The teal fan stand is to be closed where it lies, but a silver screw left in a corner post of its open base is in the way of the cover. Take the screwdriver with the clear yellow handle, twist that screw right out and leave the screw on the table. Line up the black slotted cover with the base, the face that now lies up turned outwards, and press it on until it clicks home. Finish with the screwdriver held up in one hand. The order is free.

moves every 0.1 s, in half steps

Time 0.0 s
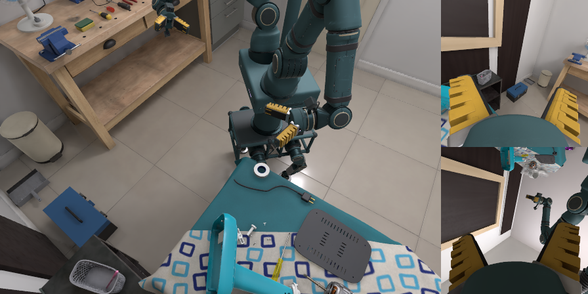C556 R442642496535507407587534535087e487585561 L526643366401507489489501599087e563569417

L500500500500500500460
L504506492501496497460
L508516480504490494460
L514532463509482488500
L520546448512476485461
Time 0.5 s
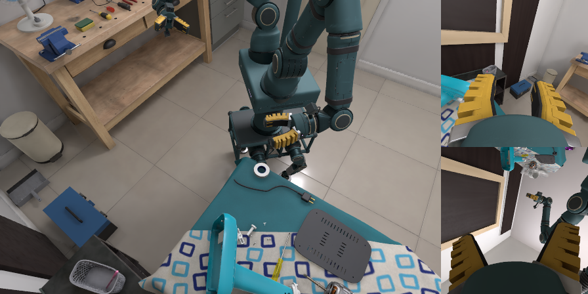C556 R442642496535507407587534535087e487585561 L528648361403513481480498598049e564570415

L524552441513470483500
L523554439514468480500
L523554439514470480500
L524554436514470480500
L524554436514468480500
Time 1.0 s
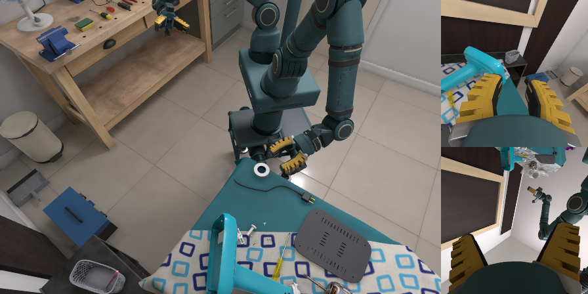C556 R442642496535507407587534535087e487585561 L534661345414532459455492589038e564573408

L525554438514466480500
L524554441514468480500
L523554439514470480500
L524556436514468480500
L525554438514468480500
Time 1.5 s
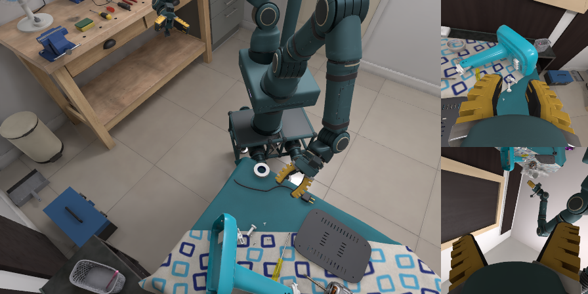C556 R442642496535507407587534535087e487585561 L541676329435551444431492572038e564578400

L525554438514468480500
L524552441514468480500
L524554441514468480500
L523552439514470480500
L517556441511474483500
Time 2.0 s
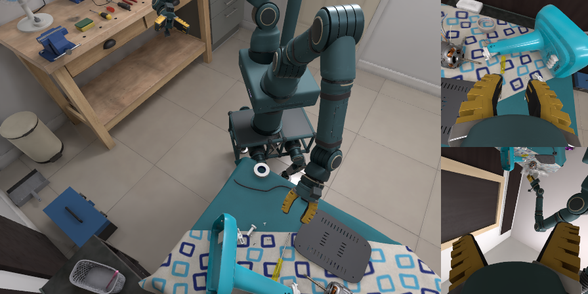C556 R442642496535507407587534535087e487585561 L547689313461567437414497551038e561585391

L508560446508480487500e490544455
L498566452506486492500e491552450
L488568455
L481570458
L478572461
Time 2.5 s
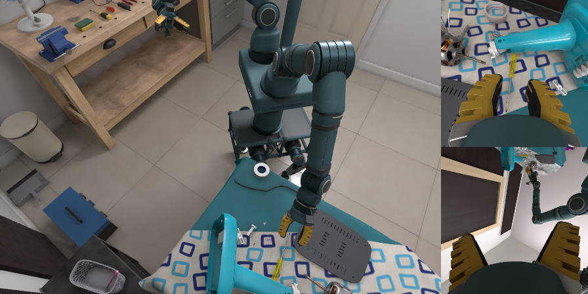C556 R442642496535507407587534535087e487585561 L545707302469571437410499544038e558599378

L482564466
L486550473
L491528482
hold
L499502498
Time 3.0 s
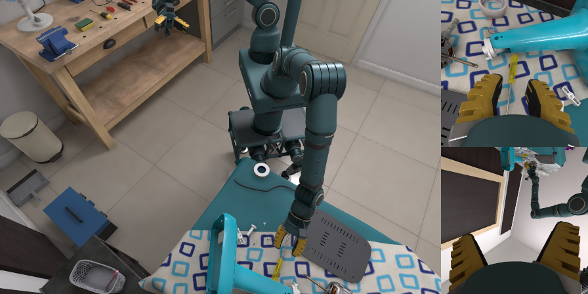C556 R442642496535507407587534535087e487585561 L542716297469571436410499543038e555609372

hold
hold
L499506496
L496516489
L491532480
L486546473499502498500
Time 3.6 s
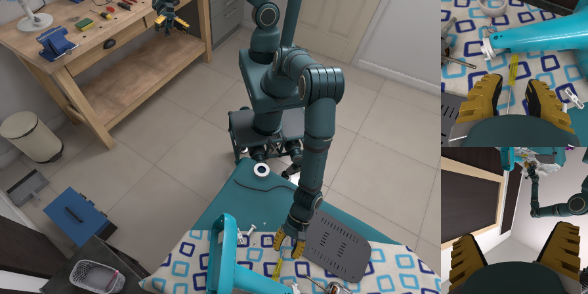C556 R442642496535507407587534535087e487585561 L541719294469571436410499543038e555612370

L486552471
L487550471
L489540474
L491532480
L493524487
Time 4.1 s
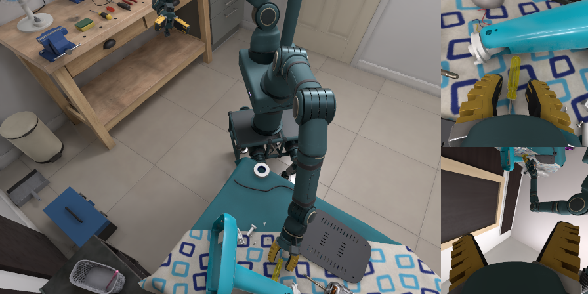C556 R442642496535507407587534535087e487585561 L538730288469571437410500544038e553625365

L497518491
L498508494
hold
hold
L500500500500500500475
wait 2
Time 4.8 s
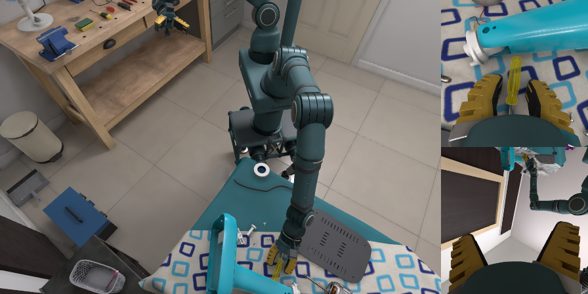C556 R442642496535507407587534535087e487585561 L537733286469571437410500544038e552627364

hold
hold
hold
hold
hold
L500498500
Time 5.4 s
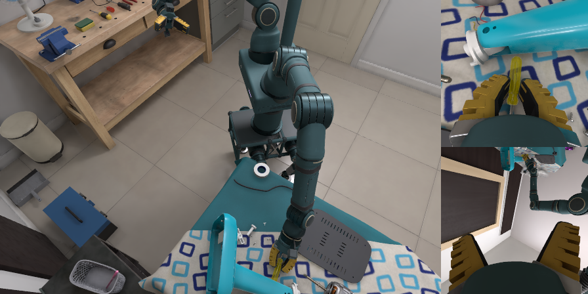C556 R442642496535507407587534535087e487585561 L537733286469571437410500544016e552627364

L501488504
L505474509
L509454518
L512442523500502500500
L509456518
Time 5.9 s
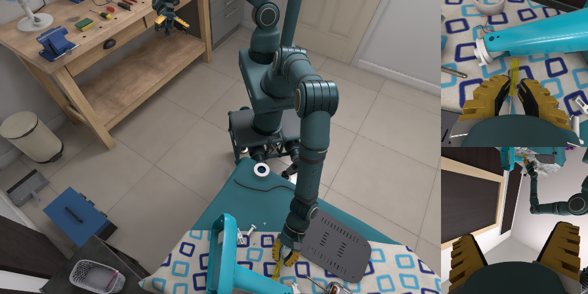C556 R442642496535507407587534535087e487585561 L539723290469571437411501545015e553619367

hold
hold
L499502498500500500518
L500502500
L499504498
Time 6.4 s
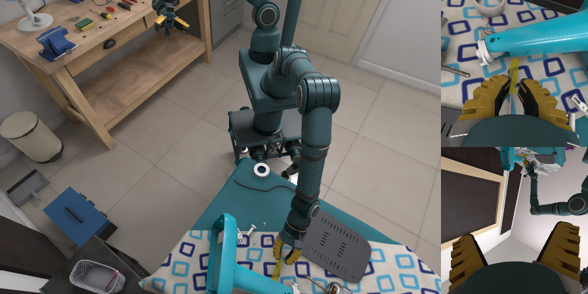C556 R442642496535507407587534535087e487585561 L539722291468571437411500545015e554617368

L499508496
L499508496500498500500
L499508498
L496514495
L495522491
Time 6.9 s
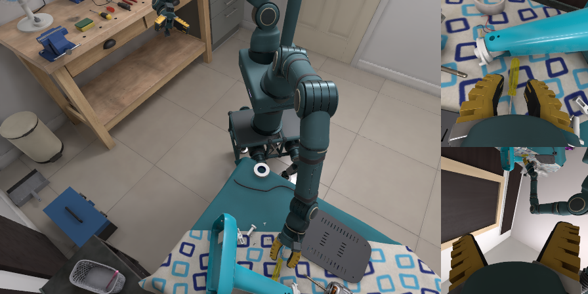C556 R442642496535507407587534535087e487585561 L539725289469571436410500544034e553619367

L492530490
L492532490
L492530490
L497524491
L497518492
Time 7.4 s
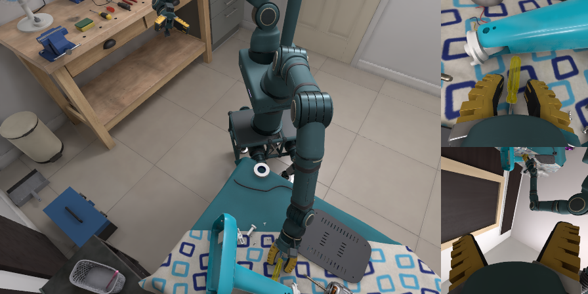C556 R442642496535507407587534535087e487585561 L537732287469571436410500544034e552627364

L499512496
hold
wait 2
L500500500500500500477
hold
hold
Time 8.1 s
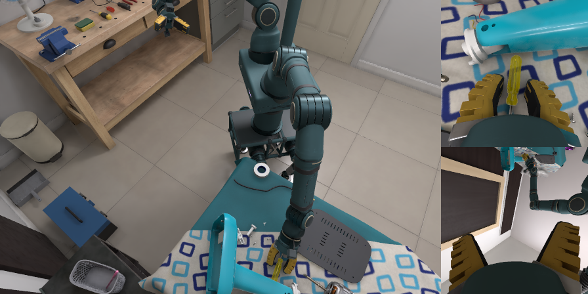C556 R442642496535507407587534535087e487585561 L537734286469571436410500544034e552628364

hold
hold
hold
hold
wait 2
L501488504
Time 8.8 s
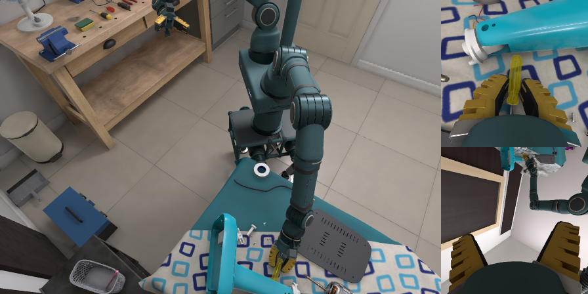C556 R442642496535507407587534535087e487585561 L537733287469571436410500544018e552628364

L505474509
L508456516
L511444524500502500500
L516432533498508501500
L522426545497514503500
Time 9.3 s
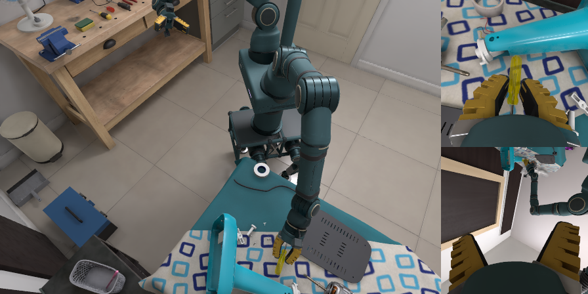C556 R442642496535507407587534535087e487585561 L540720292467570437412501547018e553617368

L528418556495520504500
L528418562493524505500
L519422565494528506500
L503432567494530506500
L475448568494534506500
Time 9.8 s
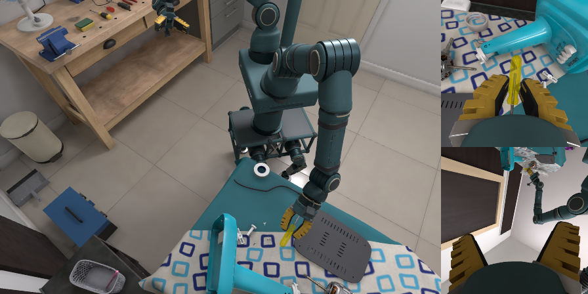C556 R442642496535507407587534535087e487585561 L544701309450565442424501565018e561598379

L451462571491536505500
L438472571489538506500
L432474573490538508500
L434474570492538507500
L434474570492538507500
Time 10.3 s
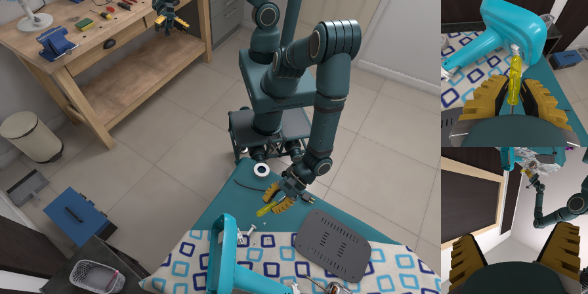C556 R442642496535507407587534535087e487585561 L529693327431557456448503586018e560590385

L434474570490538508500
R501500496500500500460 L434472570490538508500
R501504478504498499460 L434474570492536507500
R501510455508496497460 L434474570492536507500
R502518427511492496500 L434476570492536507500
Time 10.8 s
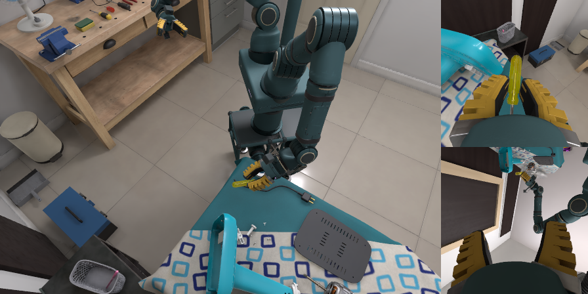C556 R442643490537510408587532538062e486585559 L512687345417550476478509597018e558586390

R503522406515490495466 L434474570489538506500
R501524396515490495500 L436474570489538506500
R502524393517490494500 L436474570492536507500
R504524392517488494500 L436472570492536507500
R504522392517488494500 L436472570490538508500
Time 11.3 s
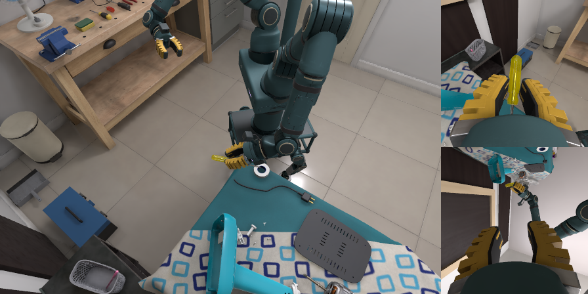C556 R443649463547520414583521551040e478590544 L495680363410544500508517598018e555582394

R502524393516490492500 L436474571489538506500
R502524393517490494500 L436474571491536505500
R502524393517490494500 L436474570492536507500
R502524393515490495500 L436474570492536507500
R503524395515490495500e489544408 L437474567492536507500e491498503
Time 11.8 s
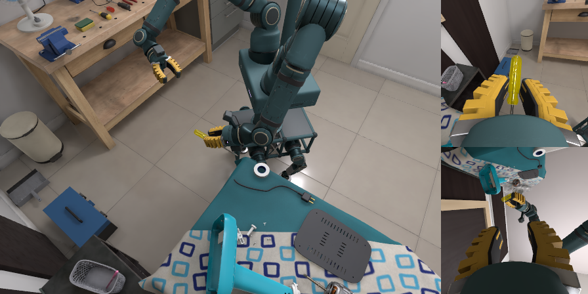C556 R443655436557528423579508561040e472599524 L479673381412540525537526589018e552580397

R502524397515490495500 L437474569489536506500
R503518414513492495500 L437474569489536506500
R501514438509496497500 L439474568492536507500
R498508471506498498500 L450478556494530506500
L465484540495522504500
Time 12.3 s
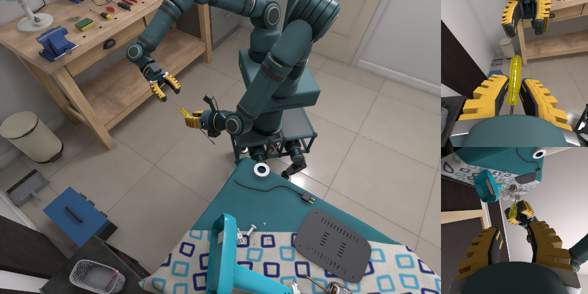C556 R443659420562533429575500566040e470609507 L464667397421538547560535572018e547580398

R500500500 L482492521
L493496509498504501500
hold
R500500500
R501500497500500500495
R507504491
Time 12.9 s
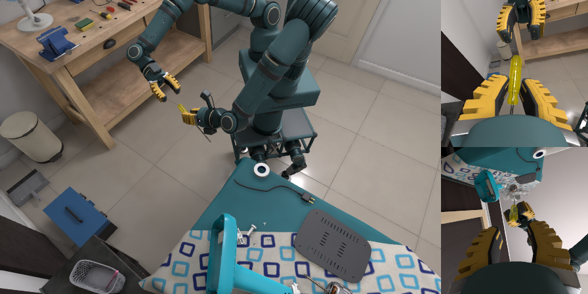C556 R443659420562533429575500566040e470609507 L463667399422539549562536570018e546580398

R517508481
R527514469500498500500
R535518460
R537520455500498500500
R538518457500496500500
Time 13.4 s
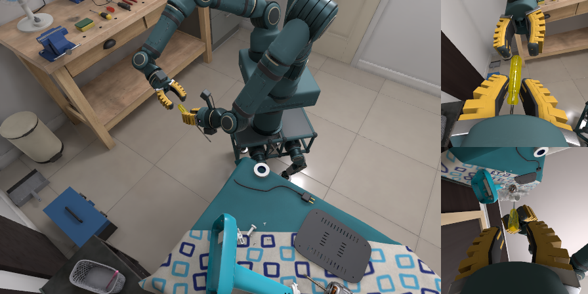C556 R450663412563533430575500567037e472611502 L463667399422539549562536570018e546580398

R532516463
R523512475
R517510481
R512506487
R506502494
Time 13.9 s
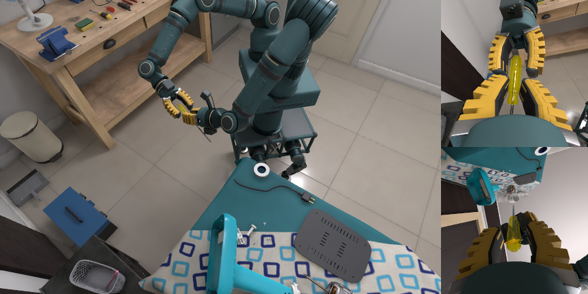C556 R456666405564533431574500568037e473613498 L463667399422539549562536570018e546580398

hold
hold
R500500500
R500500500500500500463
hold
R500500500
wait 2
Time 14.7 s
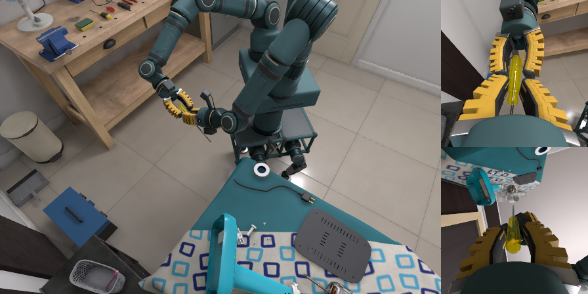C556 R456666405564533431574500568017e473613497 L463667399422539549562536570018e546580398

hold
hold
hold
hold
L500500500500500500528
hold
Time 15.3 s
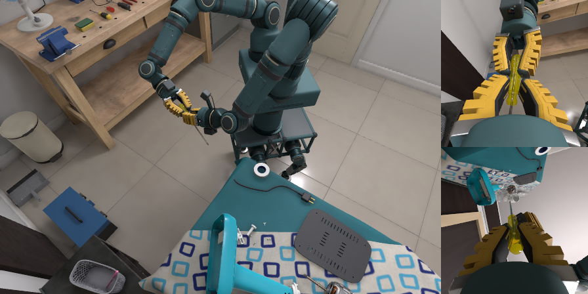C556 R456666405564533431574500568009e473613498 L463667399422539549562536570016e546580398

hold
hold
hold
hold
hold
hold
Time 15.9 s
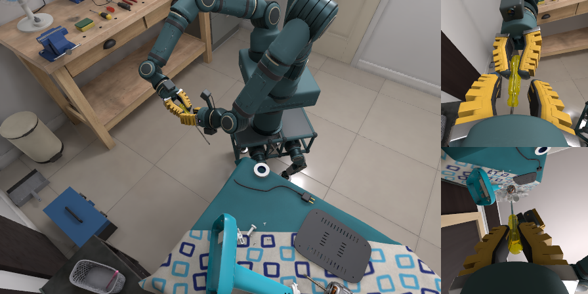C556 R457666405564533431574500568009e473613497 L463667399422539549562536570045e546580398

L512494492503494501500
L527486482506486500500
L547476471510476499500
L557474463513472495529
L557478450516468497500
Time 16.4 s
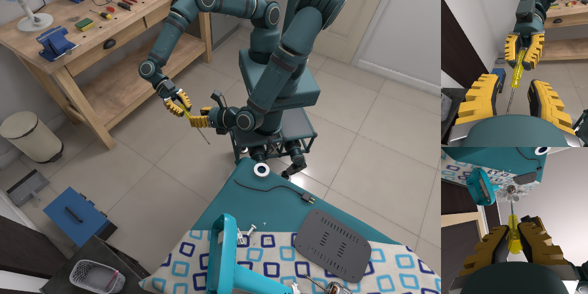C556 R456666405564533431574500568009e473613497 L473662392415537538549529582045e552576403

L546488445516468497500
L538498440516466497500
L537502436516464497500
L535502437516464497500
L534502435516464497500
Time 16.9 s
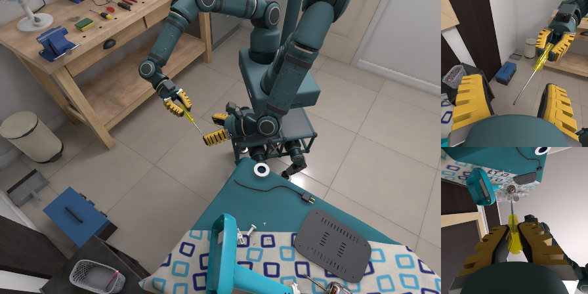C556 R457666405564533431574500568009e473613497 L483661376408536515522515596074e556574406

L532502435516466497500
L535504437514466497500
L535504437514464497500
L536504434515464495500
L532502435515466495500
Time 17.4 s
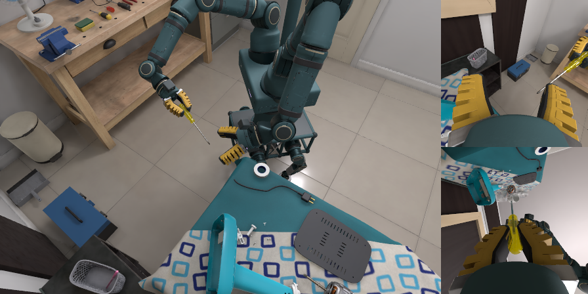C556 R457666405564533431574500568009e473613497 L492662360408538492492501600074e558574406

L532502435516464497500
L530504441516464497500
L526506446516464497500
L517508453516464497500
L510510462516464497500
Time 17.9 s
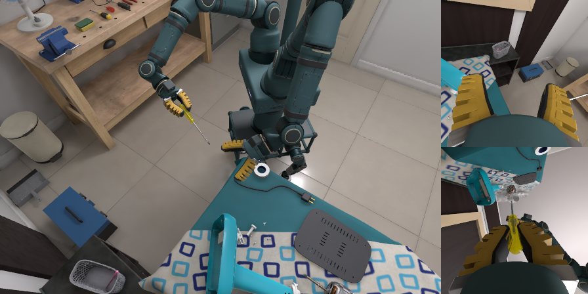C556 R457666405564533431574500568009e473613497 L498664346415543470462488592074e558574406

L505512466515464495500
L505512466515464495500
L507512466513464495500
L507512466514464497500
L506510464516466497500
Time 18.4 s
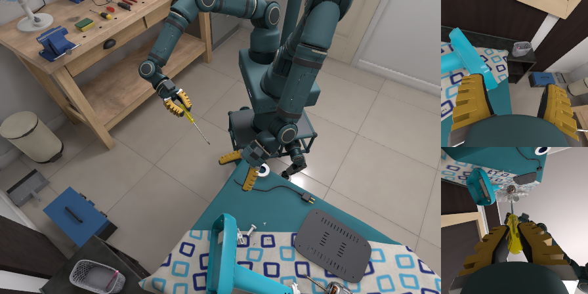C556 R457666405564533431574500568009e473613497 L499667337429551452435479573074e557574406

L504510464516466497500
L506512464515464495500
L507512466515464495500
L507510466516464497500
L508510468514466497500
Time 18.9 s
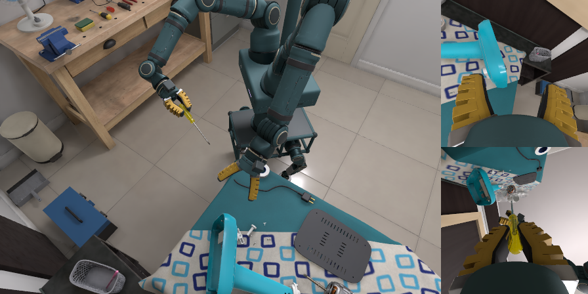C556 R457666405564533431574500568009e473613497 L501670328448561440415473546074e555575404

L506508475511472496500
L504506482508482497500
L504506486506486498500
L502508489506488500500
L502506489506486500500
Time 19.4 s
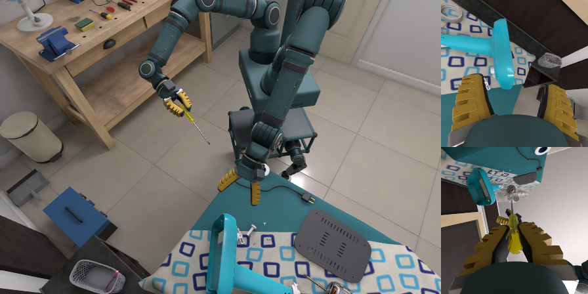C556 R456666405564533431574500568009e473613497 L502672323458566438409471530074e552576402

L502508480508484497500
L496516472509478497500
L495532462509476497500
L489546457508480497500
L488550460506484498500e430540472
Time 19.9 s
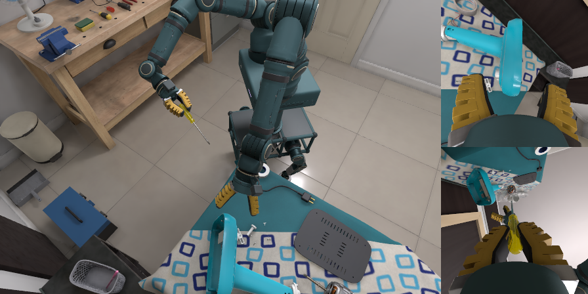C556 R457666405564533431574500568009e473613497 L500679315471572437405472512074e537581400

L489540468504488499500e446534479
L491524482504492499500e464522487
L497512492502496499500
hold
L500500500
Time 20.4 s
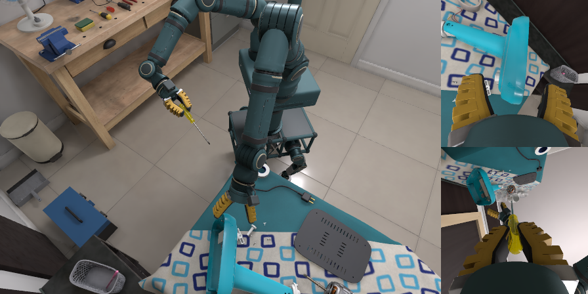C556 R456666405564533431574500568009e473613497 L499684312474573437404472507074e529586397

hold
L499504496
L497512491
L493522481
L490530472
L487534471e476536475
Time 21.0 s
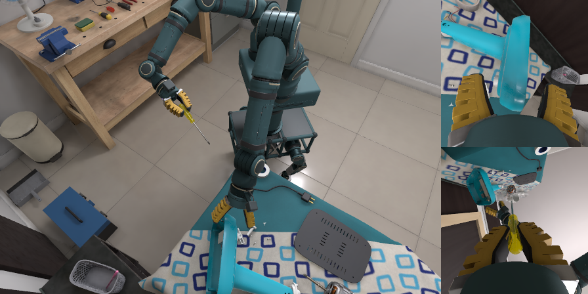C556 R457666405564533431574500568009e473613497 L497688308474573437404472507074e527589393

L488532472e474534480
L490528478e479530482
L493524479e486526484
L495520485e487520488
L496512489e490514491
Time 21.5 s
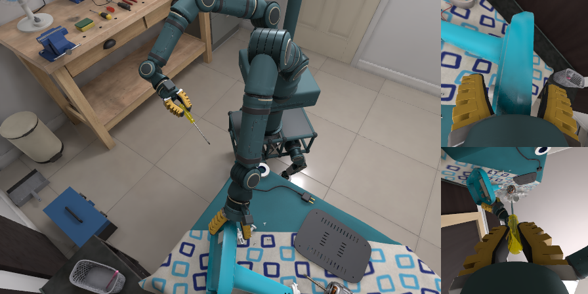C556 R457666405564533431574500568009e473613497 L495695302474573437404472507074e522597389

L497506492e492508496
hold
hold
hold
L500500500500500500460
L500502500500500500460
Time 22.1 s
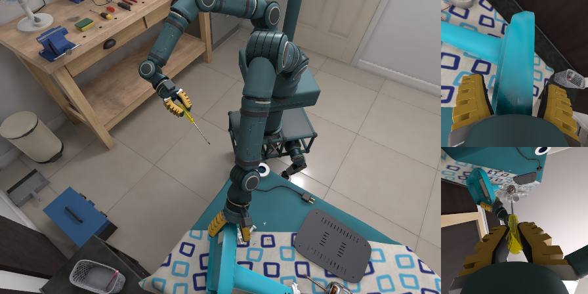C556 R457666405564533431574500568009e473613497 L494695301474573437404472507074e521598388

L500502500500500500460
hold
L500500500500500500460
L498498501500500500490
L498498501501500502490
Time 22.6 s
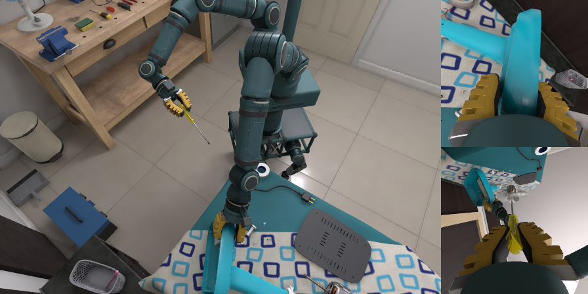C556 R456666405564533431574500568009e473613497 L494696301475573437404474507043e520598388

L500500500501500504490
L502500499501500504490
L501500502501500504490
L499500503501500504490
hold
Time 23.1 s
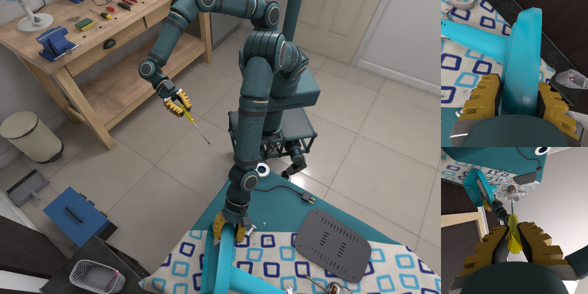C556 R456666405564533431574500568009e473613497 L494695301476573436404474507041e520598389

hold
hold
L507496502501502510500
L516490503503504514500
L528486507503506516500
L532484512503510516500
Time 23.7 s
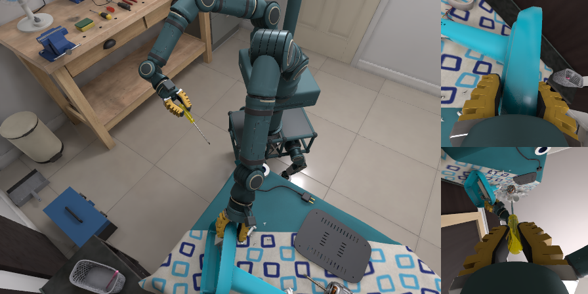C556 R456666405564533431574500568009e473613497 L497694302471572437405470509040e525596388

L536488519505516513500
R501500497 L536492523504520511500
R515498488 L537496525503522509500
R529498479 L534498524503524508500
R549496464 L536500523505526507500
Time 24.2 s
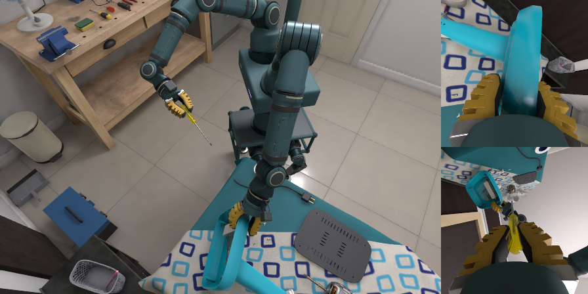C556 R459666403564533431574500568009e474612497 L506691307458571444409466525040e541591386

R562494455499500498500 L540500524504526505500
R567496451 L540502522504524505500
R567496451 L539502520502526506500
R570496447500502500500e534488469 L541502519504526505500
R570494447 L542502517504526505500
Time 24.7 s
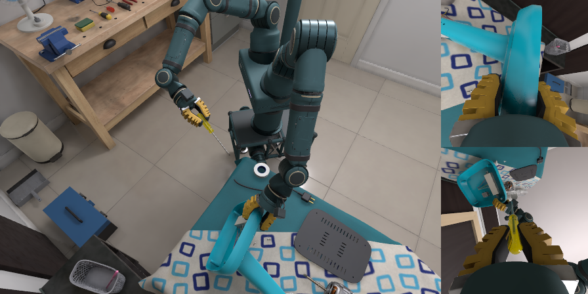C556 R476664390564532430574499567009e481610490 L516691312446571455417466544040e548590386

R571494449 L541502515504526505500
R567496451 L539502514506526504500
R562498453499500498500 L538502512506524504500
R556502455 L541502509506524504500
R545506461 L539502507506524504500
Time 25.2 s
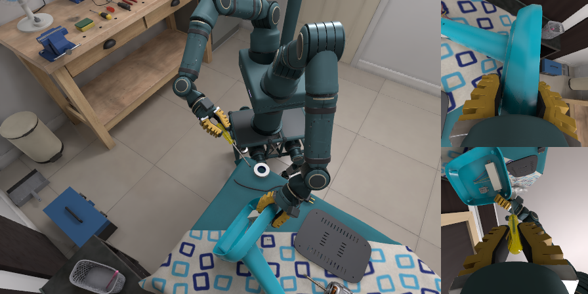C556 R492664378564532430574499567009e488610482 L527691315438571467428465561040e552591385

R540510464 L536502506505522502500
R537510466 L527502505505518502500
R535510466 L522502503505514502500
R530508472
R520506480
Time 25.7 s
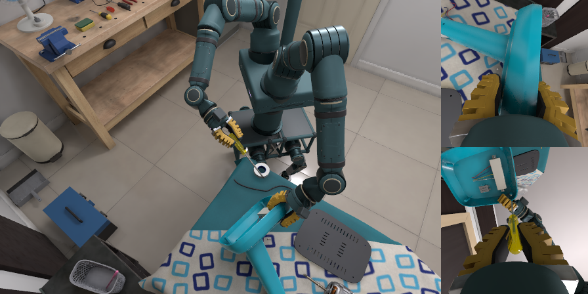C556 R501666369564532430574499567009e492613476 L534691316434572476437466570040e554593383

R511502490
hold
hold
hold
hold
R504504492
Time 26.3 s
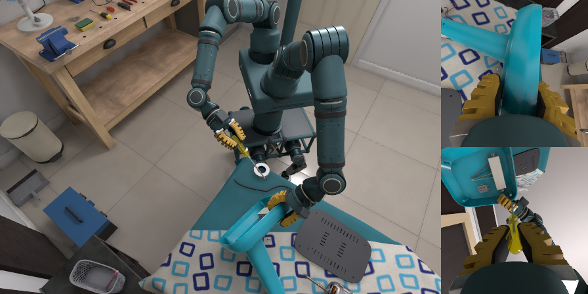C556 R503666368564532430574499567009e493614475 L534691316435572476437466570040e554593383

R509510484
R518516472500498500500
R520518465
R521520465500498500500
R520518467 L500502500506502504500
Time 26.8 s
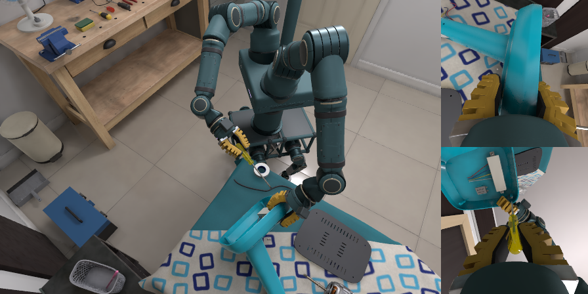C556 R507670361565532431573499568009e496620469 L534691316435572476437466570040e554593383

R518514474
R515510482
R511506488
R506506492
hold
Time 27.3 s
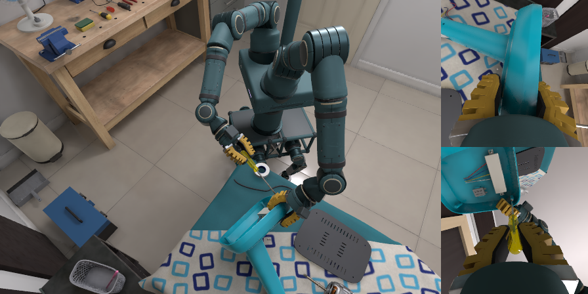C556 R510673357565532431573499568009e498625466 L534691316434571476437466570040e554593383

R501502497
hold
hold
R502500499
R504500499
R506500498
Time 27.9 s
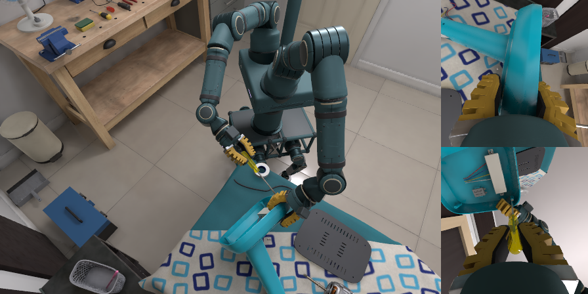C556 R511673356565532431573499568009e499625466 L534691316434571476437466570040e554593383

R505502496
R505504496
R504504494
R504502494
R504502494
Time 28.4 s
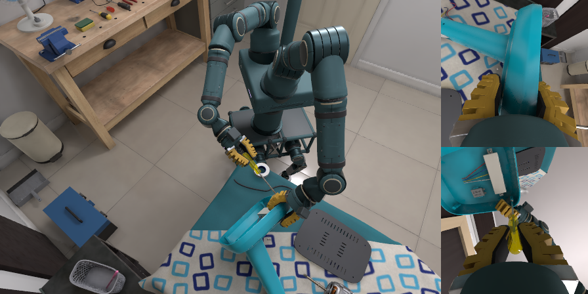C556 R512673355565532431573499568009e499626465 L534691316434571476437466570040e554593383

R504504494
R506504494
hold
L496500501
hold
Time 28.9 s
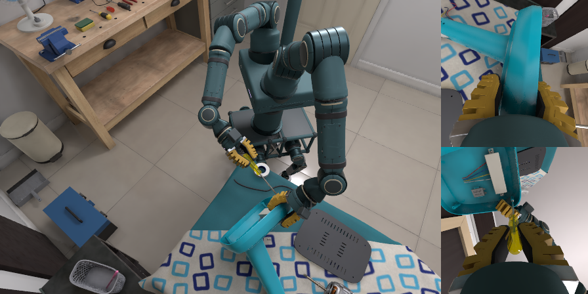C556 R512674355565532431573499568009e500626464 L534691316434571476438466570041e554594382

hold
hold
R505502496503500503500
R507502495509502507500
R509500495510504511500
R509502495511506513500
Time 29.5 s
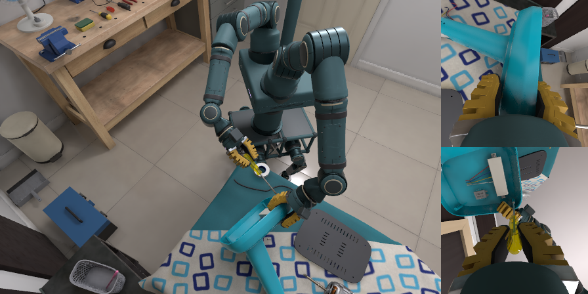C556 R513673354562539431575500567009e502624464 L534692316434571476438466570041e554594382

R509504495
R507504495499498509500
R507506495475482530500
R507504495451466558500
R507504495437456573500e497506499
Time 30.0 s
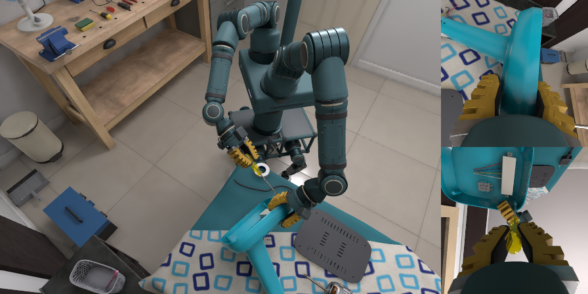C556 R513673354559541431560534572009e502623464 L534692316434571476438466570041e555594382

R506504498434452577500
R506504498432452577500
R506502498430452578500 L493496505505500502490
R506502498434452577500 L495496504505500502490
R504502499433452579500 L497496503503500503490
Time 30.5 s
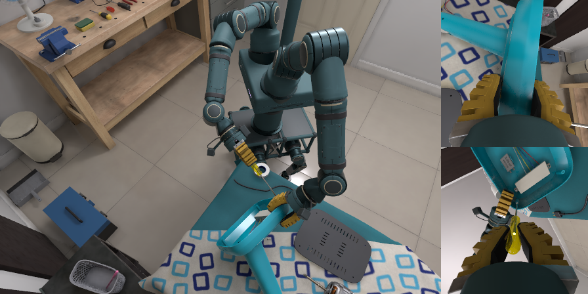C556 R513674354560542432489589545009e500624465 L534692316434572477437465570036e554594382

R503502497432454577500 L496496501503500503490
R503504497432452577500
R504504499430452578500
R506504498432452577500
R506502498432452577500
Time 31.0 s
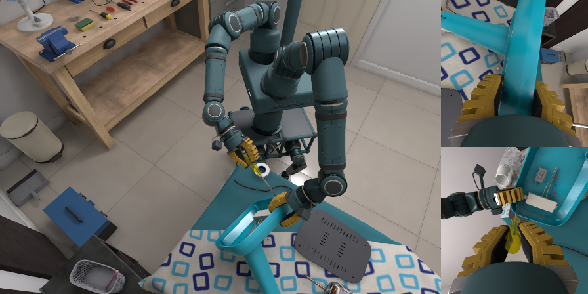C556 R513674354560542432428565477009e495627467 L534692316434572477437465570034e554594382

R505502496430452578500 L495496504
R503502497431454575500e488514502
R504504499430452578500
R506504498432452577500
R506504498432452577500
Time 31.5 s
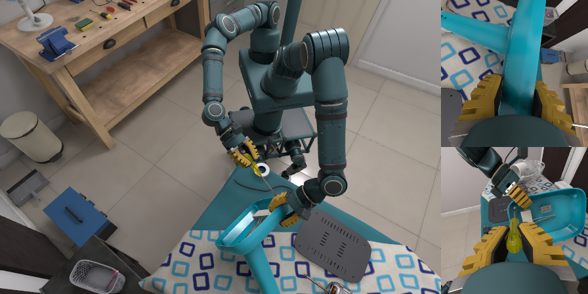C556 R513674354560542431431484430009e491630469 L534692316434572477438465570034e554594382

R505502496432452577500
R506504498436456571500
R506504498458470549500
R504504499482488521500
hold
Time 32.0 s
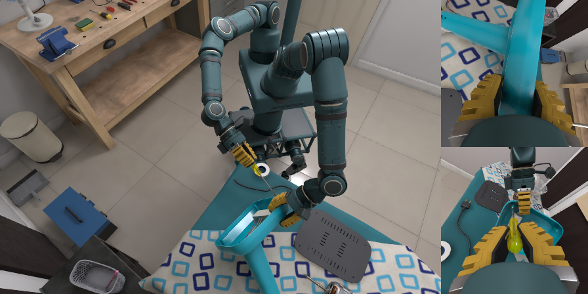C556 R513674354560542431466436431009e488633470 L534692316434572477438465570034e554594382

hold
R507502495506502506500
R507498495512506511500
R506496498510504509500
R499498504509506501500
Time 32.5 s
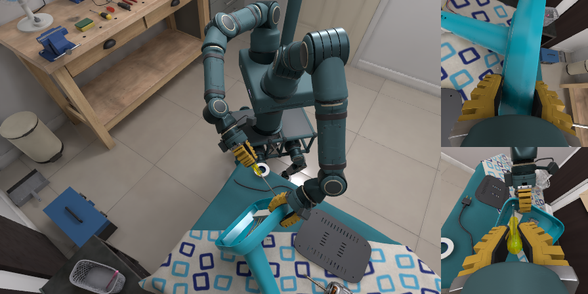C556 R513673354556548432467438429009e491629469 L534692316434571477438465570034e554594382

R497500503526522472500
R498498501548540445500
R502500499560552430500
R502500499561554427500
R503500501562554425500
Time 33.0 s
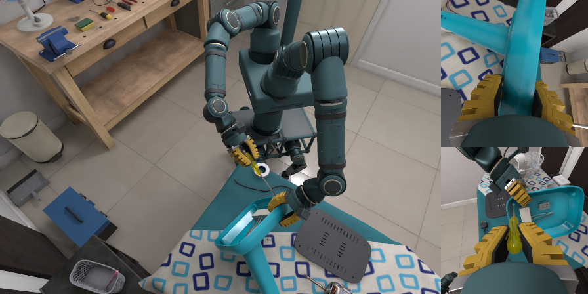C556 R513673355555549432423498436009e494626468 L534692316434572477438465570034e554594382

R502502499564556422500
R502500499564556424500
R502500499562556425500
R502500499562554425500
R500502500562554425500
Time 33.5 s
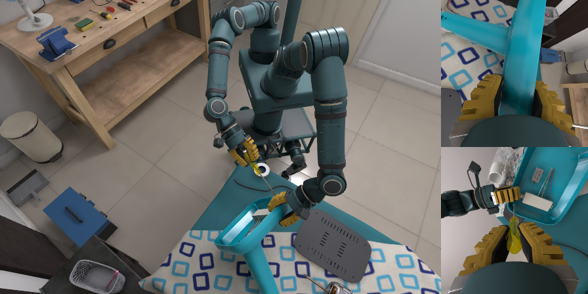C556 R513673355555549433431572495009e498622467 L534692316434572477438465570034e554594382

R500502500562554425500e526490489
R502500499562556425500
R502500499562556425500
R501500497562556425500
R499500498562554425500
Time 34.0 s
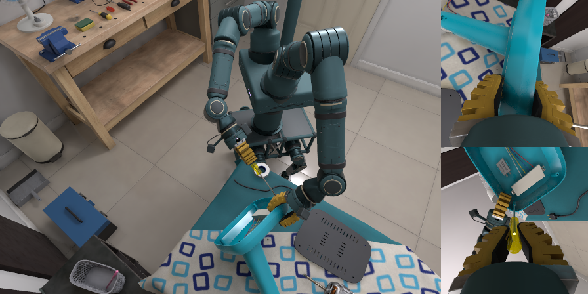C556 R513673355555549433500581559009e503620465 L534692316434572477438465570034e554594382

R501500497562554425500
R502500499562554425500
R502500499562556425500
R502502499561554427500
R502502499562554425500
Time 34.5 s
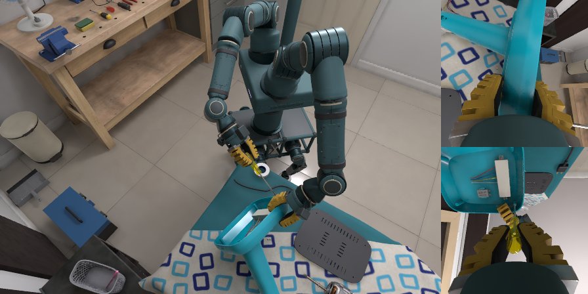C556 R513672355556549433569518570009e507619464 L534692316434572477438465570033e554594382

R502502499562554425500
R500500500564556424500
R502500499561554427500
R502500499561554427500
R502502499562556425500
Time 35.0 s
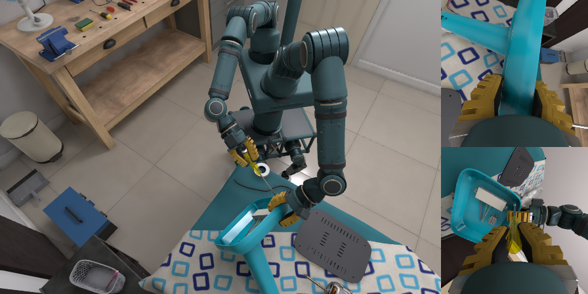C556 R513672355556549433577439519009e510618462 L534692316434572477438465570033e554594382

R502502499562556425500
R502502499562556425500e516500492
R501502497559552428500
R506506492538534452500
R509508488512510485500
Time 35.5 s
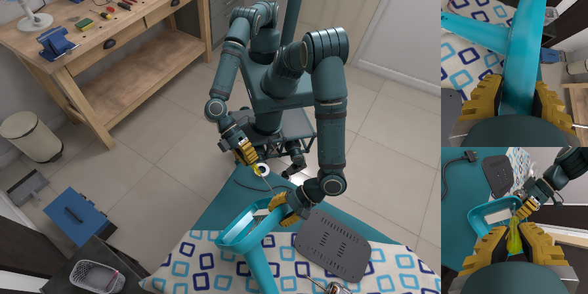C556 R513673354556548432532413463009e513619461 L534692316434572477438465570034e554594382

R511508490478480527500
R510506492451458560500
R507506495438446575500
R508506497435442580500
R508506497432440584500
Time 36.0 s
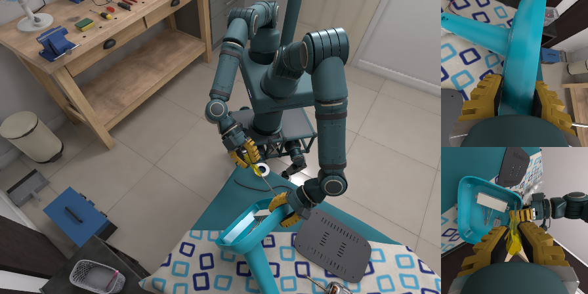C556 R513673354555549432577440519010e511620462 L534692316434572477438466570034e554594382

R508504497433440581500e497504499
R505506496433438581500
R507504495434438583500
R508506497433440581500
R508506497431440582500
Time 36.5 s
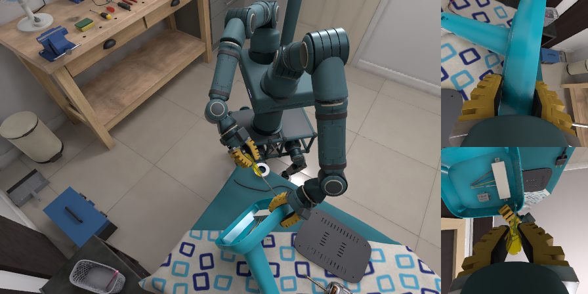C556 R513673354555549433566524571010e509620462 L534692316434571477438465570034e554594382

R506506498433440581500
R507504495431440582500
R507504495432440584500
R508506497433440581500
R506506498432440584500
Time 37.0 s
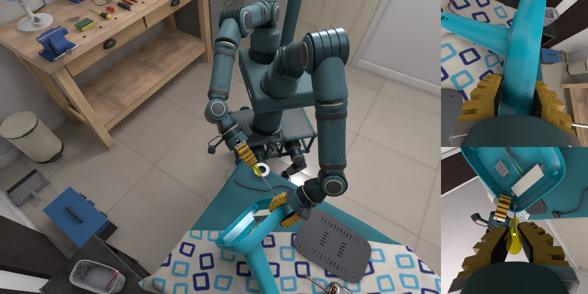C556 R513673354555549432489584552010e504621464 L534692316434571477438465570034e554594382

R505506496433440581500
R507504495433440581500e491512499
R508506497431440582500
R508504497431440582500
R506506498433440581500
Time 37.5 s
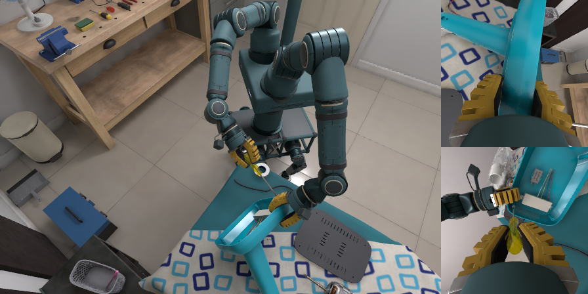C556 R513673354555549432423561482010e500623466 L534692316434571477438465570034e554594382

R507506495434438583500
R508506497433440581500
R508504497433440581500
R506504498433442581500
R505504496432440584500
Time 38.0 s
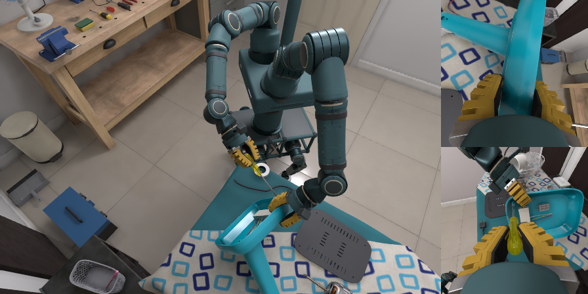C556 R513673354555549432433478429009e495626467 L534692316434571477438465570034e554594382

R505504496436444578500
R507504495459462551500
R508506497482484521500
R508506497
hold
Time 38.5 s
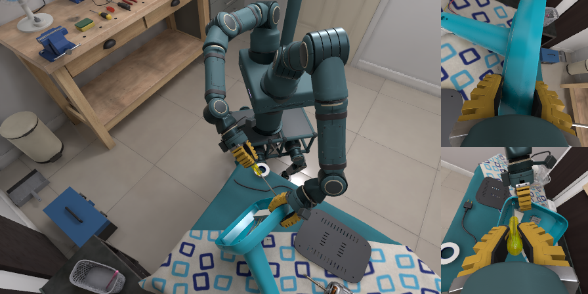C556 R513673354555549432459445427009e492628468 L534692316434571477438465570034e554594382

R505504496
R503500501
R498498507503502497500
R498498505523520470500 L495498504
R499500503548542443500
R502498499562554425500e525478491
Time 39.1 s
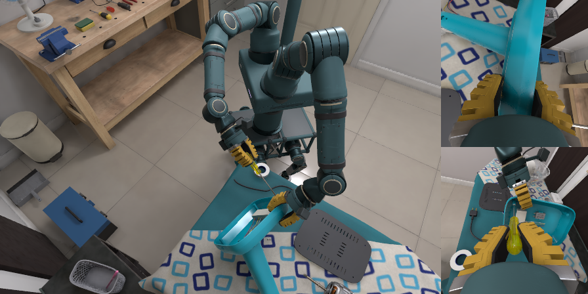C556 R513673355555549433440467427009e493627469 L534692316434572477437465570034e554594382

R502498499566558422500
R501500497566558422500
R499500498566558422500
R500500500567558419500
R502500499566558422500
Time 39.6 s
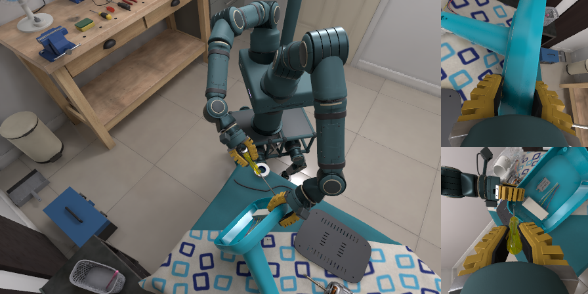C556 R513672355555549433420553473009e498622467 L534692316434572477438465570034e554593382

R502500499564556422500
R502500499567558419500
R499500498567558421500
R499500498567558421500
R502500499566558422500
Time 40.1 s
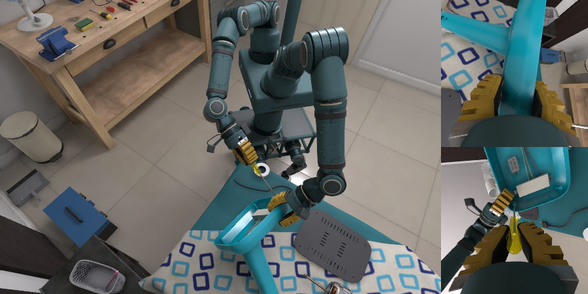C556 R513672355556549433477586545009e503620465 L534692316434572477438465570034e554593382

R502502499566560422500
R500500500567560421500
R500500500566558422500
R500500500565558420500
R502500499565558420500
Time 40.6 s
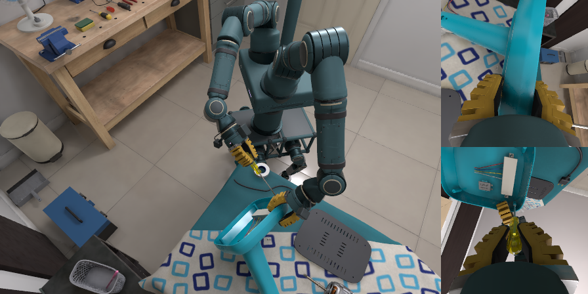C556 R513672355555549433558536574009e507619464 L534692316434572477437465570034e554593382

R502500499567558419500e522498490
R501500497566558422500
R502500499567558421500
R500502500567558421500
R500502500567560419500
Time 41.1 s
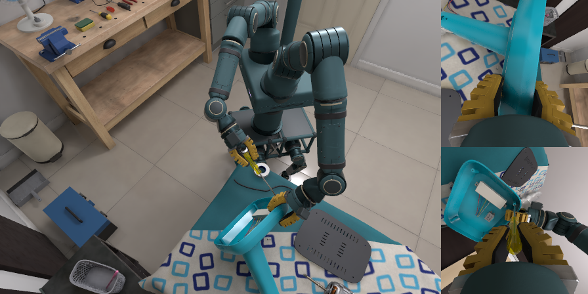C556 R513672355556549433581449530008e511618462 L534692316434572477438465570033e554593382

R500502500566558422500
R502500499566558422500
R501500497563554427500
R504502494540536452500
R506506492
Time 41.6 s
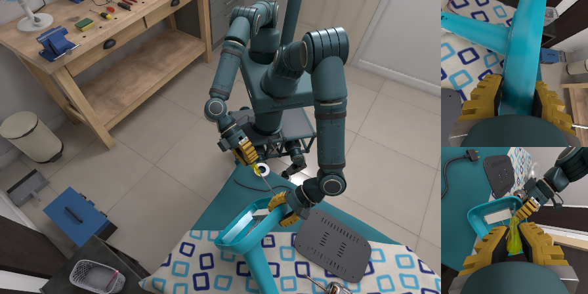C556 R513672354555549433533413464009e513618461 L534692316434572477438465570033e554594382

R508508493
R510508492497496503500
R510506492475478530500
R509506495451456560500
R507504495436444576500e499506498
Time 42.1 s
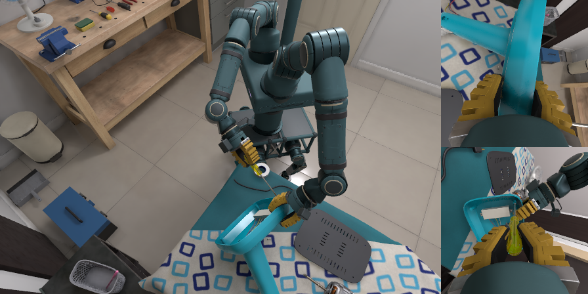C556 R513673354555549433553417483009e512619461 L534692316434572477438466570034e554594382

R507504495434442578500
R508504497433442581500
R508506497433440581500
R506506498433440581500
R507506495433440581500
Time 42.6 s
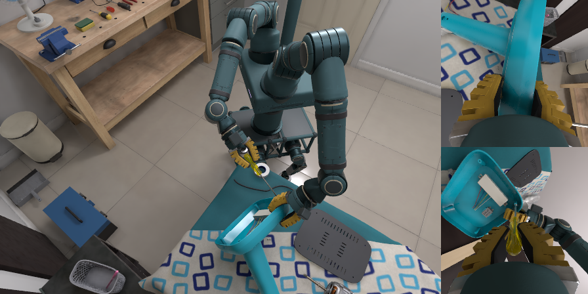C556 R513673354555549433582479553009e510620462 L534692316434571476438466570034e554594382

R507504495433440581500
R508504497433440581500
R508504497432440584500
R508504497433442581500
R507504495433440581500e494508500
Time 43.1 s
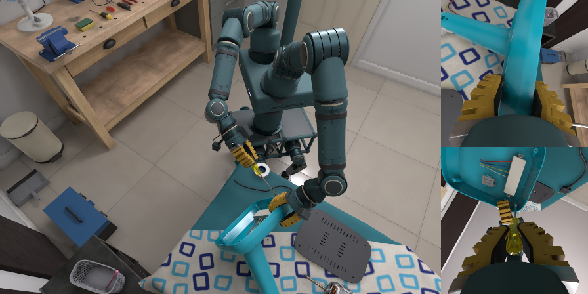C556 R513673354555549432532562571010e506620464 L534692316434571477438465570034e554594382

R505506496431440582500
R505506496432440584500
R506506498432440584500
R508504497432440584500
R508504497433440581500
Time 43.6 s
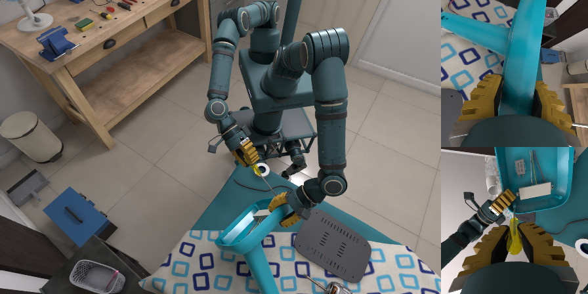C556 R513673354555549432450584520009e502621465 L534692316434571477438465570034e554594382

R508504497431438582500
R508506497433440581500
R506506498434440583500
R505504496434440583500
R507504495431438582500e489518500
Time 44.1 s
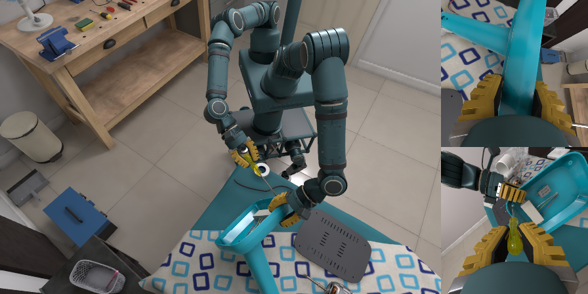C556 R513673354555549432417522449009e497624467 L534692316434571477438465570034e554594382

R508504497433440581500
R508506497432440584500
R508504497436444578500
R505504496458462549500
R505504496481482524500
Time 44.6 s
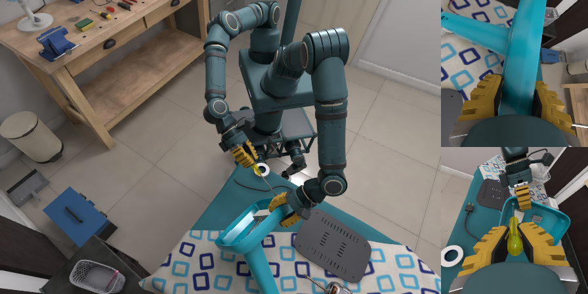C556 R513673354555549432458447427009e493627468 L534692316434571477438465570034e554594382

hold
R508504497
R506504498
R503500501
R498498507503502497500
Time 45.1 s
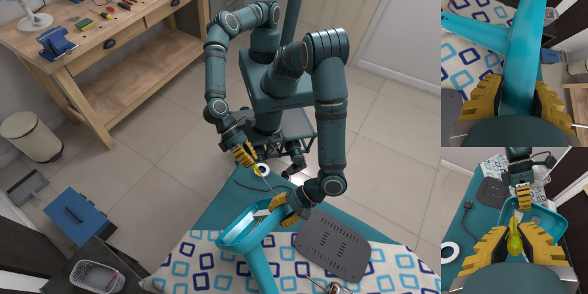C556 R513673354555549433460445427009e493627468 L534692316434571477438465570034e554594382

R498496505523522470500
R499498503547542441500
R502498499562554425500
R502500499566556422500
R502500499566556422500
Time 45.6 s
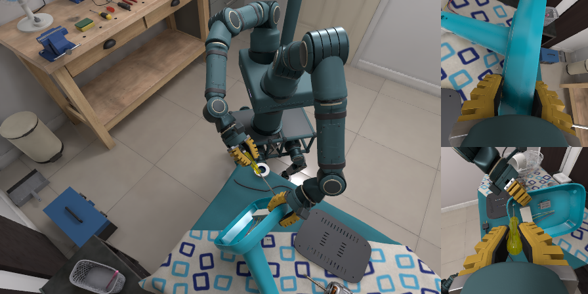C556 R513672355555549433422502438009e496624468 L534692316434572477438465570034e554593382

R500500500566558422500
R500500500567560421500
R500500500566558422500
R502500499566558422500
R499500498567558419500e528492488
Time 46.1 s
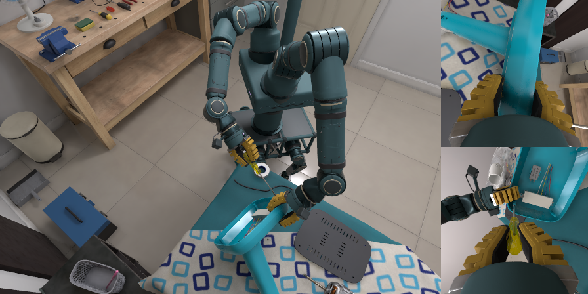C556 R513673355555549433435576502009e500621466 L534692316434572477437465570033e554593382

R501500497566558422500
R501500497566558422500
R500500500566558422500
R500502500567560419500
R502502499566558422500
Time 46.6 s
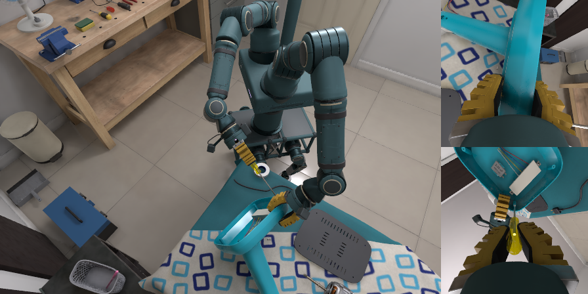C556 R513672355556549433513575565009e506619464 L534692316434572477437465570033e554593382

R502500499566558422500
R502500499566558422500
R500500500566558422500
R500500500566556422500
R502500499566558422500
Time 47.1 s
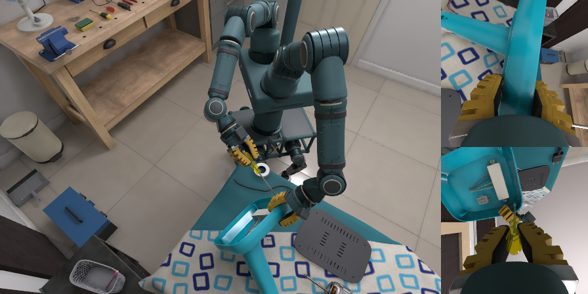C556 R513672355556549433577500564009e509619463 L534692316434572477437465570033e554593382

R502500499566558422500
R500500500566560422500
R500500500566558422500
R500500500565558420500e517500494
R501500497566558422500
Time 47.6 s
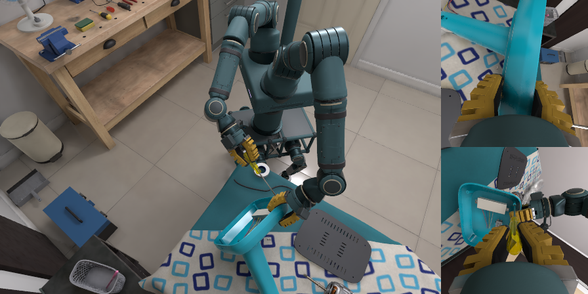C556 R513672355556549433565424499008e512618462 L533692316434572477437465570033e554594382

R501502497561554427500
R503502497542536451500
R506506494516514479500
R507506491
R510508492496498506500
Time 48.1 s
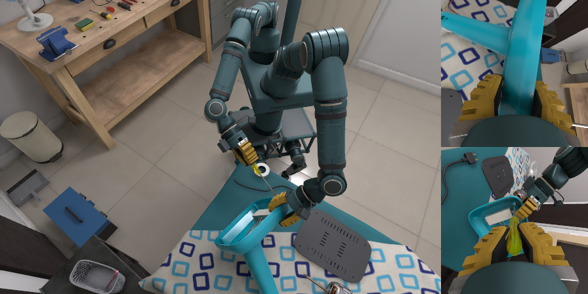C556 R513673354556549433531413462009e514619461 L534692316434572477438465570034e554594382

R508506493473478533500
R509504495449456560500
R507504495438444575500
R508506497433442579500
R508504497433440581500
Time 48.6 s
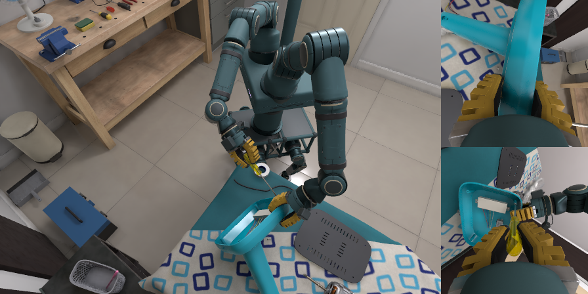C556 R513673354555549432573433512009e512619461 L534692316434572477438466570034e554594382

R508504497432440584500e497502499
R505504496434440583500
R505504496432438584500
R505504496432438584500
R508504497433440581500
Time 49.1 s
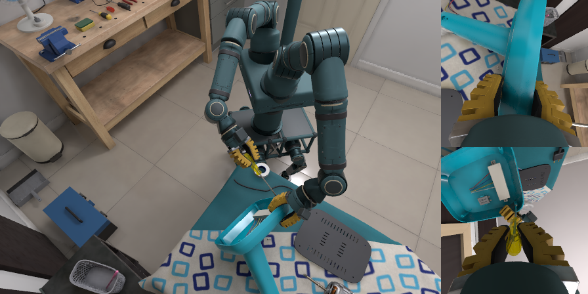C556 R513673354555549433571516569009e509620462 L534692316434571477438466570034e554594382

R508504497433440581500
R508504497431440582500
R505504496433440581500
R506504498432440584500
R505504496431440582500e492508501
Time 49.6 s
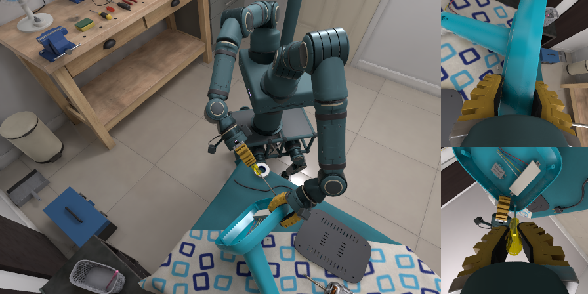C556 R513673354555549433498581558009e505620464 L534692316434571477438465570034e554594382

R508504497431440582500
R507504495433440581500
R508504497434440583500
R506504498432438584500
R506504498432438584500
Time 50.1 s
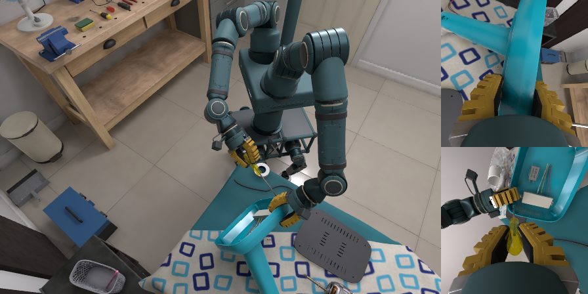C556 R513673354555549432427568490009e501622465 L534692316434571477438465570034e554594382

R506506498431440582500
R506504498431440582500
R506504498432438584500
R507504495433440581500
R507504495431440582500
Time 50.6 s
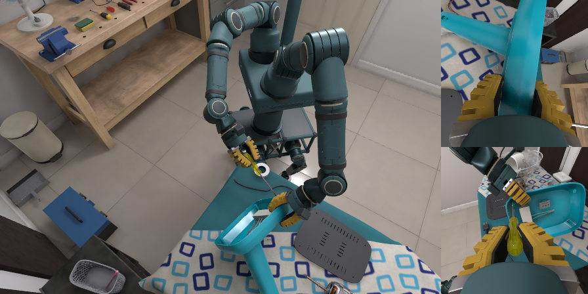C556 R513673354555549433429486431009e496625467 L534692316434571477438465570034e554594382

R506504498438444575500
R506504498459464551500
R505504496481484524500
hold
hold
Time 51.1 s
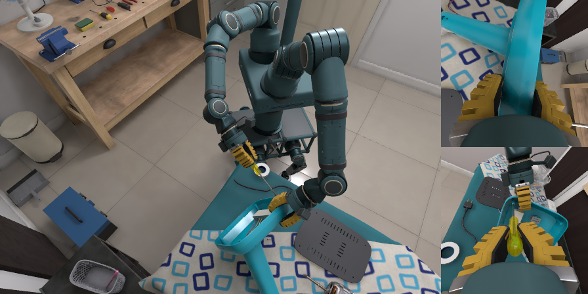C556 R513673354555549432460445427009e493627468 L534692316434571477438465570034e554594382

R503500501
R500496506503502497500
R500496506523520470500
R499498503547542441500
R500500500562554425500e525482491
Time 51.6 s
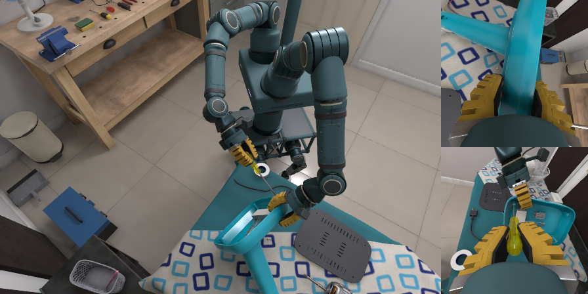C556 R513673355555549432440467427009e494625469 L534692316434572477437465570033e554593382

R500500500566556422500
R502498499566558422500
R501498497566558422500
R499500498566558422500
R500500500566558422500
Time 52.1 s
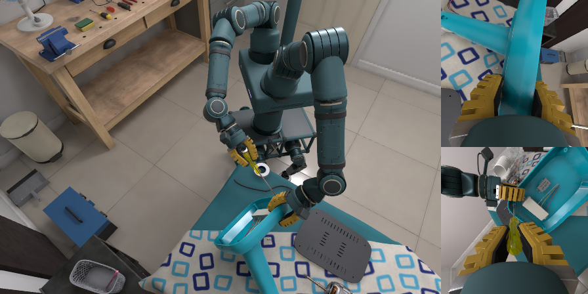C556 R513672355555549433419552472009e499622466 L534692316434572477438465570033e554594382

R500500500567558421500
R502500499566558422500
R502500499566558422500
R502500499567558419500
R500500500567558419500
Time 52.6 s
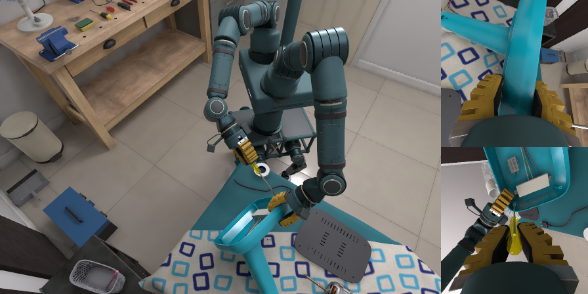C556 R513672355555549433478586545009e504619465 L534692316434572477438465570033e554594382

R500502500566558422500
R500500500566558422500
R500500500566558422500
R502500499567558421500e523496492
R502500499567560419500
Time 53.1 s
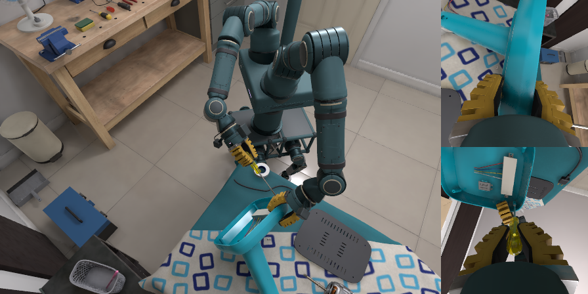C556 R513672355556549433558535574008e508618463 L534692316434572477437465570033e554593382

R502500499566558422500
R500500500566558422500
R499500498567558419500
R500500500567560419500
R502500499566558422500
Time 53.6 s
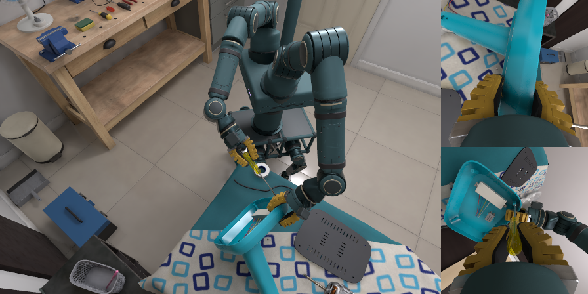C556 R513672355556549433580448529008e511618462 L534692316434572477438465570033e554593382

R500500500566558422500
R499500498567558421500
R502502499562556425500e517500494
R505502496540536452500
R506504494515514482500
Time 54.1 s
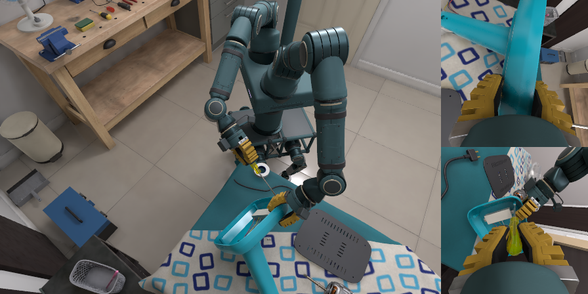C556 R513673355555549433533413464009e514618461 L534692316434572477438465570033e554594382

R507506491
R507508491497498503500
R508506493475478530500
R507506495451456560500
R508506497436444578500
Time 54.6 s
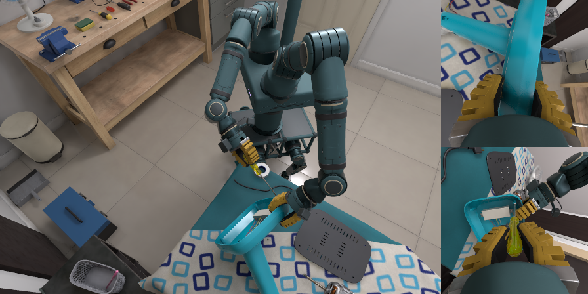C556 R513673354555549433552416482009e514619461 L534692316434572477438466570034e554594382

R508504497433440581500
R508504497431440582500
R507504495431438582500
R505504496433440581500e496506499
R506504498433440581500
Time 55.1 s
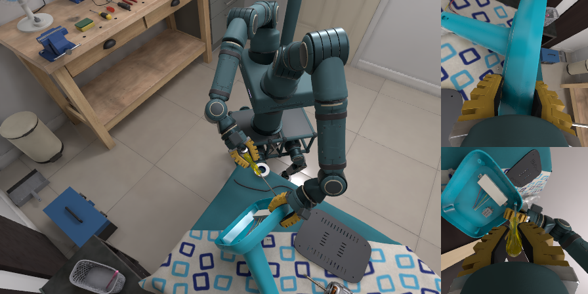C556 R513673354555549433582479552009e511619462 L534692316434571477438466570034e554594382

R508504497433440581500
R506504498433440581500
R505504496432440584500
R505504496433440581500
R508504497433440581500
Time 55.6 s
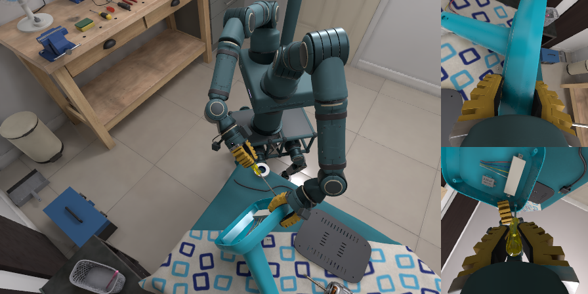C556 R513673354555549433532562572009e507620463 L534692316434571477438465570034e554594382

R508504497431440582500e492506501
R506504498431440582500
R507504495433440581500
R505504496432438584500
R506504498433440581500
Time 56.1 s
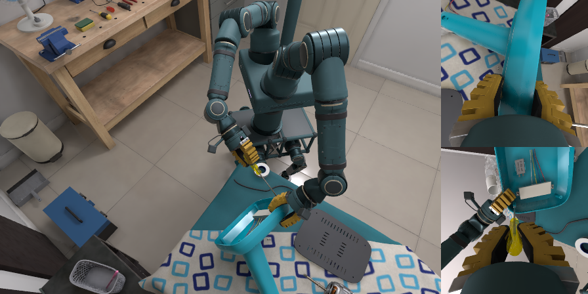C556 R513673354555549433450584521009e504621464 L534692316434571477438465570034e554594382

R506504498431440582500
R506506498431440582500
R508506497431440582500
R508506497432440584500
R508504497434440583500
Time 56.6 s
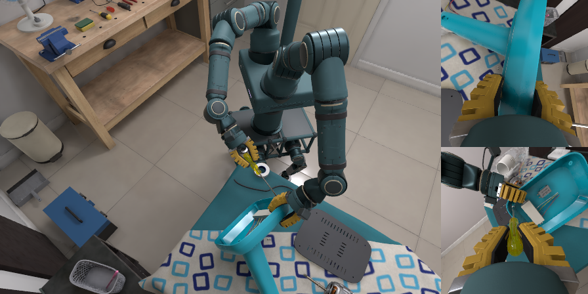C556 R513673354555549432417522449009e498623466 L534692316434571477438465570034e554594382

R506504498433440581500e489514500
R506504498433440581500
R506504498436444576500
R507504495457462553500
hold
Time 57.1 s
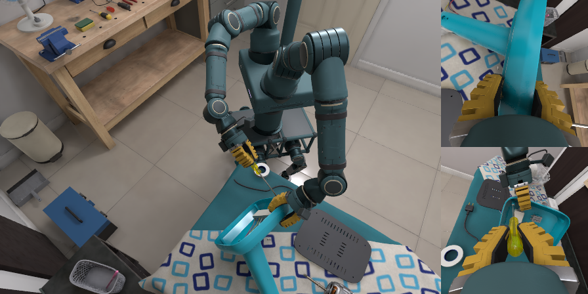C556 R513673354555549432458447427009e495626468 L534692316434571477438465570034e554594382

R508504497
hold
hold
R503500501
R499498504503500497500
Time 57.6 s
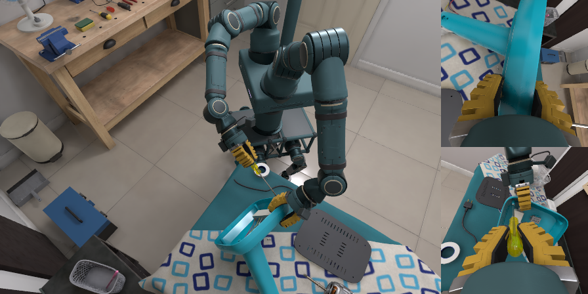C556 R513673354555549432459445427009e494626468 L534692316434571477438465570034e554594382

R499498504523520470500
R501500502548542443500
R502500499562556425500
R502500499564556422500
R502500499565558420500
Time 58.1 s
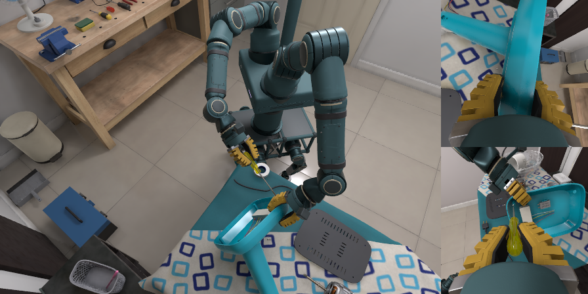C556 R513673355555549433422502438009e497623467 L534692316434572477438465570033e554594382

R502500499566558422500
R501500497567558421500
R501500497567558421500
R501500497567560419500
R502500499565560420500
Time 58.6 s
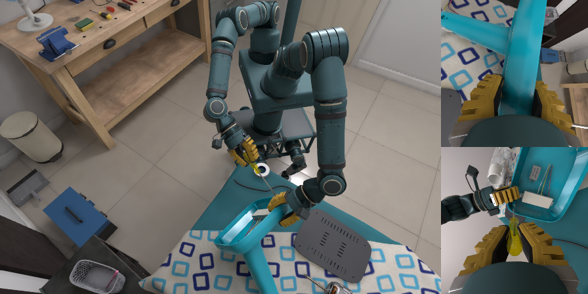C556 R513673355555549433435576502009e502621466 L534692316434572477438465570033e554594382

R502500499565558420500
R502500499567558419500e524492489
R502500499567558421500
R502500499566558422500
R502502499566558422500
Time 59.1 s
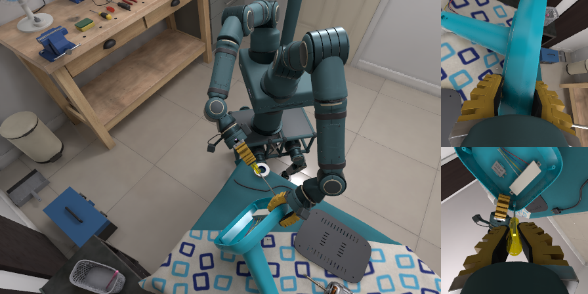C556 R513672355555549433512575565009e507619464 L534692316434572477438465570033e554593382

R499502498567558419500
R501500497566558422500
R502500499566558422500
R502500499566558422500
R502500499566558422500
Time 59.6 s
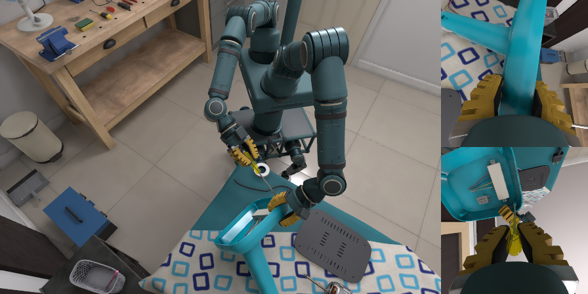C556 R513672355556549433577500564009e510618463 L534692316434572477438465570033e554593382

R502500499566558422500
R502500499566558422500e519500493
R502500499566558422500
R502502499567558419500
R502500499565558420500
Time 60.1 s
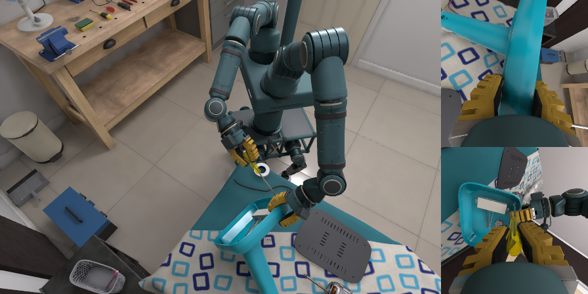C556 R513672355556549433566425499009e513618461 L534692316434572477438465570033e554594382

R501502497561554427500
R502502495541536454500
R506506492518516479500
R507508491
R510508492495496504500
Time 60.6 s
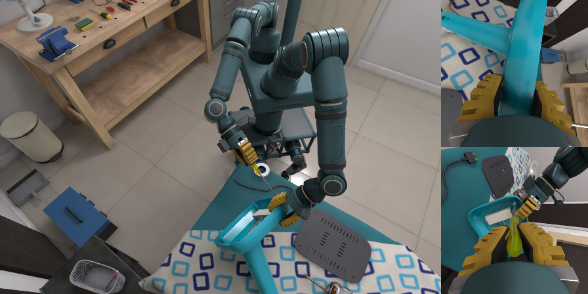C556 R513673354556549433531413462009e514619461 L534692316434572477438466570034e554594382

R511506494473478531500
R509506495451456560500
R507504495438444577500e501506496
R507506495433442581500
R508506497431440582500
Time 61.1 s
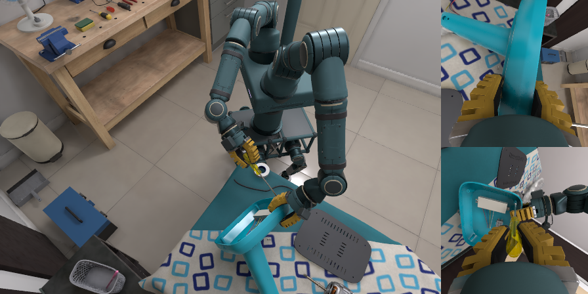C556 R513673354555549432574433512010e513619461 L534692316434572477438466570034e554594382

R508506497433440581500
R505504496435440580500
R507504495432440584500
R508504497431440582500
R508506497433440581500e496506499
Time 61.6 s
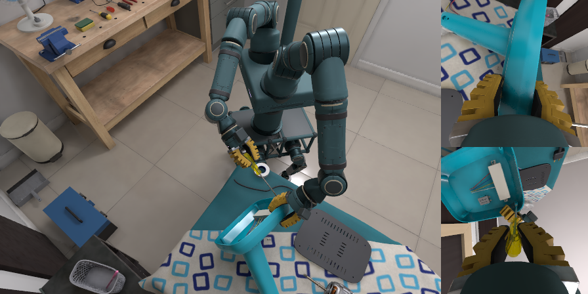C556 R513673354555549432571515569010e510619462 L534692316434571476438466570034e554594382

R508504497433440581500
R507504495433440581500
R505504496432440584500
R505506496432438584500
R508506497432438584500
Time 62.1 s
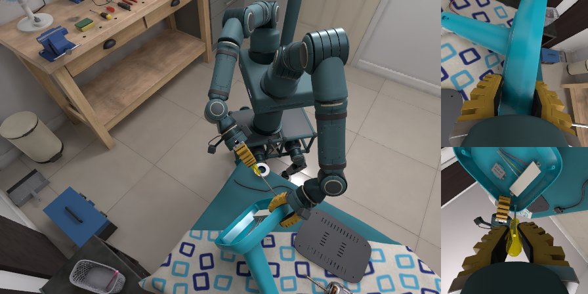C556 R513673354555549433498582558010e507620463 L534692316434571476438466570034e554594382

R508504497431440582500
R508504497431440582500
R506504498433440581500
R507504495433440581500e492510501
R508506497432440584500
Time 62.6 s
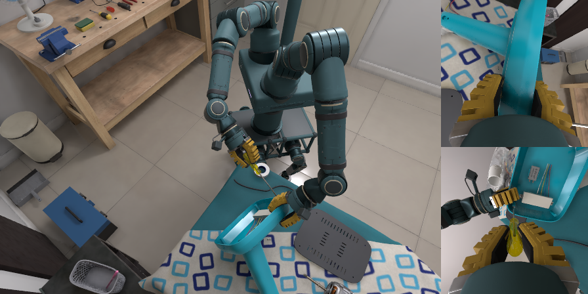C556 R513673354555549432427568490009e502622465 L534692316434571477438466570034e554594382

R508506497432438584500
R508504497433440581500
R505504496433440581500
R508504497433440581500
R506506498431440582500
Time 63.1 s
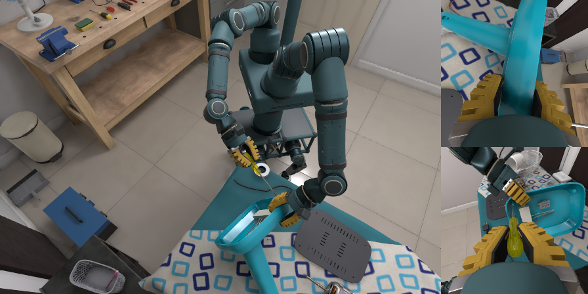C556 R513673354555549433428487432010e497624467 L534692316434571477438466570034e554594382

R506504498436444576500
R505504496459462551500
R507504495481484524500
hold
hold
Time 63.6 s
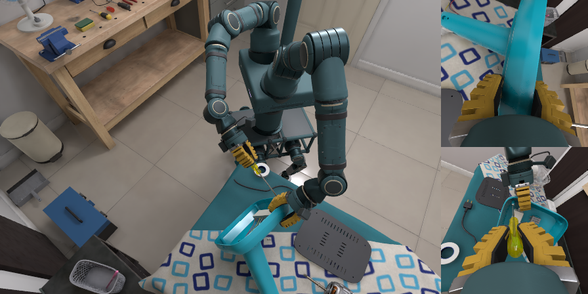C556 R513673354555549432459445427009e494626468 L534692316434571477438466570034e554594382

R503500501
R498498507503502497500
R498496507524520472500
R499498503549542442500e519484493
R502498499562554425500
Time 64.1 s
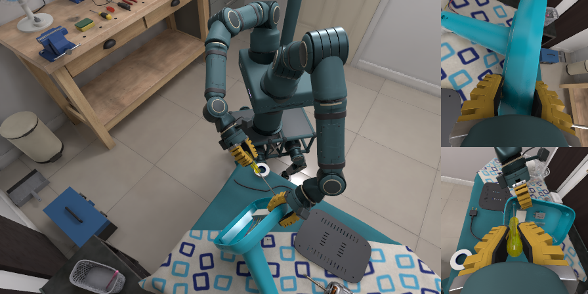C556 R513673355555549433440467427009e496624468 L533692316434572477437465570034e554594382

R501500497566558422500
R500500500564558422500
R500500500566558422500
R502500499567558419500
R501500497567558419500
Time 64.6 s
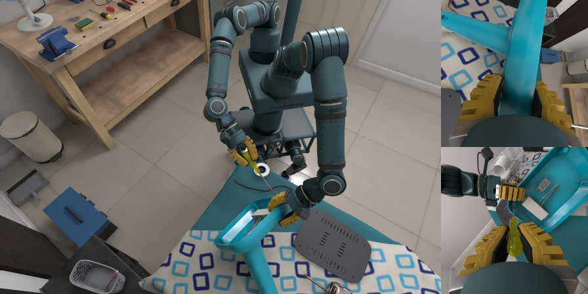C556 R513672355555549433419552472009e500621466 L534692316434572477438465570033e554594382

R499500498567560419500
R500500500566558422500
R502500499566558422500e525492491
R502500499566558422500
R502500499567558419500
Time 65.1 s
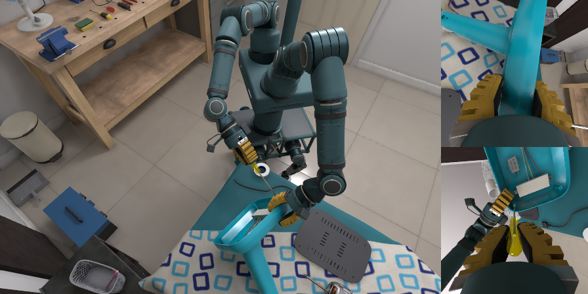C556 R513672355555549433478586545009e506619464 L534692316434572477438465570033e554594382

R500500500566558422500
R500502500566558422500
R500500500567560419500
R500500500566558422500
R502500499566558422500
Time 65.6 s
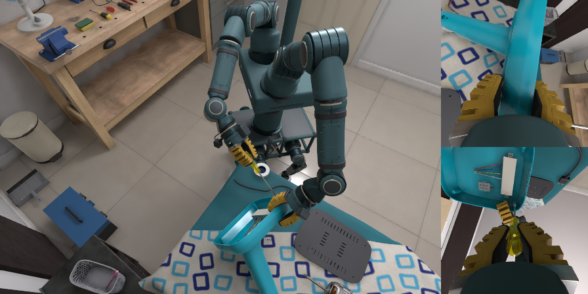C556 R513672355555549433558534573008e509618463 L534692316434572477437465570033e554594382

R502500499566558422500
R500500500566558422500
R499500498567558419500e518502491
R499500498565558420500
R502500499564558422500
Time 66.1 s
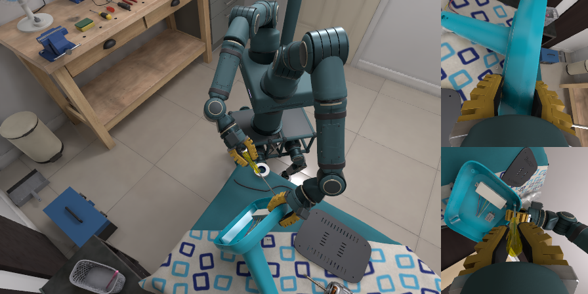C556 R512672355556549433581449530008e512618462 L534692316434572477437465570033e554593382

R502500499566558422500
R502500499567558421500
R499502498562554425500
R503504497540536452500
R506504494
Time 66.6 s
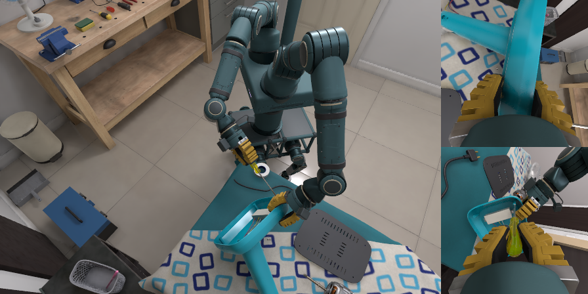C556 R513673355556549433533413464009e514618461 L534692316434572477438465570033e554594382

R510506492
R509506490496496506500
R508506493475478530500
R507506495451456560500
R507506495438444575500e499506498
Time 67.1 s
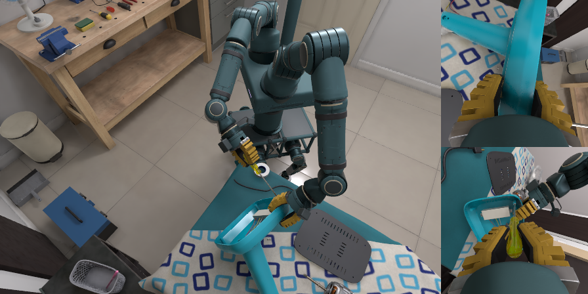C556 R513673354555549433552416482009e514619461 L534692316434572477438466570034e554594382

R507506495433440581500e499506498
R508506497433442581500e497504497
R506506498433442579500
R506504498431438582500
R505504496433440581500
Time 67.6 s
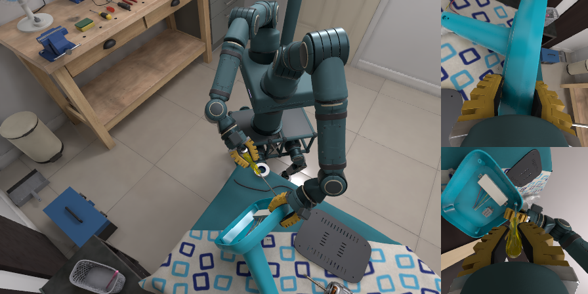C556 R513673354555548432582479553009e512619461 L534692316434571477438465570034e554594382

R508504497434440583500
R508504497434440583500
R507504495433440581500
R505504496433440581500
R506506498433440581500e494506500
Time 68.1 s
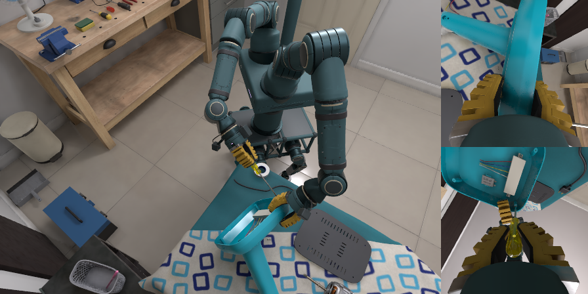C556 R513673354555549433532562572009e508620463 L534692316434571477438465570034e554594382

R506504498431440582500
R508504497433440581500
R505504496433442581500
R505504496431440582500
R505504496431440582500
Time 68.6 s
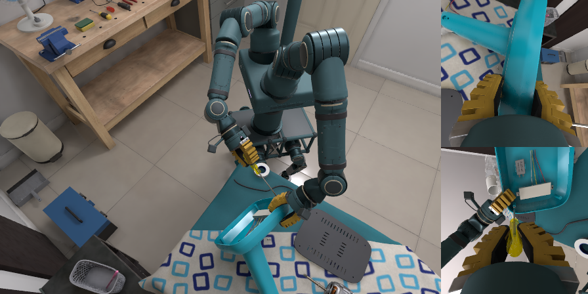C556 R513673354555549432449584520009e504621464 L534692316434571477438465570034e554594382

R508504497433440581500
R508504497433440581500
R508504497433440581500e490510501
R506506498432440584500
R506506498434440583500
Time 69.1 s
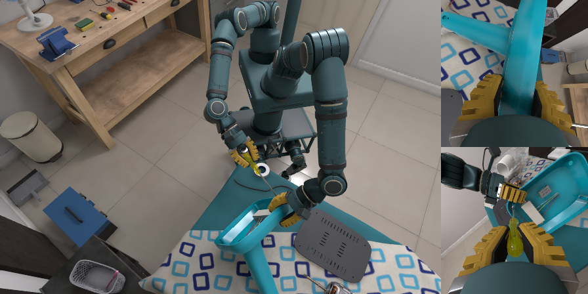C556 R513673354555549432417523449009e500622466 L534692316434571477438465570034e554594382

R506506498434440583500
R506504498431440582500
R506504498436444576500
R506504498457462551500
R507504495483484523500
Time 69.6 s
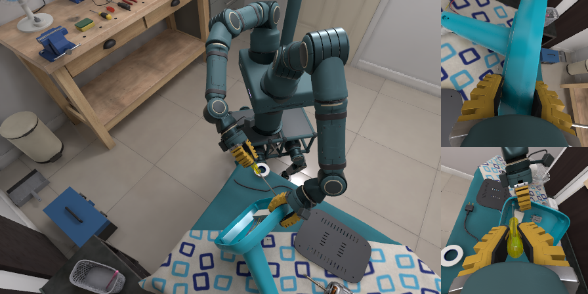C556 R513673354555549432458446427009e495625468 L534692316434571477438465570034e554594382

hold
hold
R501502502
R498498507503502497500
R498498507523520470500
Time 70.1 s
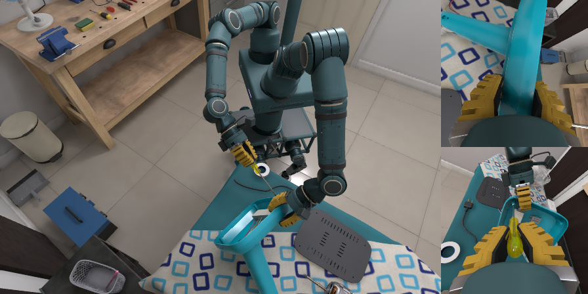C556 R513672355555549432459446427009e495625468 L534692316434571477438465570033e554594382

R499498503547542441500
R500500500562554425500
R500500500566558422500e526482491
R500500500567558421500
R500500500566558422500
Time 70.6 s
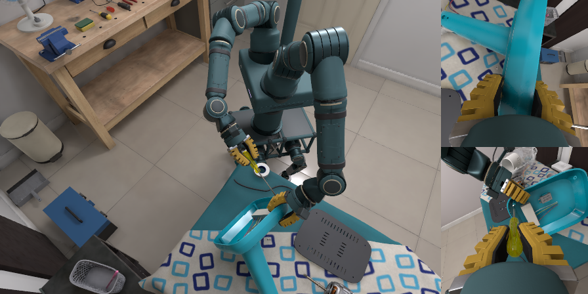C556 R513672355555549433417521447009e500621467 L534692316434572477438465570033e554593382

R499500498564556422500
R500500500566558422500
R500500500566558422500
R502498499566558422500
R499500498565558420500
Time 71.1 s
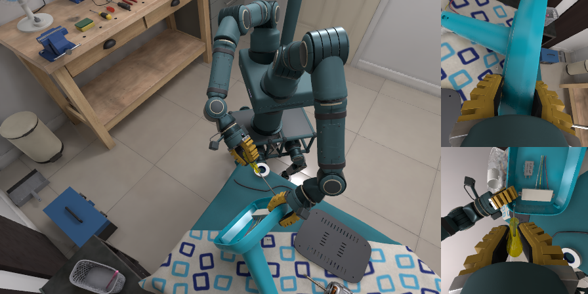C556 R513672355555549433447583517008e504619465 L534692316434572477437465570033e554593382

R499500498565558420500
R500502500566558422500
R502500499566558422500
R502500499567558421500e523496492
R500500500567558421500
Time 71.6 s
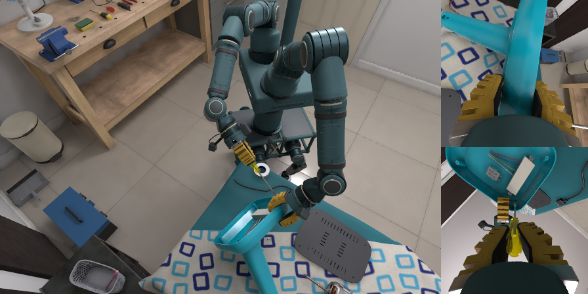C556 R513672355555549433528565571009e508618463 L534692316434572477438465570033e554593382

R500500500567558419500
R500500500566558422500
R500500500566558422500
R502500499566558422500
R502500499566558422500
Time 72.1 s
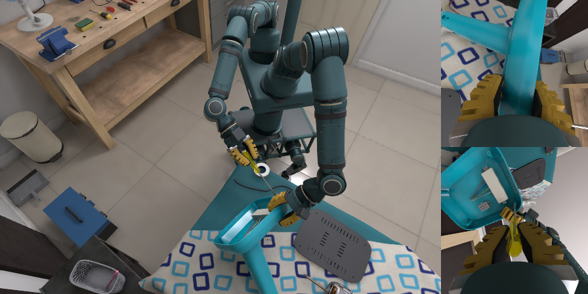C556 R513672355556549433582482555008e511618462 L534692316434572477438465570033e554593382

R500500500565560420500
R500500500566558422500e515500495
R500500500567558419500
R502500499566558422500
R499500498561556425500
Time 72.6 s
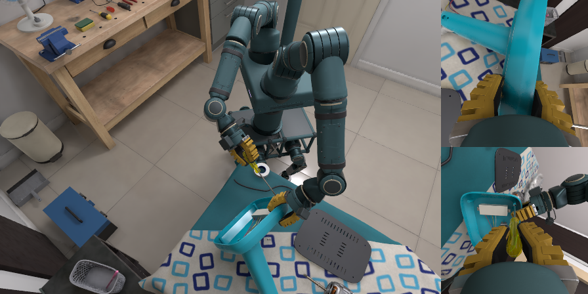C556 R513672355556549433554417485008e514618461 L534692316434572477438465570033e554594382

R503502497540536452500
R506506494517514481500
R507506491
R509506490496496506500
R509506495473476531500
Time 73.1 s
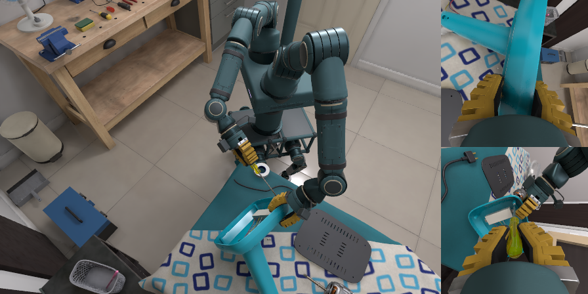C556 R513673354555549433532413463009e515619460 L534692316434572477438465570033e554594382

R509506497451456560500
R508506497438444575500e499504498
R507504495434442578500
R508504497431440582500
R508504497433440581500
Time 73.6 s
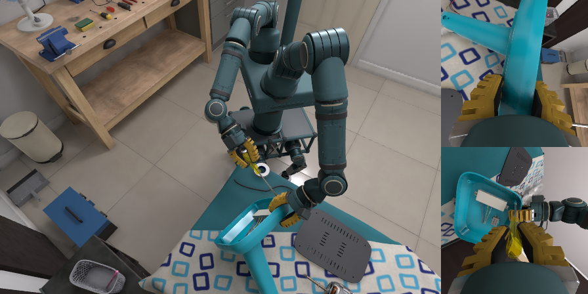C556 R513673354555549432580446527009e513619461 L534692316434571477438465570033e554594382

R506504498432440584500
R505506496433440581500
R508504497432438584500
R506506498433440581500e497506499
R508504497432440584500
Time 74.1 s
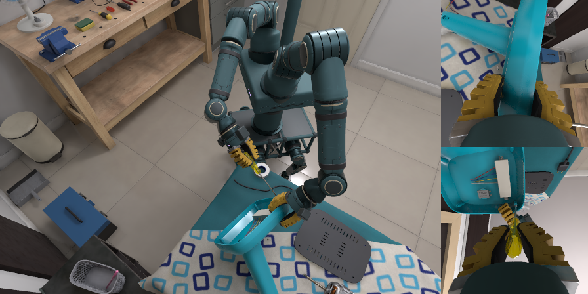C556 R513673354555549432560533573009e510619462 L534692316434571477438465570033e554594382

R508504497433440581500
R508504497433440581500
R505504496433440581500
R505504496432440584500
R506504498433442581500
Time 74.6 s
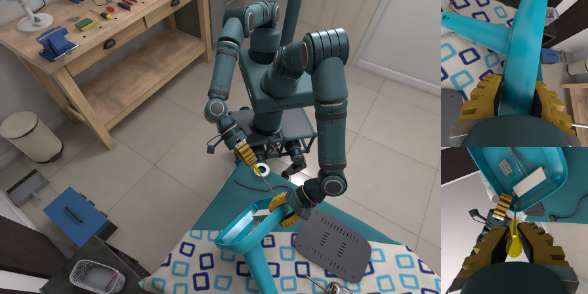C556 R513673354555549433480586547009e507620463 L534692316434571477438465570033e554594382

R506504498433440581500
R508504497431438582500
R508504497433440581500
R508504497433440581500e490508501
R506504498433440581500e492510501
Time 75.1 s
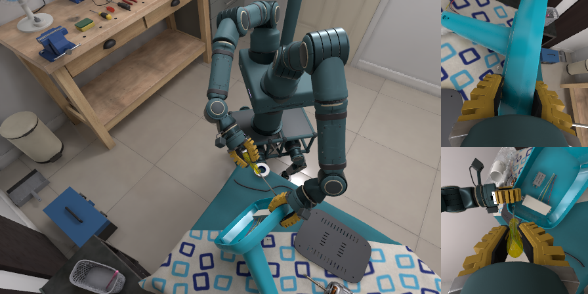C556 R513673354555549432420554474009e502621465 L534692316434571477438465570033e554594382

R508506497433440581500
R506506498432440584500
R506504498433442581500
R506504498433440581500
R506506498436444578500
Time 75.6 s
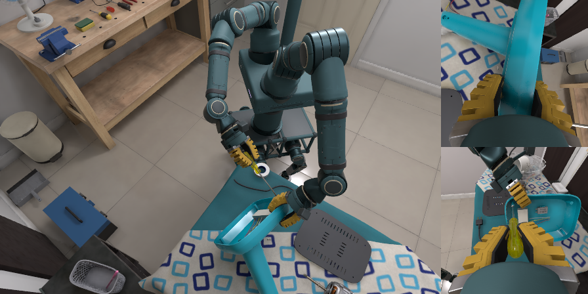C556 R513673354555549432438470428009e498624467 L534692316434571477438465570033e554594382

R506506498457462553500
hold
hold
R508504497499498503500
hold
R503500501
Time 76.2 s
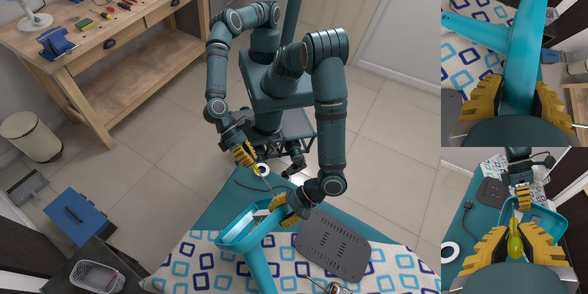C556 R513673354555549432460445427009e496625467 L534692316434571477438465570033e554594382

R499498504503502497500
R499498504523520470500
R501500502547542441500
R502500499561554425500
R502500499566558422500
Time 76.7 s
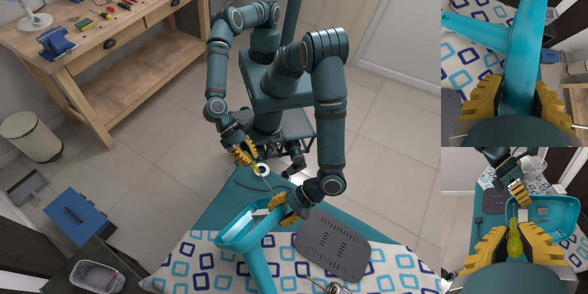C556 R512672355555549432430483431009e497622467 L534692316434572477438465570033e554594382

R502500499567558421500
R502500499567558419500e528488488
R502500499566556422500
R502500499566556422500
R501500497566558422500
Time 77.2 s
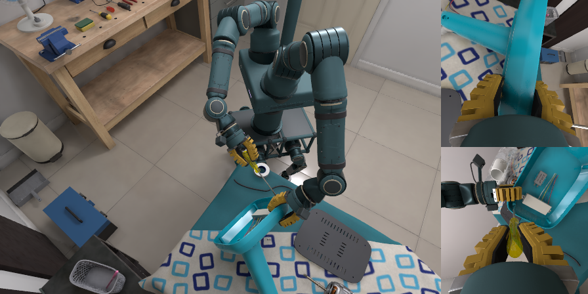C556 R513672355556549433426565486009e503620465 L534692316434572477438465570033e554594382

R499500498565560420500
R502500499567560419500
R502502499567558419500
R502500499566558422500
R502500499567558421500
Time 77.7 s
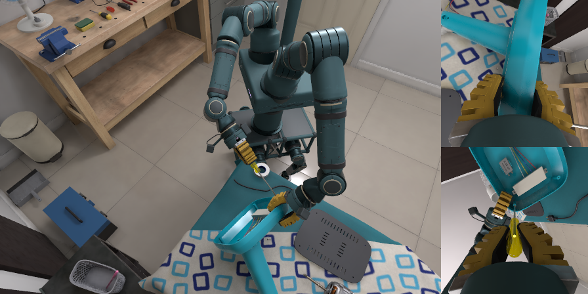C556 R513672355555549433495583556009e507619464 L534692316434572477438465570033e554594382

R502500499566558422500
R500502500567558419500
R500502500566558422500e518500490
R502500499567558419500
R502500499566558422500
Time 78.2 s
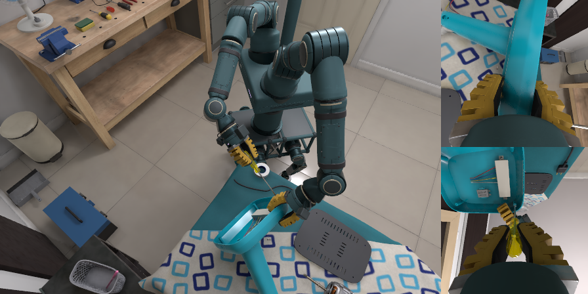C556 R512672355556549433569517570009e511618462 L534692316434572477438465570033e554594382

R502500499566558422500
R499502498566558422500
R501500497566558422500
R502500499565560420500
R502500499565558420500
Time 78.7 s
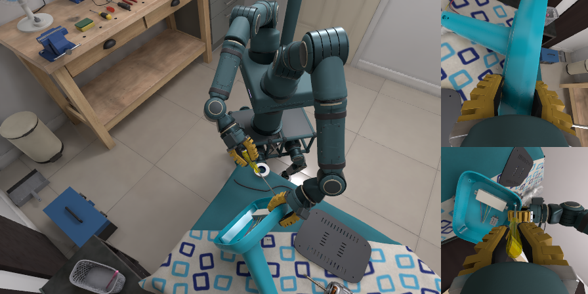C556 R513672355555549433575436515009e513618462 L534692316434572477438465570033e554594382

R502500499567558419500e514502493
R501502497561554427500
R505502496541536454500
R506504494
R506506494502502495500
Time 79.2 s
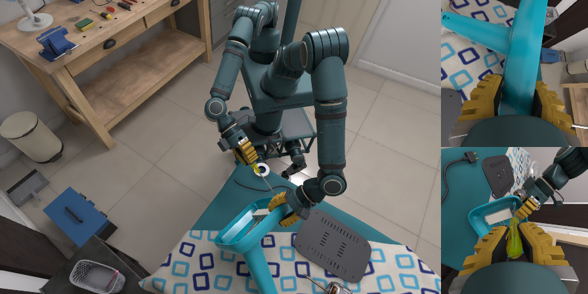C556 R513672354555549433532413462009e515618460 L534692316434572477438465570033e554594382

R508508493495496504500
R506506494475478530500
R507504495451456560500
R505504496438444575500
R506504498434442578500
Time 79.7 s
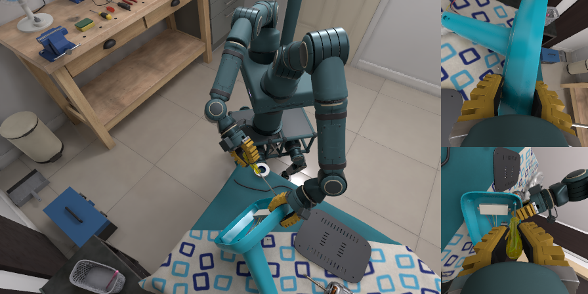C556 R513673354555549433564423497009e514619461 L534692316434572477438466570033e554594382

R508504497431440582500e497504499
R508504497431440582500
R508504497433440581500
R506504498438444577500
R505504496457462553500
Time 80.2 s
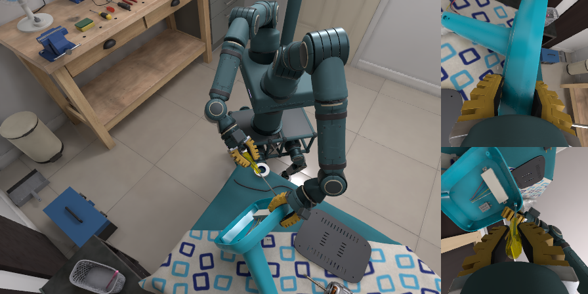C556 R513673354555549433579495561009e512619462 L534692316434571477438465570033e554594382

R505504496
hold
hold
R508504499
R511504502494494506500
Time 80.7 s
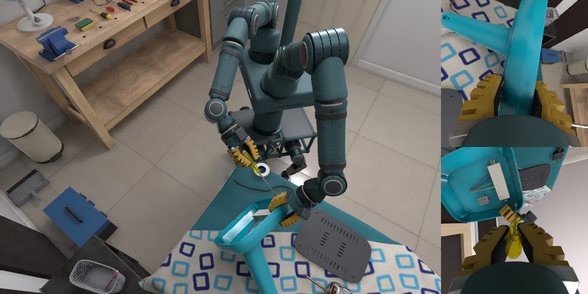C556 R513673354555549433575507566009e511619462 L534692316434571477438465570033e554594382

R511502500473476533500
R508502499449456560500
R508504497438444575500
R506504498434442578500e496504499
R505504496435440580500
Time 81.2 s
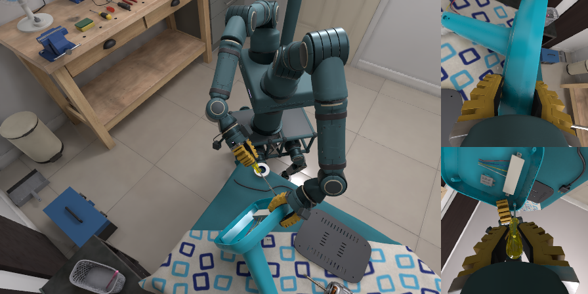C556 R514673355555549432533562571009e509618463 L534692316434571477438465570033e554594382

R505504496433440581500
R506504498433440581500
R506504498431440582500
R508504497433442579500
R506504498433440581500
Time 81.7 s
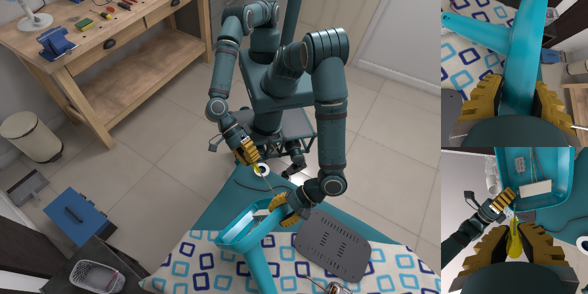C556 R514672355555549432451585521009e506619464 L534692316434571477438465570033e554594382

R506504498435442580500
R505504496433442581500
R505504496431440582500
R505504496436442578500
R506504498460464550500e497506499
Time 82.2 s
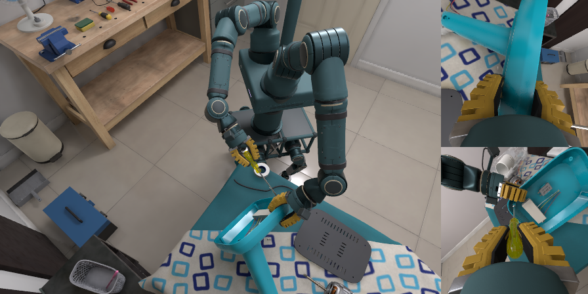C556 R514673355555549433417527452010e501621466 L534692316434571477438465570034e554594382

R506502498480484522500
R500498500
hold
hold
hold
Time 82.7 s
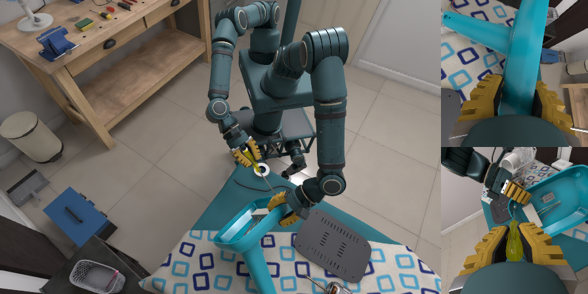C556 R514673354555549432418515444009e501621466 L533692316434572477437465570033e554594383

hold
hold
R496498506
R489494512502500499500
R482488521
R475482530505502496500
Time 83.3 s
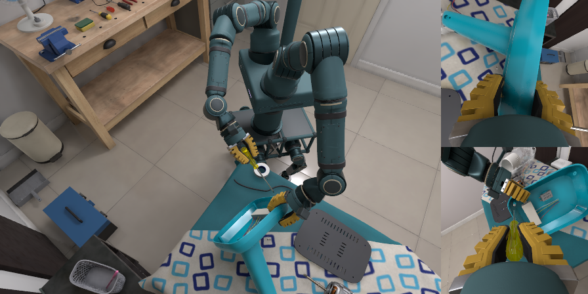C556 R512671357555549432418516445009e499619468 L534692316434572477438465570032e554594383

R464472542509506490500
R451466553513512483500
R445468560516514479500 L492498501504496501500
R441478561519516476500 L484496502504490501500
R442486557520516474500 L473494503506484498500
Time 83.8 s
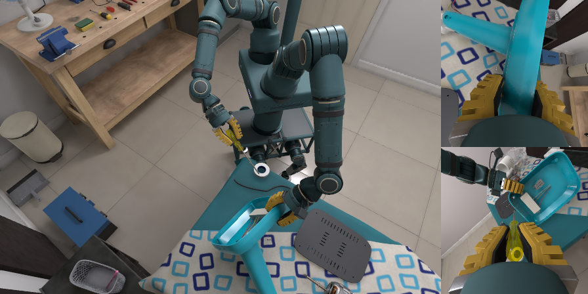C556 R499665371555549432417536458008e492609479 L531691316436572475434465567032e554593383

R440492557520518474500 L465494504506480498500
R438492558522518473500e480476539 L460492500505478496500
R438492558522518473500e483478536 L461492497505478496500
R440492557522518473500e483480536 L462494494505476496500
R439494560522520473500 L460496495504476494500
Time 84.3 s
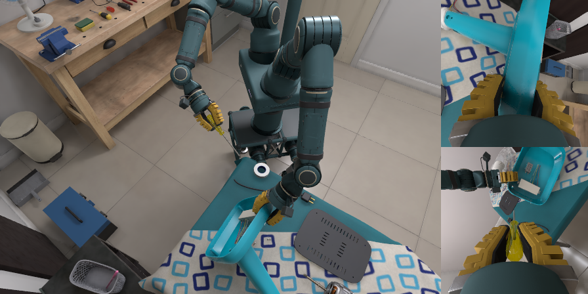C556 R483663386556548432423561481008e486604489 L521690316446576465420467551031e550589387

R440492557520518474500 L461494493506478494500
R438492558520518474500 L461494486506478494500
R438492558522518471500 L462498484508478493500
R440492557522518471500 L462500484507478491500
R440494557522520473500 L464500481507478491500
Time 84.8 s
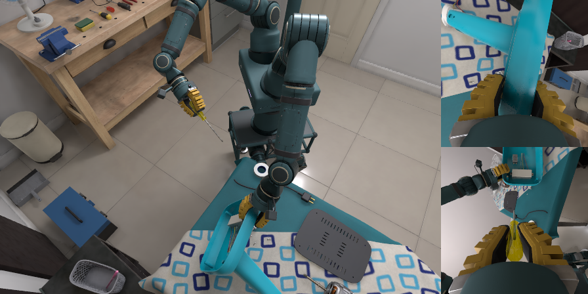C556 R468661401556547432440580506008e481601498 L511689312460582460410472534031e543588389

R440492557520518474500 L465502479507478491490
R441492555520518474500 L464504477507478491500
R437494556522518473500 L463506475507478489500
R439492556522518473500e490500520 L463508475507478491500
R438492558520520474500e488500521 L466506476506480492500
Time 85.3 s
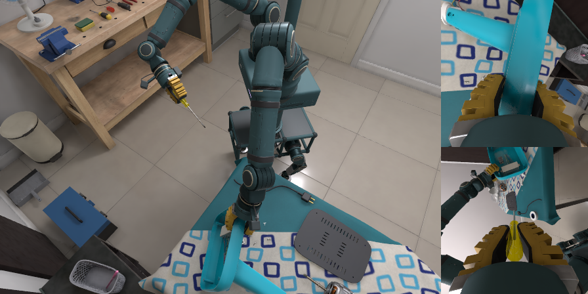C556 R452659416555547431463588530008e478600505 L502691306476588458403481515030e525593390

R442492557520518474500e486504520 L471508478506482492500
R440492557520518474500e484508521 L476510481504484492500
R438492558522518473500 L480510486502488495500
R440494557520518474500 L488508491501492496500e458528508
R453494546517516477500 L495506498501496497500e469520507
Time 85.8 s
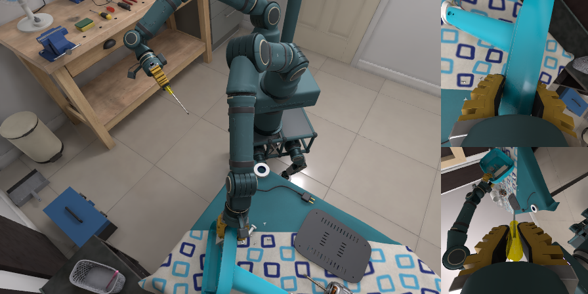C556 R437657431555547430490586550008e474602510 L497693302487590458401489506030e510602392

R465496534511512483500 L496506501502498499500e479514505
R481498517507506491500 L498502501e492506501
hold
hold
hold
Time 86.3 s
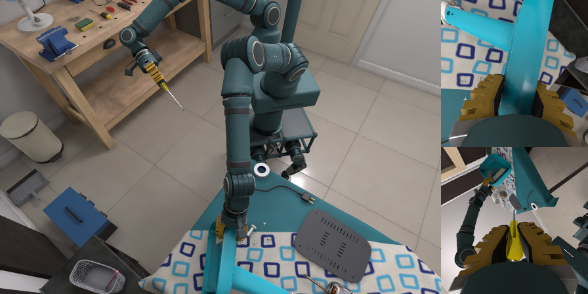C556 R433657434555546430498584554008e472604512 L497694302488590458401489506030e506604393

hold
hold
L500498500501498504500
hold
L500498500503498501500
L500498500504500499500
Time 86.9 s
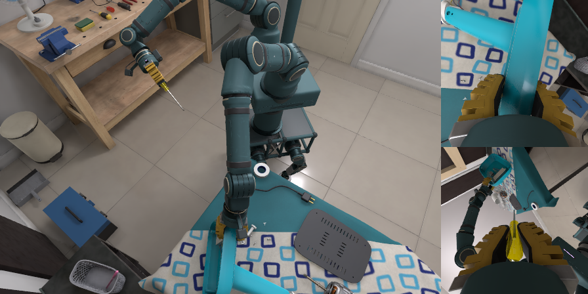C556 R434657434555546430497584554008e472604512 L497694302488590459401489505030e506604393

L502498499506498498500e480516505
L504498499506498498500e477520506
L500500500506498498500e482516504
L500500500504498499500e494508500
L502500499504498499500e494508500
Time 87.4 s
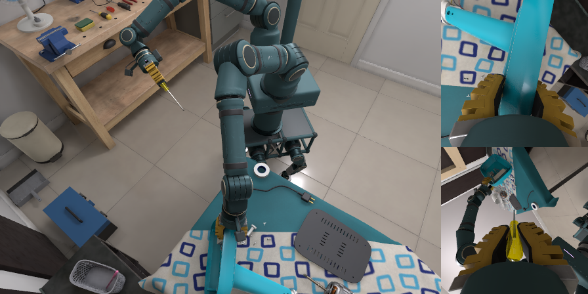C556 R433657434555546430497584554008e472604512 L497694302492592462400493504030e502608394

hold
L500498500503498501500
L500498500503498501500e489510504
Le489510504
hold
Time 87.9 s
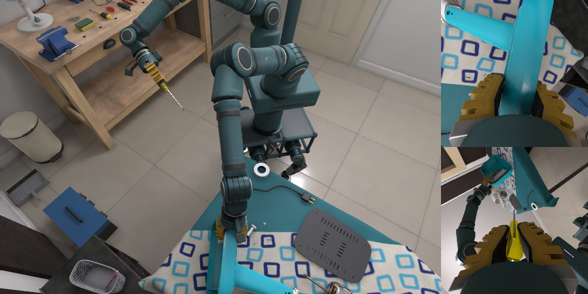C556 R433657434555546430497584554008e472604512 L497694302494593464400494503030e499611395

hold
hold
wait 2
L501500502
L500502500500500500529
hold
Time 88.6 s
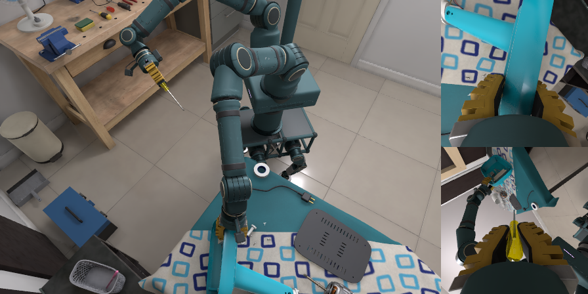C556 R434657434555546430497584554008e472604512 L497695302494593464400495503030e499611395

L500500500500500500500
hold
hold
hold
hold
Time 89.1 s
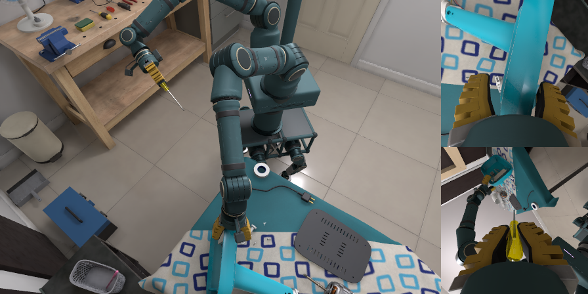C556 R433657434555546430497584554008e472604512 L497695302494593464400495503065e499611395

hold
L499488504
L500472511499502498500
L498454518
L497446522499504496460
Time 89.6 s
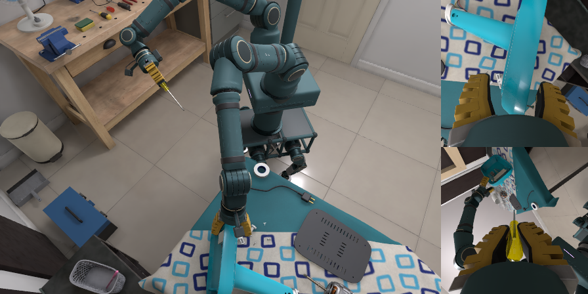C556 R433657434555546430497584554008e472604512 L497688304494593463400496504065e499608398

L495448521495510493500
L490462520493516487500
L485476518491522482500
L483486517490528478500
L480490516489530476500
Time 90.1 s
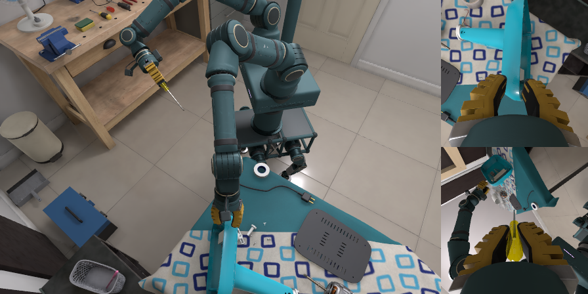C556 R433657434555546430497584554008e472604512 L493680309500590457403510522026e497602406

L482490515489530474500
L480492516487530475500
L480492516488530477500
L482492515489530476500
L482492515489530476500
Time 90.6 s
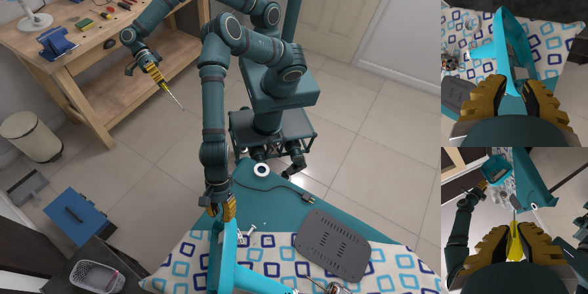C556 R434657434555546430497584554008e472604512 L489678313506585447417533544026e493601414

L482498515488530477500
L486504515488530477500
L491512516488530477500
L491516516488530477500
L491518518489530474500
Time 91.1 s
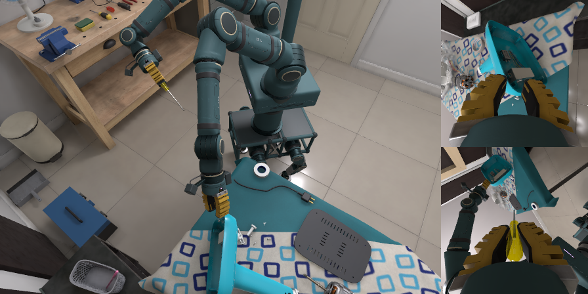C556 R434657434555546430497584554008e472604512 L486680317507577437440554559026e490600420

L490518519489530474500
L491516518488530477500
L493518517488530477500
L496518512488530477500
L498520505489530476500
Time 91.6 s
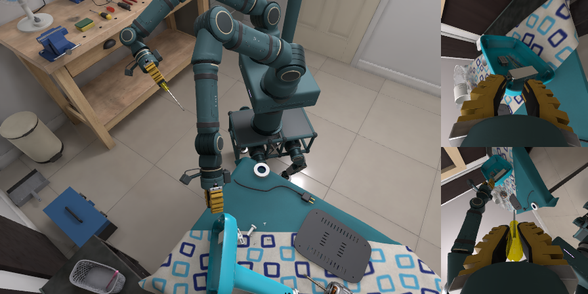C556 R433657434555546430497584554008e472604512 L484685321504569427470570565026e487601424

L503516497491524482500
L507512491493518486500
L506506494
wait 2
L500500500
hold
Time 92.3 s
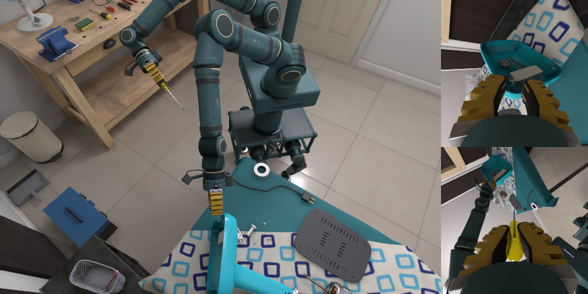C556 R434657434555546430497584554008e472604512 L485687320502565424483575564026e488602422

L500504494
L500510489
L502516480
L500520477
L500520477
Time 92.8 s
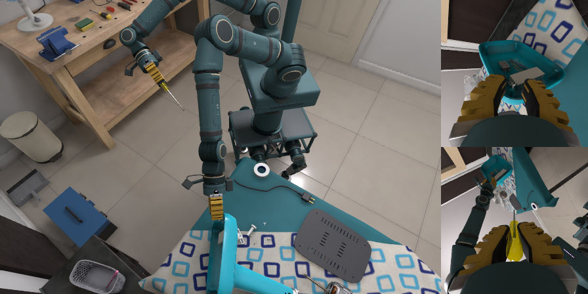C556 R433657434555546430497584554008e472604512 L485690316502565424483575564026e487604419

L500518481
L500514483
L502510487
L499508492
L500506494
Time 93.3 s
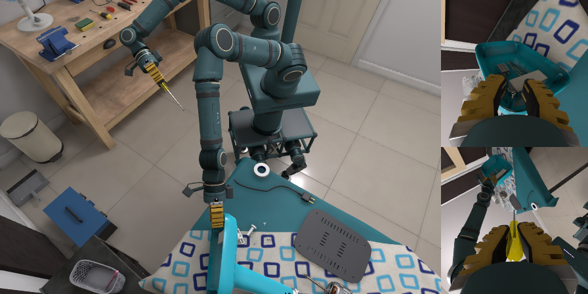C556 R434657434555546430497584554008e472604512 L485693312502565424483575564026e487608414

hold
hold
hold
L500500500500500500474
hold
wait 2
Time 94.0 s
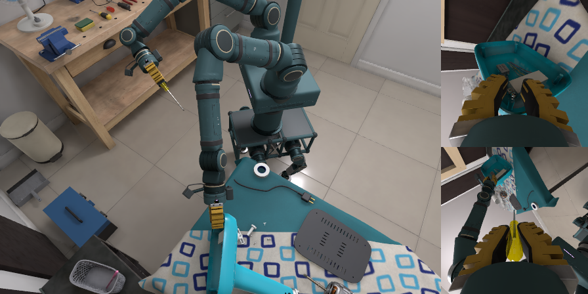C556 R434657434555546430497584554008e472604512 L485694312502565424483575564013e487608414

hold
hold
hold
hold
hold
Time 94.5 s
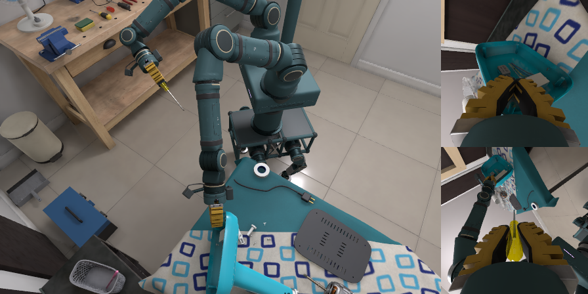C556 R433657434555546430497584554008e472604512 L485694312502565424483575564000e487608414

hold
hold
hold
hold
hold
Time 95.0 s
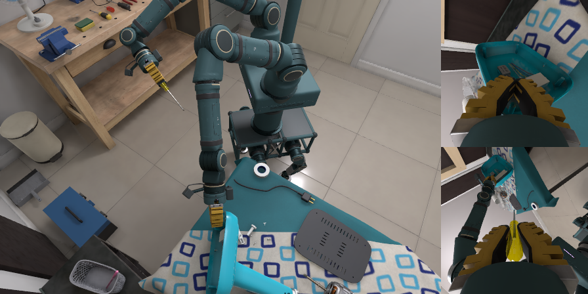C556 R433657434555546430497584554008e472604512 L485694312502565424483575564000e487608414

hold
hold
hold
hold
hold
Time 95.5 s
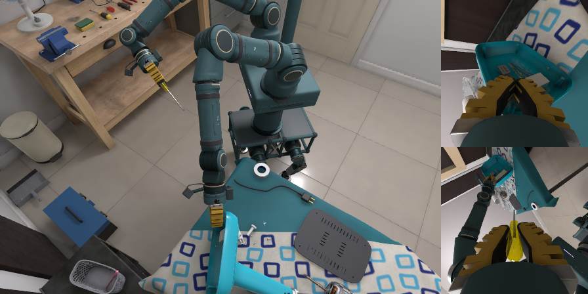C556 R433657434555546430497584554008e472604512 L485694312502565424483575564000e487608414

hold
hold
hold
hold
L491494505
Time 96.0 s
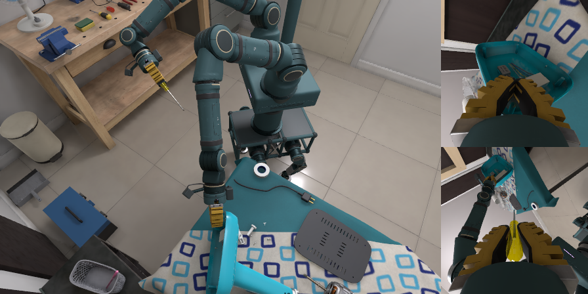C556 R433657434555546430497584554008e472604512 L485694312502565424483575564000e487608414

L481486513
L469476521
L462474524499500498540
L459480515501502491540
L459494504505504483540
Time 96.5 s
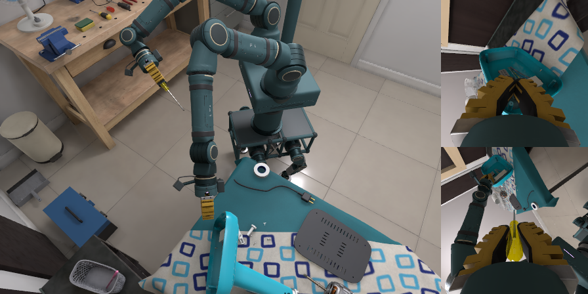C556 R434657434555546430497584554008e472604512 L477689316503565424485575564000e483609422

L462510488506504476540
L461522480508506469540e469564496
L463528475507506466540e474570486
L463528475507506466540e479570482
L464526477507506466528e483572481
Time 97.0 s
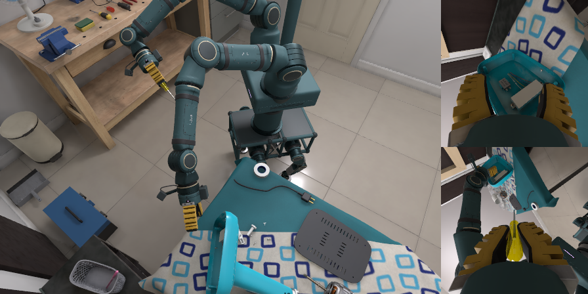C556 R434657434555546430497584554008e472604512 L468694311517568428507572569081e476625421

L466524476509508465500e490568472
L475530471509508467500
L487536462508506468500
L502546453508506468500
L515552442507508466500
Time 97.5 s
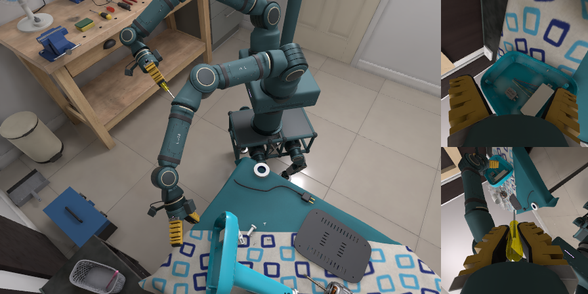C556 R433657434555546430497584554008e472604512 L462702303533565432532560573087e476643411

L526554436508508468500
L527554439508506468500
L528550452506506475500
L527546467505504483500
L521532482501502491500
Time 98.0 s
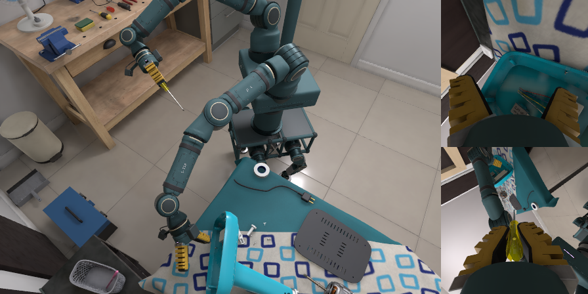C556 R433657434555546430497584554008e472604512 L469715290545560434549546574087e487662393

L516520492
hold
hold
hold
L500500500
hold
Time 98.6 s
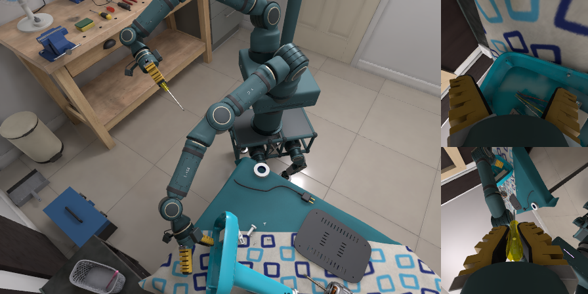C556 R433657434555546430497584554008e472604512 L471718289546559433549545574087e488664392

L504504499501500497500
L508510497499500492500
L511516496499500485500
L511520496498500484500
L515520495499500485500
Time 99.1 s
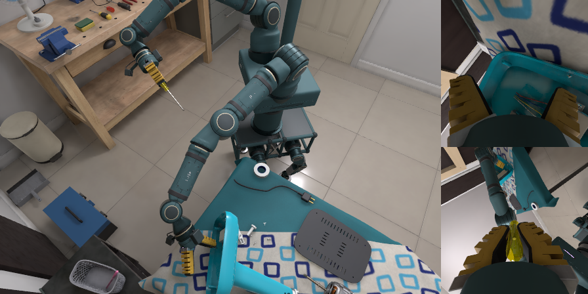C556 R433657434555546430497584554008e472604512 L473721288551554433553541574087e492670389

L514518497498500488500
L512516498
L512514498
L513512500
L513514500
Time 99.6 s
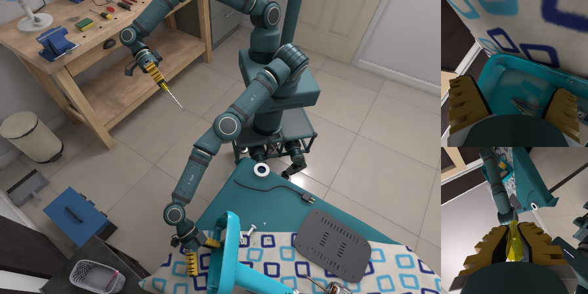C556 R434657434555546430497584554008e472604512 L477724288554551433555539574087e494673388

L510514499
L508510497
hold
hold
hold
hold
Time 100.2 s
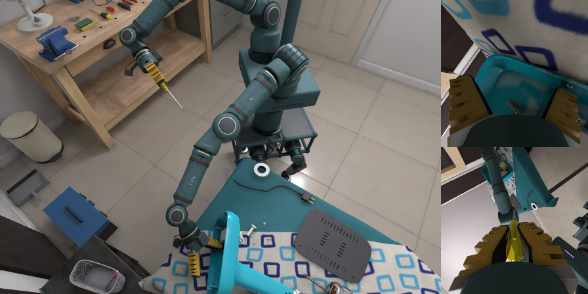C556 R433657434555546430497584554008e472604512 L478726287553551433555539574087e494674389

hold
L498500501502504499500
L498502501506506498500
L496504499508510497500
L494506500510512499500
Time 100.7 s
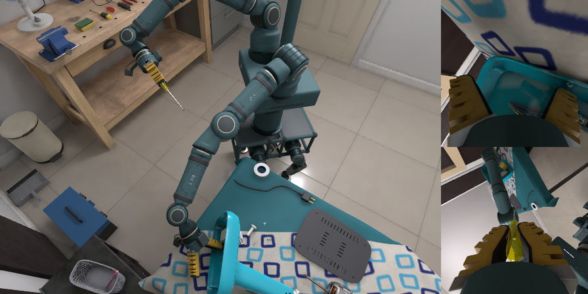C556 R433657434555546430497584554008e472604512 L478726287551553432558537573087e492673390

L492506501512514498500
L492506503512512498500
L494506502510512499500
L496506501508510499500
L498504501506508500500
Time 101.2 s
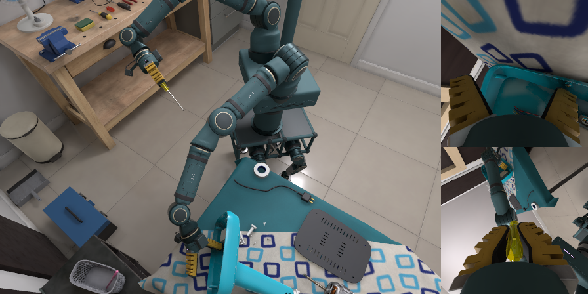C556 R434657434555546430497584554008e472604512 L476728288545558432566529569087e490669391

L503504501504504499500
L504502501
hold
L503500501
hold
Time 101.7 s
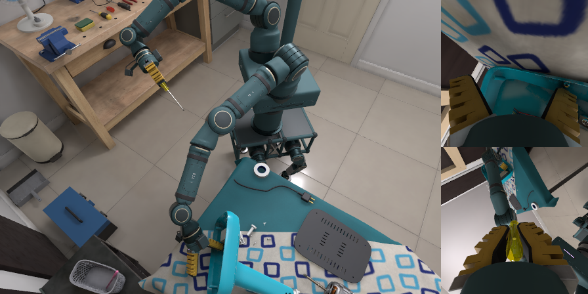C556 R433657434555546430497584554008e472604512 L477729288544559432568528568087e489668392

hold
hold
L500500500499498504500
L498500501499498509500
L498500501500496513500
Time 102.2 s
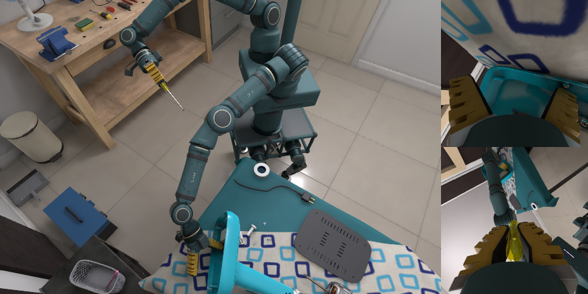C556 R434657434555546430497584554008e472604512 L476729288542560432566530569087e489668392

L501498502501494515500
L503498501501494515500
L503498501499494515500
L502498499498494513500
L504498499498494513500
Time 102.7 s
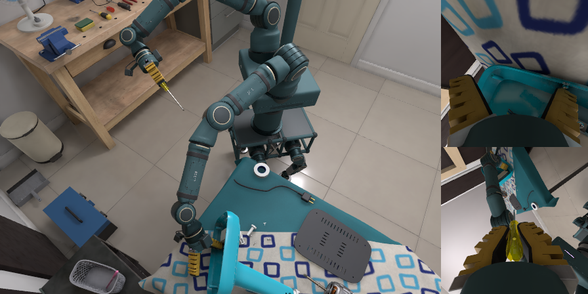C556 R433657434555546430497584554008e472604512 L477728288538565434558538572087e488664392

L503500501498494513500
L503500501496492514500
L500498500497492516500
L500500500497494516500
L500498500496494514500
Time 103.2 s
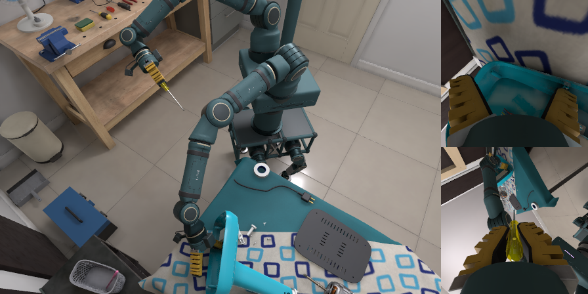C556 R434657434555546430497584554008e472604512 L478727288533568435548546574087e487660393

L503498501496494512500
L503500501497494510500
L501500502498496507500
hold
hold
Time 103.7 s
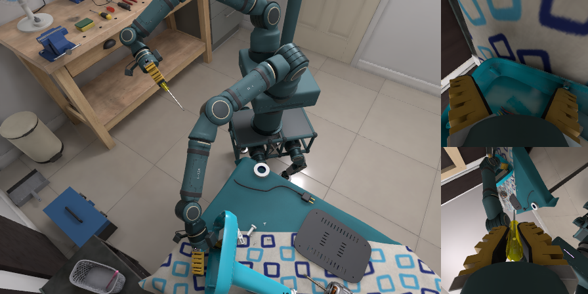C556 R434657434555546430497584554008e472604512 L478727289531569435543550575087e486658393

hold
L499500498
hold
hold
L498500501
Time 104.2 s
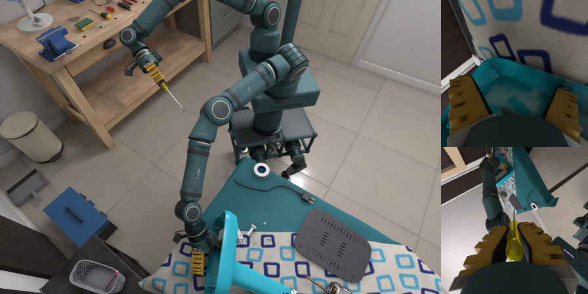C556 R434657434555546430497584554008e472604512 L478726288531569435543550575087e486658393

L496498501
L494498500
L494498500
L496500499
hold
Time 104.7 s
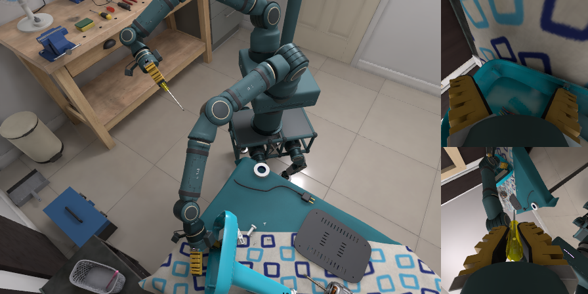C556 R434657434555546430497584554008e472604512 L476726289531569435543551575087e486658393

hold
hold
hold
hold
hold
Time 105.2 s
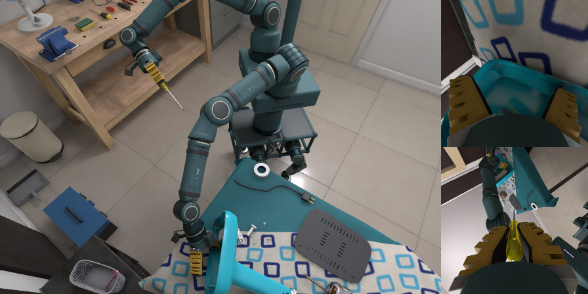C556 R433657434555546430497584554008e472604512 L477726289531569435543551575087e486658393

L498500501
hold
L496500501
L496498501
L496498499
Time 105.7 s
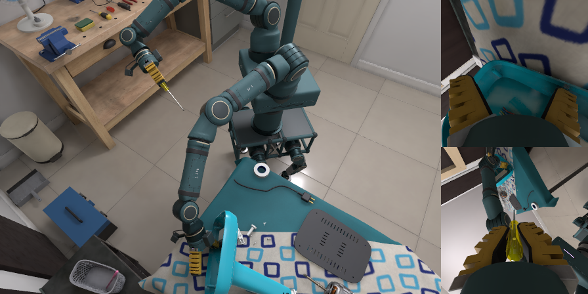C556 R433657434555546430497584554008e472604512 L476726289531569435543551575087e486658394

L496498499
hold
hold
hold
L497498499501504496500
L496498499502506489500
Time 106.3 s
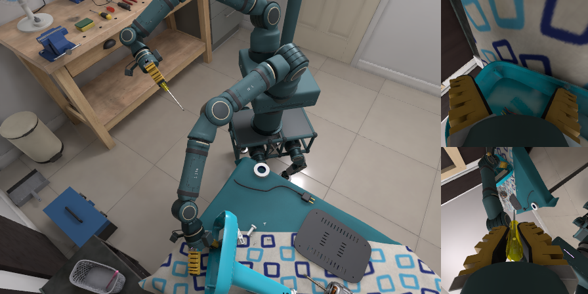C556 R434657434555546430497584554008e472604512 L475726289532569435545549574087e486659393

L495500498505508483500
L495502498504510482500
L496504499505510483500
L494506502505510483500
L496508499505510483500
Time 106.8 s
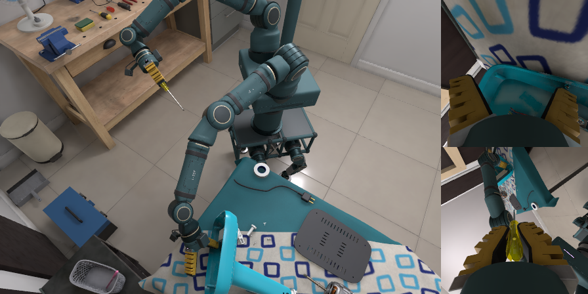C556 R433657434555546430497584554008e472604512 L474726289537566435558538572087e488662392

L497508499504510482500
L499508498504510482500
L498508501504510482500
L501508502502510482500
L503506503498510484500
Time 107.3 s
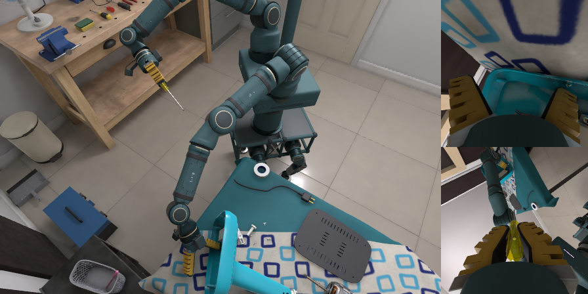C556 R433657434555546430497584554008e472604512 L474728289541562433569526567087e490667391

L506506504498508488500
L505504502
L504504501
hold
L500502500
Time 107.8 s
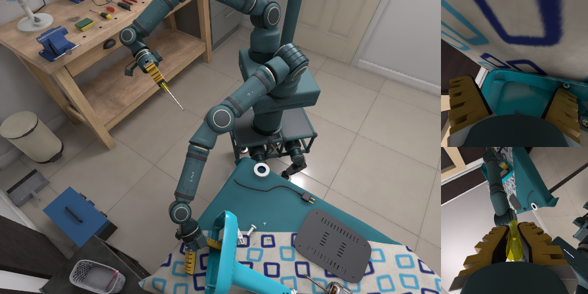C556 R433657434555546430497584554008e472604512 L475730289542560432572524565087e488668393

hold
hold
hold
L501502502
hold
L499504503
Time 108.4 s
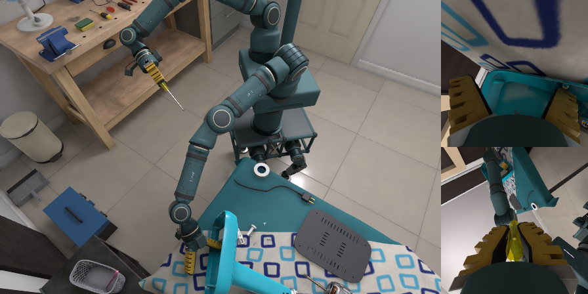C556 R433657434555546430497584554008e472604512 L475730289542560432572524565087e488668393

hold
hold
hold
L500500500501498504500
L500498500500496506500
L502498499500496511500
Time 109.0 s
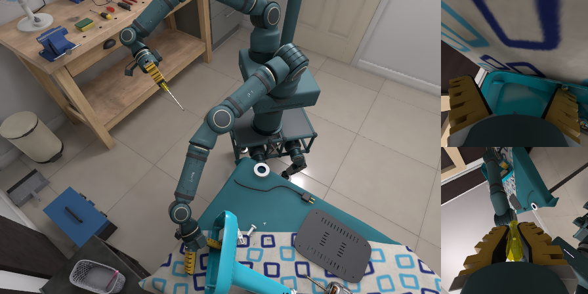C556 R433657434555546430497584554008e472604512 L474730289541561432571526566087e488668393

L502498499500494511500
L502496499500494513500
L502498499500494513500
L500498500498496513500
L500498500498496513500
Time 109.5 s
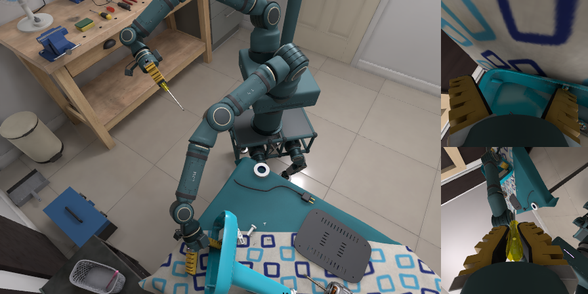C556 R434657434555546430497584554008e472604512 L475729289538565434565533569087e488665393

L503498501498494513500
L503498501498494513500
L501498502498494513500
L500498500498496511500
L502498499498494511500
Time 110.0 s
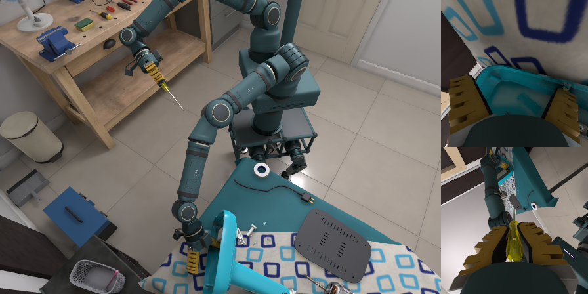C556 R434657434555546430497584554008e472604512 L475728289533568435557541571087e487661393

L504498499498494513500
L504498501498494513500
L502498499498496513500
L500498500498496513500
L500498500500498513500
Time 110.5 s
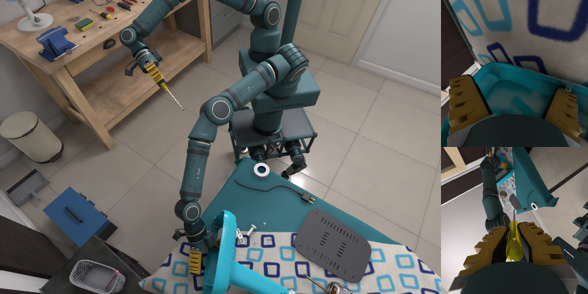C556 R434657434555546430497584554008e472604512 L476728289528571435549547573087e486657393

L500500500501500510500
L499500498502500506500
hold
L500500500
hold
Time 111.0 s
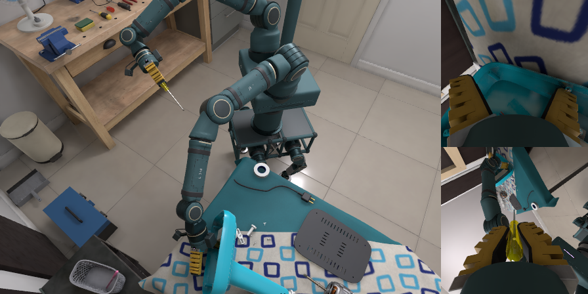C556 R433657434555546430497584554008e472604512 L476728289525573436547549574087e487655393

hold
hold
L498500501
L496500501
L494500502
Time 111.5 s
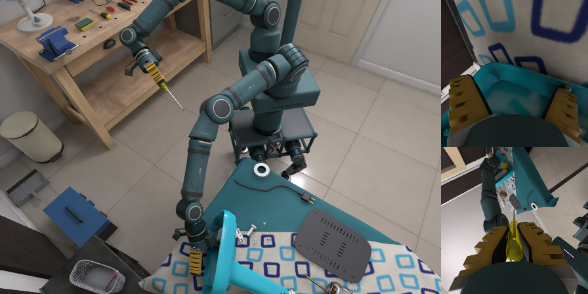C556 R434657434555546430497584554008e472604512 L476728289525573436547549574087e487655393

L494500502
L492500503
L491498503
L491498503
L490498501
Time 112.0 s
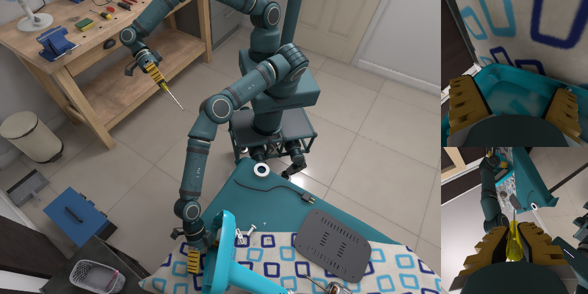C556 R433657434555546430497584554008e472604512 L474727290525573436547549574087e486655393

L492498501
L492498501
L492498503
L492498503
L492498501
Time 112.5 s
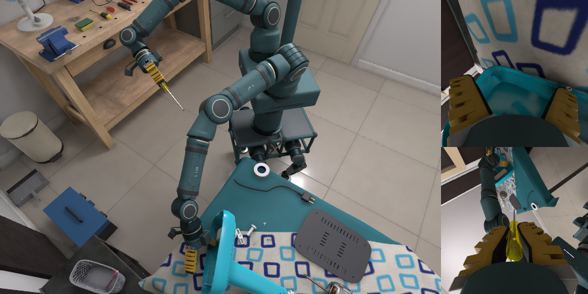C556 R433657434555546430497584554008e472604512 L472727290525573436547549574087e486656394

L492498501
L492498501
L494500500
L496500499
hold
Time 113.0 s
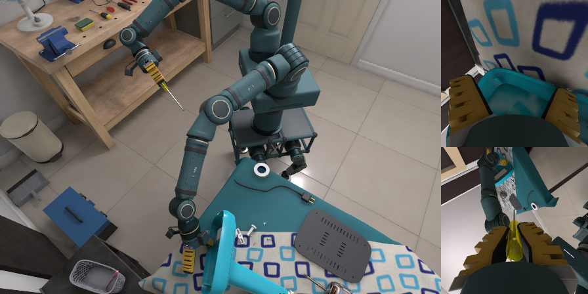C556 R433657434555546430497584554008e472604512 L470727291525573436547549574087e486657394

hold
hold
L497494499499504498500
L497488497498508494500
L498486494495510491500
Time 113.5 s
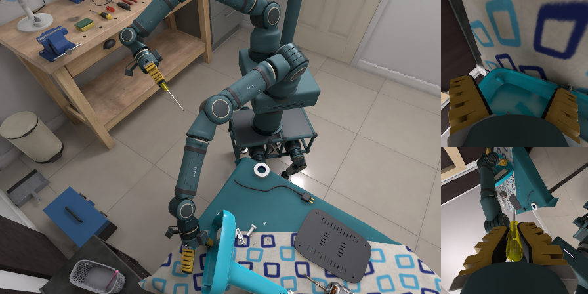C556 R434657434555546430497584554008e472604512 L469725290525572435549549572087e486656394

L501490491493510487500
L505496490491510486500
L507498489490510484500
L508500493490508484500
L506500492491508486500
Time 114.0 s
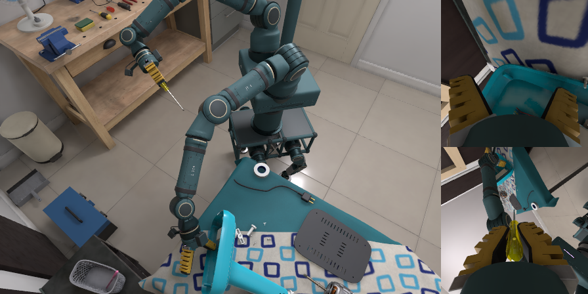C556 R433657434555546430497584554008e472604512 L471724288527564428561547564087e485659396

L508502493492506490500
L511502494495504493500
L511502496
L512504498499500498500
L512504498
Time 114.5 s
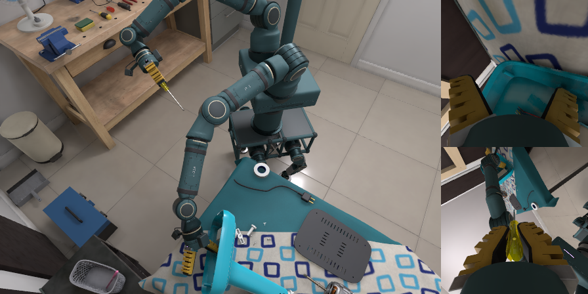C556 R433657434555546430497584554008e472604512 L473725287528559425566545560087e484661397

L513502500
L511500500
L513500502
L513500500
L513500500
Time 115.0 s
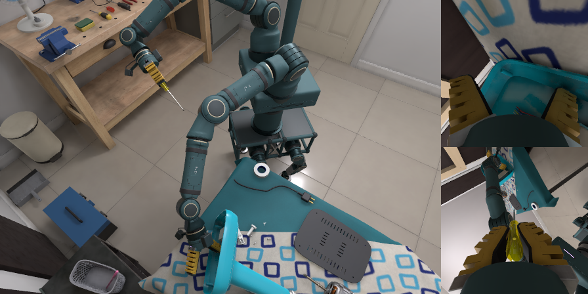C556 R433657434555546430497584554008e472604512 L476725287528559425565545560087e484660397

L508500499
L504500501
hold
hold
hold
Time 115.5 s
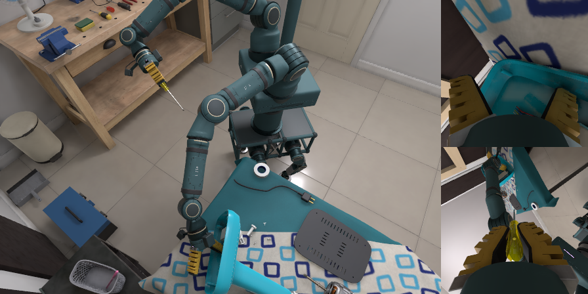C556 R433657434555546430497584554008e472604512 L477725287528559425565545561087e483660397

L492492503
L482484504
L469474509
L464466511
L457458515
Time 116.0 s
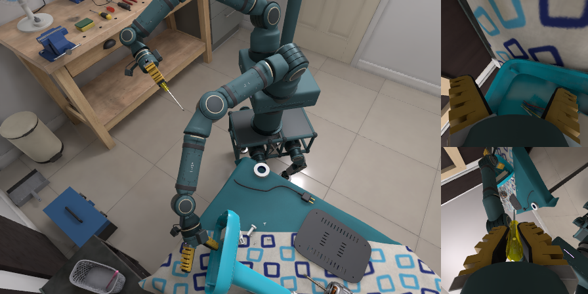C556 R433657434555546430497584554008e472604512 L471719289528559425565545560087e482658399

L456454520499498503500
L456444526499494509500
L456434532499492515460
L466426542500490517460
L482426551498488518460
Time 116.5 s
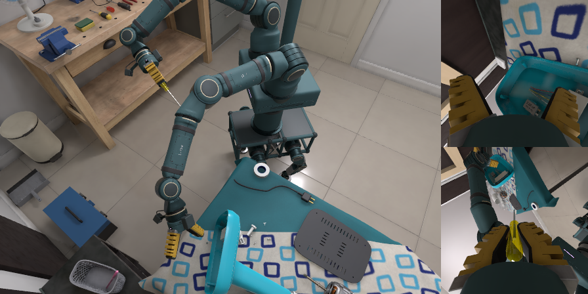C556 R433657434555546430497584554008e472604512 L461703297527562426557552564087e478647406

L507426561498486520500
L529428570499486522500
L542428576499486522500
L545428578499486522500
L542428576499486522500
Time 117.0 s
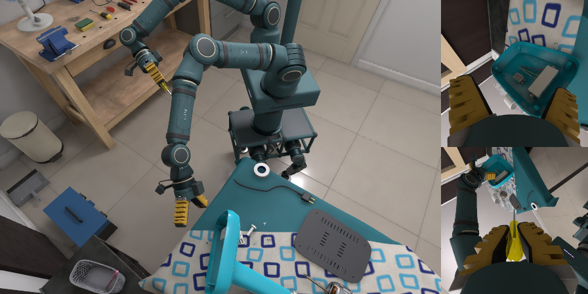C556 R433657434555546431497584554008e472604512 L469685315522565428538562568086e475622424

L544432571499486522500
L557446560499486522460
L575464543499486522460
L594488520497484522460
L608504504498484524460
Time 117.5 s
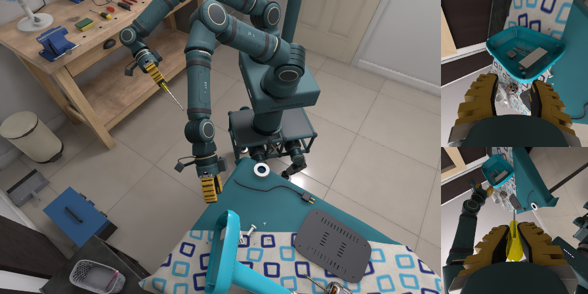C556 R433657434555546430497584554008e472604512 L487675326518568429516569570043e483602435

L614512498499484526460
L609514497499486526468
L614514498498486524500
L613518496499486522500
L607526490500490517500
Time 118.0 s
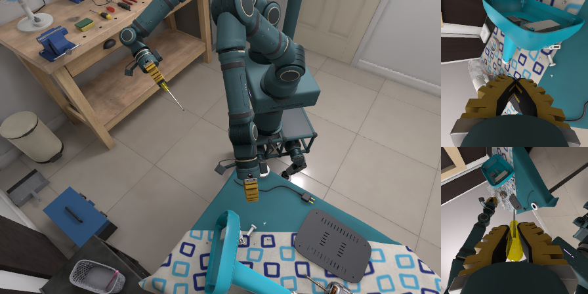C556 R434657434555546430497584554008e472604512 L516679326512570430493571570000e501588422

L604538482500494511500
L598546478
L598552476
L595554475e563518420
L595554475e558526424
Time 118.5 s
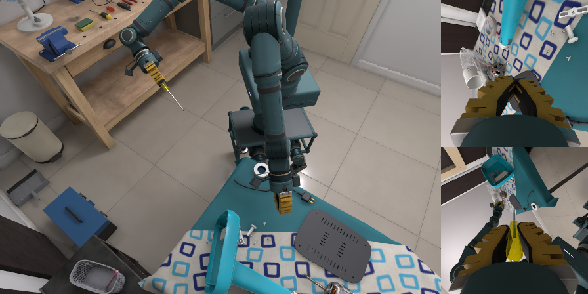C556 R434657434555546430497584554008e472604512 L540692320511570430490571570000e520587401

L595554475e557532427
L597554474e557536429
L597552474e555542434
L597552474
L596554477
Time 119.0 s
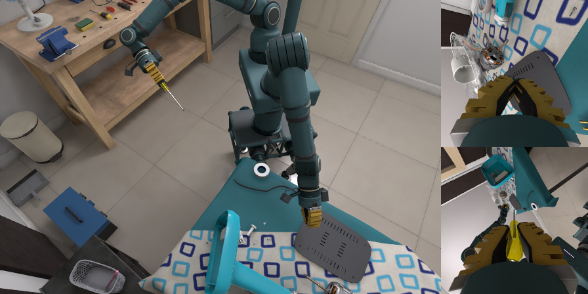C556 R433657434555546430497584554008e472604512 L565706313511571430490571570000e533597383

L596554477
L587554477
L575552478e537560455
L564554482
L554554485
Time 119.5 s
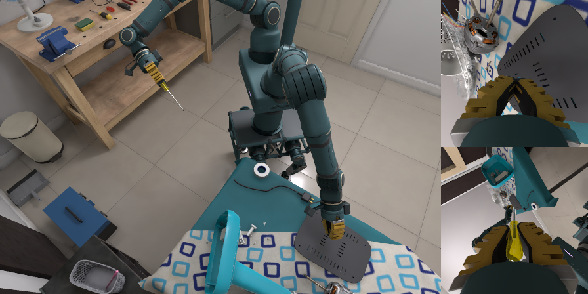C556 R433657434555546430497584554008e472603512 L585720307511571430490571570000e545612371

L545552488
L531544491
L515534495
L504524499
hold
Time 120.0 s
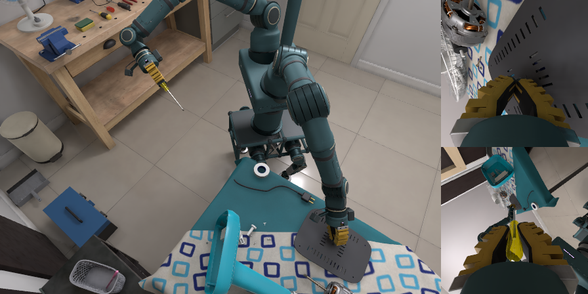C556 R433657434555546430497584554008e472604512 L590729306511571430490571570000e549622366

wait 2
L500500500
hold
L500502494
L499504490
L499506490
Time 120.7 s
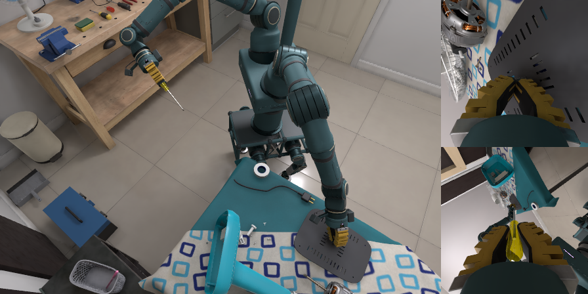C556 R433657434555546430497584554008e472604512 L590730304511571430490571570000e549623365

L499506492
L501506496
L501506497
L500506500
L500506500
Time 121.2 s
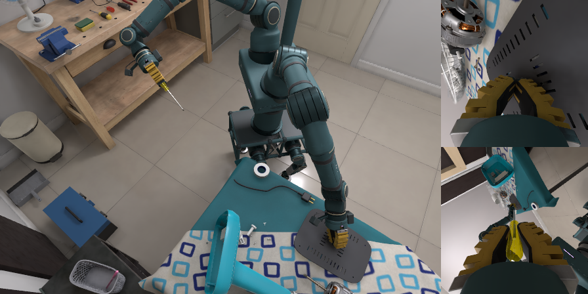C556 R434657434555546430497584554008e472604512 L590731304511571430490571570000e549625365

L498508501
L500500500
hold
hold
hold
hold
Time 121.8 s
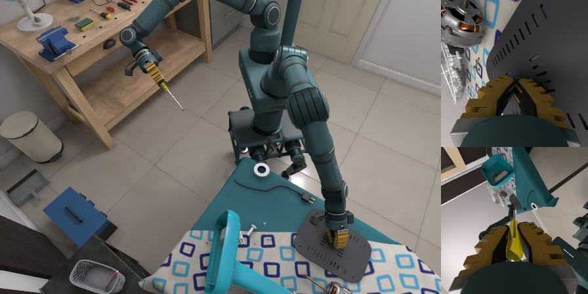C556 R433657434555546430497584554008e472604512 L590731304511571430490571570000e549625365

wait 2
L500502500
L500504500
L503506503
L512506511
L524506519
L535506526
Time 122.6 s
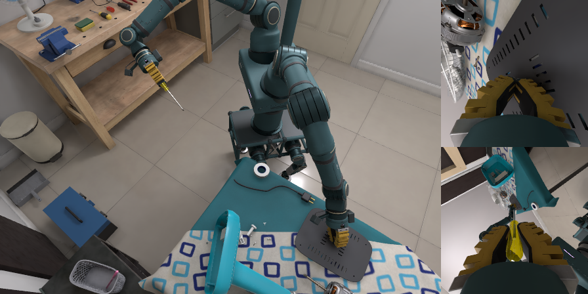C556 R433657434555546430497584554008e472604512 L592731305510570430489571569000e550625365

L539506531
L537506533
L536506536
L537506540502498499500
L536506540
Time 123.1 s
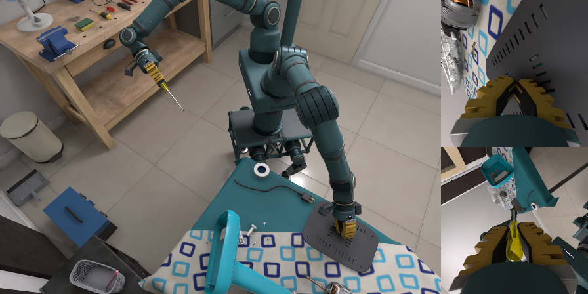C556 R433657434555546430497584554008e472604512 L600731312510570430489571569000e555624365

L536506540e512506498
L536506540
L534506541
L533504539
L525504529
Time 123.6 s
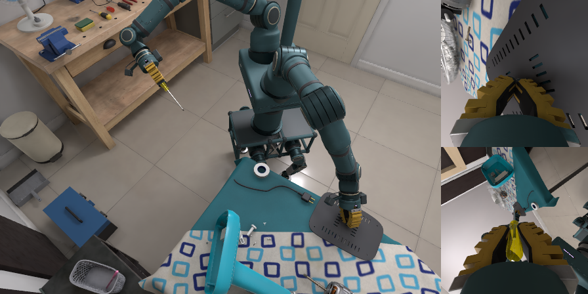C556 R433657434555546430497584554008e472604512 L608731322511570430489571569000e559625364

L517500519
L509484514
L504466511
L500456506
L499464504
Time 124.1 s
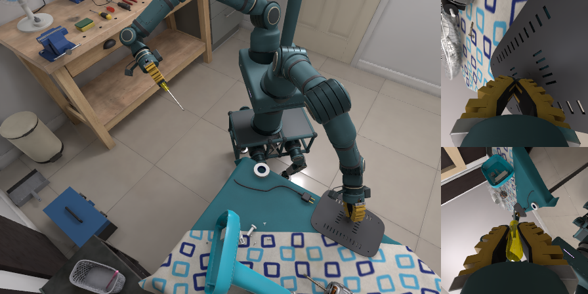C556 R434657434555546430497584554008e472604512 L610726325511571430489571570000e561619366

L501480502
L500492500
hold
L500500500
L499500504498500501539
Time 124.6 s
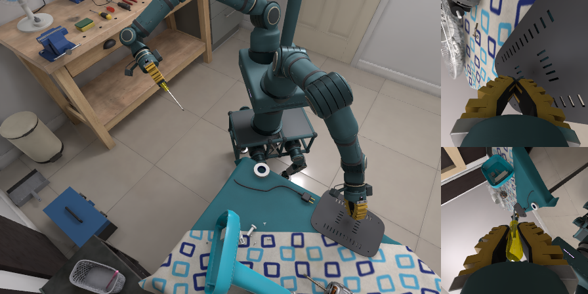C556 R433657434555546430497584554008e472604512 L610723325511571430489571570000e561617368

L495500521494500500500
L489498542484500497500
L481498566473500497500e490526489
L476498587466500495500e494544483
L472498599462500494500e503560478
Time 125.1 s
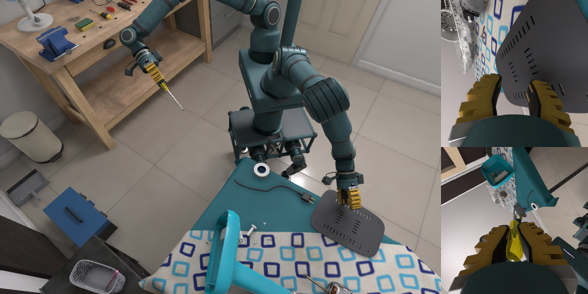C556 R433657434555546430497584554008e472604512 L606723338512558420490581558040e560621366

L473496597461498493500
L477506591459498493500
L482516574462500494500
L490518548473500495500
L495512523484500497500
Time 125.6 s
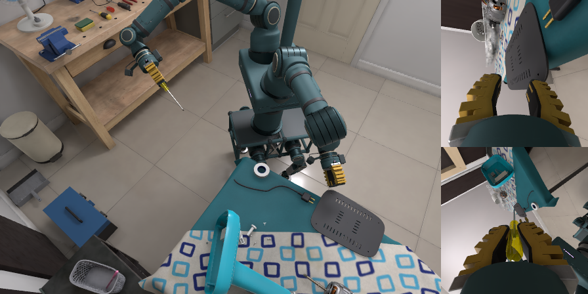C556 R434657434555546430497584554008e472604512 L601724358516531406495595531041e565642361

L498508507491502499500
L498510505494502500500
L499510504494500500500
L499510504494500500500
L500508506496500499500
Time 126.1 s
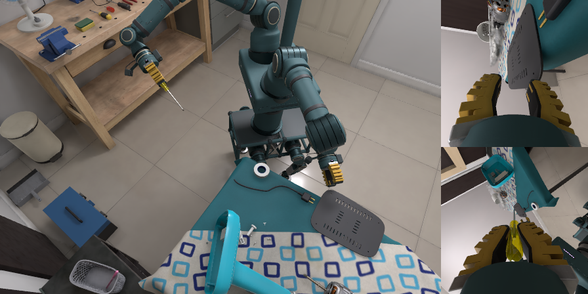C556 R433657434555546430497584554008e472604512 L601727360516525404495597525041e567648361

L498508507495500498500
L500524517500498500500e544514505
L499542528506496504500e617502524
L499534522501498504500e672482547
L498504501492502501500e684466570
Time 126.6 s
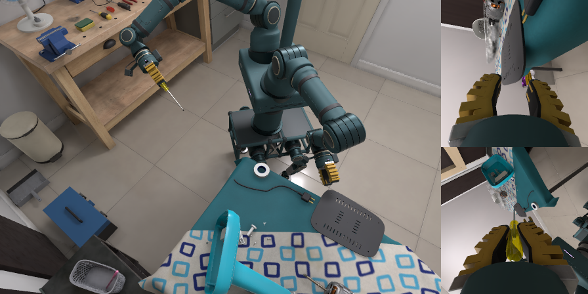C556 R434657434555546430497584554008e472603512 L600733364518525405494597524041e587650365

L500482483483504495500e647474573
L502498480483504493500e582508545
L504526482488504496500e531532515
L503532473e502528499
L506520462e497508499
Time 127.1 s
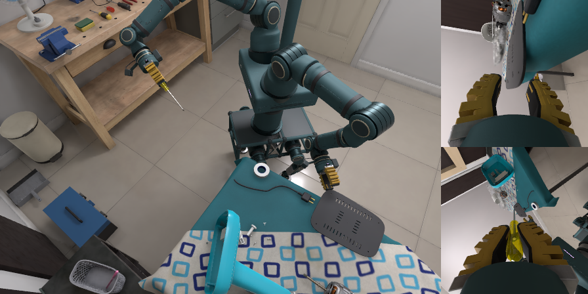C556 R434656433555546430497584554008e472603512 L601735359516514402498599514041e607651374

L506512457e495496498
L506506457e494486496
L507504461e489488493
L506506468e492492494
L504504475e497496499
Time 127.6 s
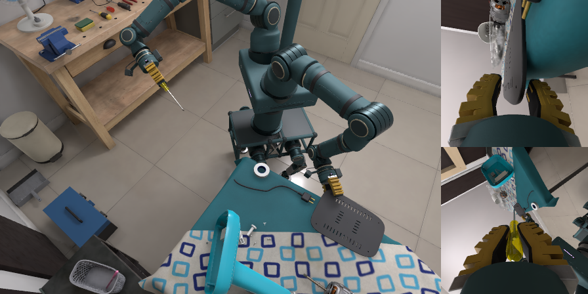C556 R433657434555546430497584554008e472604512 L602738349516514402497599514041e605650373

L503500484e497496499
Le497498499
hold
hold
hold
L500500500500500500460
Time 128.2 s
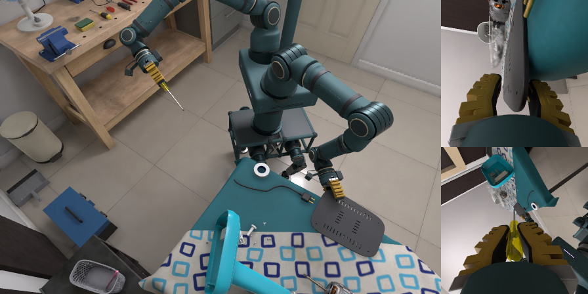C556 R434657434555546430497584554008e472604512 L603738347516514402497599514041e605650373

hold
hold
hold
hold
hold
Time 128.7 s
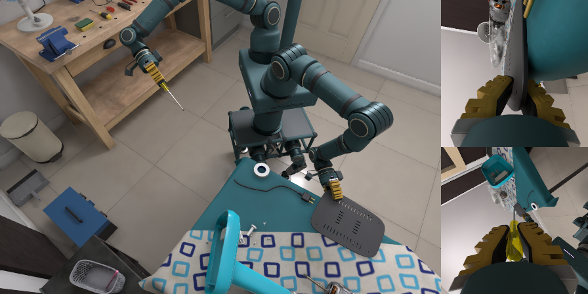C556 R433657434555546430497584554008e472604512 L603738347516514402498599514003e604650373

hold
hold
L500494500498500501500
L499488498496500499500
L499480496491500499500
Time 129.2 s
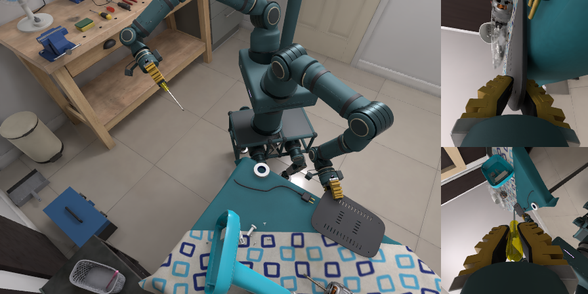C556 R434657434555546430497584554008e472604512 L603736347516512402498599512003e605649373

L499474496489500500500
L496466495489500498500
L495458491487500498500
L493452486484500497500
L492448484484500497500
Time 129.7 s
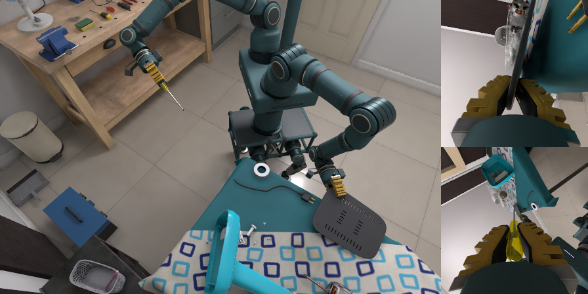C556 R433657434555546430497584554008e472604512 L602726345516501401500600500003e604645373

L493446486484500497500
L493446486484500497500
L493456487487500498500
L495470491489500500500
L499482496
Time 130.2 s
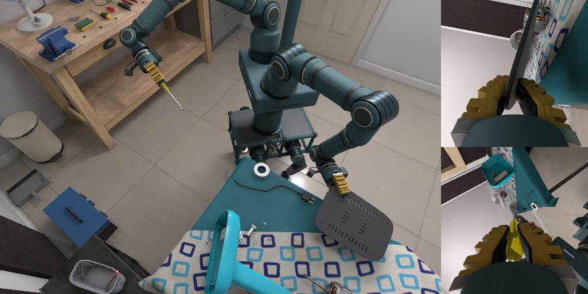C556 R433657434555546430497584554008e472604512 L600715342517490402501600490003e602638373

hold
L500498500
hold
L497498499499502498500
L485484495498506494500
L469466490497510491500
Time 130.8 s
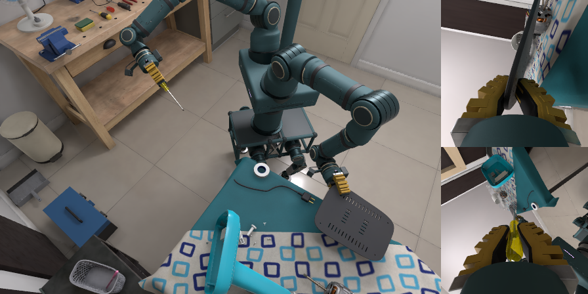C556 R434657434555546430497584554008e472604512 L599714341514489402502599490004e601637373

L450444484497516486500
L434426481496522482500
L429418479495524479500
L426416476495524479500
L426418476495524479500
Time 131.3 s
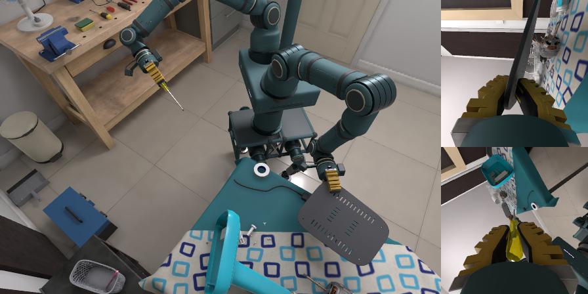C556 R434657434555546430497584554008e472604512 L583696336495486401515598485004e590620373

L424418478495524479500
L427418479495524479500
L426416477495526479500
L428418477495524480500
L428420477495524480500
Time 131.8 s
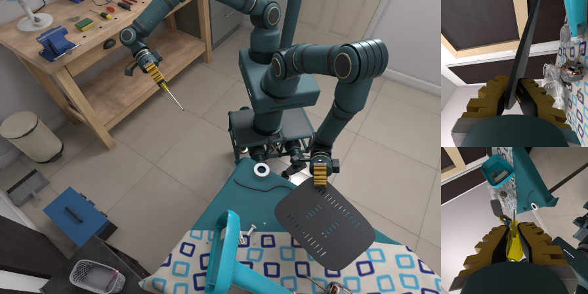C556 R433657434555546430497584554008e472604512 L564676331471486405529593477003e577598381

L424418478495524479500
L422420479496524478500
L419432480502520476500
L412442478507514472500
L404454481510510469500
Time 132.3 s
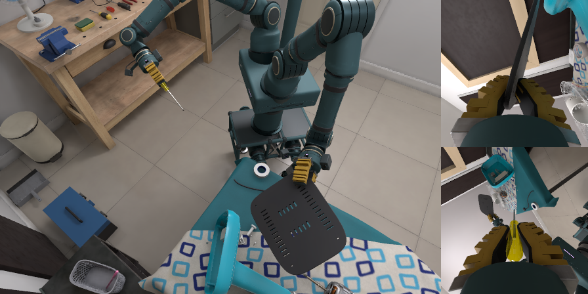C556 R434657434555546430497584554008e472604512 L543657325452495412543585471003e566581397

L402460482512508468500
L400460480513506466500
L403460479514504467500
L402460480514506467500
L402462480514506467500
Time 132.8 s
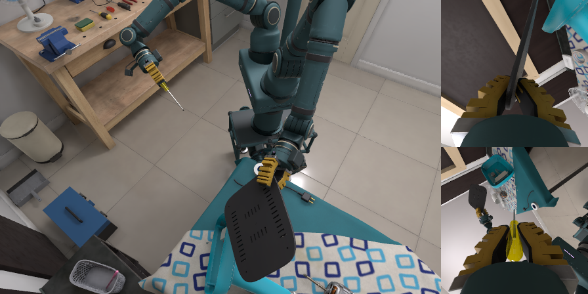C556 R433657434555546430497584554008e472604512 L518647320449519416565573477003e560572410

L401462478513506466500
L406468480513504466500
L416488485512504468500
L433514490511504473500
L446540492510504475500
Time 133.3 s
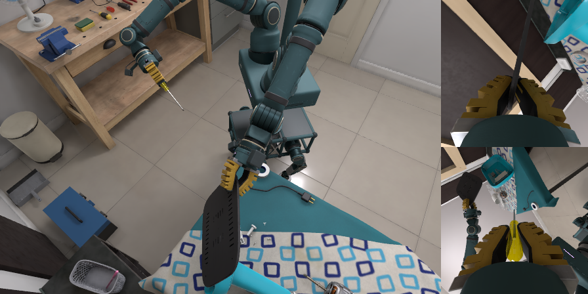C556 R433657434555546430497584554008e472604512 L496643315454543422582554481003e557572410

L451558492510504473500
L456568495508504474500
L456572495508502474500
L457570494508502474500
L458570496510502473500e447534464
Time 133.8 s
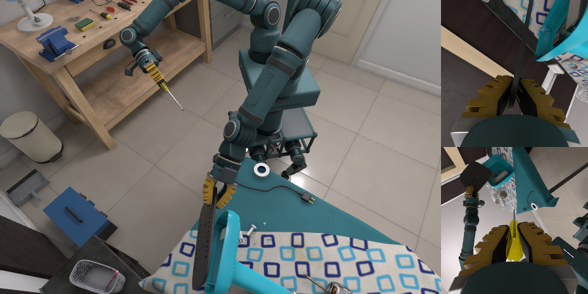C556 R434657434555546430497584554008e472604512 L484660313463559428592536482003e547580398

L458570496510502473500
L458570496510502473500
L456570495508502474500
L456568495508502474500
L464558496507502478500
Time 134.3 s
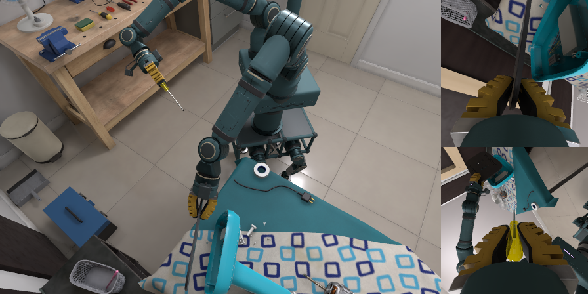C556 R433657434555546430497584554008e472604512 L473678312477571434597515483003e532590390

L471544497505502483500
L485524499503502490500
hold
hold
hold
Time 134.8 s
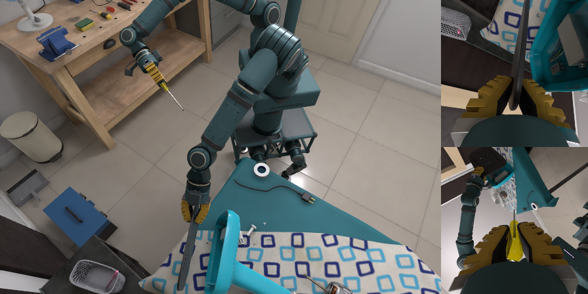C556 R433657434555546430497584554008e472604512 L469684312482575436598508482003e527595388

hold
hold
hold
hold
hold
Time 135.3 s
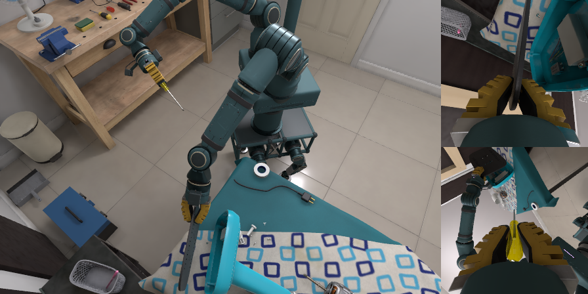C556 R433657434555546430497584554008e472604512 L469684312482575436598508482003e527595388

L508504499499500498500
L516510498498498494500
L525520500497498492500
L530526502497498491500
L533528503497498491500
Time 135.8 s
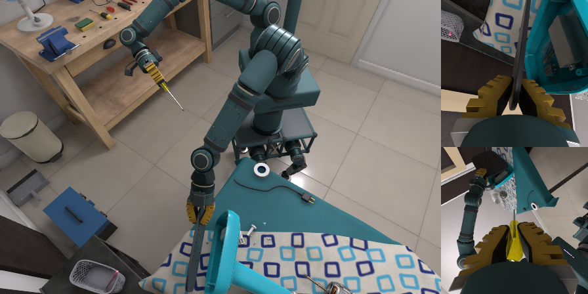C556 R433657434555546430497584554008e472604512 L474687312486575435598503483003e527596387

L530524502497498492500
L525518500498498494500
L521514499
L516512498
L515512499
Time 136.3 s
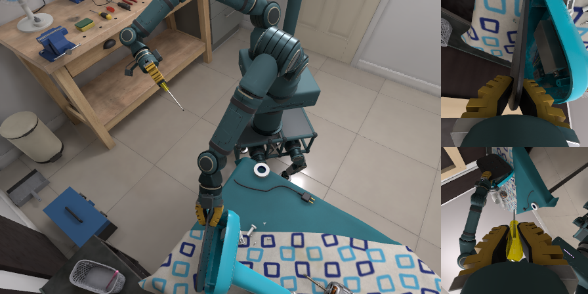C556 R433657434555546430497584554008e472604512 L480692312490575434599498484003e527596387

L508512499
L503510501
L498508501
L498504501500500500500
hold
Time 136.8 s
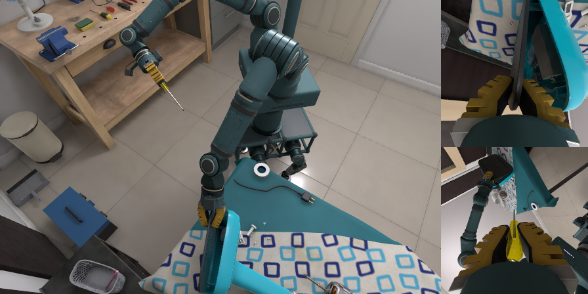C556 R433657434555546430497584554008e472604512 L481695312491575434599498484003e526598386

hold
hold
hold
L500500500499500498500
L500502500
L498502501499500496500
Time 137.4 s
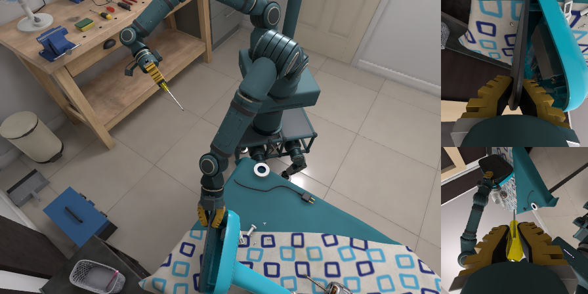C556 R433657434555546430497584554008e472604512 L481695312491575434599497484003e526598386

L498502501499500498510
L498502501499500498504
hold
hold
hold
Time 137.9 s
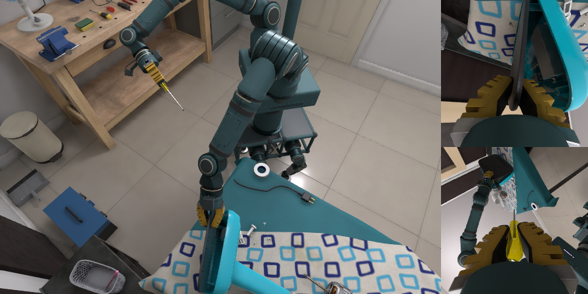C556 R434657434555546430497584554008e472604512 L480695312492575434599496484003e526598386

hold
hold
hold
hold
L503496503
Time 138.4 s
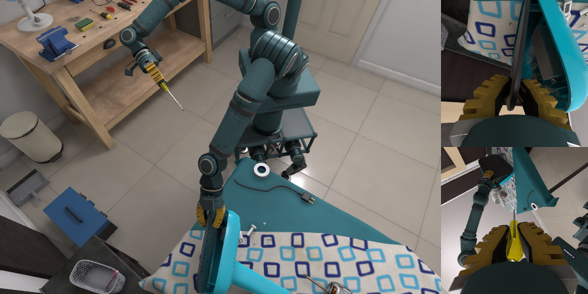C556 R434657434555546430497584554008e472604512 L480696312492575434599496484012e526598386

L505492507
L508488510
L509484514
L509484514
L508484516
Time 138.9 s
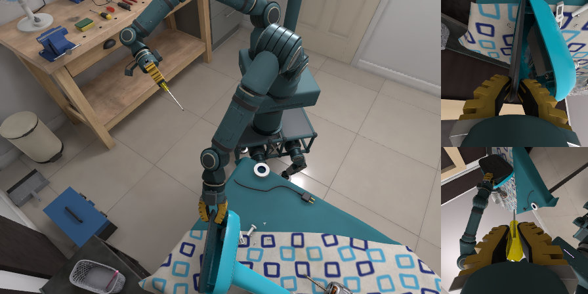C556 R434657434555546430497584554008e472604512 L482692315492575434599496484012e528595388

L509486514
L508486512
L510488511
L510488511
L512486515
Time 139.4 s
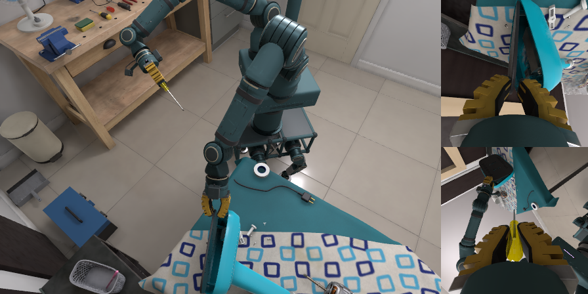C556 R434657434555546430497584554008e472604512 L485689318492575434599496484012e530591390

L510480518502500499540
L510474518504500501540
L510470511509500501540
L511474496517498500540e530488500
L512476479525498500540e535502485
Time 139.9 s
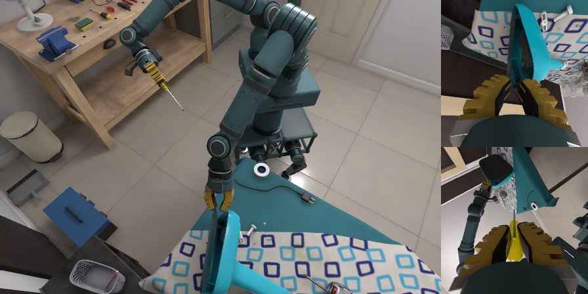C556 R433657434555546430497584554008e472604512 L488682320493580441599498484012e536586393

L513480466534498501540e535514473
L509480461537500502540
L506486457539500503540
L504496456539500503540
L502506453539500503534
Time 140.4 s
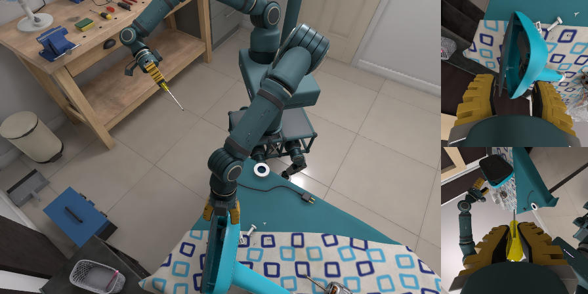C556 R434657434555546430497584554008e472604512 L490679309492595470599504486061e542594384

L498512452537500502500e504580439
L498512458530500502500e501580444
L501510466526500501500e499572456
L502506480515500501500
hold
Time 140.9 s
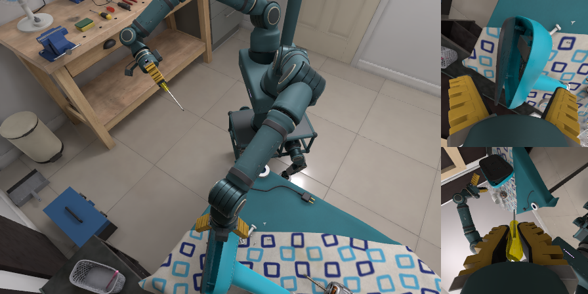C556 R434657434555546430497584554008e472604512 L490681301490599491599508487087e542611372

hold
hold
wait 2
L498500501
hold
hold
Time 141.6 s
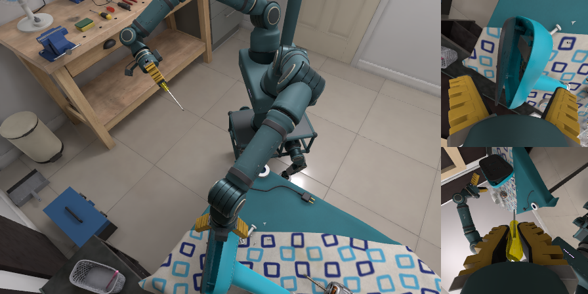C556 R433657434555546430497584554008e472604512 L489681301491599491599508487087e542611372

hold
L499510498
L497522497e503516490
L496534495e505528485
L495542493e507534483
L497546492e507538483
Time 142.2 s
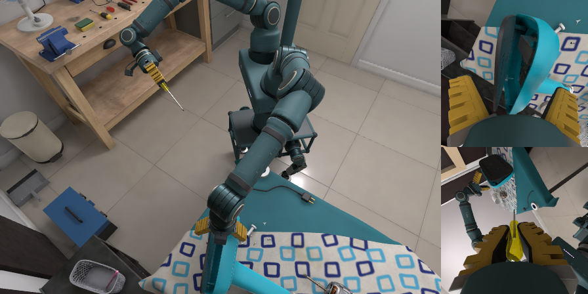C556 R434657434555546430497584554008e472604512 L489687300491599491599508487087e543616369

L497542492
L502534495
L507524495
L513516495
L515512495
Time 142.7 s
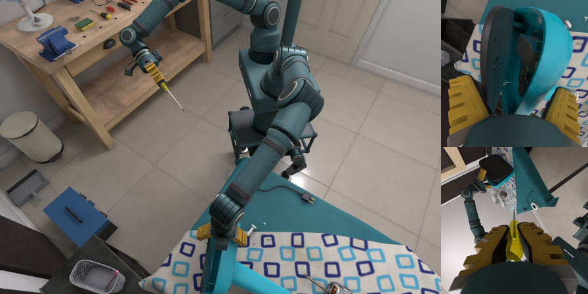C556 R433657434555546430497584554008e472604512 L490695299491599491599508487087e544621367

L516512497
L516512497
L513512495e514512493
L511514496e516514492
L508516497
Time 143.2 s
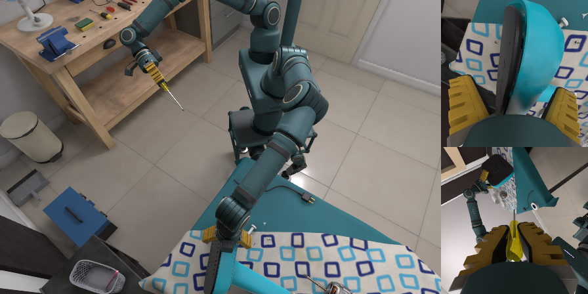C556 R434657434555546430497584554008e472604512 L493698298491599491599508487087e547623366

L506516498500500500474
L504514499
L504512499
hold
hold
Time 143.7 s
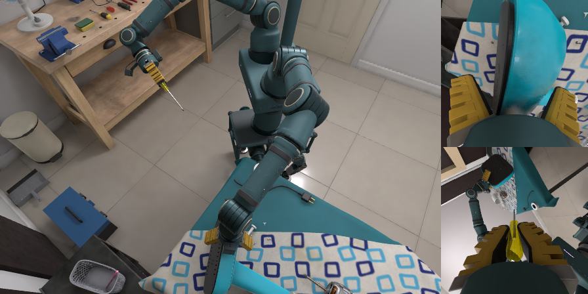C556 R434657434555546430497584554008e472604512 L494702297491599491599508487079e548625365

hold
hold
hold
L500500500500500500491
hold
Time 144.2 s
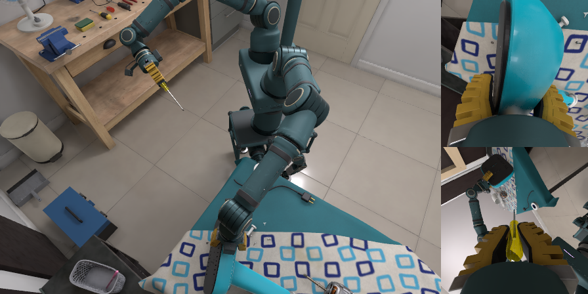C556 R434657434555546430497584554008e472604512 L494701297491599491599508487056e548625365

hold
hold
L500500500500500500460
L500500500500500500460
L500500500499500498460
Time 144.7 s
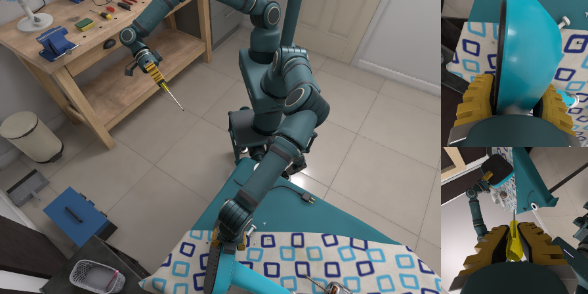C556 R433657434555546430497584554008e472604512 L494701297489599491599509487054e548625365

hold
hold
hold
hold
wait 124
L502500499501500497511
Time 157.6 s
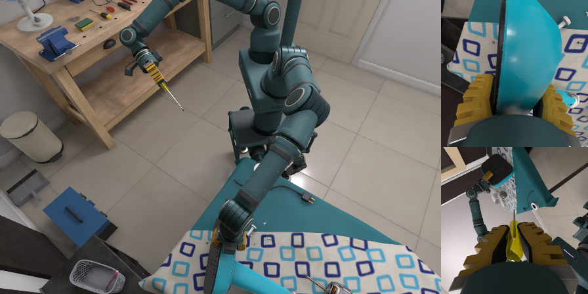C556 R433657434555546430497584554008e472604512 L494701297489599491599510487054e548625365

hold
hold
hold
L498500501
L497500499502498495500
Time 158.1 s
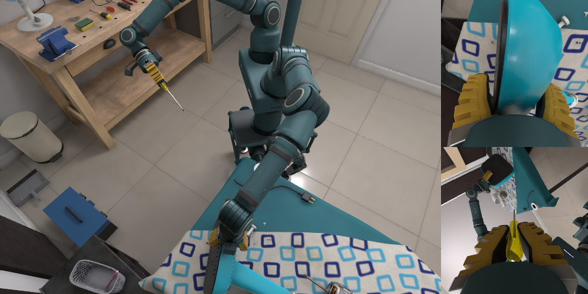C556 R433657434555546430497584554008e472604512 L494701297490599491599509487067e548625365

L496500499507496489500
L493500498510496486500
L493500498510496486500
L496500499509496488500
hold
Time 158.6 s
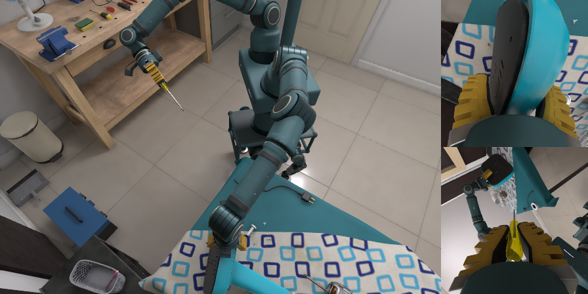C556 R434657434555546430497584554008e472603512 L493701297501600498600499491067e541631364

hold
L498500501500500500460
L497500499500500500460
L497500499500500500460
L500500500
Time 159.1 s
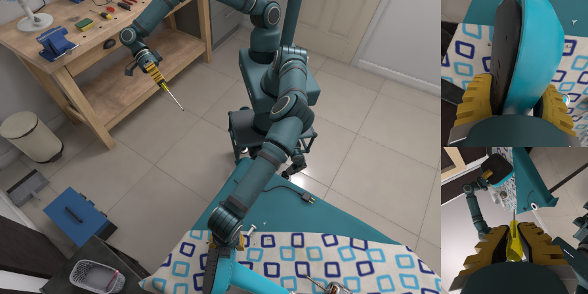C556 R434657434555546430497584554008e472604512 L493701297501600498600499491056e540631364

L501502502500500500460
L500504500499500498460
L500502500499500498460
L500502500501500497460
hold
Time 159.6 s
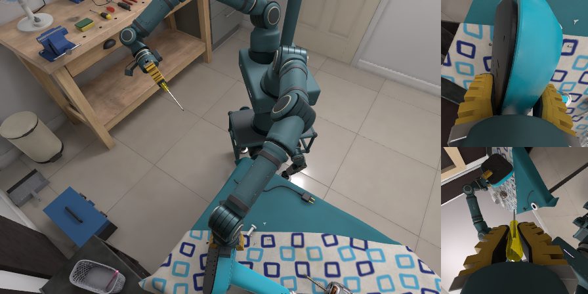C556 R434657434555546430497584554008e472604512 L493701297500600498600500491055e540631364

hold
hold
hold
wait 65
L502502499500500500500
L502502499501500504500
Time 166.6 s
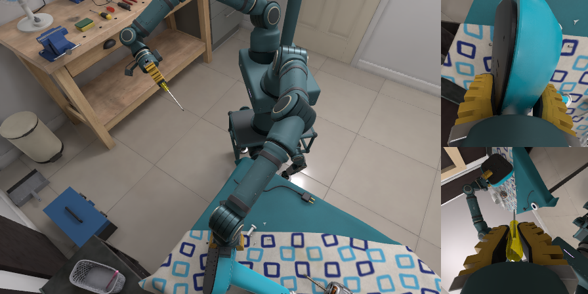C556 R434657434555546430497584554008e472604512 L493701297499600498600501490055e541631364

L500500500502498506500
L500500500502498506500
L500498500500498506500
L502500499500498506500
L501500497502498506500
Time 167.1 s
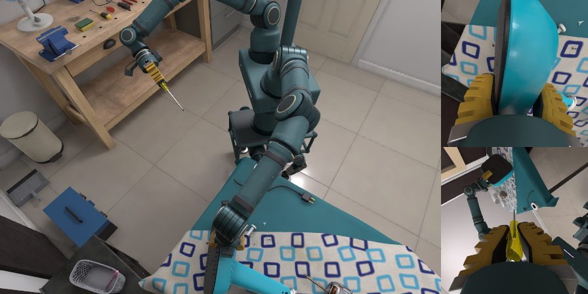C556 R434657434555546430497584554008e472604512 L493701297493600499599507491054e543630364

L501498497502498506500
hold
hold
L500500500501500502500
hold
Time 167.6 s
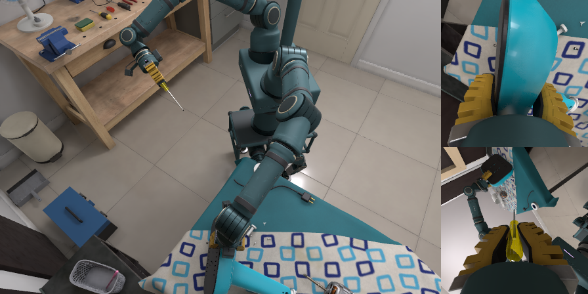C556 R433657434555546430497584554008e472604512 L493701297491600500599509491054e544630364

hold
hold
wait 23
L500498500499500503526
hold
hold
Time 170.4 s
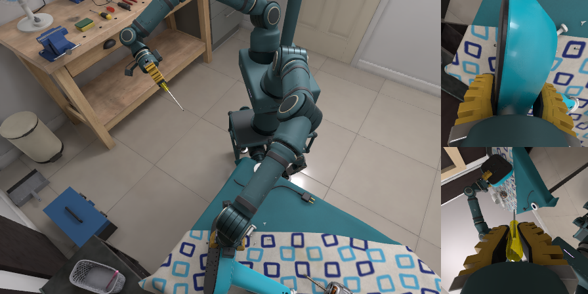C556 R433657434555546430497584554008e472604512 L493701297491600500599509491054e545630364

L500500500500498500500
hold
L500500500
L500500500500500500503
L500492500
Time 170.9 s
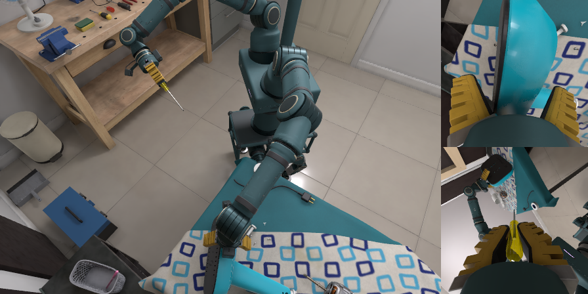C556 R433657434555546430497584554008e472604512 L493701297491600499599509492084e544630364

L501482502
L503466501
L504456501
L506446500e515480505
L508444504498500501500
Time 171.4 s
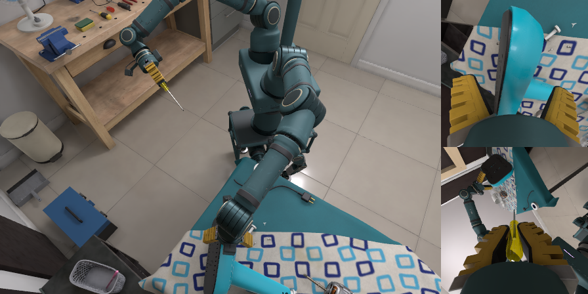C556 R433657434555546430497584554008e472604512 L494691297491600499599509492084e546626365

L508436512492498501500
L509428525485496501500
L509428537477492502500
L510438547473492501500
L511452554469492503500
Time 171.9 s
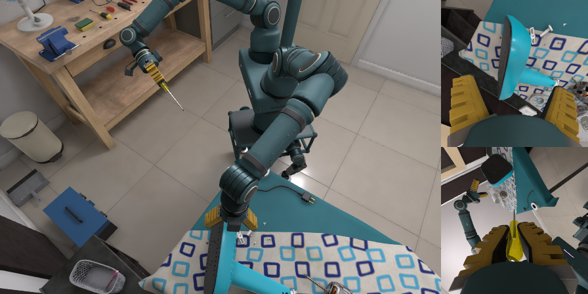C556 R434657434555546430497584554008e472604512 L496674305490598481599509495084e555606373

L511460555467490503500
L513462559467490503500
L511464560467490503500
L511466560466490501500
L511464560465490502500
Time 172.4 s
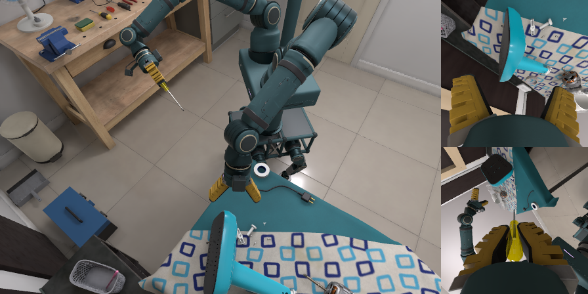C556 R433657434555546430497584554008e472604512 L499665320491587452599511501084e556583393

L511464560465490502500
L510464558467490503500
L509470550471490502500
L508476540477492502500
L504486522487494500500
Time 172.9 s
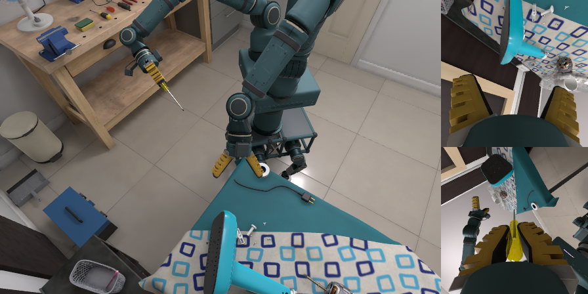C556 R433657434555546430497584554008e472604512 L502657333494572431599514505084e556572410

L501494508
L500500500498500501500
hold
L500500500500500500500
hold
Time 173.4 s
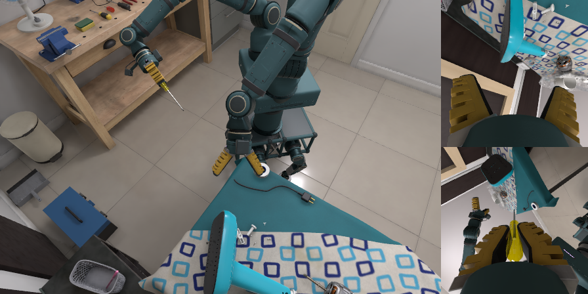C556 R434657434555546430497584554008e472603512 L502657333494571430599514506084e556571412

hold
hold
hold
hold
hold
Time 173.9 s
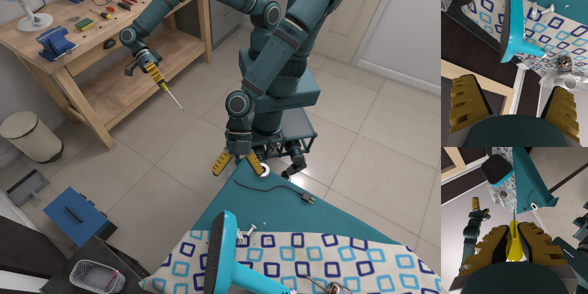C556 R433657434555546430497584554008e472603512 L502657333494571430599514506084e556571411

hold
hold
hold
hold
hold
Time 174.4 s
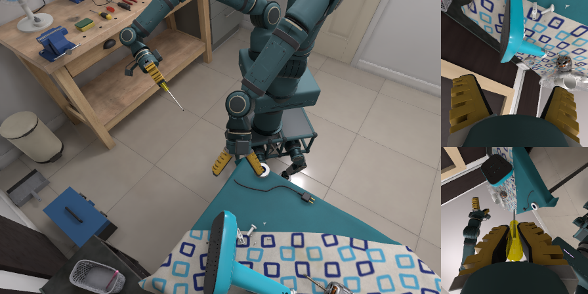C556 R433657434555546430497584554008e472604512 L502657333494571430599514506084e556571411

done
